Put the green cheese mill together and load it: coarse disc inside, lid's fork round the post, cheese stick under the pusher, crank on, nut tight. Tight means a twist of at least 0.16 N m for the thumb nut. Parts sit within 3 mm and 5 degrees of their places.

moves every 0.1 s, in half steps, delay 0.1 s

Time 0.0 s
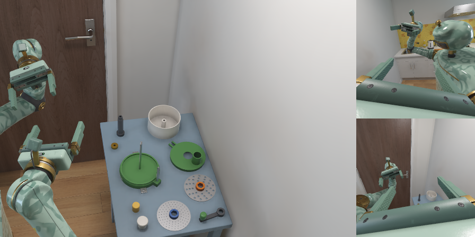C547 R442696421508506599596472494110e472747332 L413718462530506405409532473110e386785528

hold
B501501500
B503502499
R500500500 L500500500 B507505498
B510508497
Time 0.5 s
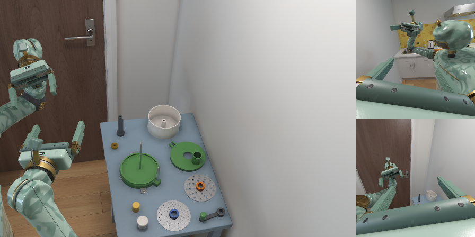C547 R442696421508506599596472494110e472747332 L414718463530506405409532473110e387785528

L501500502 B513510496
B516512495
B519514494
B521515493
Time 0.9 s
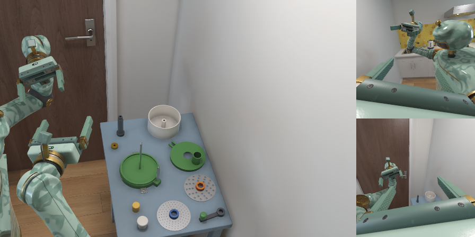C547 R447696426509506599596472493110e475747337 L419718469529506404409532475110e392785534

B523516493
B524518493
B525519492
B526519492
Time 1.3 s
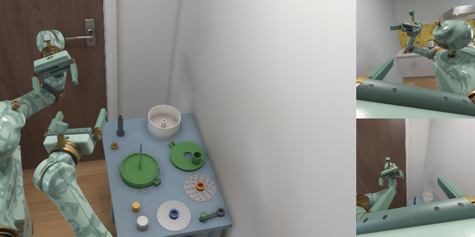C547 R455696435512506599596472491110e481747344 L428718477527506404408532477110e402785543

B526519492
B525519492
B525518492
B524517493
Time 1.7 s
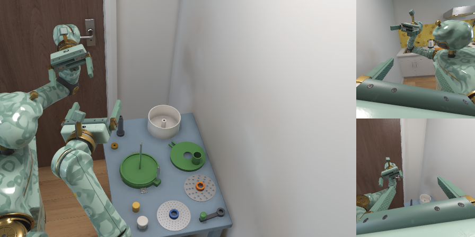C547 R464696444514506599595472488110e488747352 L438718487524506403408532479110e414785553

B522516493
B520515493
R496498499 B517513494
B514511496
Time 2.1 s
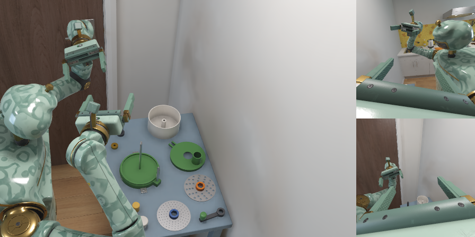C547 R472696451516506598595472486110e494747359 L447718495522506403407532481110e424785562

B512509497
B509506497
B505503498
hold
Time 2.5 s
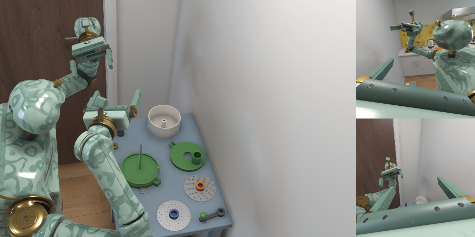C547 R476696455517507598595472485110e497747363 L451718499521506402407532482110e430785566

hold
hold
hold
hold
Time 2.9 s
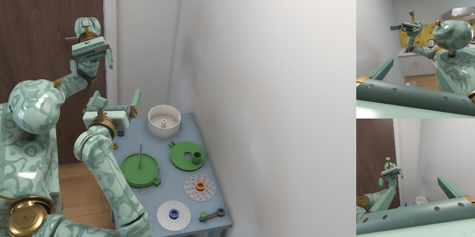C547 R475696455517506598595472485110e497747364 L451718499521506402407532482110e430785567

R496492499e495490491 L496492499e484490509
R493476498e486470479 L493478498e461468518
R491460498e478454473 L493462498e448448521
R493454498499500498500e476450476 L496454499e451440516
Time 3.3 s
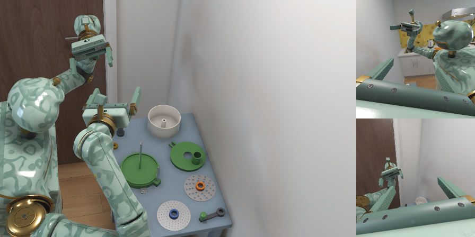C547 R475693455517506598595472485110e496744362 L450715499521506402407532482110e427782568

R499458498e479454477 L500458500e456444513
R504470501e482466480 L504470501e461456509
R507486502501500502500e490482486 L506484500e471472508
R504498501 Le485490506
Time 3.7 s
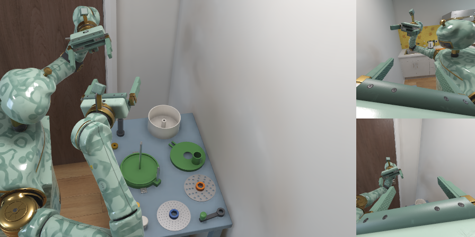C547 R475684455517506598595472485110e491733357 L451706499521506402407532482110e417770571

hold
L501498502
L498498501
R498498499 L498500499500500500460
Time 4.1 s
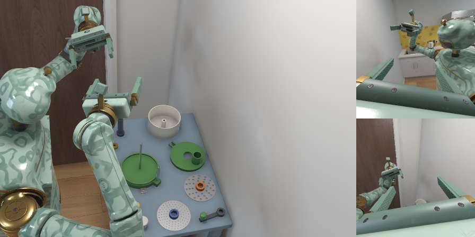C547 R476685455517506598595472485110e491733356 L451707499521506402407532482110e415768572

R507514496499502502500 L508514506502496501460
R521532492497506503500 L522532519507492504460
R536554487495510506500 L536554529511486509465
R546572485496514507500 L545572539514482511500
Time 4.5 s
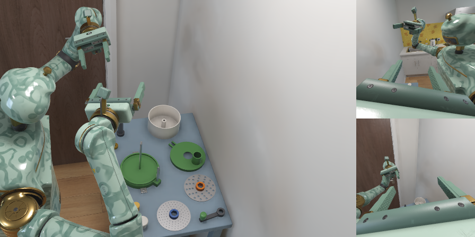C547 R479690454520508598595474483110e491735354 L454712502525510404407530479054e412769573

R553582482495516510500 L553582545516478512500
R555584480495516510500 L555586546517478514500
R555586480495516510500 L555586546515478516500
R555586480495516510500 L553584547515476516500
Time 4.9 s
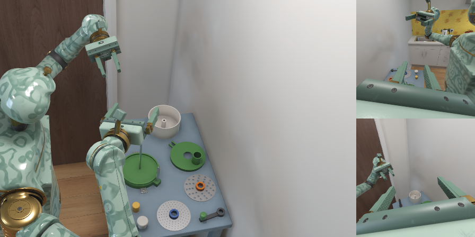C547 R491708450530513594594480473110e488747346 L466730512538523411409524467042e402772574

R555586482495516510500 L554584549515476516500
R555586480495518512500 L554586549515476516500
R556586479495518512500 L554584549513474515500
R556586479495518512500 L554584549513474517500
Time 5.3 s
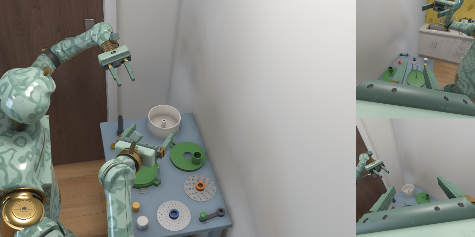C547 R503727446541519589591486461110e483758338 L478749522550537422413517453042e394772575

R555586480497518511500 L554584549513474517500
R555586480497518511500 L554584549511474518500e510506497
R555584480497518511500 L554584549509474518500
R555584480496518509500 L554582549509474518500
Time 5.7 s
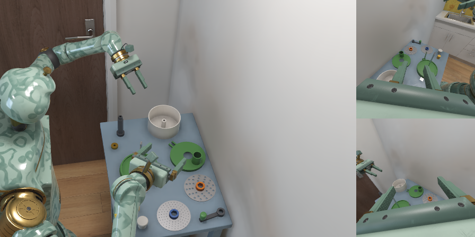C547 R516746441550525583586493450110e477766333 L490768533557551435422510439042e394772575

R553582480497516511500 L552582549509472518500
R549576482497516511500 L552582549509472518500
R537560485498514507500e489518499 L552582549508472519500
R526542490499510504500e493510498 L551582548507474517500
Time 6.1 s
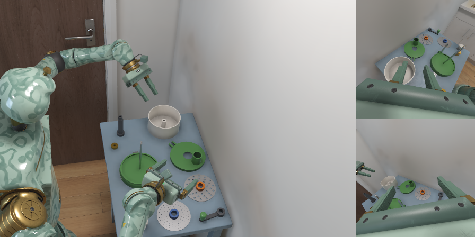C547 R527764437557531576580499440110e474773332 L502787544560563451434504425042e399775574

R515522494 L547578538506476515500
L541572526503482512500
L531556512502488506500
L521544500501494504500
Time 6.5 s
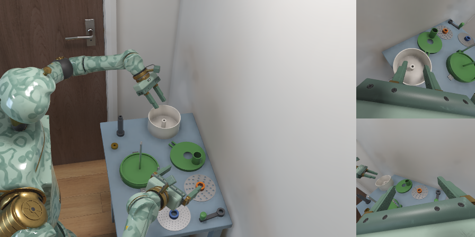C547 R530768436559532574578500438110e472775332 L511804552559571462446500416042e407779571

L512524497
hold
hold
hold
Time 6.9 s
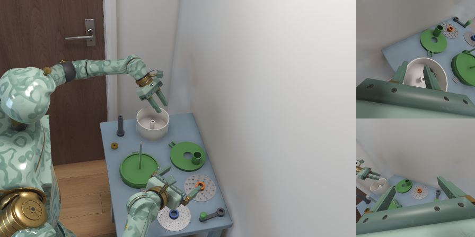C547 R530768436559532574578499438110e472775332 L513809552559571463447500415042e409782569

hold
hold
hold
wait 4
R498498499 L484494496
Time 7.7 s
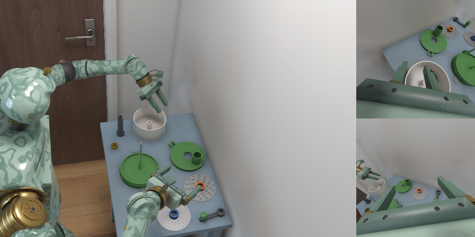C547 R530768436559532574578499438110e473775332 L513809552559571463447500415042e409782569

L467488493
L447484490
L436484489e436486517
L437496485500500500500e437488512
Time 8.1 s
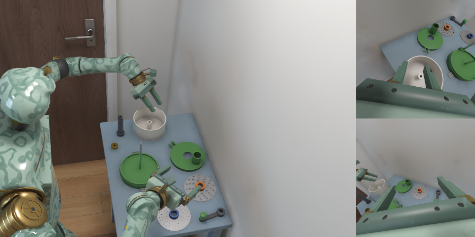C547 R530768436559532574578500438110e472775332 L505806550560571463448500415042e402780571

L447510482
L471520486
L493522492
L501514496
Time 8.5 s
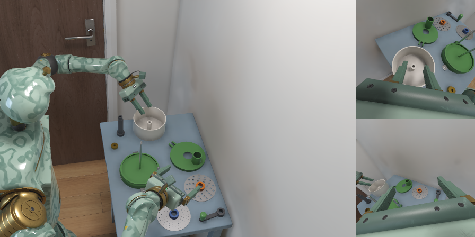C547 R530768436559532574578499438110e472775332 L496809547560571464448501415042e392778573

L499506498
R498498501
L500498500
hold
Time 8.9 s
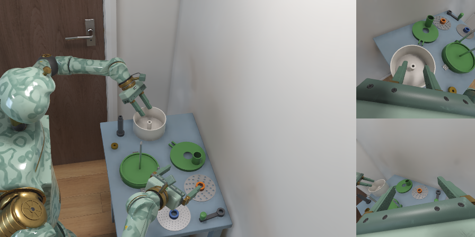C547 R530768436559532574578499438110e472775332 L496810547560571463448500415042e392779573

hold
hold
L507520496
L515542494
L520556490
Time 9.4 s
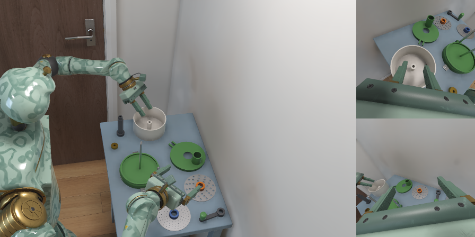C547 R530768436559532574578499438110e473775332 L497812547560571464448500415042e392780572

L520556490
L516546489
L510532493
L505516496
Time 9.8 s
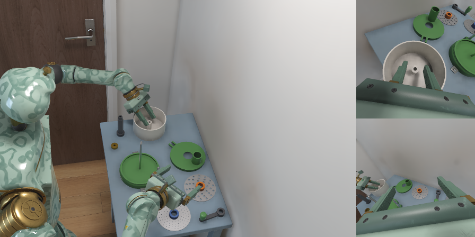C547 R530768436559532574578499438110e473775332 L501823544560571463447500415042e396787569

hold
hold
L500500500500500500460
L500500500500500500460
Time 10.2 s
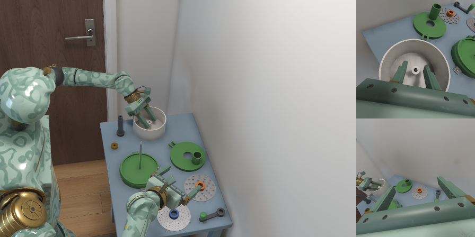C547 R530768436559532574578499438110e473775332 L502826544560571463447500415042e397788568

L498498499499500498464
L498498499
hold
hold
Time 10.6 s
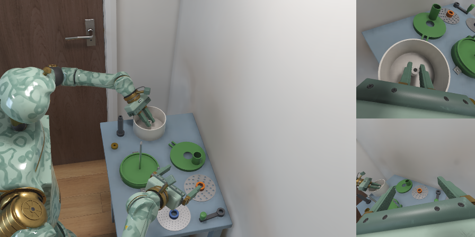C547 R530768436559532574578499438110e473775332 L502826544560571463447500415020e396788568

L500476500
L499450496500500500500
L497428484500504500500
L495416470500510500500
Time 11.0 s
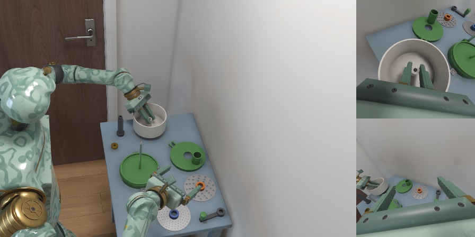C547 R530768436559532574578499438110e473775332 L502819543560571463447500415020e397786569

L493408454500516500500
L491406442500518500500
L490408438500520500500
L490406438500522500500
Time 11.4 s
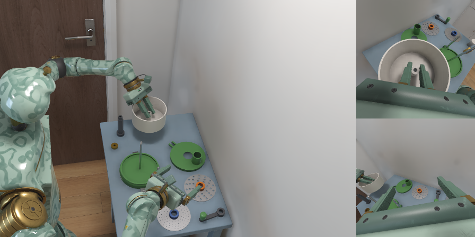C547 R530768436559532574578499438110e473775332 L501799533555571457438501422020e401779572

L492408438500522500500
L491410434500520500500
L490422424500520500500e561488486
L489434412498522499500
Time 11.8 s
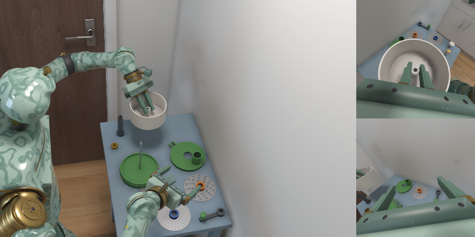C547 R530768436559532574578499438110e473775332 L499779518547572449426501432020e412774572

L488454403498522499500
L487472398500522500500
L486488396500520500500
L487502406499518498500
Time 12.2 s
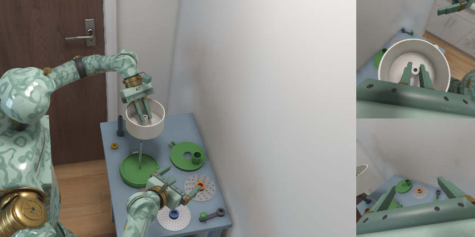C547 R530768436559532574578499438110e473775332 L496771496538572442416501446020e426772566

L490518438499512498500
L494526471498506501500
L497520490498502501500
hold
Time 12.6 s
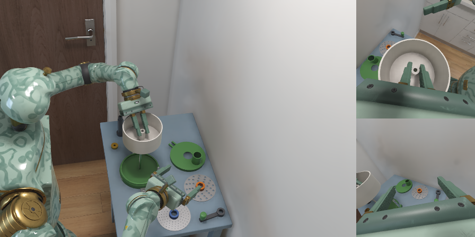C547 R530768436559532574578499438110e473775332 L495775485534572439412500452020e433775561

hold
L498498501
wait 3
L498500499
L495502497
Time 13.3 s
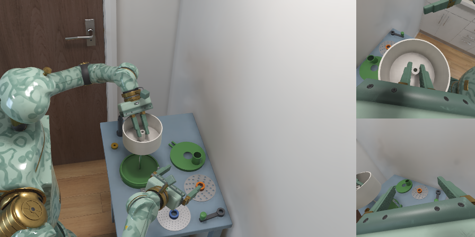C547 R530768436559532574578500438110e473775332 L495776485534571439412501452020e432776561

L495508497
L498512499
L498514501
L498514501
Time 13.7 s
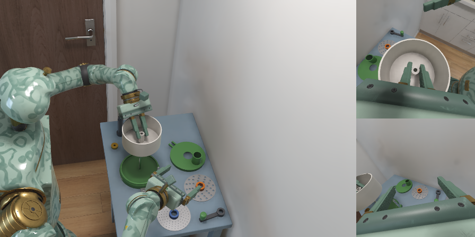C547 R530768436559532574578500438110e473775332 L494778484534571439412501452020e432777561

L498512501
L498508501
L500506500
L499504498
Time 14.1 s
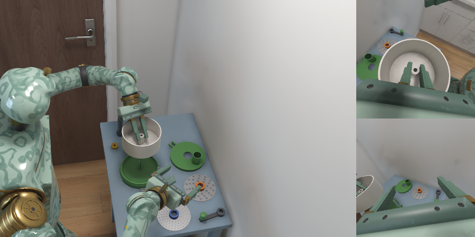C547 R530768436559532574578499438110e473775332 L494781484534571439412501452020e430778561

L498504499
L498506499
L500504500
hold
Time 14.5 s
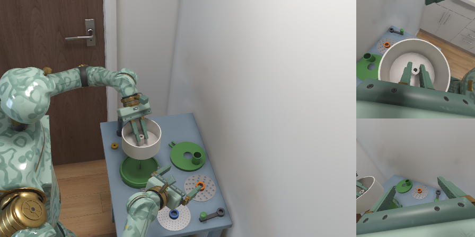C547 R530768436559532574578499438110e473775332 L494782484534571439412501452020e430779561

hold
hold
L498516501
L498536501
L498554501e480534495
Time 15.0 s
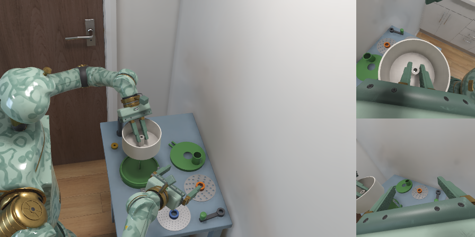C547 R530768436559532574578500438110e473775332 L495784484534571439412501452020e429780561

L498566501e475538493
L499572498
L498572501
L498572501
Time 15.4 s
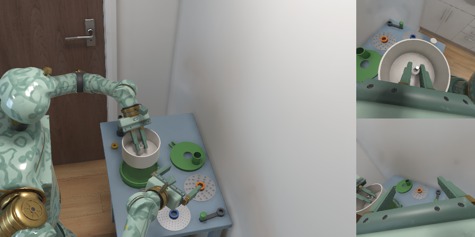C547 R530768436559532574578499438110e473775332 L495798484534571439412501452020e424787560

L498570501
L500562500
L500550500
L498536501
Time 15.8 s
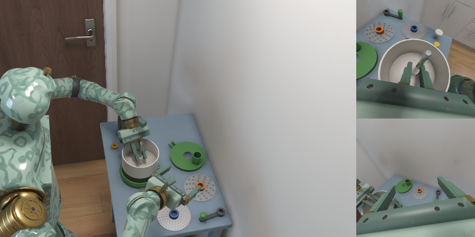C547 R530768436559532574578500438110e473775332 L495813484534571439412501452020e419793559

L498524501
L498516501
L500510500
L500506500
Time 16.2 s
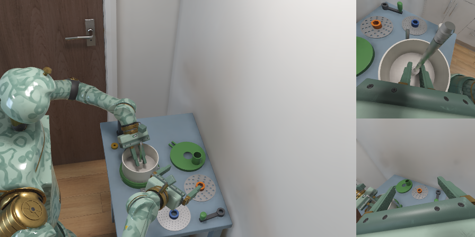C547 R530768436559532574578499438110e473775332 L495820485534572439412501452020e417795558

hold
hold
L498502499500500500517
L498500499
hold
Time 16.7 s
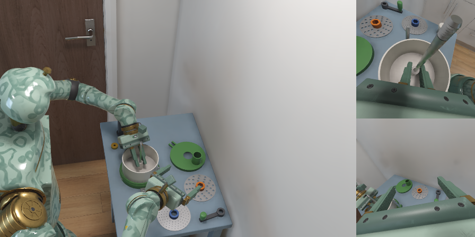C547 R530768436559532574578499438110e473775332 L495820484534572439412500452028e417796558

L500498500
hold
hold
L495482510
L487464520
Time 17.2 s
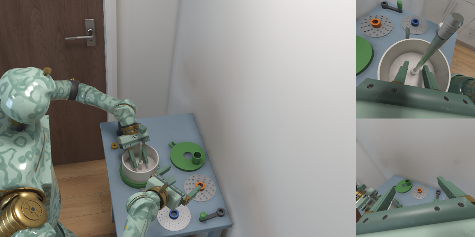C547 R530768436559532574578499438110e473775332 L495821484534571439412500452037e417796558

L483454528
L480448533
L478448540
L476452547502500501508
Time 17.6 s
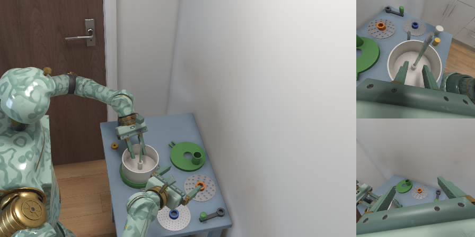C547 R530768436559532574578500438110e473775332 L491811490534571439412501452037e414790563

L468462561505498503500
L460476576505496503500e439460534
L456486586506494505500
L455488590506494505500
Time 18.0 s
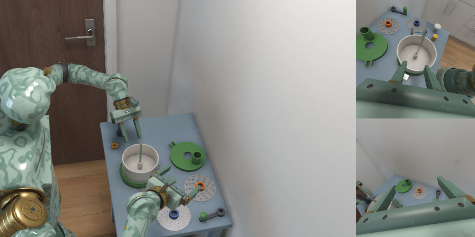C547 R530768436559532574578500438110e473775332 L485803504534573441413501450045e404782570

L455488590506494505500
L455490588506494505500
L454490591508492506500
L455492588508494506500
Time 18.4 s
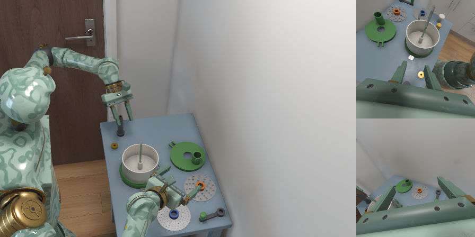C547 R530768436559532574578500438110e472775332 L475800523535577446416500446045e387766577

L462504576506494505500
L472518560505494503500
L487526533503496503500
L500528506
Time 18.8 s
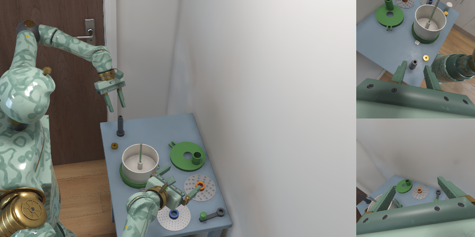C547 R530768436559532574578499438110e472775332 L467801540535580452419501442045e378741577

L501520498
hold
L499500498
hold
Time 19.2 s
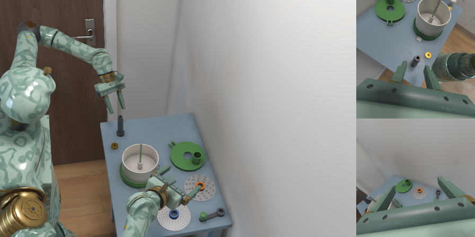C547 R530768436559532574578499438110e473775332 L467805541534581452419500441045e378743577

hold
hold
hold
L502514493
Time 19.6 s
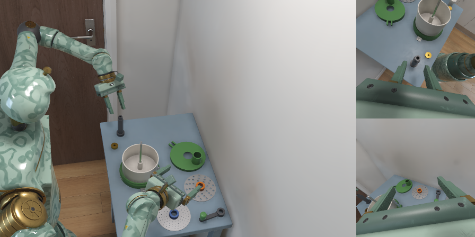C547 R530768436559532574578499438110e473775332 L467806541534581452419500441045e378743577

L506532486
L511544482
L513550480502498499500
L513550480
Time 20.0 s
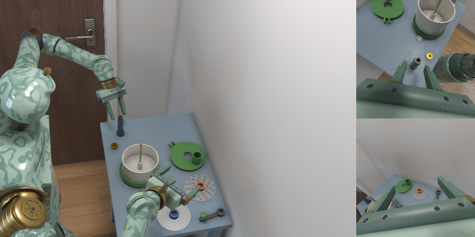C547 R530768436559532574578499438110e473775332 L469813538534581452419500441045e380752578

L511542480
L508532485
L505522490
L503510495
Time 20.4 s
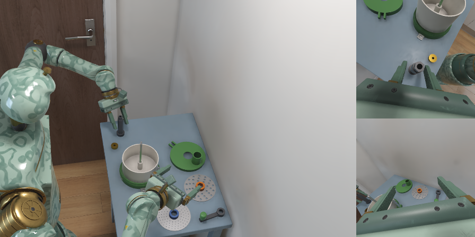C547 R530768436559532574578499438110e473775332 L471822534535581453419500441045e382765577

hold
L500500500
L500500500499500498460
L500498500499500498460
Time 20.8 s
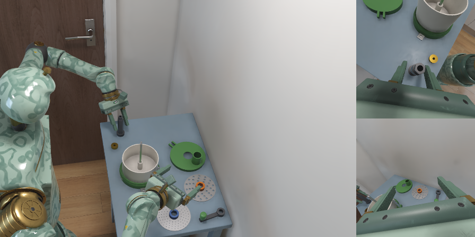C547 R530768436559532574578499438110e473775332 L471823534535581453419500441042e382767576

L498498501500500500474
hold
hold
hold
L500478500
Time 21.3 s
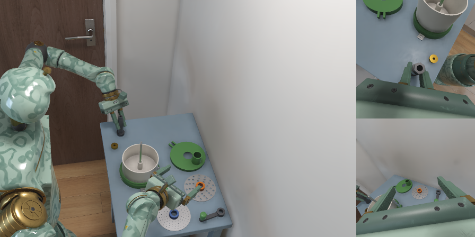C547 R530768436559532574578499438110e472775332 L471823534535581453419501441020e382766576

L501456496
L506438484
L512428469500498500500
L518424453500496500500
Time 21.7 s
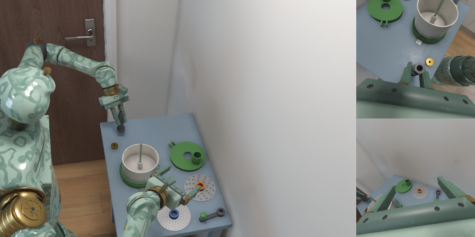C547 R530768436559532574578499438110e473775332 L472813532535581453420501440020e383763577

L524426439500494500500
L527428434500494500500
L526428432499494498500
L526428432499494498500
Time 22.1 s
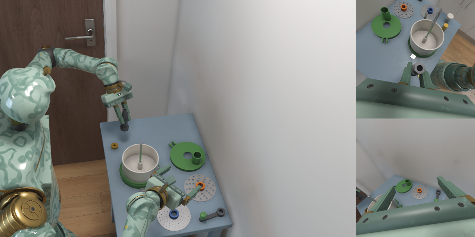C547 R530768436559532574578499438110e473775332 L477796518537581455422501437020e393770576

L527428434499494498500
L527426434500496500500
L525428434500496500500
L525432436499494498500
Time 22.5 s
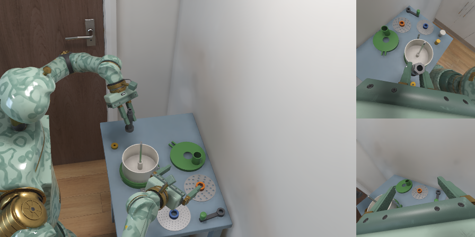C547 R530768436559532574578499438110e473775332 L483781504539581457425501434020e413772572

L522442441499494498500
L515472458
L508504477
L504512491
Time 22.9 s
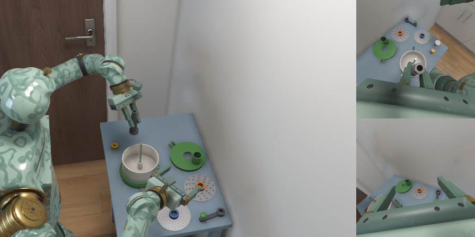C547 R530768436559532574578500438110e473775332 L488772493541581458427501431020e430768565

hold
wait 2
L498498501
hold
hold
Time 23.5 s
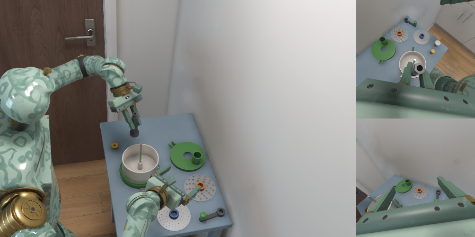C547 R530768436559532574578499438110e472775332 L488773492541581458427501432020e431769565

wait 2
L514500483
L528500469
L532498466
L525498472499498498500
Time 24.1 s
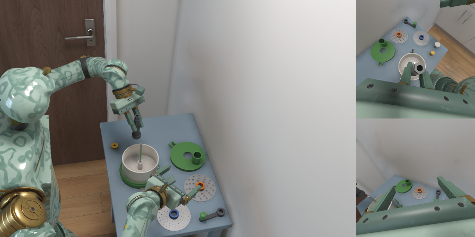C547 R530768436559532574578499438110e473775332 L491773489541581458427501432020e435769562

L514500483
L505502494
L500506500
L498512501
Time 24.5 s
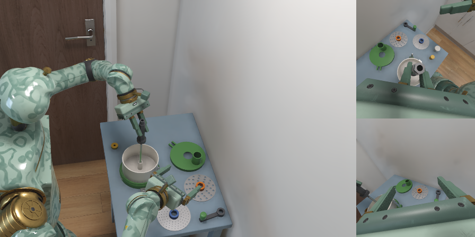C547 R530768436559532574578499438110e473775332 L495774485542581458428502431020e439769559

L498514501
L498514501
L498512499
L498508499
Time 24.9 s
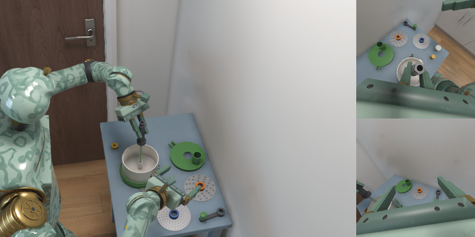C547 R530768436559532574578499438110e473775332 L495777485542581458428502431020e437770559

L498506501
L500506500
L500506500
L500506500
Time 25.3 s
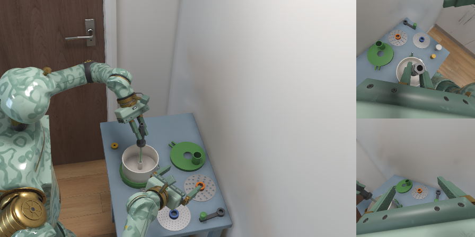C547 R530768436559532574578499438110e472775332 L495778485542581458428502431020e437771559

hold
hold
L498498501
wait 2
L498520501
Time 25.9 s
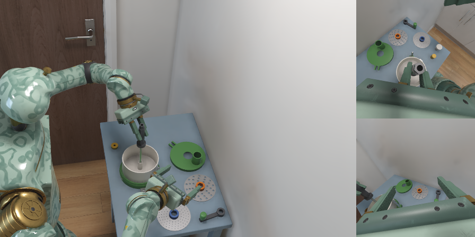C547 R530768436559532574578499438110e473775332 L495779485542581458428502431020e436772559

L498544499
L499564498
L500576500e472550496
L498576499
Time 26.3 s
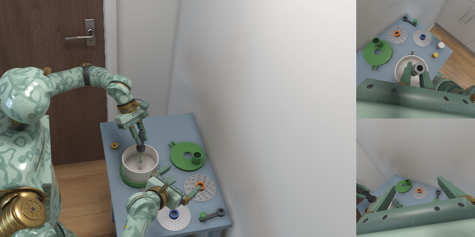C547 R530768436559532574578500438110e472775332 L495788485542581458428502431020e433777560

L498568499
L498550501500500500500
L498532499
L498520499
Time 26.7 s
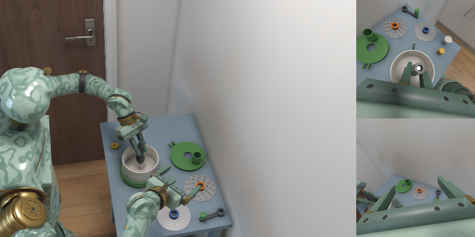C547 R530768436559532574578500438110e473775332 L495803485542581458428502431020e428785559

L498516499
hold
L498502499
hold
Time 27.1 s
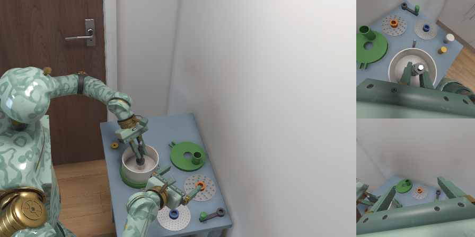C547 R530768436559532574578499438110e473775332 L495806485542581458428501431020e426787559

hold
L498502499500500500519
L498500499
hold
L500498500
hold
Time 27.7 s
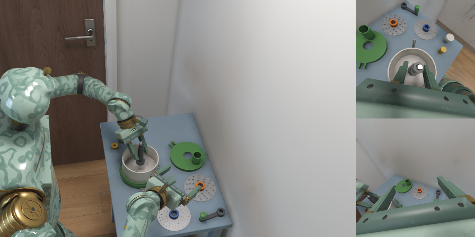C547 R530768436559532574578499438110e472775332 L495806485542581458428501431039e426787559

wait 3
R505516511497502503460 L489484512
R516534525492504507460 L476466524
R524552541486506510460 L468456534
R529568550485506513482 L471452544500498500500
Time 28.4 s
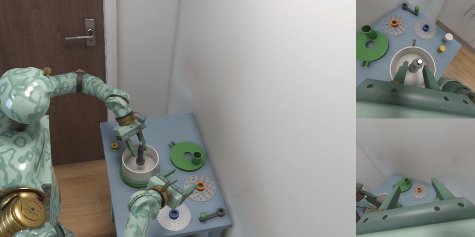C547 R532772439559536572577500436070e475776335 L492803487542581458428501431039e424785561

R532576553484506515500 L485452563498492499500
R532580553482508516500 L502454579495484497500
R531578556482508516500 L514458592494478495500
R531578556482508518500 L522458598494474493500
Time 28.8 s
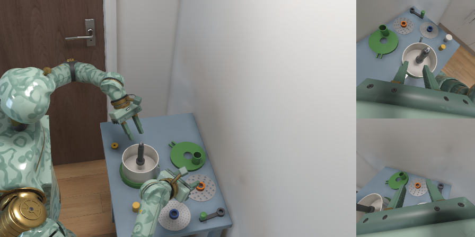C547 R539788450558551564574500433052e482781350 L489793501545579459432501426039e416778569

R533578555482508518500 L525460601493472492500
R532578553484506515500 L527460600493474492500
R530572547487506512500 L525460601496474493500e468484511
R526564538490506509500 L525460601496472493500e472484510
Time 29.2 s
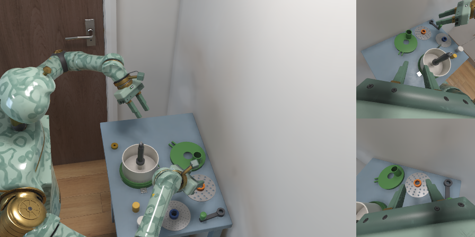C547 R546805463554565554571500429052e488783368 L494784523557574465448500414039e405772574

R520552527493504506500 L524462597495472491500e476482509
R513536517e503498526 L522462589497476490500
R506518507 L516470570498482494500
R502502499500500500500 L510480547499486496500
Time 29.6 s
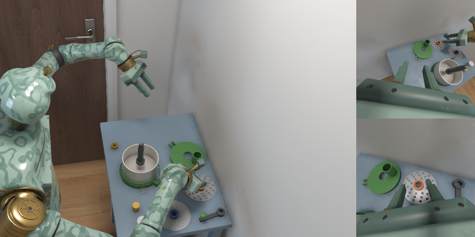C547 R551817469551571548569500427052e489784378 L499775544567570475466500406039e400768576

L504490522
L502496506
hold
hold
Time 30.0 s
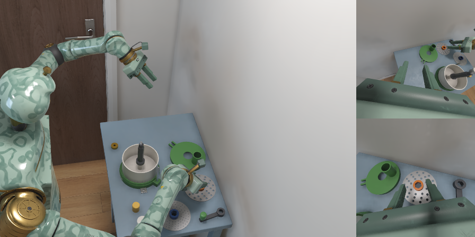C547 R551818469551571548569500427052e489783379 L501773551570568479472499404039e399767576

hold
R503518503
R510536505
R513548509
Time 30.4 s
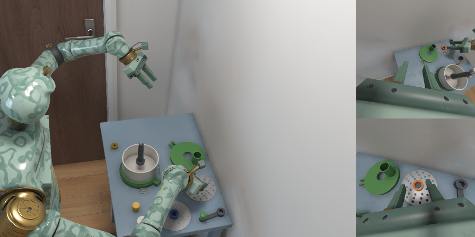C547 R552821470551571548569500427052e489784379 L501773551570568479472500404039e399767576

R516550512502502499500
R512540511
R509526508
R503514503
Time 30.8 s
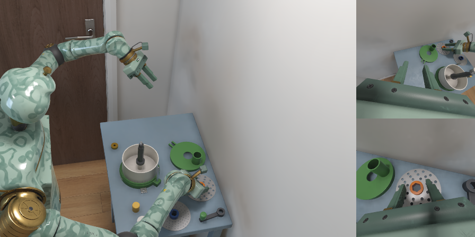C547 R555830472552571548568500427052e487788384 L501773551570568479472500404039e399767576

hold
R500498500
R500498500500500500460
R500498500500500500460
R500498500500500500460
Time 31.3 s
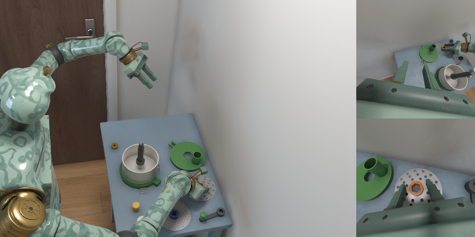C547 R555831473552571548568500427047e486789386 L501773551570568479472500404039e399767576

R498498499500500500490
R498498499500500500490
R500498500500500500490
R500498500
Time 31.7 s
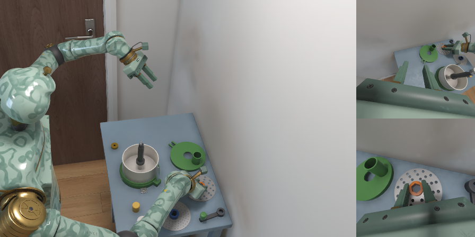C547 R555831472552571548568500427031e486789386 L501773551570568479472500404039e399767576

hold
hold
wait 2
R498476501
R496450501500498500500
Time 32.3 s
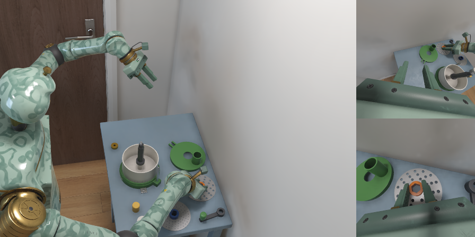C547 R555831473552571548568500427031e486789386 L501773551570568479472500404039e399767576

R484430503500494500500
R471418506500490500500
R453412512500486500500
R442410515500482500500
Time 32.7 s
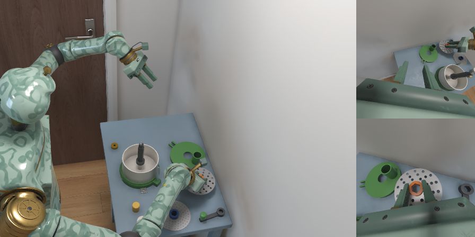C547 R552817473550571550571500430031e489783382 L501773551570568479472500404039e399767576

R438408516500480500500
R438408516500478500500
R436410517501478502500
R432414518501478502500
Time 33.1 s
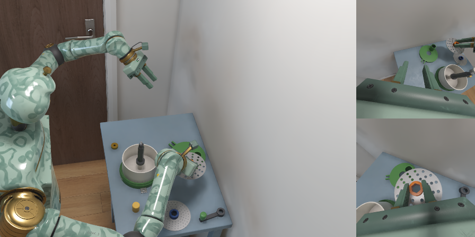C547 R539798477542570557580500440031e493774378 L501773551570568479472500404039e399767576

R425422520500478500500
R413434523500478500500
R403452526500478500500
R397468526500478500500
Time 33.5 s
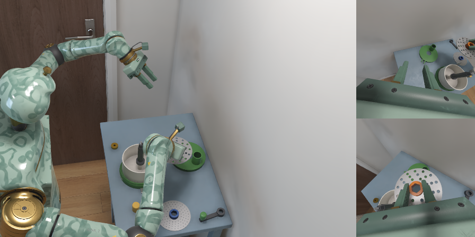C547 R523782481533571563589500454031e495766378 L501773551570568479472500404039e399767576

R393484527501478502500
R399498525501480502500
R426518517500486500500
R457532510500492500500
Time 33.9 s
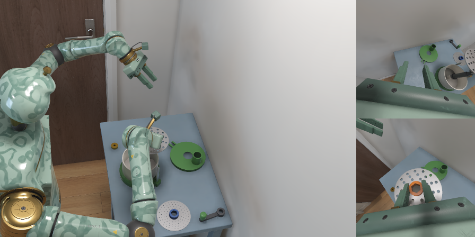C547 R500778487522571567595500468031e496764382 L501773551570568479472500404039e399767576

R481536506501496502500
R492530500
R498516499
hold
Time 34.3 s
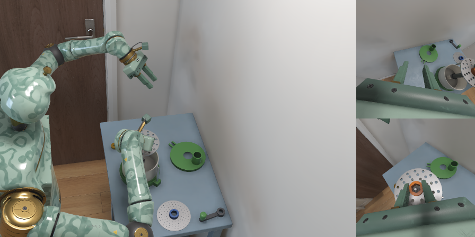C547 R495785488519571568596501472031e495769383 L501773551570568479472500404039e399767576

hold
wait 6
R496500501
R494502502
R496508501
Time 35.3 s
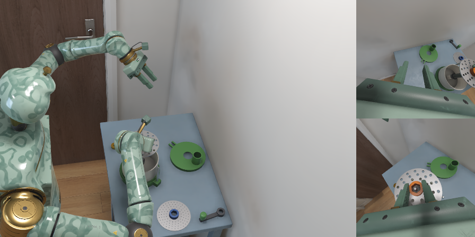C547 R495786488519571568596501472031e495769383 L501773551570568479472500404039e399767576

R498512501
R498514501502502499500
R498514499
R499512498
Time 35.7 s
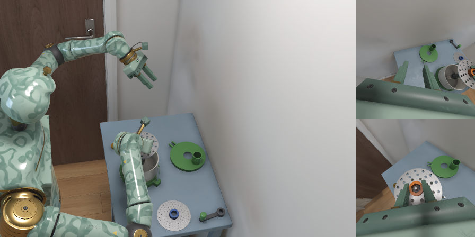C547 R494789489520571568596501471031e494771383 L501773551570568479472500404039e399767576

R500508500
R500506500
R498504499
R499504498
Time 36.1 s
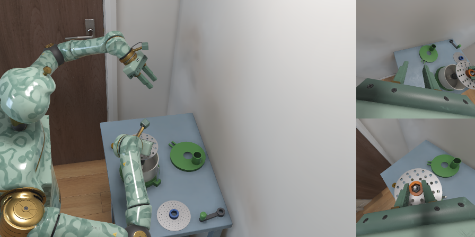C547 R494791489520570568596501471031e494773382 L501773551570568479472500404039e399767576

R499506498
hold
hold
R498498501
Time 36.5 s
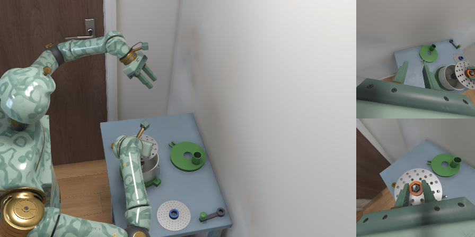C547 R494792489520570568596501471031e493773382 L501773551570568479472500404039e399767576

hold
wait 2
R499514498
R499534498
R500550500
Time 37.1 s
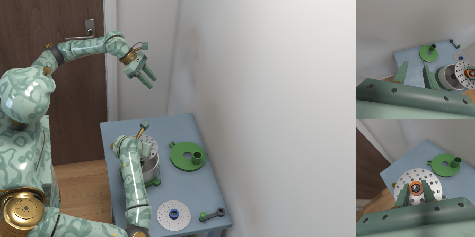C547 R494794489520571568596501471031e493774382 L501773551570568479472500404039e399767576

R498560501
R498556499
R498544499
R499530498
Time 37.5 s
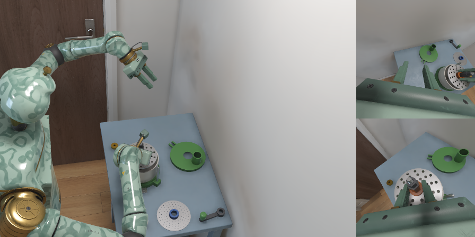C547 R494806489520570568596501471031e490782381 L501773551570568479472500404039e399767576

R498520501
R500514500
R498510501
R499506498
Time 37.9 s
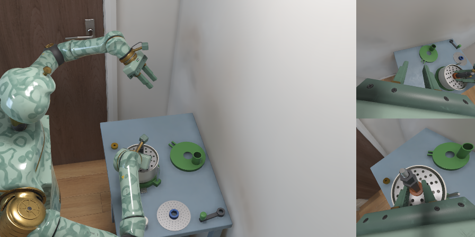C547 R494811489520570568596500471031e488785380 L501773551570568479472500404039e399767576

hold
hold
R499502498498500501515
hold
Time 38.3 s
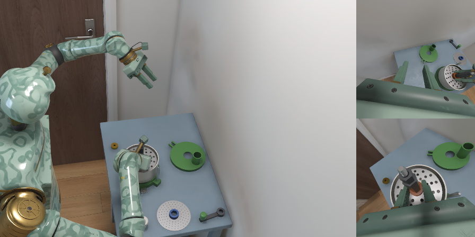C547 R494812489520570568596500471031e488785380 L501773551570568479472500404039e399767576

hold
R498498501
hold
hold
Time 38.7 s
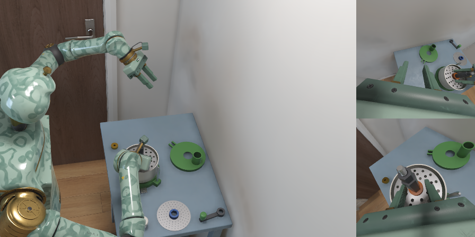C547 R494812489520571568596500471046e488785380 L501773551570568479472500404039e399767576

hold
R496486485 L503502497501492502520
R492470471 L507506494501484504500
R489460462 L512508490502476508500
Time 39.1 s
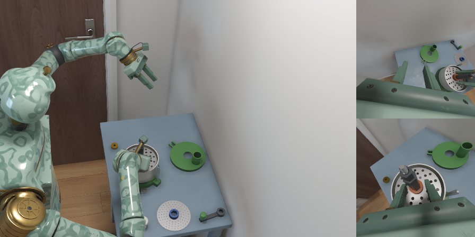C547 R494810487520571568596500471046e489784379 L502773550570569482476499403056e400767576

R491456455 L514510490503470510500
R503454447500506500500 L516510489502466508500
R522452439500512500500 L516510489500464508500
R541452434500516500500 L515512487499464511500
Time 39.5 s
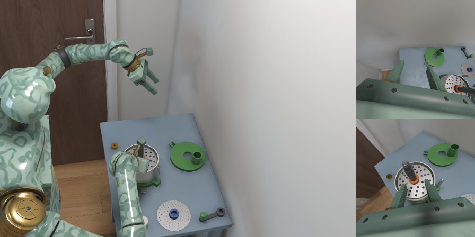C547 R493800476522570567595500468046e490779371 L505776548568574499499500400059e407768574

R555454432502522499500 L514512485499464511500
R561454432502524499500 L513512486499464511500e547474490
R560456433500524500500 L513512488499464511500e545462491
R560456433499524498500 L513512488497464511500e547462488
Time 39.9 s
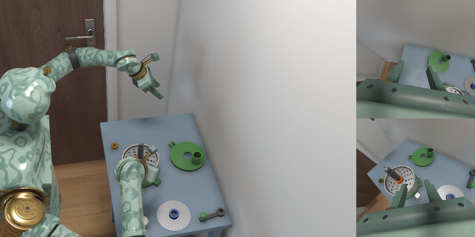C547 R505790461533570564588501453046e489773358 L508779545559579516526500403059e418766572

R559456431501522498500 L513512486496464509500e546462485
R561454430501522498500 L513512486496466509500e545462483
R561454430499524498500 L512510484495466510500e542462481
R556458436500524500500 L510512485495464510500e543464477
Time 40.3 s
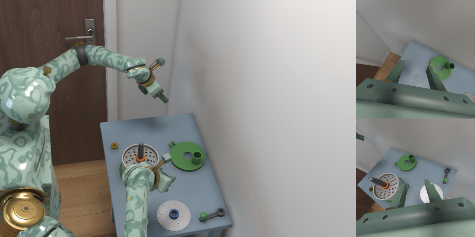C547 R519780446545568558579500439046e486767347 L511781542547584528551500414059e428757569

R552460441502520499500 L510512485494464508500e541464476
R538470453499516498500 L512512484492466509500e540464474
R526480467499512498500 L512512484492466509500e538466472
R513488486 L512512484492464507500e539468468
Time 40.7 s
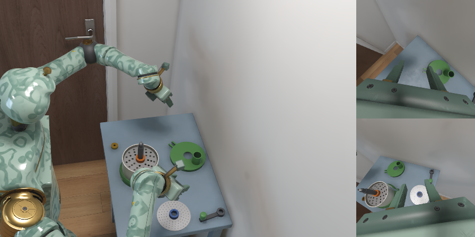C547 R529773434552568551570500428046e484762341 L514784539533588534572500431059e437749563

L511510482492464507500e536470467
L511510482492466507500e532474468
L511512482491466505500e534474465
L513512480491466505500e528478467
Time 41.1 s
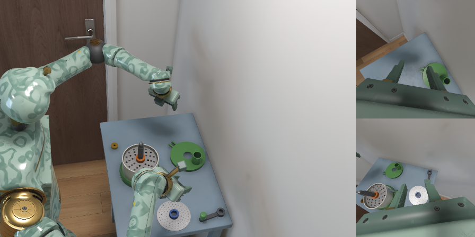C547 R530772433553568550569500427046e483761340 L517787535519592535588500453059e445743556

L513510480490466503500e528488467
L513510480490464503500e528502467
R499500498 L513510482490464503500
L513512480490466501500
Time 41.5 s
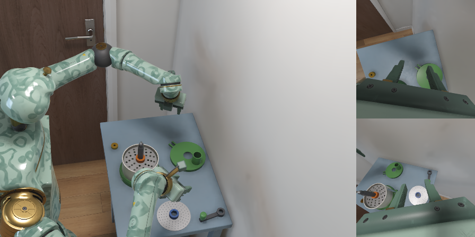C547 R530772433553568550569500427046e484761340 L520790531507594532598500479059e452740549

L513512480490466501500
R498498501 L515510479490466501500
L515510479489464499500
L515512479491464498500
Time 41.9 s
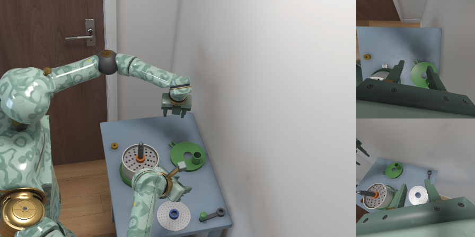C547 R530772433553568550569500428046e483761340 L523792526498597525600500505059e457743542

L515510481491466496500
L517510478491466496500
L517510478491464496500
L517510478491464496500
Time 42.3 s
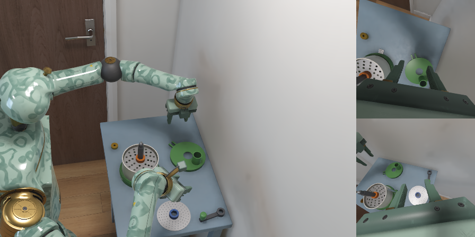C547 R530772433553568550569500427046e484761340 L527795522494598517595500532059e461746535

L517510478490466495500
L517512478490466495500
L517510480491464492500
L519510480491464492500
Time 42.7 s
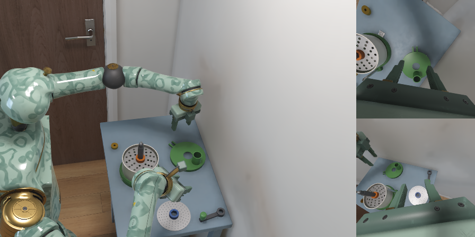C547 R530772433553568550569500428046e484761340 L531797517494600508583501556059e463748529

L519510480491466492500
L519510480493466492500
L519510480493464492500
L519510480493464492500
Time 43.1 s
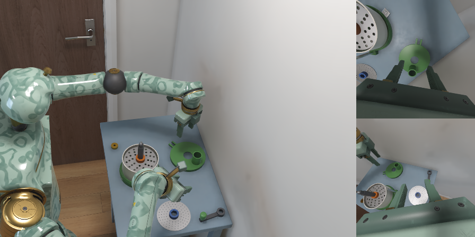C547 R530772433553568550569500428046e483761340 L535800513499600501565500576059e465751526

L520510482495466491500
L520510482495466491500
L520508482495464489500
L520508482495464489500
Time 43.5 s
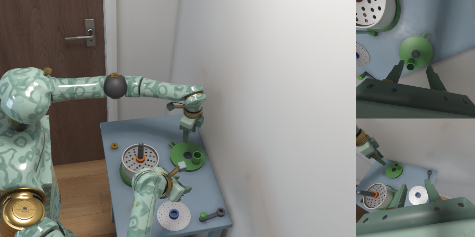C547 R530772433553568551569500428046e483761340 L540803509505600497542500591059e466754523

L520510482497466488500
L520512482497466488500
L520514482499464490500
L520518484499466490500
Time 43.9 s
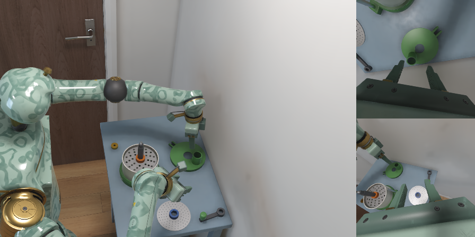C547 R530772433553568551569500428046e483761340 L544805505514599497516500599059e466757521

L521524486499470490500
L516530489500478492500
L511528495501486496500
L506518498499494498500
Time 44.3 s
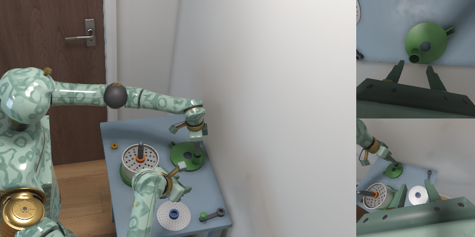C547 R530772433553568550569500428046e483761340 L548811502520598501496500600059e466761517

L502504499499498498500
hold
L498498501
hold
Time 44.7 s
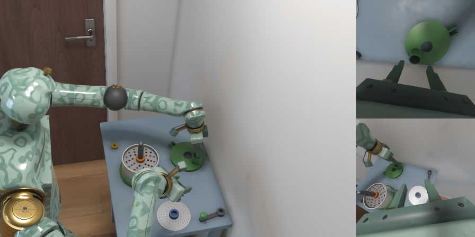C547 R530772433553568551569500428046e483761340 L549813502521598501494500600059e466762516

hold
hold
L499516498
L501534496
L505544494
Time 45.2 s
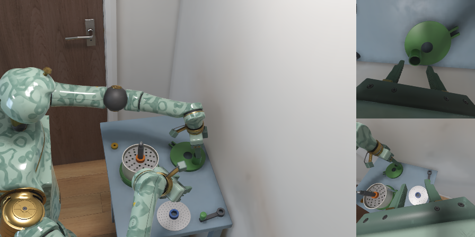C547 R530772433553568551569500428046e483761340 L549815502521598501494500600059e466763515

L505546496
L506540498
L504528499
L502512499
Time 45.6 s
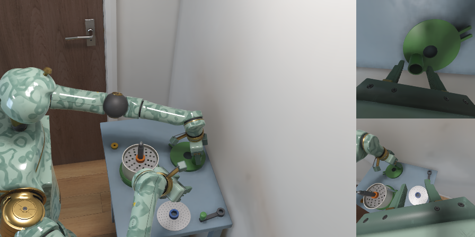C547 R530772433553568550569500427046e483761340 L550825501521598501494500600059e467765509

hold
hold
L498498501500500500460
L498500501500500500460
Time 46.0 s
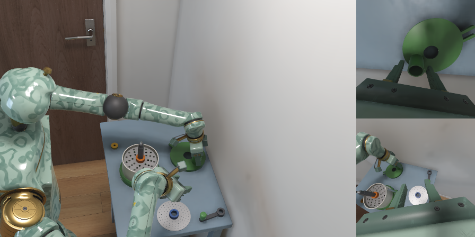C547 R530772433553568551569500428046e483761340 L551826501521598501494500600059e467765507

L500500500500500500460
L499500498500500500490
L498500499500500500490
L498500501500500500490
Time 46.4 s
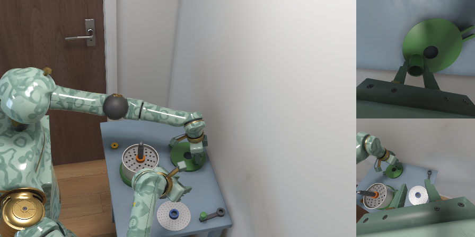C547 R530772433553568551569500428046e483761340 L551826501521598501494500600037e467765507

hold
hold
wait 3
L498478501
L496456499500504500500
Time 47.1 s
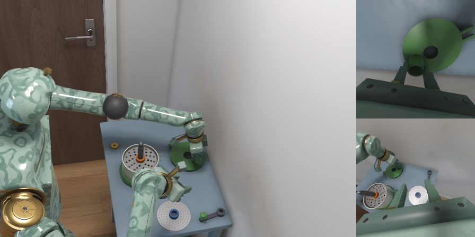C547 R530772433553568551569500428046e483761340 L550826501521598501494500600037e467765507

L489442499500516500500
L482440497500528500500e494480552
L480448495500534500500
L476460497501536502500
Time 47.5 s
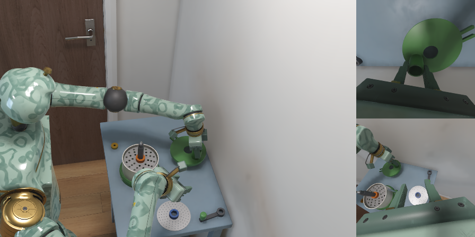C547 R530772433553568551569500428046e483761340 L549815501521598499505500600037e466763517

L476466497501536502500
L476468497500536500500
L478470496500536500500
L478468496501536502500
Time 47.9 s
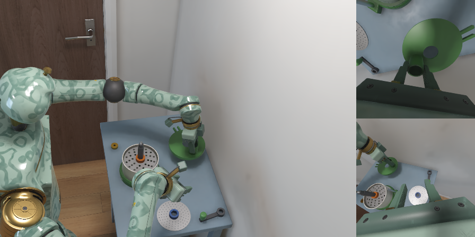C547 R530772433553568551569500428046e483761340 L544807500520598494532500595037e464760525

L477468494501536502500
L476470497500536500500
L476470497498536501500
L476468497498536501500
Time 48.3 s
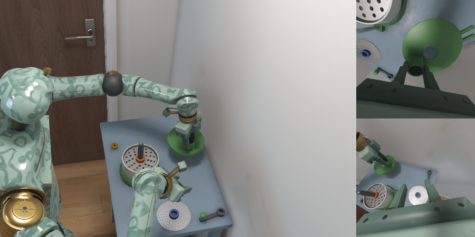C547 R530772433553568551569500428046e483761340 L539801499517598489557499582037e462757530

L477470494500536500500
L476470497501536502500
L476468497501536502500
L476470497500536500500
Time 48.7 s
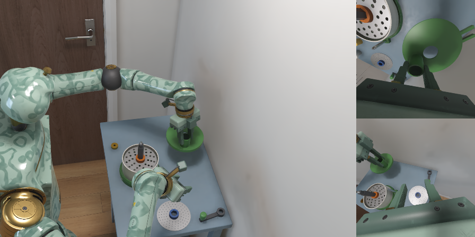C547 R530772433553568551569500428046e483761340 L534794498513598484577500563037e461753534

L476470497500536500500
L476470497500536500500
L476468497500536500500
L476470497500536500500
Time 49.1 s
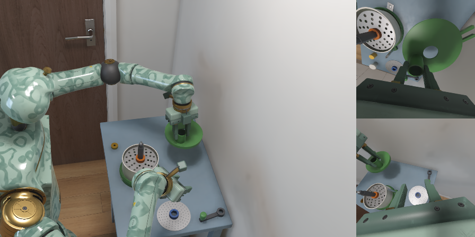C547 R530772433553568551569500428046e483761340 L530788497508598481592500540037e460749537

L476470497500536500500
L474472497501536502500
L474472497502534499500
L474476497500534500500
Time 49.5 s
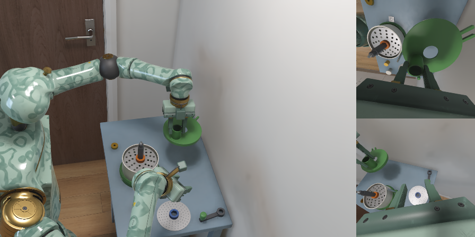C547 R530772433553568551569500428046e483761340 L524782496502598479599500513037e459744538

L472478498500536500500
L470478498500536500500
L470480498500536500500
L470482496501536502500
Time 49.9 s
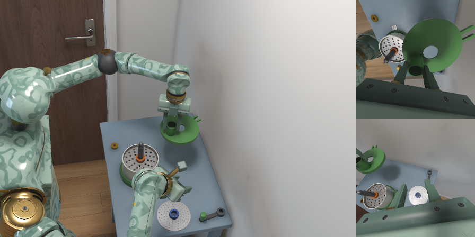C547 R530772433553568551569500428046e483761340 L519777496497598480599500486037e458740540

L470484496501536502500
L468484497500536500500
L466486499500536500500
L466488497500536500500
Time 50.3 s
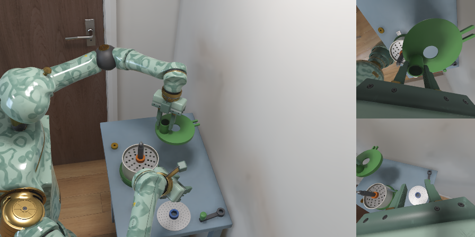C547 R530772433553568551569500428046e483761340 L512773495491598481591500459037e456736542

L468490497500534500500
L466492497500534500500
L464494498500536500500
L464494498500536500500
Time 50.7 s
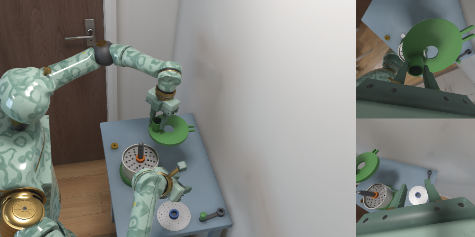C547 R530772433553568551569500428046e483761340 L505772495487598484577500436037e454734544

L462496497500536500500
L462498497500536500500
L464498498500536500500
L464496498500536500500
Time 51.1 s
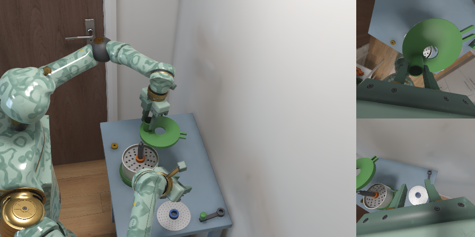C547 R530772433553568551569500428046e483761340 L497771494483598489556500417037e452732546

L462498497500536500500
L462500497500534500500e494500508
L464504498500534500500
L468510499500530500500
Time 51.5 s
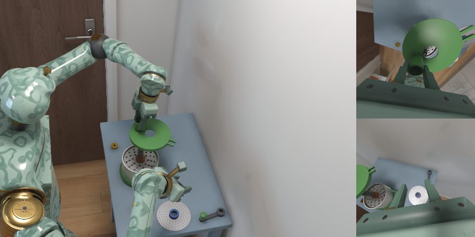C547 R530772433553568551569500428046e483761340 L489771493481598494532500405037e450730548

L477518498500522500500
L485524498500514500500
L494516500
hold
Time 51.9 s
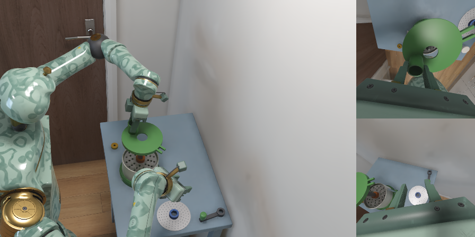C547 R530772433553568551569500428046e483761340 L484775493480598498514501401037e449732550

hold
hold
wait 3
L498516499
L497538497
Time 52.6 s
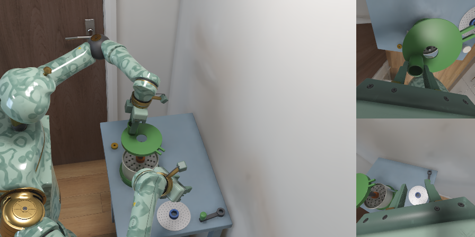C547 R530772433553568551569500428046e483761340 L484776493480598498514501401037e449732550

L499556498498500501500
L500564500
L498560499
L498552499
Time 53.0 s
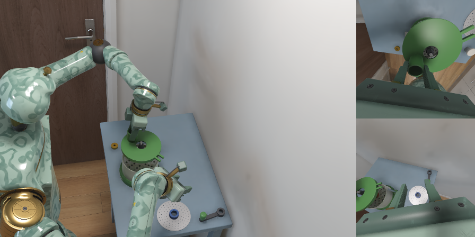C547 R530772433553568551569500428046e483761340 L484787493480598497514500401037e450739551

L498540499
L498528501
L498512501
hold
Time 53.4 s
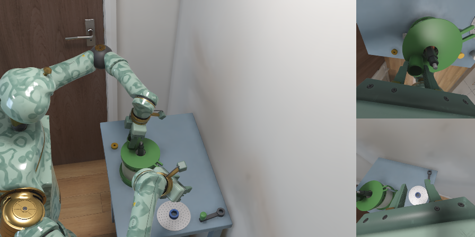C547 R530772433553568551569500428046e483761340 L483797493480598497514500401037e450745552

hold
hold
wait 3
L500500500500498500500
L500504500
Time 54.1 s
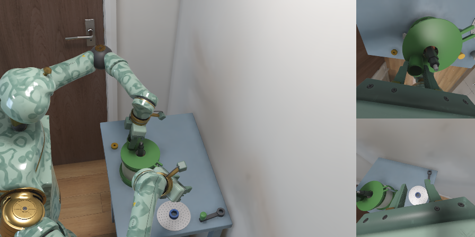C547 R530772433553568551569500428046e483761340 L483797493480598497514500401037e450745552

L500514500
L498524501
L498524499
L498522499
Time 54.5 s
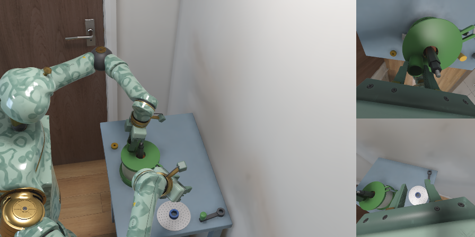C547 R530772433553568551569500428046e483761340 L483801493479598497515500401037e450747552

L500516500
L500512500
hold
L498502499
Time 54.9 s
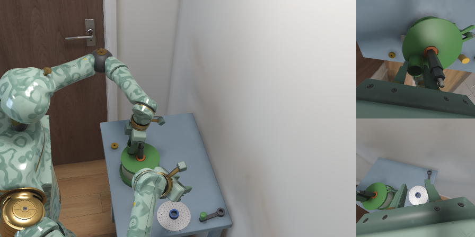C547 R530772433553568551569500428046e483761340 L484805493479598497515500401037e450750552

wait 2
L498502501500500500512
L498500501
hold
L500498500
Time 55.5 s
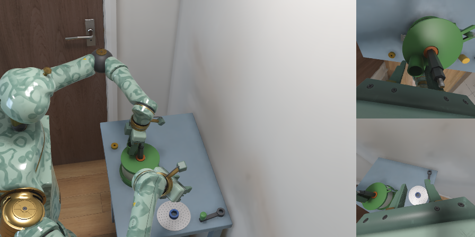C547 R530772433553568551569500428046e483761340 L483805493479598497515500401049e450750552

hold
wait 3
R490508501500492500494 L498478501
R480520504500484500500 L500454500
R470530503500476500500 L499438498
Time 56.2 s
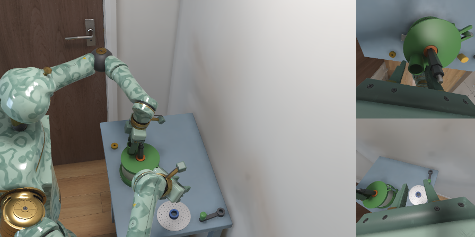C547 R528774434551568553572500430040e483761339 L483802493479598497515500401049e450749552

R462538505500468500500 L500432500
R458544506501464502500 L500428506501498498500
R456544507501464502500 L503432518503496495500
R456544505500462500500 L512450549502494485500
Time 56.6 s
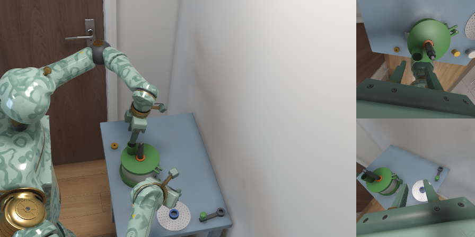C547 R521782435537568563586500449040e479766335 L484787494481598497516500401049e449740552

R456546505500462500500 L521470579505490474500
R457544504498464501500 L524482597508486469500
R456544505498464501500 L525484601507486467500
R455544503500462500500 L525486599509486468500
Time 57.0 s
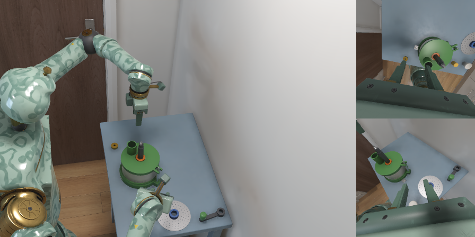C547 R511792436519569570597499475040e475769331 L488780511501600500524500403049e439735560

R455546503501462502500 L525486599511486468500
R457546502501464502500 L525484601511486468500
R457546502500464500500 L525484601511486468500
R457550504500466500500 L524484597512486469500
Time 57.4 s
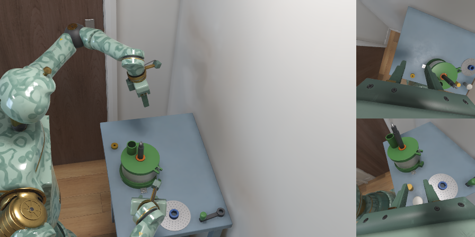C547 R502803436498569573600500503040e473773331 L494777534524597509535500406049e424737570

R460554507500468500500 L522486589512486471500
R470550513498478501500 L516488570510490478500
R483538513498490501500 L510492547506494486500
R492520509500496500500 L505496524504496493500
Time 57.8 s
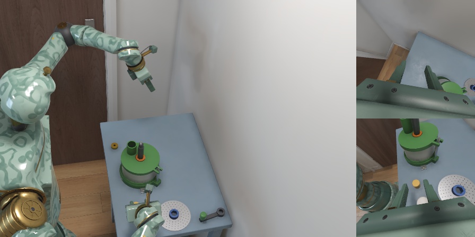C547 R495814439484569570597500522040e473777333 L498774551540589519542500409049e414739574

hold
hold
L499498498
hold
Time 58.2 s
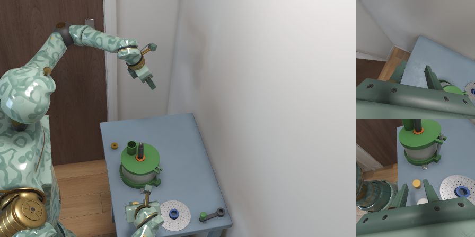C547 R494815439483569570597500523040e473779335 L499774553542588520544500410049e412740575

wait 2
R498516507
R494532516
R492544523
R492546523
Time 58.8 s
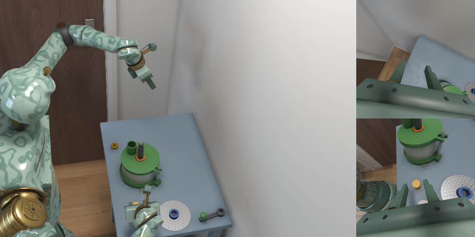C547 R494819441483569570597500524040e473781336 L498774553542588520544500410049e412740575

R493538519
R496526514
R498512507
hold
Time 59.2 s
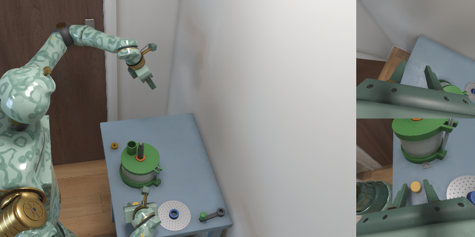C547 R493827445483569570597500523040e473785340 L499774553542588520544500410049e413740575

hold
R498500501499500498497
R498500501499500498496
R500498500500500500497
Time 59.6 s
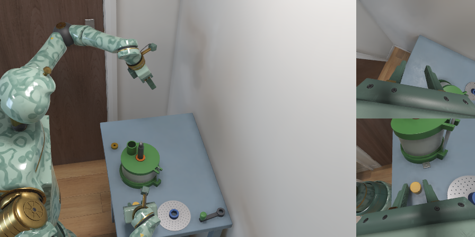C547 R492828446484569570597500523036e473786340 L499774553542588520544500410049e413740575

hold
R499500498500500500497
hold
R498498501500500500497
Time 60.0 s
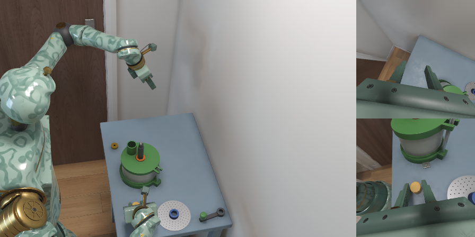C547 R492828445483569570597500523031e473786340 L499774553542588520544500410049e413740575

hold
R500498500500500500497
hold
hold
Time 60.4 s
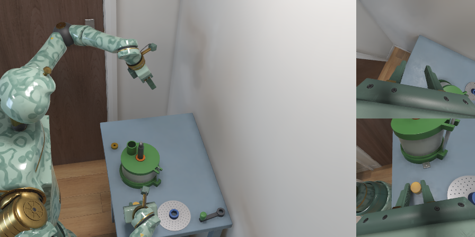C547 R492828445483569570597500523027e473786340 L499774553542588520544500410049e413740575

hold
R498478501
R498452501500498500500
R499430504500494500500
R496414509500488500500
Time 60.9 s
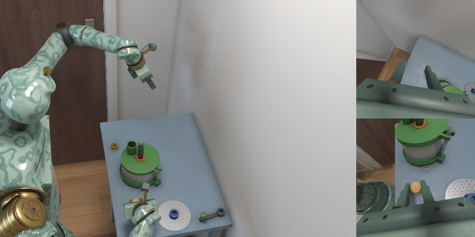C547 R492821446483569570597500524027e474784340 L499774553542588520544500410049e413740575

R494404516500480500500
R494396521500474500500
R492396521500472500500
R490396524500472500500
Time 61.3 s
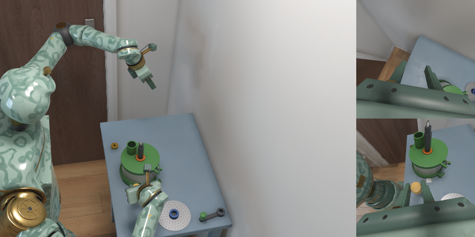C547 R491800449472569566592500539027e482776344 L499774553542588520544500410049e413740575

R490398530501472502500
R489404541501470502500
R489424562500468500500
R486446581500468500500
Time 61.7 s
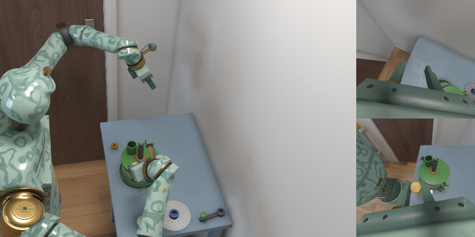C547 R489778457458569558581500559027e491765357 L499774553542588521544500410049e413740575

R483478592500470500500
R483502599500472500500
R483522599500474500500
R484536594502474499500
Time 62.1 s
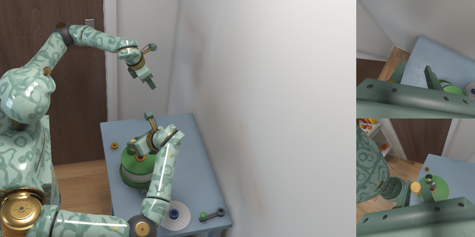C547 R485775478445569546565501576027e497758382 L499774553542588521544500410049e413740575

R487550577502478499500
R492556557501484498500
R495550533501492498500
R500540513500498500500
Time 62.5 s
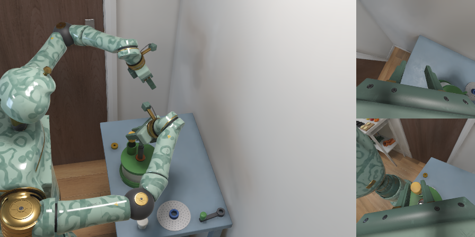C547 R483785493439570537552501585027e494757403 L499774553542588520544500410049e413740575

R501522502
hold
hold
R499500498
hold
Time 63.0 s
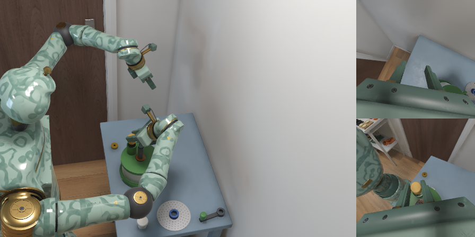C547 R483789494438569537552501585027e493760406 L499774553542588520544500410049e413740575

hold
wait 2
R498502501502500499500
R500514500
R499524498
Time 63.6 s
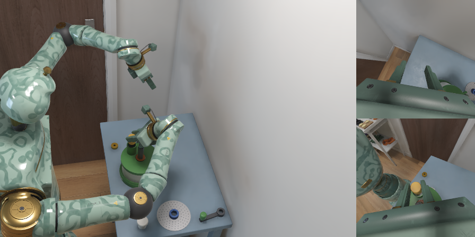C547 R483789494438569537552500585027e493760405 L499774553542588520544500410049e412740575

R499526498
R498524501
R498520501
R499514498
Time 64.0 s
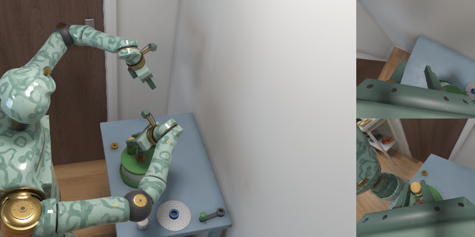C547 R483795494438569538552500585027e493763405 L499774553542588520544500410049e413740575

R499506498
hold
hold
R500498500500500500511
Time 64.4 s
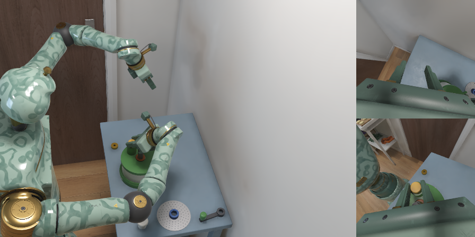C547 R483797494438569538552500585027e493764405 L499774553542588520544500410049e413740575

hold
hold
hold
hold
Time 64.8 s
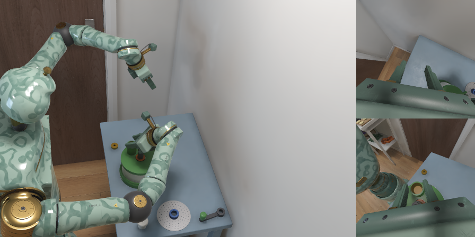C547 R483797494438569538552500585038e492764405 L499774553542588520544500410049e413740575

hold
R512484492
R526468482
R536458475
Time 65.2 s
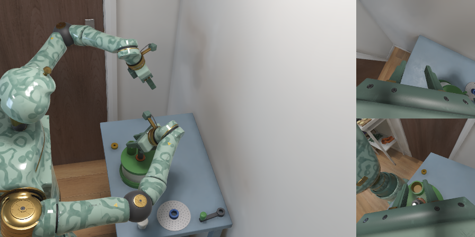C547 R485795493439569538552500585038e493763405 L499774553542588520544500410049e413740575

R539452468500502500500
R530446454500512500500
R523444435500522500518
R513452417500530500500
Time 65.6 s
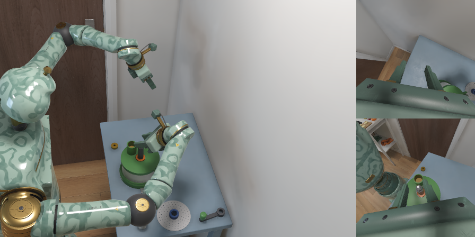C547 R492784484441569542558500582039e495757398 L499774553542588520544500410049e412740575

R508462406500534500500
R505474403500536500500
R506486400501536502500
R506500398501536502500
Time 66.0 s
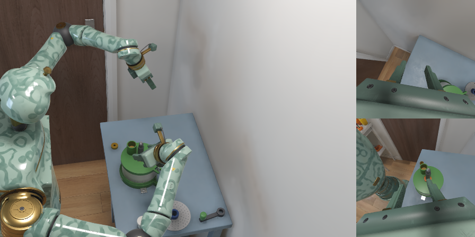C547 R495776464454569556577499564056e496758372 L499774553542588520544500410049e412740575

R506514400498536501500
R507532408498536501500
R505546417501536502500
R505558426501534502500
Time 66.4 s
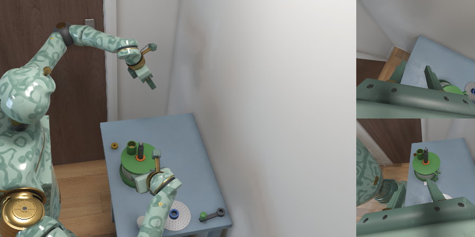C547 R497781443471569566592499540056e486762345 L499774553542588520544500410049e412740575

R506568429500536500500
R508578435500536500500
R505582440500534500500
R505582453500530500500
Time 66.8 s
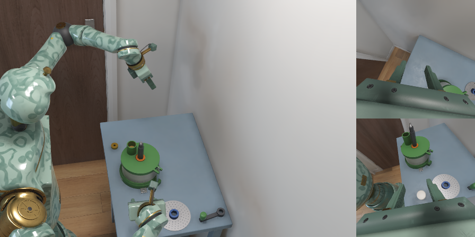C547 R498797428490568572599500514056e471767327 L498774553542588520544500410049e412740575

R505578467500524500500
R502564487500516500500
R501546502498508501500
R499524504
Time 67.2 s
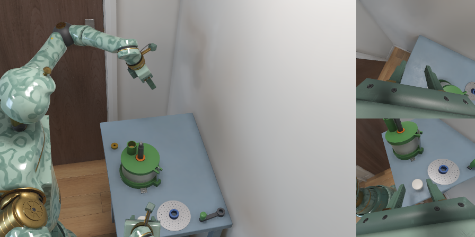C547 R499813422502568573600500498056e462769320 L499774553542588520544500410049e412740575

R501506502
hold
hold
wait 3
R500514506
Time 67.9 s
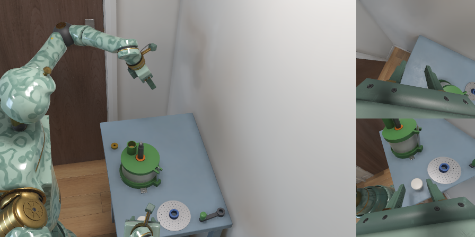C547 R500814423502569573600500497056e462770321 L499774553542588520544500410049e413740575

R499530517
R498540523
R498542523
R499536517
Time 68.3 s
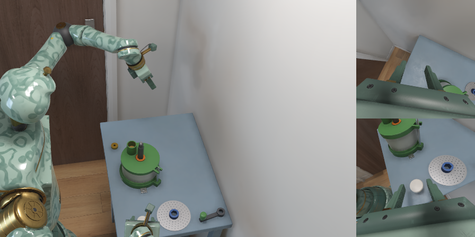C547 R500821427502569573600500498056e464774323 L499774553542588520544500410049e413740575

R500524513
R500512506502502499500
hold
R499500498500500500500
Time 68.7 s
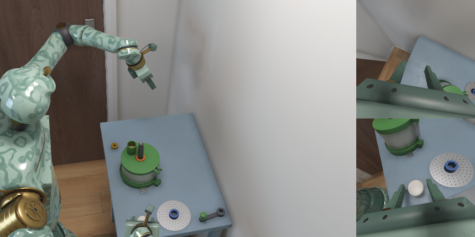C547 R500826429502568573600500497056e465778326 L499774553542588520544500410049e413740575

R499498498500500500460
R500498500500500500460
R500498500500500500460
hold
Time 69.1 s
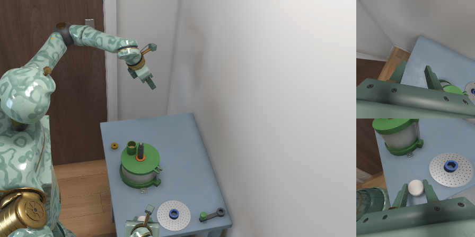C547 R500826429502568573600500497038e464777326 L499774553542588520544500410049e413740575

R498500501
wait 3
R500476500
R498452501500498500500
R498430507500494500500
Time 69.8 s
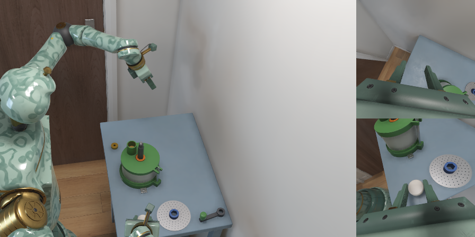C547 R500823429502568573600500497038e465777326 L499774553542588520544500410049e413740575

R496414514500488500500
R492404521500482500500
R489398528500478500500
R490396530500476500500
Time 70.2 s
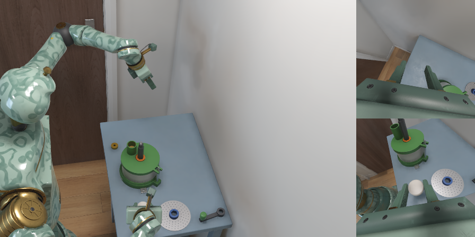C547 R498804433495568573600500507038e469772327 L499774553542588520544500410049e413740575

R491396532500476500500
R487402541500474500500
R486410552502474499500
R483428570502472499500
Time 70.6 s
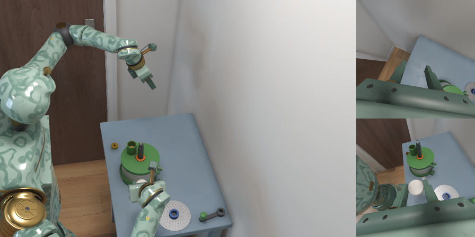C547 R496781441481569570597500526038e479766336 L499774553542588521544500410049e413740575

R479448585500472500500
R476472597500474500500
R475490601502476499500
R475506601502478499500
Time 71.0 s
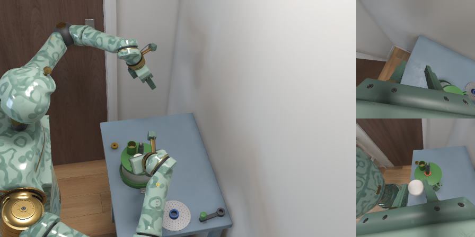C547 R491772460467569565589500546038e492761356 L499774553542588521544500410049e413740575

R475516601502478499500
R477526600502478499500
R478534596502478499500
R482542580502480499500
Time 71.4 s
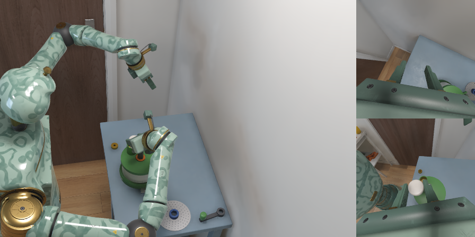C547 R486776482455568558579500561038e496760380 L499774553542588521544500410049e413740575

R487548562502486499500
R494546535502492499500
R498538513
R499522502
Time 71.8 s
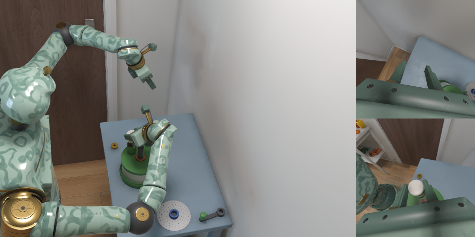C547 R483786494450568553572500569038e495763395 L499774553542588520544500410049e413740575

hold
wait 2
R499500498
hold
hold
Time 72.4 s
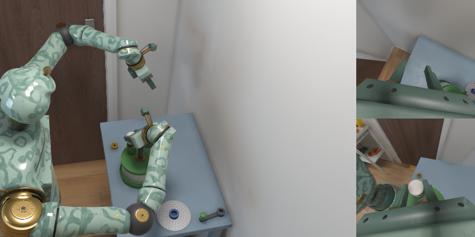C547 R483788494450568553573499569038e495765395 L499774553542588520544500410049e412740575

hold
R501500502498500501500
R501504502498500499500
R498516501
R498526501
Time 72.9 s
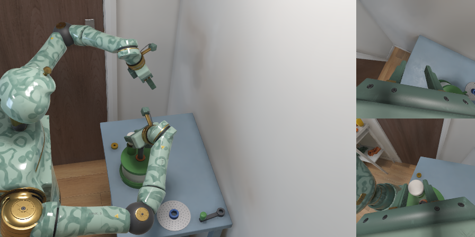C547 R483789494450569553573500569038e495764396 L499774553542588520544500410049e412740575

R500530500
R500530500
R498524499
R498516499
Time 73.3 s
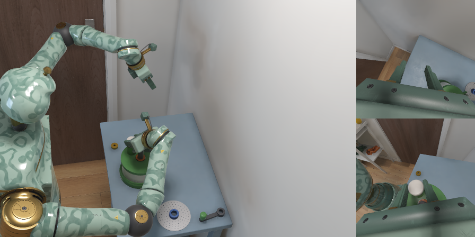C547 R483795494450569553573500569038e494768396 L499774553542588520544500410049e413740575

R499508498
hold
hold
hold
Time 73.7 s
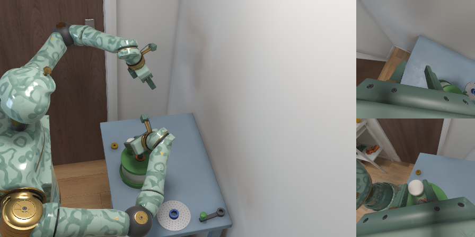C547 R483797494450569553573500569038e494769395 L499774553542588520544500410049e413740575

R498500501500500500512
hold
hold
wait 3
R511482488
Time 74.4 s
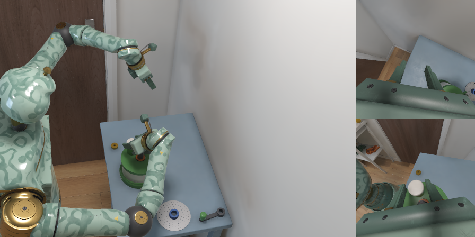C547 R483797494450569553573500569050e494769395 L499774553542588520544500410049e413740575

R522466475
R532456466
R537452462500504500500
R542454467498516501500
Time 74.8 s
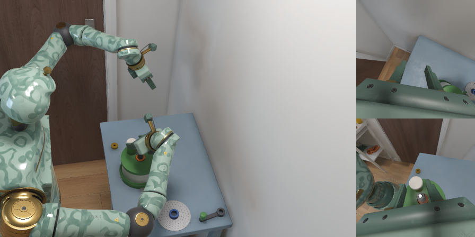C547 R488791490450569553573500569050e495765392 L499774553542588520544500410049e413740575

R544458473498528501488
R547466476500534500500
R546474478500536500500
R544478481500538500500
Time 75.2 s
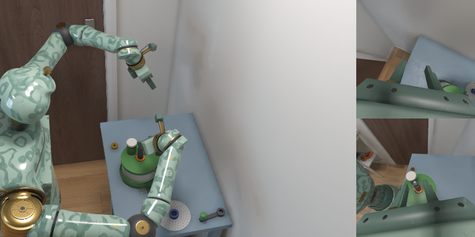C547 R498782484461569561584500554038e496761383 L499774553542588520544500410049e412740575

R546482480500538500500
R548486478500538500500
R548488478499538498500
R548490478499538498500
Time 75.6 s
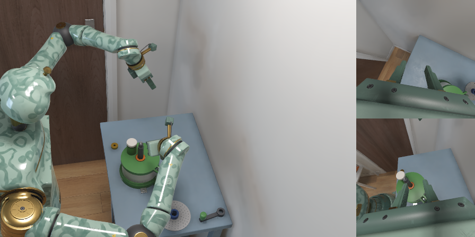C547 R508778479480569569596500528038e496760375 L499774553542588520544500410049e412740575

R550490477500536500500
R551494475500536500500
R551496475498538501500
R551498475498538501500
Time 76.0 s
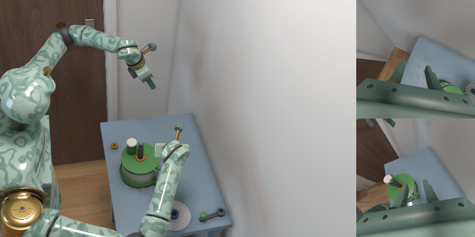C547 R519776474500569572600500500038e495759369 L499774553542588520544500410049e412740575

R550500473499538498500
R548504473499538498500
R545508474500538500500
R545512474500538500500
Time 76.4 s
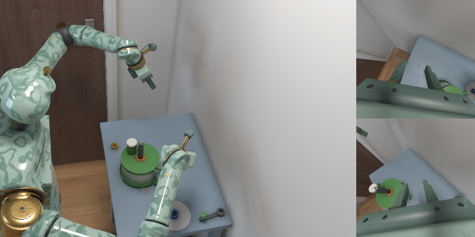C547 R530777468520570569596500472038e495758365 L499774553542588520544500410049e412740575

R543516475498538501500
R541520476498538501500
R539522476499538498500
R537526477499538498500
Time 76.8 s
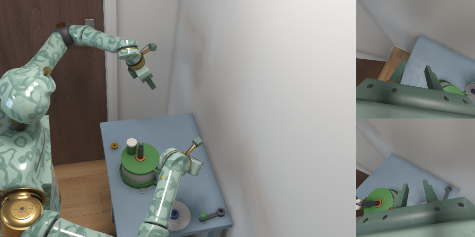C547 R540780463538570560584501446038e494759364 L499774553542588520544500410049e412740575

R535528477500536500500
R533530478500536500500
R531532478498538501500
R531534478498538501500
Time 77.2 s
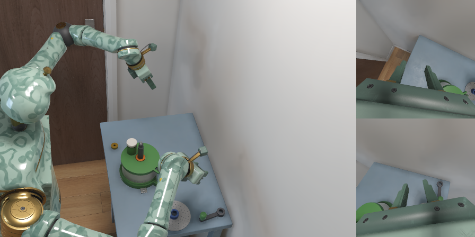C547 R548786458554570547566500425038e494761365 L499774553542588520544500410049e413740575

R529536479500538500500e503498518
R527540480500538500500e506484519
R527540478499538498500e507480523
R525542478498538501500e508478529
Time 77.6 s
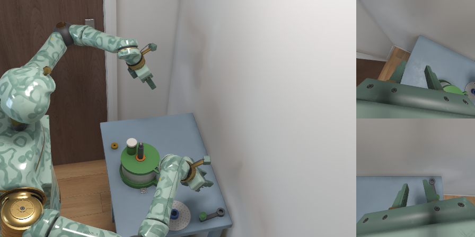C547 R555795453564571530541501409038e495760369 L499774553542588520544500410049e412740575

R524542481498538501500e508478535
R524542481500538500500e507480540
R525544478500538500500e505484544
R525550478500536500500e502492549
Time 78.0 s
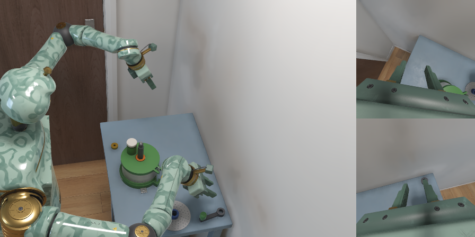C547 R561805449570571510514500401038e497756376 L499774553542588520544500410049e413740575

R526552482500532500500e500500550
R523548487498522501500e498504544
R518538491498512501500e499506532
R509520495e498504513
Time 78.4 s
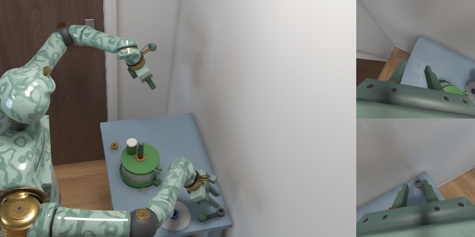C547 R567816445570571493490500400038e497756387 L499774553542588520544500410049e413740575

Re499502502
hold
hold
hold
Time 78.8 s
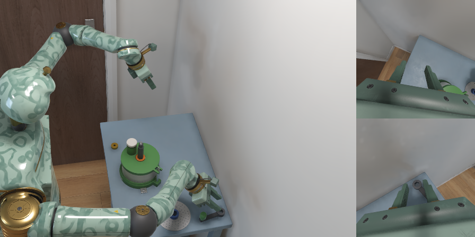C547 R568818444570571492489500401038e497756389 L499774553542588520544500410049e412740575

hold
hold
R506514498e500502508
R516530497e497506518
R520538498e496514522
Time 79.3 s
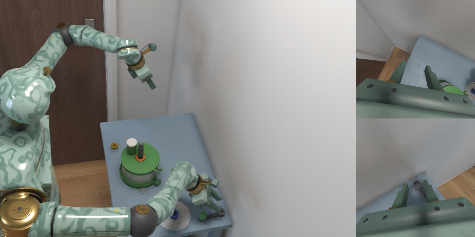C547 R569821444570571492489500401038e497757389 L498774553542588520544500410049e413740575

R520540496e495518524
R516532497
R512520499
R506512498
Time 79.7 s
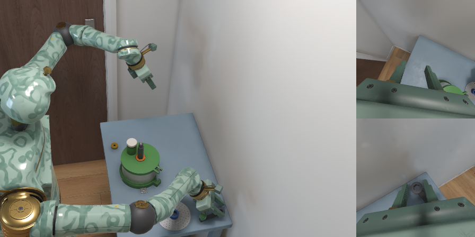C547 R573829444570571492489500401038e495760394 L499774553542588520544500410049e412740575

hold
hold
R498498501502500499462
hold
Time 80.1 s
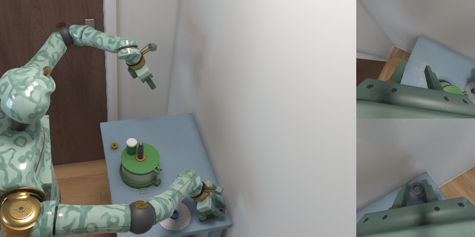C547 R574830444570571492489500401037e495762395 L499774553542588520544500410049e412740575

R499498498500500500500
hold
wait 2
R498476501500498500500
R493454504500496500500
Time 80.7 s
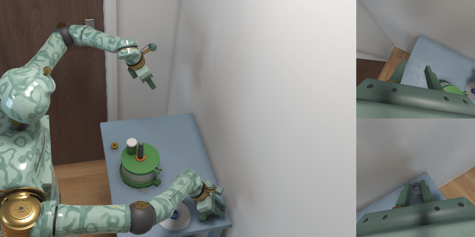C547 R574829443570571492489500401027e495762395 L499774553542588520544500410049e412740575

R475440514500488500500
R456438527500478500500
R441444534500470500500
R433452540501464502500
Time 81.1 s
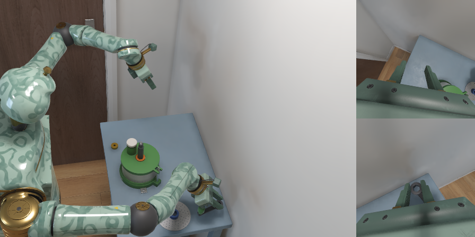C547 R569818447571570499498500400027e497753389 L499774553542588520544500410049e412740575

R429458542501462502500
R427460542500462500500
R427460544500462500500e497466476
R426460545501462502500e496466480
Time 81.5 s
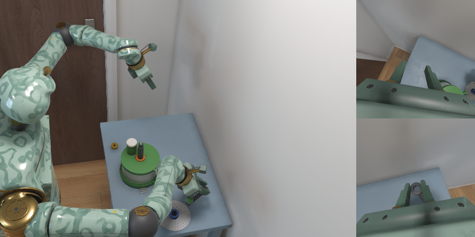C547 R554809456569570518525500403027e497745381 L499774553542588520544500410049e412740575

R425460543501462502500e496468485
R425458543500462500500
R425458543500462500500
R425460543501462502500
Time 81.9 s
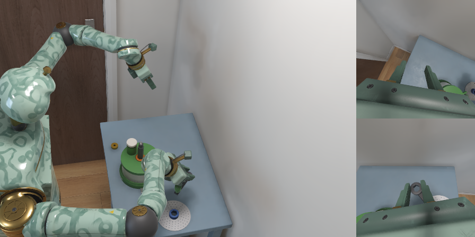C547 R538800465561571536551500414027e496738377 L499774553542588520544500410049e412740575

R425460543501462502500
R424460541500462500500
R424458541500462500500
R422458541501462502500e493468506
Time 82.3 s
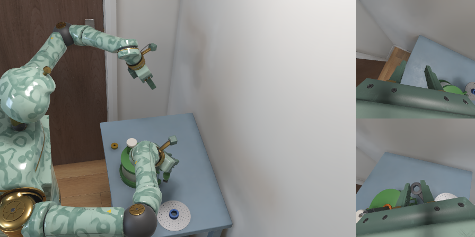C547 R522791474548571552573500432027e495733376 L499774553542588520544500410049e412740575

R424460539501462502500e493468510
R424460539500462500500e494474514
R426464538500464500500e496482516
R431472535500468500500
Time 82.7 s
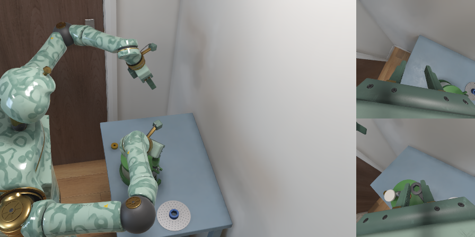C547 R505782483532571563589500455027e494727378 L499774553542588520544500410049e413740575

R451494525501476502500
R472516512501486502500
R488516503
hold
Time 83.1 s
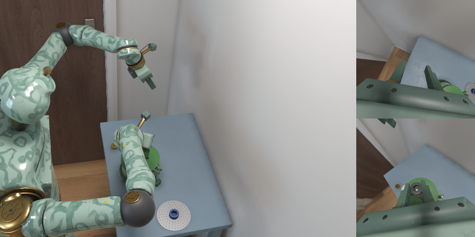C547 R494781489519571568596500472027e494727382 L498774553542588520544500410049e413740575

hold
R500498500
hold
hold
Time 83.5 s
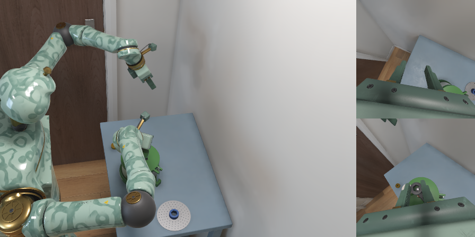C547 R494782489519571568596500472027e494727382 L498774553542588520544500410049e413740575

hold
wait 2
R500500500499500498500
R500502500
R500508500
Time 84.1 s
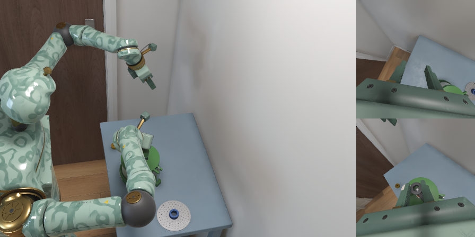C547 R494782489520571568596500472027e494727382 L499774553542588520544500410049e413740575

R498516499
R498516499
R499510498
R500506500
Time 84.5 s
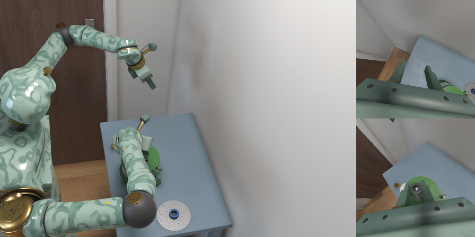C547 R494785489520571568596500472027e495729382 L499774553542588520544500410049e413740575

R500504500
R498504501
R498506499
hold
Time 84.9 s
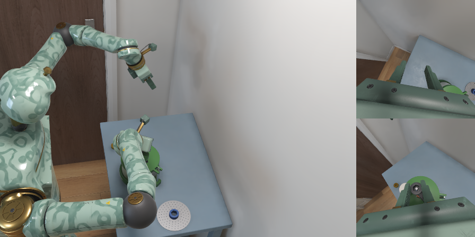C547 R494786489520571568596500472027e495730383 L499774553542588520544500410049e413740575

hold
hold
R500506500
R500512500
R499514498
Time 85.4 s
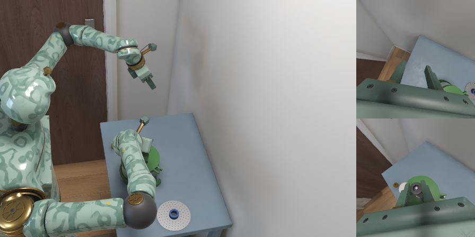C547 R494787489520571567596500472027e495731383 L499774553542588520544500410049e413740575

R499510498
R498506499
hold
hold
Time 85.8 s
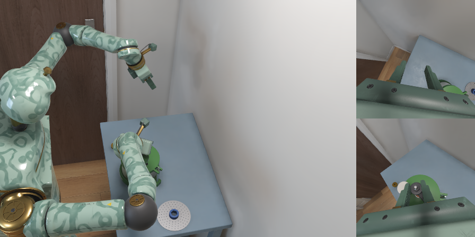C547 R494790489520571568596499472027e495733383 L499774553542588520544500410049e413740575

hold
R500500500500500500515
hold
hold
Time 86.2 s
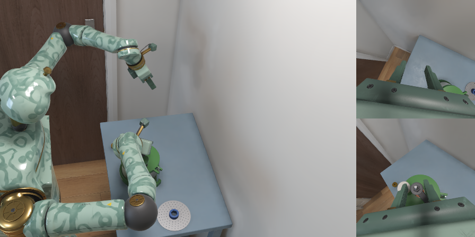C547 R494790489520571568596499472042e495733383 L499774553542588520544500410049e413740575

hold
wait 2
R494484485 L491510492499494502497
R489468468e492472467 L483520484497486505500
R487456456e488464458 L473530472495476510500
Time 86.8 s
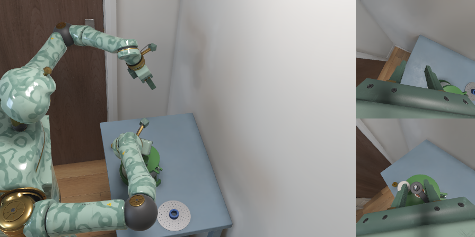C547 R494789488520571568596499472042e495732381 L498775553541589521545500411049e413740575

R490452451500502500500e487466450 L465538466493470512500
R510450443500510500500e482468439 L462544463491468513500
R533452434500516500500e477470430 L462544463491468511500
R552462427502522499500 L462544461491466511500
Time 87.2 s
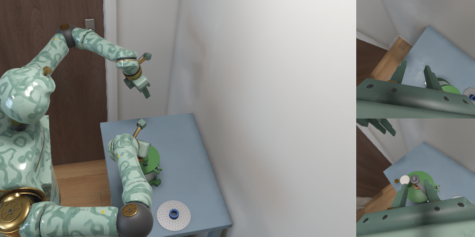C547 R493779477523571567595499469042e492724370 L491783546529593523563500422046e416741574

R563474423502526499500 L462544461489466512500
R571484421500528500500 L464544461488468510500
R572490419500528500500 L464544461488468510500
R570494419501528498500e472504439 L462542461488466510500
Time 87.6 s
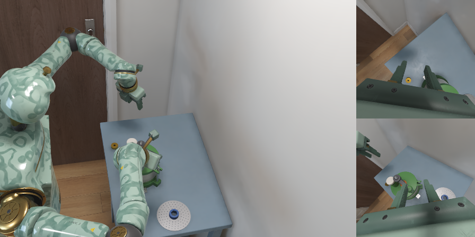C547 R506772460535570563588500452042e487723354 L483793537516596522580500440046e420744573

R570498419501528498500 L463542459486466508500
R569498422502526499500 L463544459485466506500
R564498427500524500500 L463544459485466506500
R548500442499520498500 L465542458487468504500
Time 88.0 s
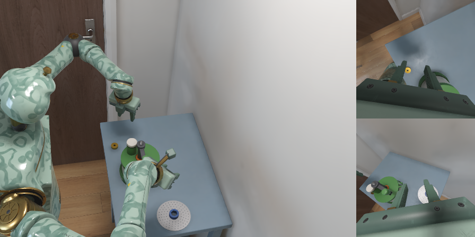C547 R522771442547568556576500435042e481726341 L475803528506599514593500463046e421751572

R531498462499514498500 L465544458487468504500
R513498482 L466550462484468503500
R505498494 L471552465486470502500
L478548475490480501500
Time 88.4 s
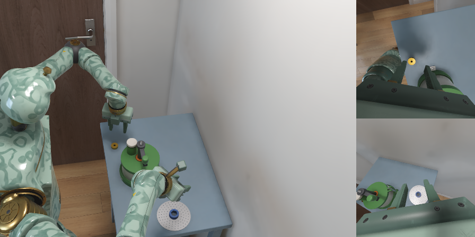C547 R529771433553568551569500428042e479728337 L468813519500600505599500487046e420759572

L490538486496490499500
R498500501 L496522495
hold
L498500501498500501500
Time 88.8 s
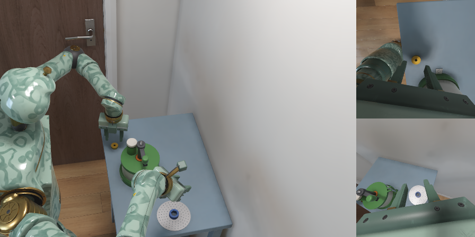C547 R529771433553568550569500428042e479728337 L465822516500600500600500497046e419764572

hold
hold
hold
hold
L500514500
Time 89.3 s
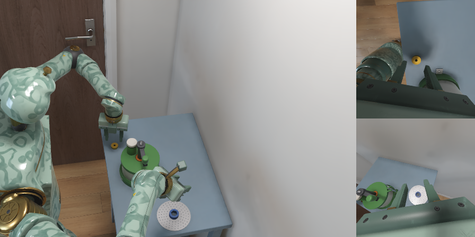C547 R529772433553568550569500428042e479728337 L465822516500600499600500497046e419765572

L502530499
L502542499
L500544500
L498538499
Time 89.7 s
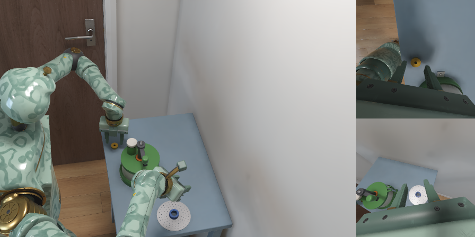C547 R529772433553568550569500428042e479728337 L466828516500600500600500497046e419767571

L498526499
L500512500
L500502500
hold
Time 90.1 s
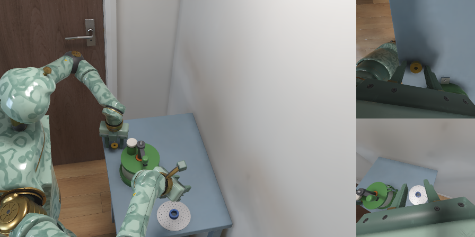C547 R529771433553568550569500428042e479728337 L465834516499600500600500497046e418770571

L498498501502500499460
L500500500502500499460
L500500500500500500460
hold
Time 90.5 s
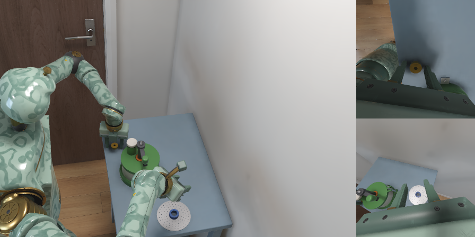C547 R529771433553568550569500428042e479728337 L466834516500600500600500497046e419770570

hold
L498498501500500500471
hold
L499498498
hold
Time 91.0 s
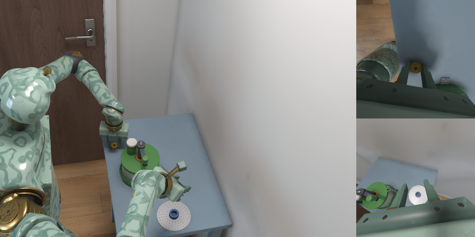C547 R529772433553568550569500428042e479728337 L465834516500600500600500497029e418770571

hold
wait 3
L500480500
L502456499500498500500
L507436494500494500500
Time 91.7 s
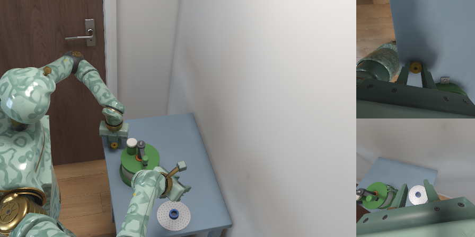C547 R529772433553568550569500428042e479728337 L465833516500600500600500497029e419770571

L511424486500488500500
L521416479500480500500
L528412475500472500500
L531412470500470500500
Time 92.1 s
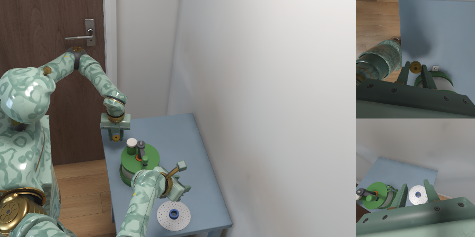C547 R529771433553568550569500428042e479728337 L468817513500600500600500507029e423764570

L533412470502470499500
L533410470502468501500
L535412469501468502500
L541420463500468500500
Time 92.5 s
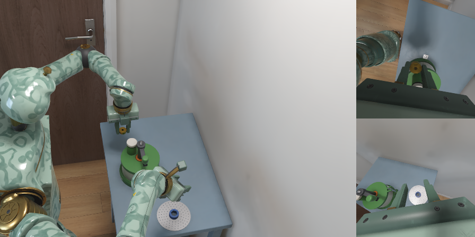C547 R529772433553568550569500428042e479728337 L475797507500600501595500530029e435756565

L547430455499468498500
L556446448499466498500
L562462442500466500500
L562484440500470500500
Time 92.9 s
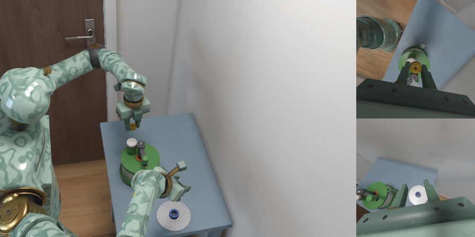C547 R529771433553568550569500428042e479728337 L486782497499600500585500553029e447748555

L557504446499474498500
L538520466499484498500
L516528485499494498500
L503520497499498498500
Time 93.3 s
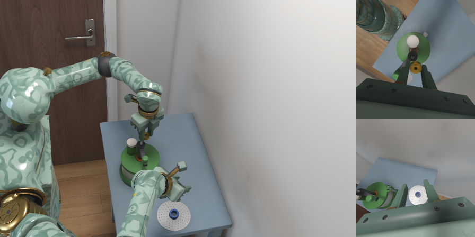C547 R530772433553568550569500428042e479728337 L497781486499600500573501568029e457747542

hold
hold
hold
L500500500
hold
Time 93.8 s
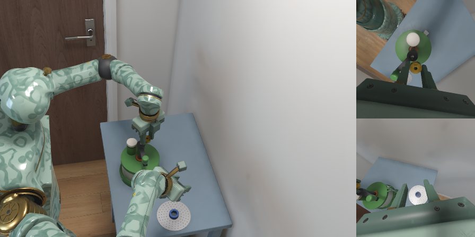C547 R529771433553568551569500428042e479728337 L498784486499600500573500569029e457749542

hold
hold
L488498501
L476498503
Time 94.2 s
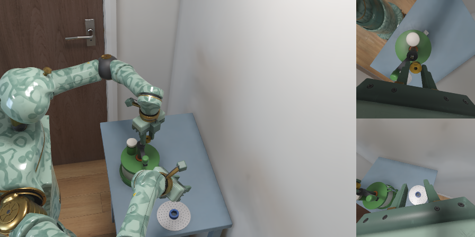C547 R529772433553568551569500428042e479728337 L498784486499600500573500569029e457749542

L474500503
L480500502501500502500
L487500500
L496500499
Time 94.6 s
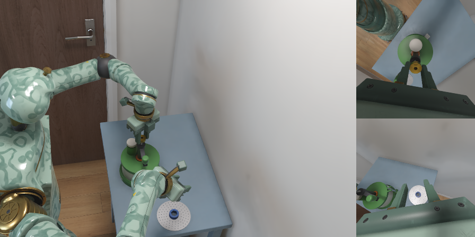C547 R529771433553568551569500428042e479728337 L493784486499600500573501568029e455750544

L498508501
L498516501
L498518501
L500514500
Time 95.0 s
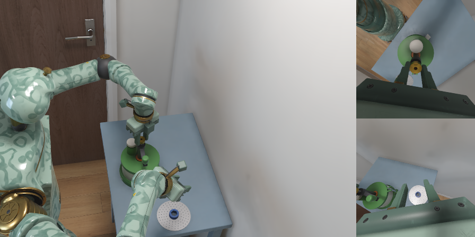C547 R529772433553568550569500428042e479728337 L493787486499600500573501569029e455751545

hold
hold
hold
L500500500500544500500
L498500501500586500500
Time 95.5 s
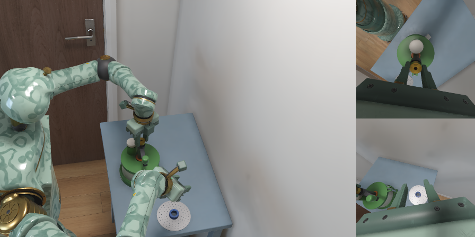C547 R529771433553568551569500428042e479728337 L493788486499600500573501569029e455752545

L498500501500602500500
L498502501498604501500
L500502500498604501500
L500502500501604502500
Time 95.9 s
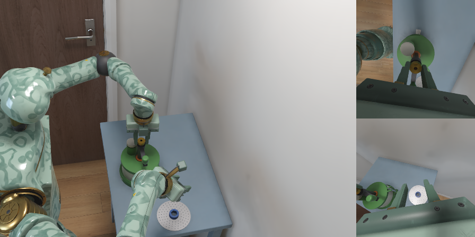C547 R529771433553568551569500428042e479728337 L493788486499600500600501504029e454747546

L500502500501604502500
L500502500499604502500
L500502500499602502500
L500502500499602502500
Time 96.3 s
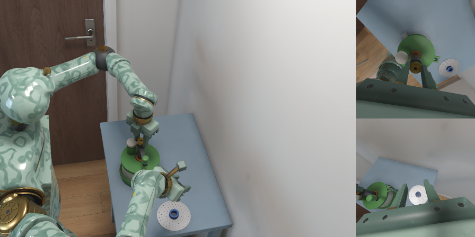C547 R529771433553568551569500428042e479728337 L493788486499600500574501432029e454742546

L500502500500604500500
L500502500498604501500
L500502500498604501500
L500502500498604501500
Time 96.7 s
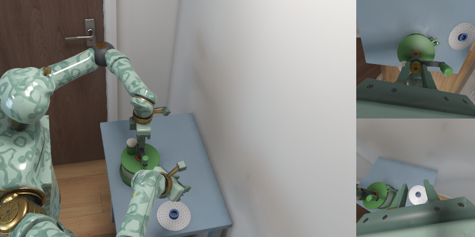C547 R529771433553568550569500428042e479728337 L493788486499600501504501400029e453737546

L499502498498604501500
L499502498498604501500
L499502498498604501500
L499502498499604502500
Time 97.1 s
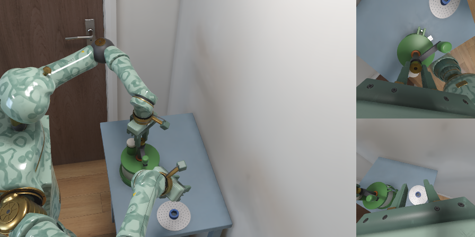C547 R529771433553568550569500428042e479728337 L493788487499600501433501426029e452733546

L499502498497604503500
L499502498497604503500
L499502498499604502500
L498502499499604502500
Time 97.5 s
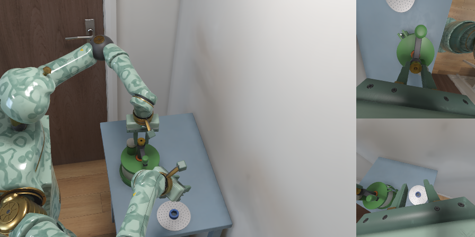C547 R529771433553568550569500428042e479728337 L493788487500600501400500496029e452729545

L498502499499604502500
L498502499499604502500
L498502499499604502500
L498502499499604502500
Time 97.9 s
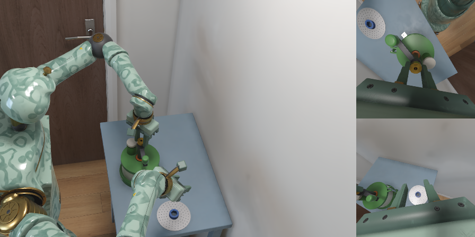C547 R529771433553568550569500428042e479728337 L493788487500600501426500568029e451726545

L498502499499604502500
L498502499499596502510
L498502499501560502508
L498500501500514500500
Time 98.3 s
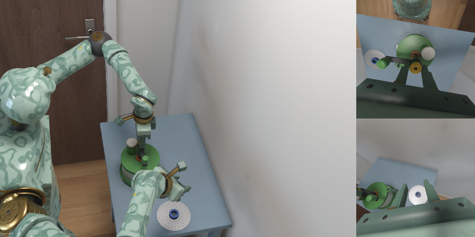C547 R529772433553568551569500428042e479728337 L493789486499600500493500600039e451724544

L498498501500458500500
L500498500500416500500e506514505
L499498498502400499500
L500500500502398499500
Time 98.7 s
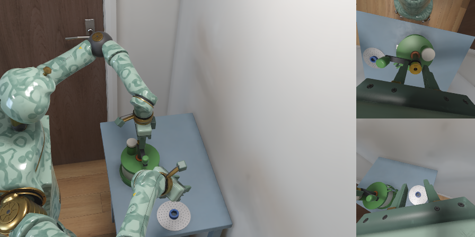C547 R529771433553568551569500428042e479728337 L493789486499600500471499596037e451726544

L498500499502398499500
L498500501502396499500
L500498500501396498500
L500498500501396498500
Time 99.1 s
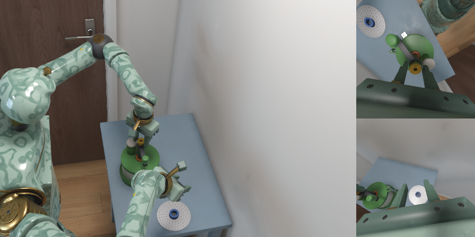C547 R529771433553568551569500428042e479728337 L493789486499600501412499548037e452728545

L498500501502396499500
L498500499500396500500
L500500500500396500500
L500498500502396499500
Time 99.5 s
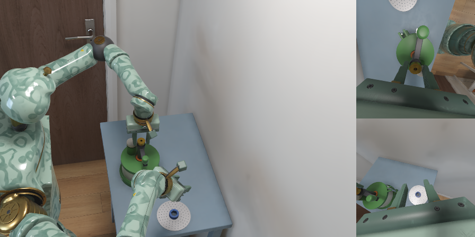C547 R529771433553568551569500428042e479728337 L493789486499600501404499471037e452731545

L498498501502398499500e503522503
L498500499501398498500
L500500500502396499500
L500500500502396499500
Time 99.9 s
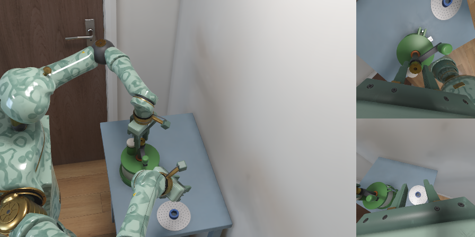C547 R529771433553568551569500428042e479728337 L493789486499600500453500412037e453735546

L500500500502396499500
L498498501502398499500
L498498501502398499500
L498500499502396499500
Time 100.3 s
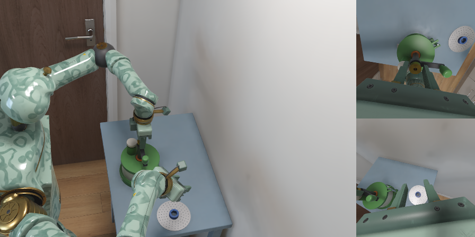C547 R529772433553568550569500428042e479728337 L493789486499600500529501404037e453739546

L499500498502396499500
L500498500502396499500
L498500501502396499500
L498500501502398499500
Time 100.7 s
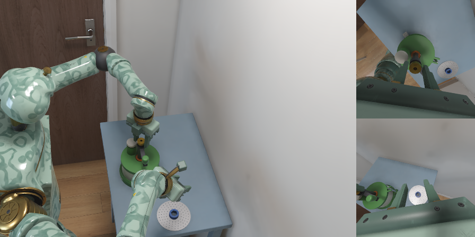C547 R529772433553568551569500428042e479728337 L493788486499600500588501453037e454743546

L500500500502398499500
L500498500501398498500
L498500499502396499500e505532494
L498500499502404499500
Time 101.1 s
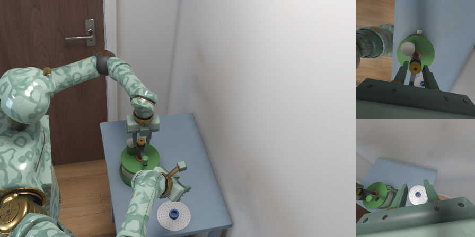C547 R529772433553568551569500428042e479728337 L493789486499600501596500529037e454748546

L500500500500442500500
L500498500500480500500
hold
L498500501500500500483
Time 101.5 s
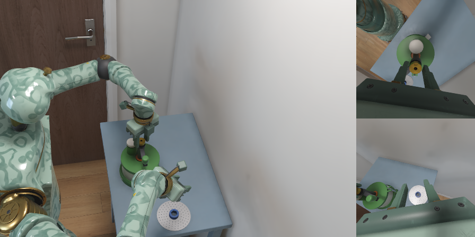C547 R529771433553568551569500428042e479728337 L493789486499600501573500569037e455752545

hold
hold
hold
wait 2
L498500501500544500500
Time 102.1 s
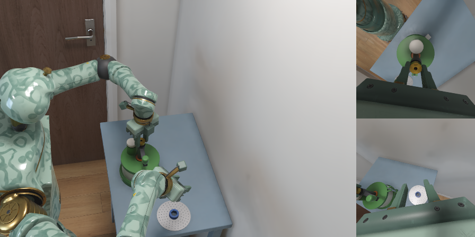C547 R529772433553568551569500428042e479728337 L493789486499600501573500569029e455752545

L498500501498588501500
L498500501498604501500
L498500501500604500500
L498500501501604502500
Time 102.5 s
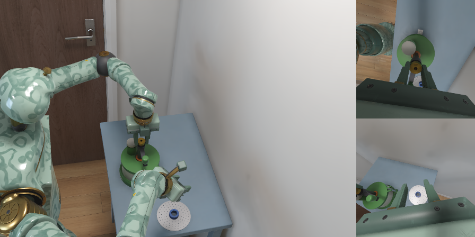C547 R529771433553568551569500428042e479728337 L493789486499600500599501514029e454748546

L500500500499604502500
L500500500498604501500
L500500500498604501500
L500500500500604500500
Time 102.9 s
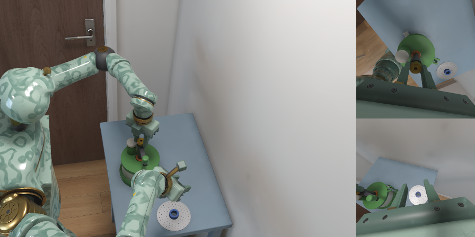C547 R529771433553568551569500428042e479728337 L493789486499600500580501440029e454743546

L500500500500604500500
L500500500498602501500
L500500500498604501500
L500500500498604501500
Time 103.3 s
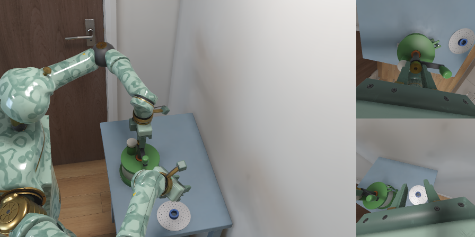C547 R529771433553568550569500428042e479728337 L493789486499600500514501401029e453738546

L500500500498602501500
L499500498498604501500
L499500498498604501500
L499500498498604501500
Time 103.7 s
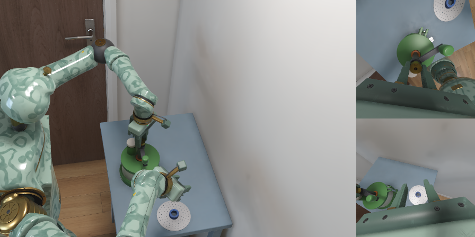C547 R529771433553568550569500428042e479728337 L493789487499600501440500420029e453733546

L499500498498604501500
L499500498498604501500
L498500499498604501500
L498500499498604501490
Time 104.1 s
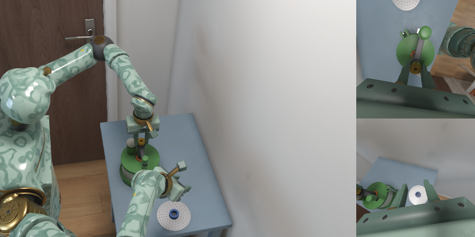C547 R529771433553568550569500428042e479728337 L493789486499600501401500486027e452730545

L498500499497604503500
L498500499497604503500
L498500501499602502500
L498500501499602502500
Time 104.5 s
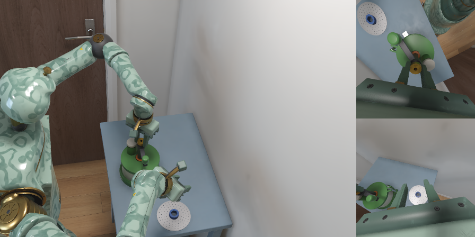C547 R529772433553568550569500428042e479728337 L493789486500600501420499560027e451727545

L498500501499604502500
L498500499499604502500
L498500499499596502510
L498500499499560502500
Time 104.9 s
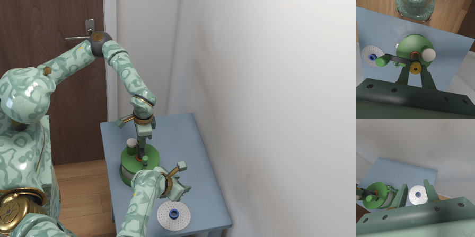C547 R529772433553568550569500428042e479728337 L493789486500600501485499599027e451725544

hold
L500498500500504500500
L501498502500494500500
L500498500500456500500
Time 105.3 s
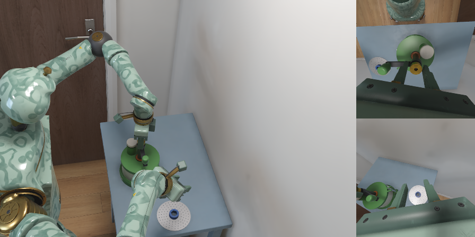C547 R529772433553568550569500428042e479728337 L493789486499600501503499600037e451724544

L500500500502416499500e504514505
L498500501502398499500
L498500501502396499500
L500498500501398498500
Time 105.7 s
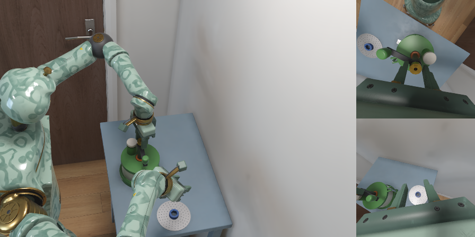C547 R529772433553568550569500428042e479728337 L493789486499600501444499583037e451726544

L499498498501398498500
L498498499502396499500
L498500501500396500500
L500500500502396499500
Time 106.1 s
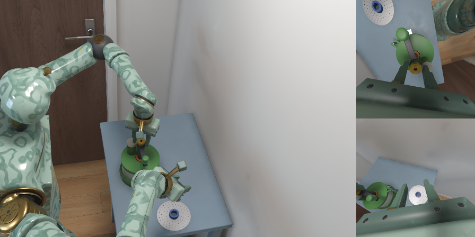C547 R529771433553568551569500428042e479728337 L493789486499600501402499520037e452729545

L500498500502396499500
L498500499501398498500
L498500501501398498500
L500498500502396499500
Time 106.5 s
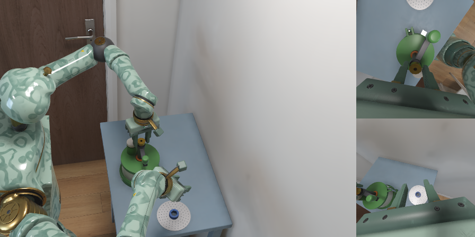C547 R529772433553568551569500428042e479728337 L493789486499600501417500445037e452731546

L500500500502396499500
L499500498502398499500
L498498501502396499500e503524503
L498498501501396498500
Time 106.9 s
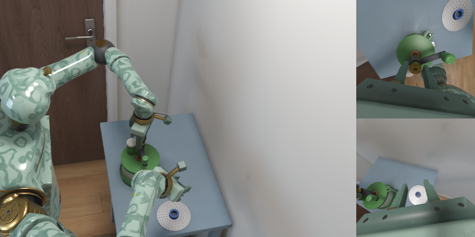C547 R529772433553568551569500428042e479728337 L493789486499600501480500402037e453735546

L498500501501398498500
L500500500502396499500
L500500500502396499500
L500498500502396499500
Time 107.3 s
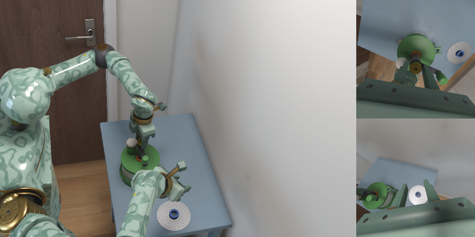C547 R529771433553568551569500428042e479728337 L493789486499600501556501417037e453740546

L498500499500398500500
L498500499502398499500
L498500501502396499500
L500498500501396498500
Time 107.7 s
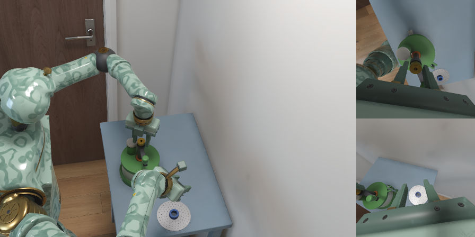C547 R529772433553568550569500428042e479728337 L493789486499600501598501480037e454744546

L500498500502398499500
L498500499500396500500
L498500499502404499500
L498500501502442499500
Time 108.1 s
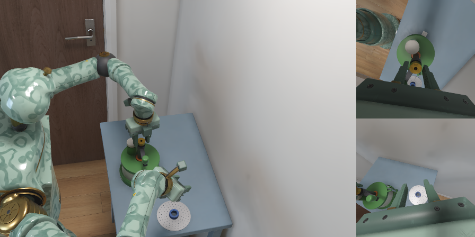C547 R529772433553568551569500428042e479728337 L493789486499600500583501555037e455749546

L500498500500478500500
hold
L500500500500502500483
hold
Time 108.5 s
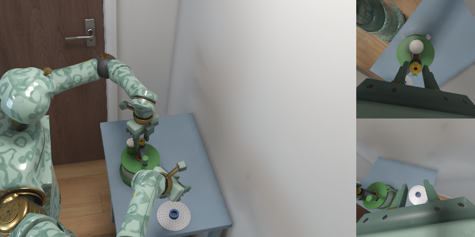C547 R529771433553568551569500428042e479728337 L493789486499600501572500569036e455750545

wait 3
L498498501500500500490
hold
hold
L500500500500544500500e500498500
L500500500498586501500
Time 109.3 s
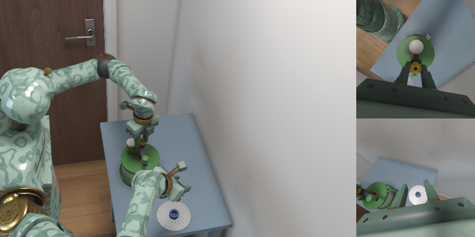C547 R529772433553568551569500428042e479728337 L493789486499600501573500569028e455750545

L500500500498602501500
L498500501498604501500
L498500501498604501500
L500500500498604501500
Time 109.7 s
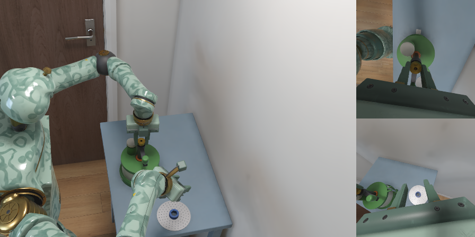C547 R529771433553568551569500428042e479728337 L493789486499600501600501504027e454746546

L500500500498604501500
L500500500498604501500
L500500500499604502500
L500500500499604502500
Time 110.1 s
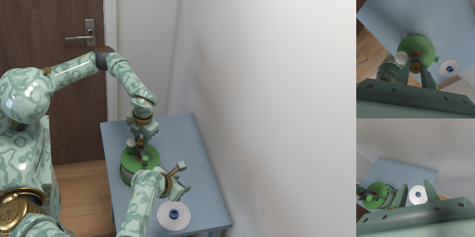C547 R529771433553568551569500428042e479728337 L493789486499600501574501432027e454741546

L500500500498602501500
L500500500498602501500
L500500500498604501500
L500500500498604501500
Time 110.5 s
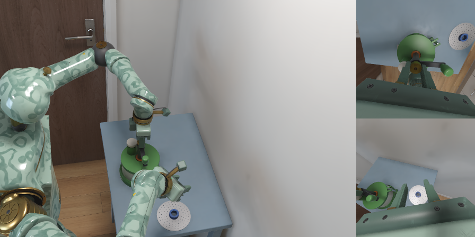C547 R529771433553568551569500428042e479728337 L493789486499600501505501400027e453736546

L499500498498604501500
L499500498499602502500
L499500498497602503500
L499500498497604503500
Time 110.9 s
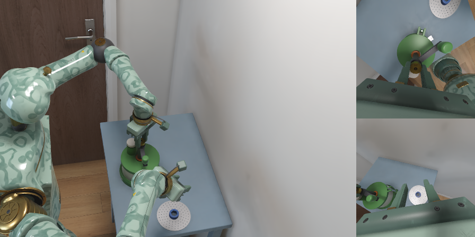C547 R529771433553568550569500428042e479728337 L493789487500600501433501426027e452732546

L499500498497604503500
L499500498497604503500
L499500498499604502500
L498500499499604502500
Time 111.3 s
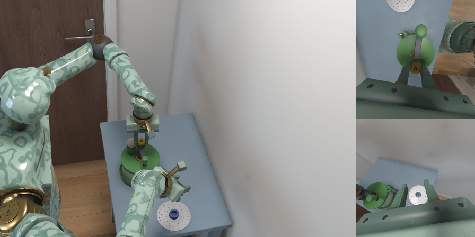C547 R529771433553568550569500428042e479728337 L493789487500600501400500496027e452729545

L498500499499604502500
L498500499499604502500
L498500499499602502500
L498500499499602502500
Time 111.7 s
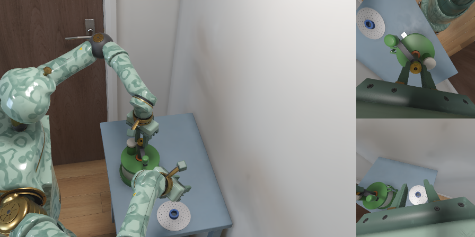C547 R529772433553568550569500428042e479728337 L493789487500600501427500568027e451726545

L498500499499604504500
L498500499499598504510
L498500499499560502500
hold
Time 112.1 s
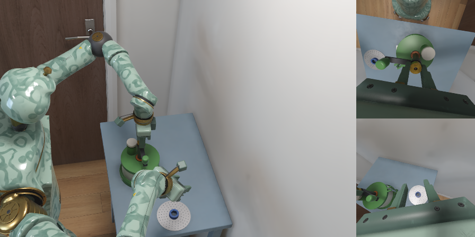C547 R529772433553568550569500428042e479728337 L493789486499600501494499600033e451724544

L498498501500502500500
L498498501500492500500
L500500500502456499500
L500500500502418499500
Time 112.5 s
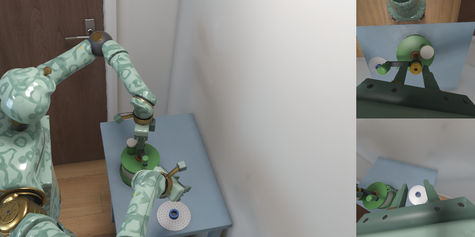C547 R529771433553568551569500428042e479728337 L493789486499600500501500600037e451724544

L500498500502400499500
L498498501502396499500
L498500501501396498500e502518506
L498500501501396498500
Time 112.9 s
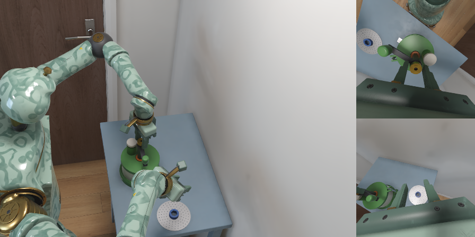C547 R529771433553568551569500428042e479728337 L493789486499600501437498577037e451726544

L500500500500398500500
L499500498500396500500
L500498500502396499500
L498498501502396499500
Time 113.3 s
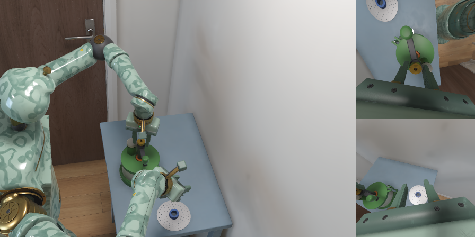C547 R529772433553568550569500428042e479728337 L493789486499600500400499510037e452730545

L498500501501396498500
L498500499502398499500
L499498498502398499500
L500498500502396499500
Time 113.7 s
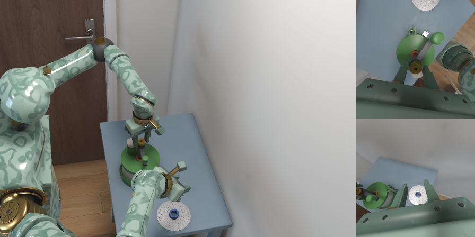C547 R529771433553568550569500428042e479728337 L493789486499600500422499437037e452732546

L500500500502396499500
L498500501502396499500
L500498500501396498500
L498500501502396499500
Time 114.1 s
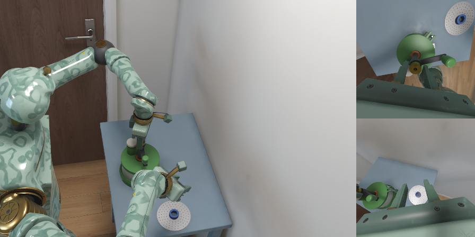C547 R529771433553568550569500428042e479728337 L493789486499600501490500400037e453736546

L498500501502396499500
L499498498502396499500e504528501
L498500499502398499500
L500500500502398499500
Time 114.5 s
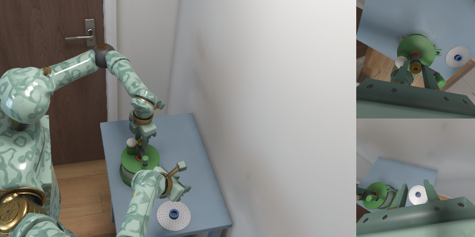C547 R529772433553568551569500428042e479728337 L493789486499600500564501423037e454740546

L500498500502396499500
L498498501502396499500
L498500499502398499500
L499500498502396499500
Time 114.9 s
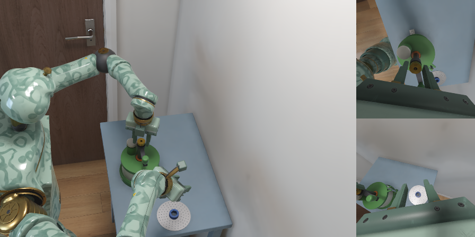C547 R529771433553568551569500428042e479728337 L493789486499600501599501490037e454745546

L500500500501396498500
L498498501501404498500
L498500501500440500500
hold
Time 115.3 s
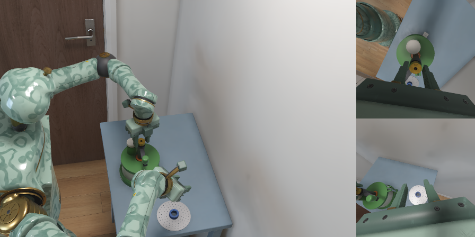C547 R529772433553568551569500428042e479728337 L493789486500600501579500562037e455750545

L500498500500498500500
L498498499500500500483
hold
hold
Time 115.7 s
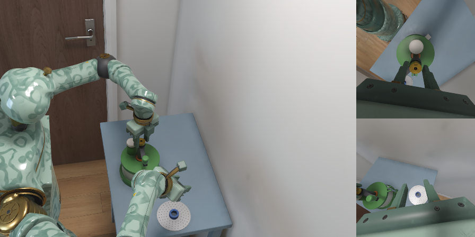C547 R529772433553568551569500428042e479728337 L493789486499600501573500569032e455751545

hold
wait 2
L498500501500544500490
L498500501498588501500
L498500501498602501500
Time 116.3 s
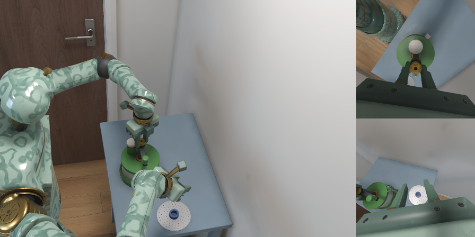C547 R529772433553568551569500428042e479728337 L493789486499600501581500559028e455750545

L498500501498604501500
L500500500499604502500
L500500500499604502500
L500500500498602501500
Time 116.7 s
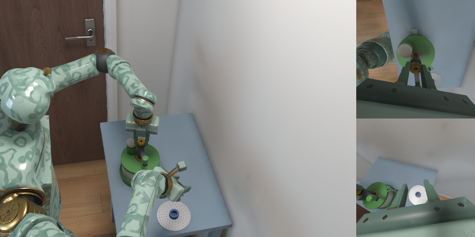C547 R529771433553568551569500428042e479728337 L493789486499600500599501484027e454744546

L500500500500602500500
L500500500501604502500
L500500500499604502500
L500500500498604501500
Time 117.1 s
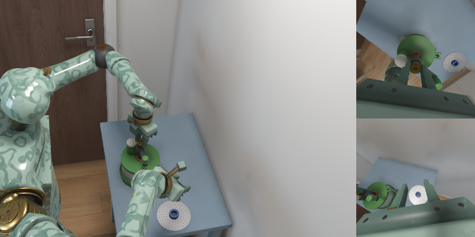C547 R529771433553568550569500428042e479728337 L493789486499600501559501419027e453739546

L500500500498604501500
L500500500498604501500
L499500498498604501500
L499500498499604502500
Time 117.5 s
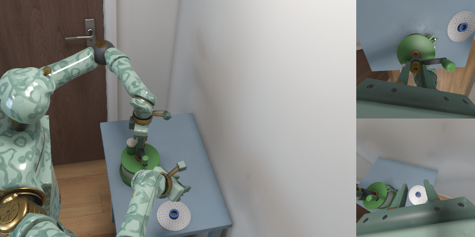C547 R529771433553568550569500428042e479728337 L493789486500600501485501401027e453735546

L499500498499602502500e498494501
L499500498497604503500
L499500498497604503500
L499500498497604503500
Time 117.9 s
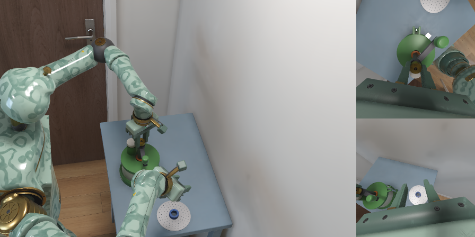C547 R529771433553568551569500428042e479728337 L493789487500600501419500441027e452732546

L499500498497604503500
L499500498499604502500
L498500499499604502500
L498500499499604502500
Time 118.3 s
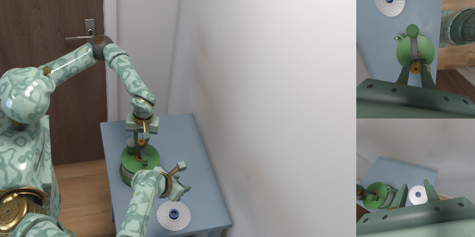C547 R529771433553568550569500428042e479728337 L493789487500600501401500515027e452729545

L498500499499604502500
L498500499499604502500
L498500499499604502500
L498500499499604504500
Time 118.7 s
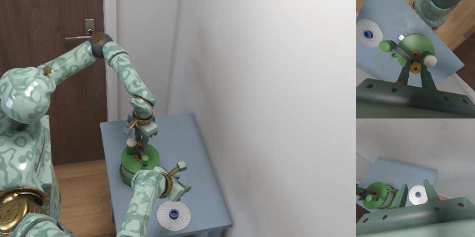C547 R529772433553568550569500428042e479728337 L493789487500600501441499581027e451726545

L498500499499596504510
L498500499499558502500
L498500501500520500500
hold
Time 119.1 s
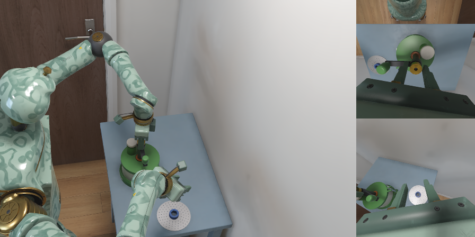C547 R529772433553568551569500428042e479728337 L493789486499600501501499600037e451725544

L500498500500492500500
L500498500500456500500
L500498500500418500500
L498498501502400499500
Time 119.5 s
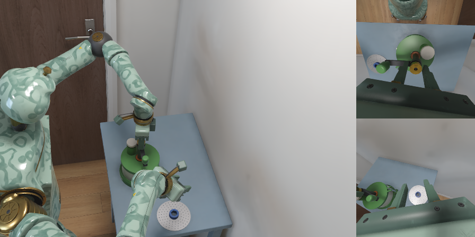C547 R529771433553568551569500428042e479728337 L493789486499600501489499599037e451725544

L498500499502396499500
L499500498502396499500
L500500500502396499500
L498500501501398498500
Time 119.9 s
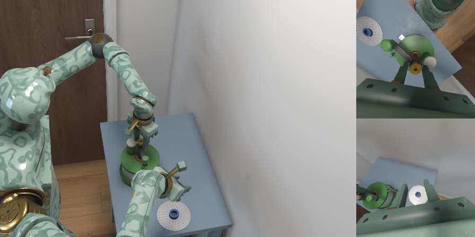C547 R529771433553568551569500428042e479728337 L493789486499600501423499563037e452727544

L498498501501398498500
L498498501500396500500
L500500500500396500500
L500500500502396499500
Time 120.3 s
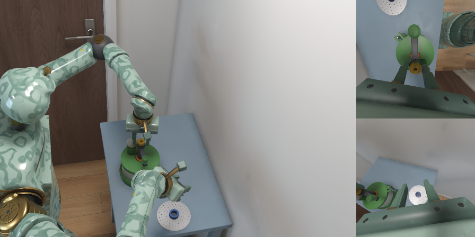C547 R529771433553568551569500428042e479728337 L493789486499600500400499491037e452729545

L499500498502396499500e504518501
L498498499502398499500
L498498501502396499500
L500500500502396499500
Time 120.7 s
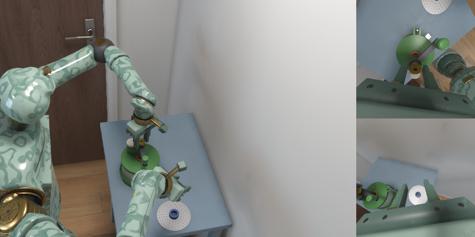C547 R529771433553568551569500428042e479728337 L493789486499600500436499423037e452733546

L500500500502398499500
L498498501501396498500
L498500501502396499500
L500500500502398499500
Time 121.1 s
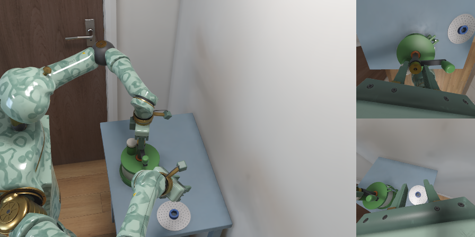C547 R529772433553568551569500428042e479728337 L493789486499600500510500400037e453736546

L499498498502396499500e506524498
L498498499502396499500
L498500501502396499500
L500500500502396499500
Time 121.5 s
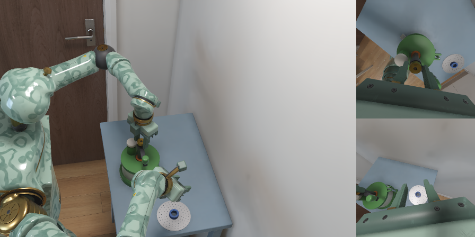C547 R529772433553568550569500428042e479728337 L493789486499600500577501436037e454741546

L500500500502404499500
L500498500502442499500
L498498499500480500500
hold
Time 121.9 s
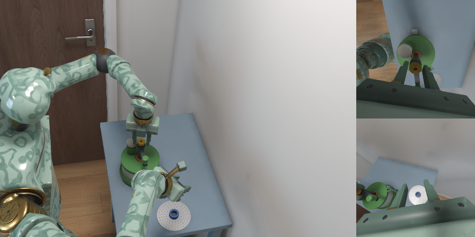C547 R529772433553568551569500428042e479728337 L493789486499600501600501496037e454745546

L498500501500500500483
hold
hold
hold
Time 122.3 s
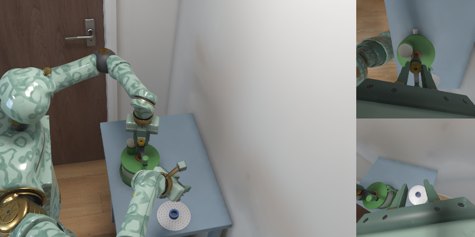C547 R529772433553568551569500428042e479728337 L493789486499600501600501497028e454745546

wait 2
L500500500500546500500
L500500500498590501500
L500500500498606501500
L500500500500608500500
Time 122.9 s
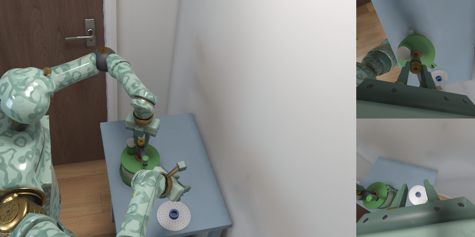C547 R529771433553568551569500428042e479728337 L493789486499600500594501465028e454743546

L500500500500608500500
L500500500498608501500
L500500500498606501500
L500500500498606501500
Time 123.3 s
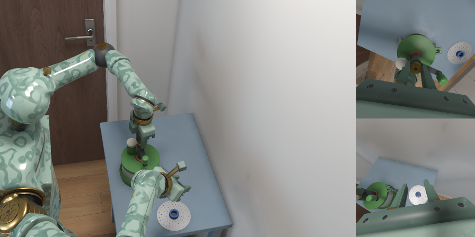C547 R529771433553568550569500428042e479728337 L493789486499600501539501408028e453738546

L500500500498608501500
L499500498498608501500
L499500498498608501500
L499500498498608501490
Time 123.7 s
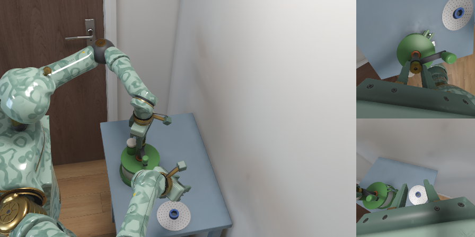C547 R529771433553568550569500428042e479728337 L493789486499600501460501408028e453733546

L499500498498608501500
L498500501498606501500
L498500501499608502500
L498500499499608502500
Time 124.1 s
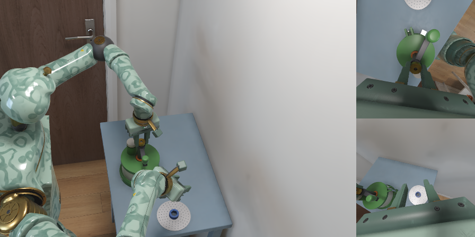C547 R529772433553568551569500428042e479728337 L493789486500600501406500466027e452730545

L498500499497608503500
L498500499497608503500
L498500501499608502500
L498500501501600502500
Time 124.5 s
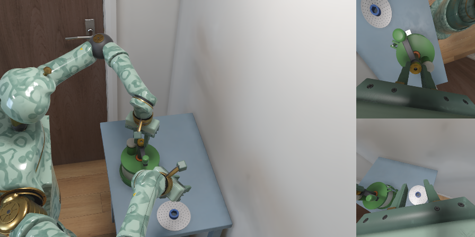C547 R529772433553568550569500428042e479728337 L493789486500600500411500545027e451727545

L498500499501566502500
hold
L500500500500506500500
hold
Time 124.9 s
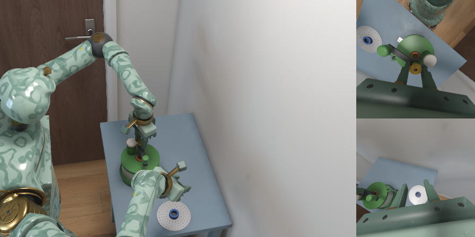C547 R529771433553568551569500428042e479728337 L493790486499600501441499581029e451726544

hold
L500500500500502500515
hold
L500500500500500500500
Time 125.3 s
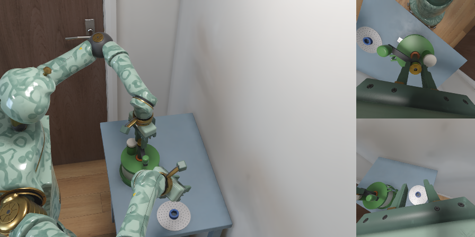C547 R529771433553568551569500428042e479728337 L493790486499600501442499582029e451726544

hold
hold
L498498501
L498486501
L500466500
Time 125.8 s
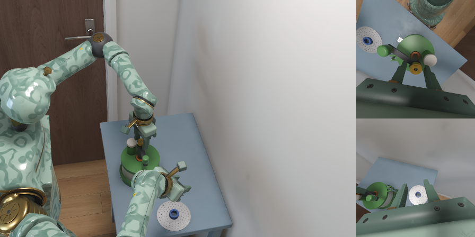C547 R529771433553568551569500428042e479728337 L493790486499600501442499582044e451726544

L499454511499494502500
L497454526494484508500
L498464542491476511526
L498482551489472512500
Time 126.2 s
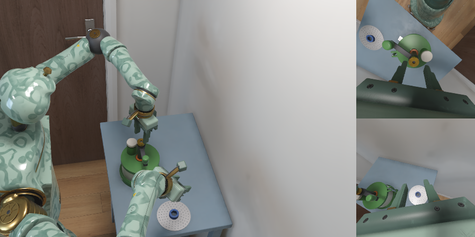C547 R529771433553568551569500428042e479728337 L493781489497600498438499578044e449722546

L499492554487470512500
L499494554487468512500
L499494554486468510500
L499494554486468510500
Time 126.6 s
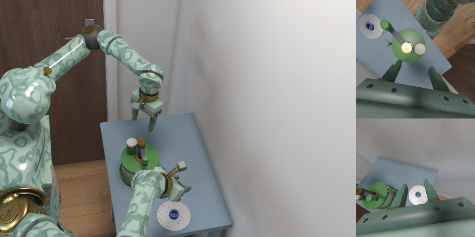C547 R529772433553568551569500428042e479728337 L493778501489599487422500562070e443724554

L501494554486468510500
L502494551484468509500
L502494551483468507500
L501494554483468507500
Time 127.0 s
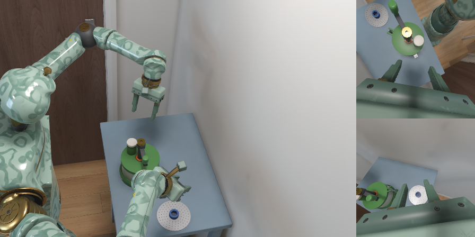C547 R529772433553568551569500428042e479728337 L493777512487595472409500541070e436728561

L501494554485468504500
L503494553484468503500
L505494553482468503500
L505492553482470503500
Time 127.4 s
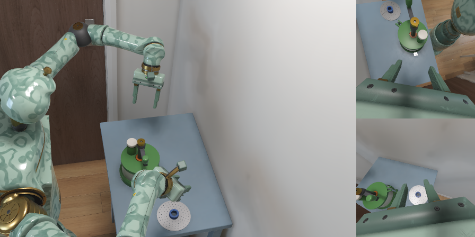C547 R529771433553568551569500428042e479728337 L494776524492590458402500518070e428733567

L505492553484470501500
L505492553483468499500
L507492552483468499500
L507494552485470498500
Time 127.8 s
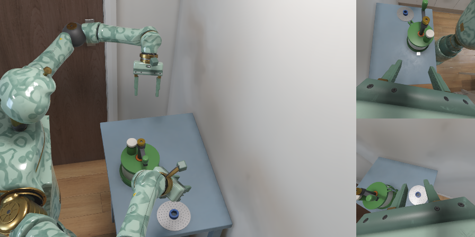C547 R529772433553568551569500428042e479728337 L495774536503583445400500494070e421737571

L505496544487476498500
L503494532489482497500
L501496518493488498500
hold
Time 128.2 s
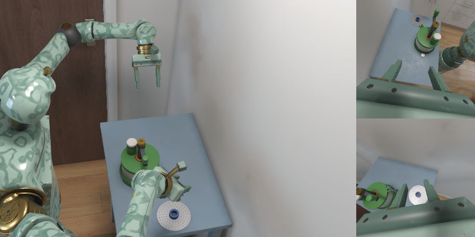C547 R529771433553568551569500428042e479728337 L496773546515577438403500476070e416740574

hold
hold
hold
L500498500
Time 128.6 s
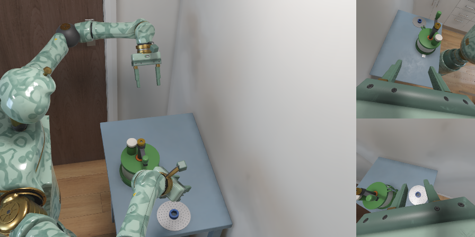C547 R529772433553568551569500428042e479728337 L497773547517576438404500473070e415740574

hold
hold
hold
hold
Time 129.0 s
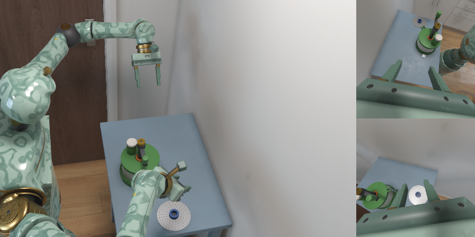C547 R529772433553568550569500428042e479728337 L497773547517576438404500473070e416740574

hold
hold
hold
hold
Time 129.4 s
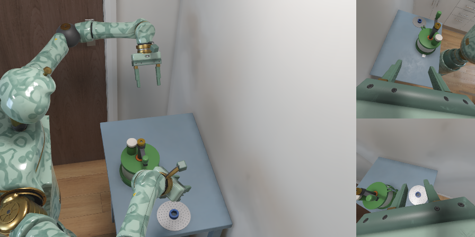C547 R529772433553568550569500428042e479728337 L497773547517576438404500473070e416740574

done
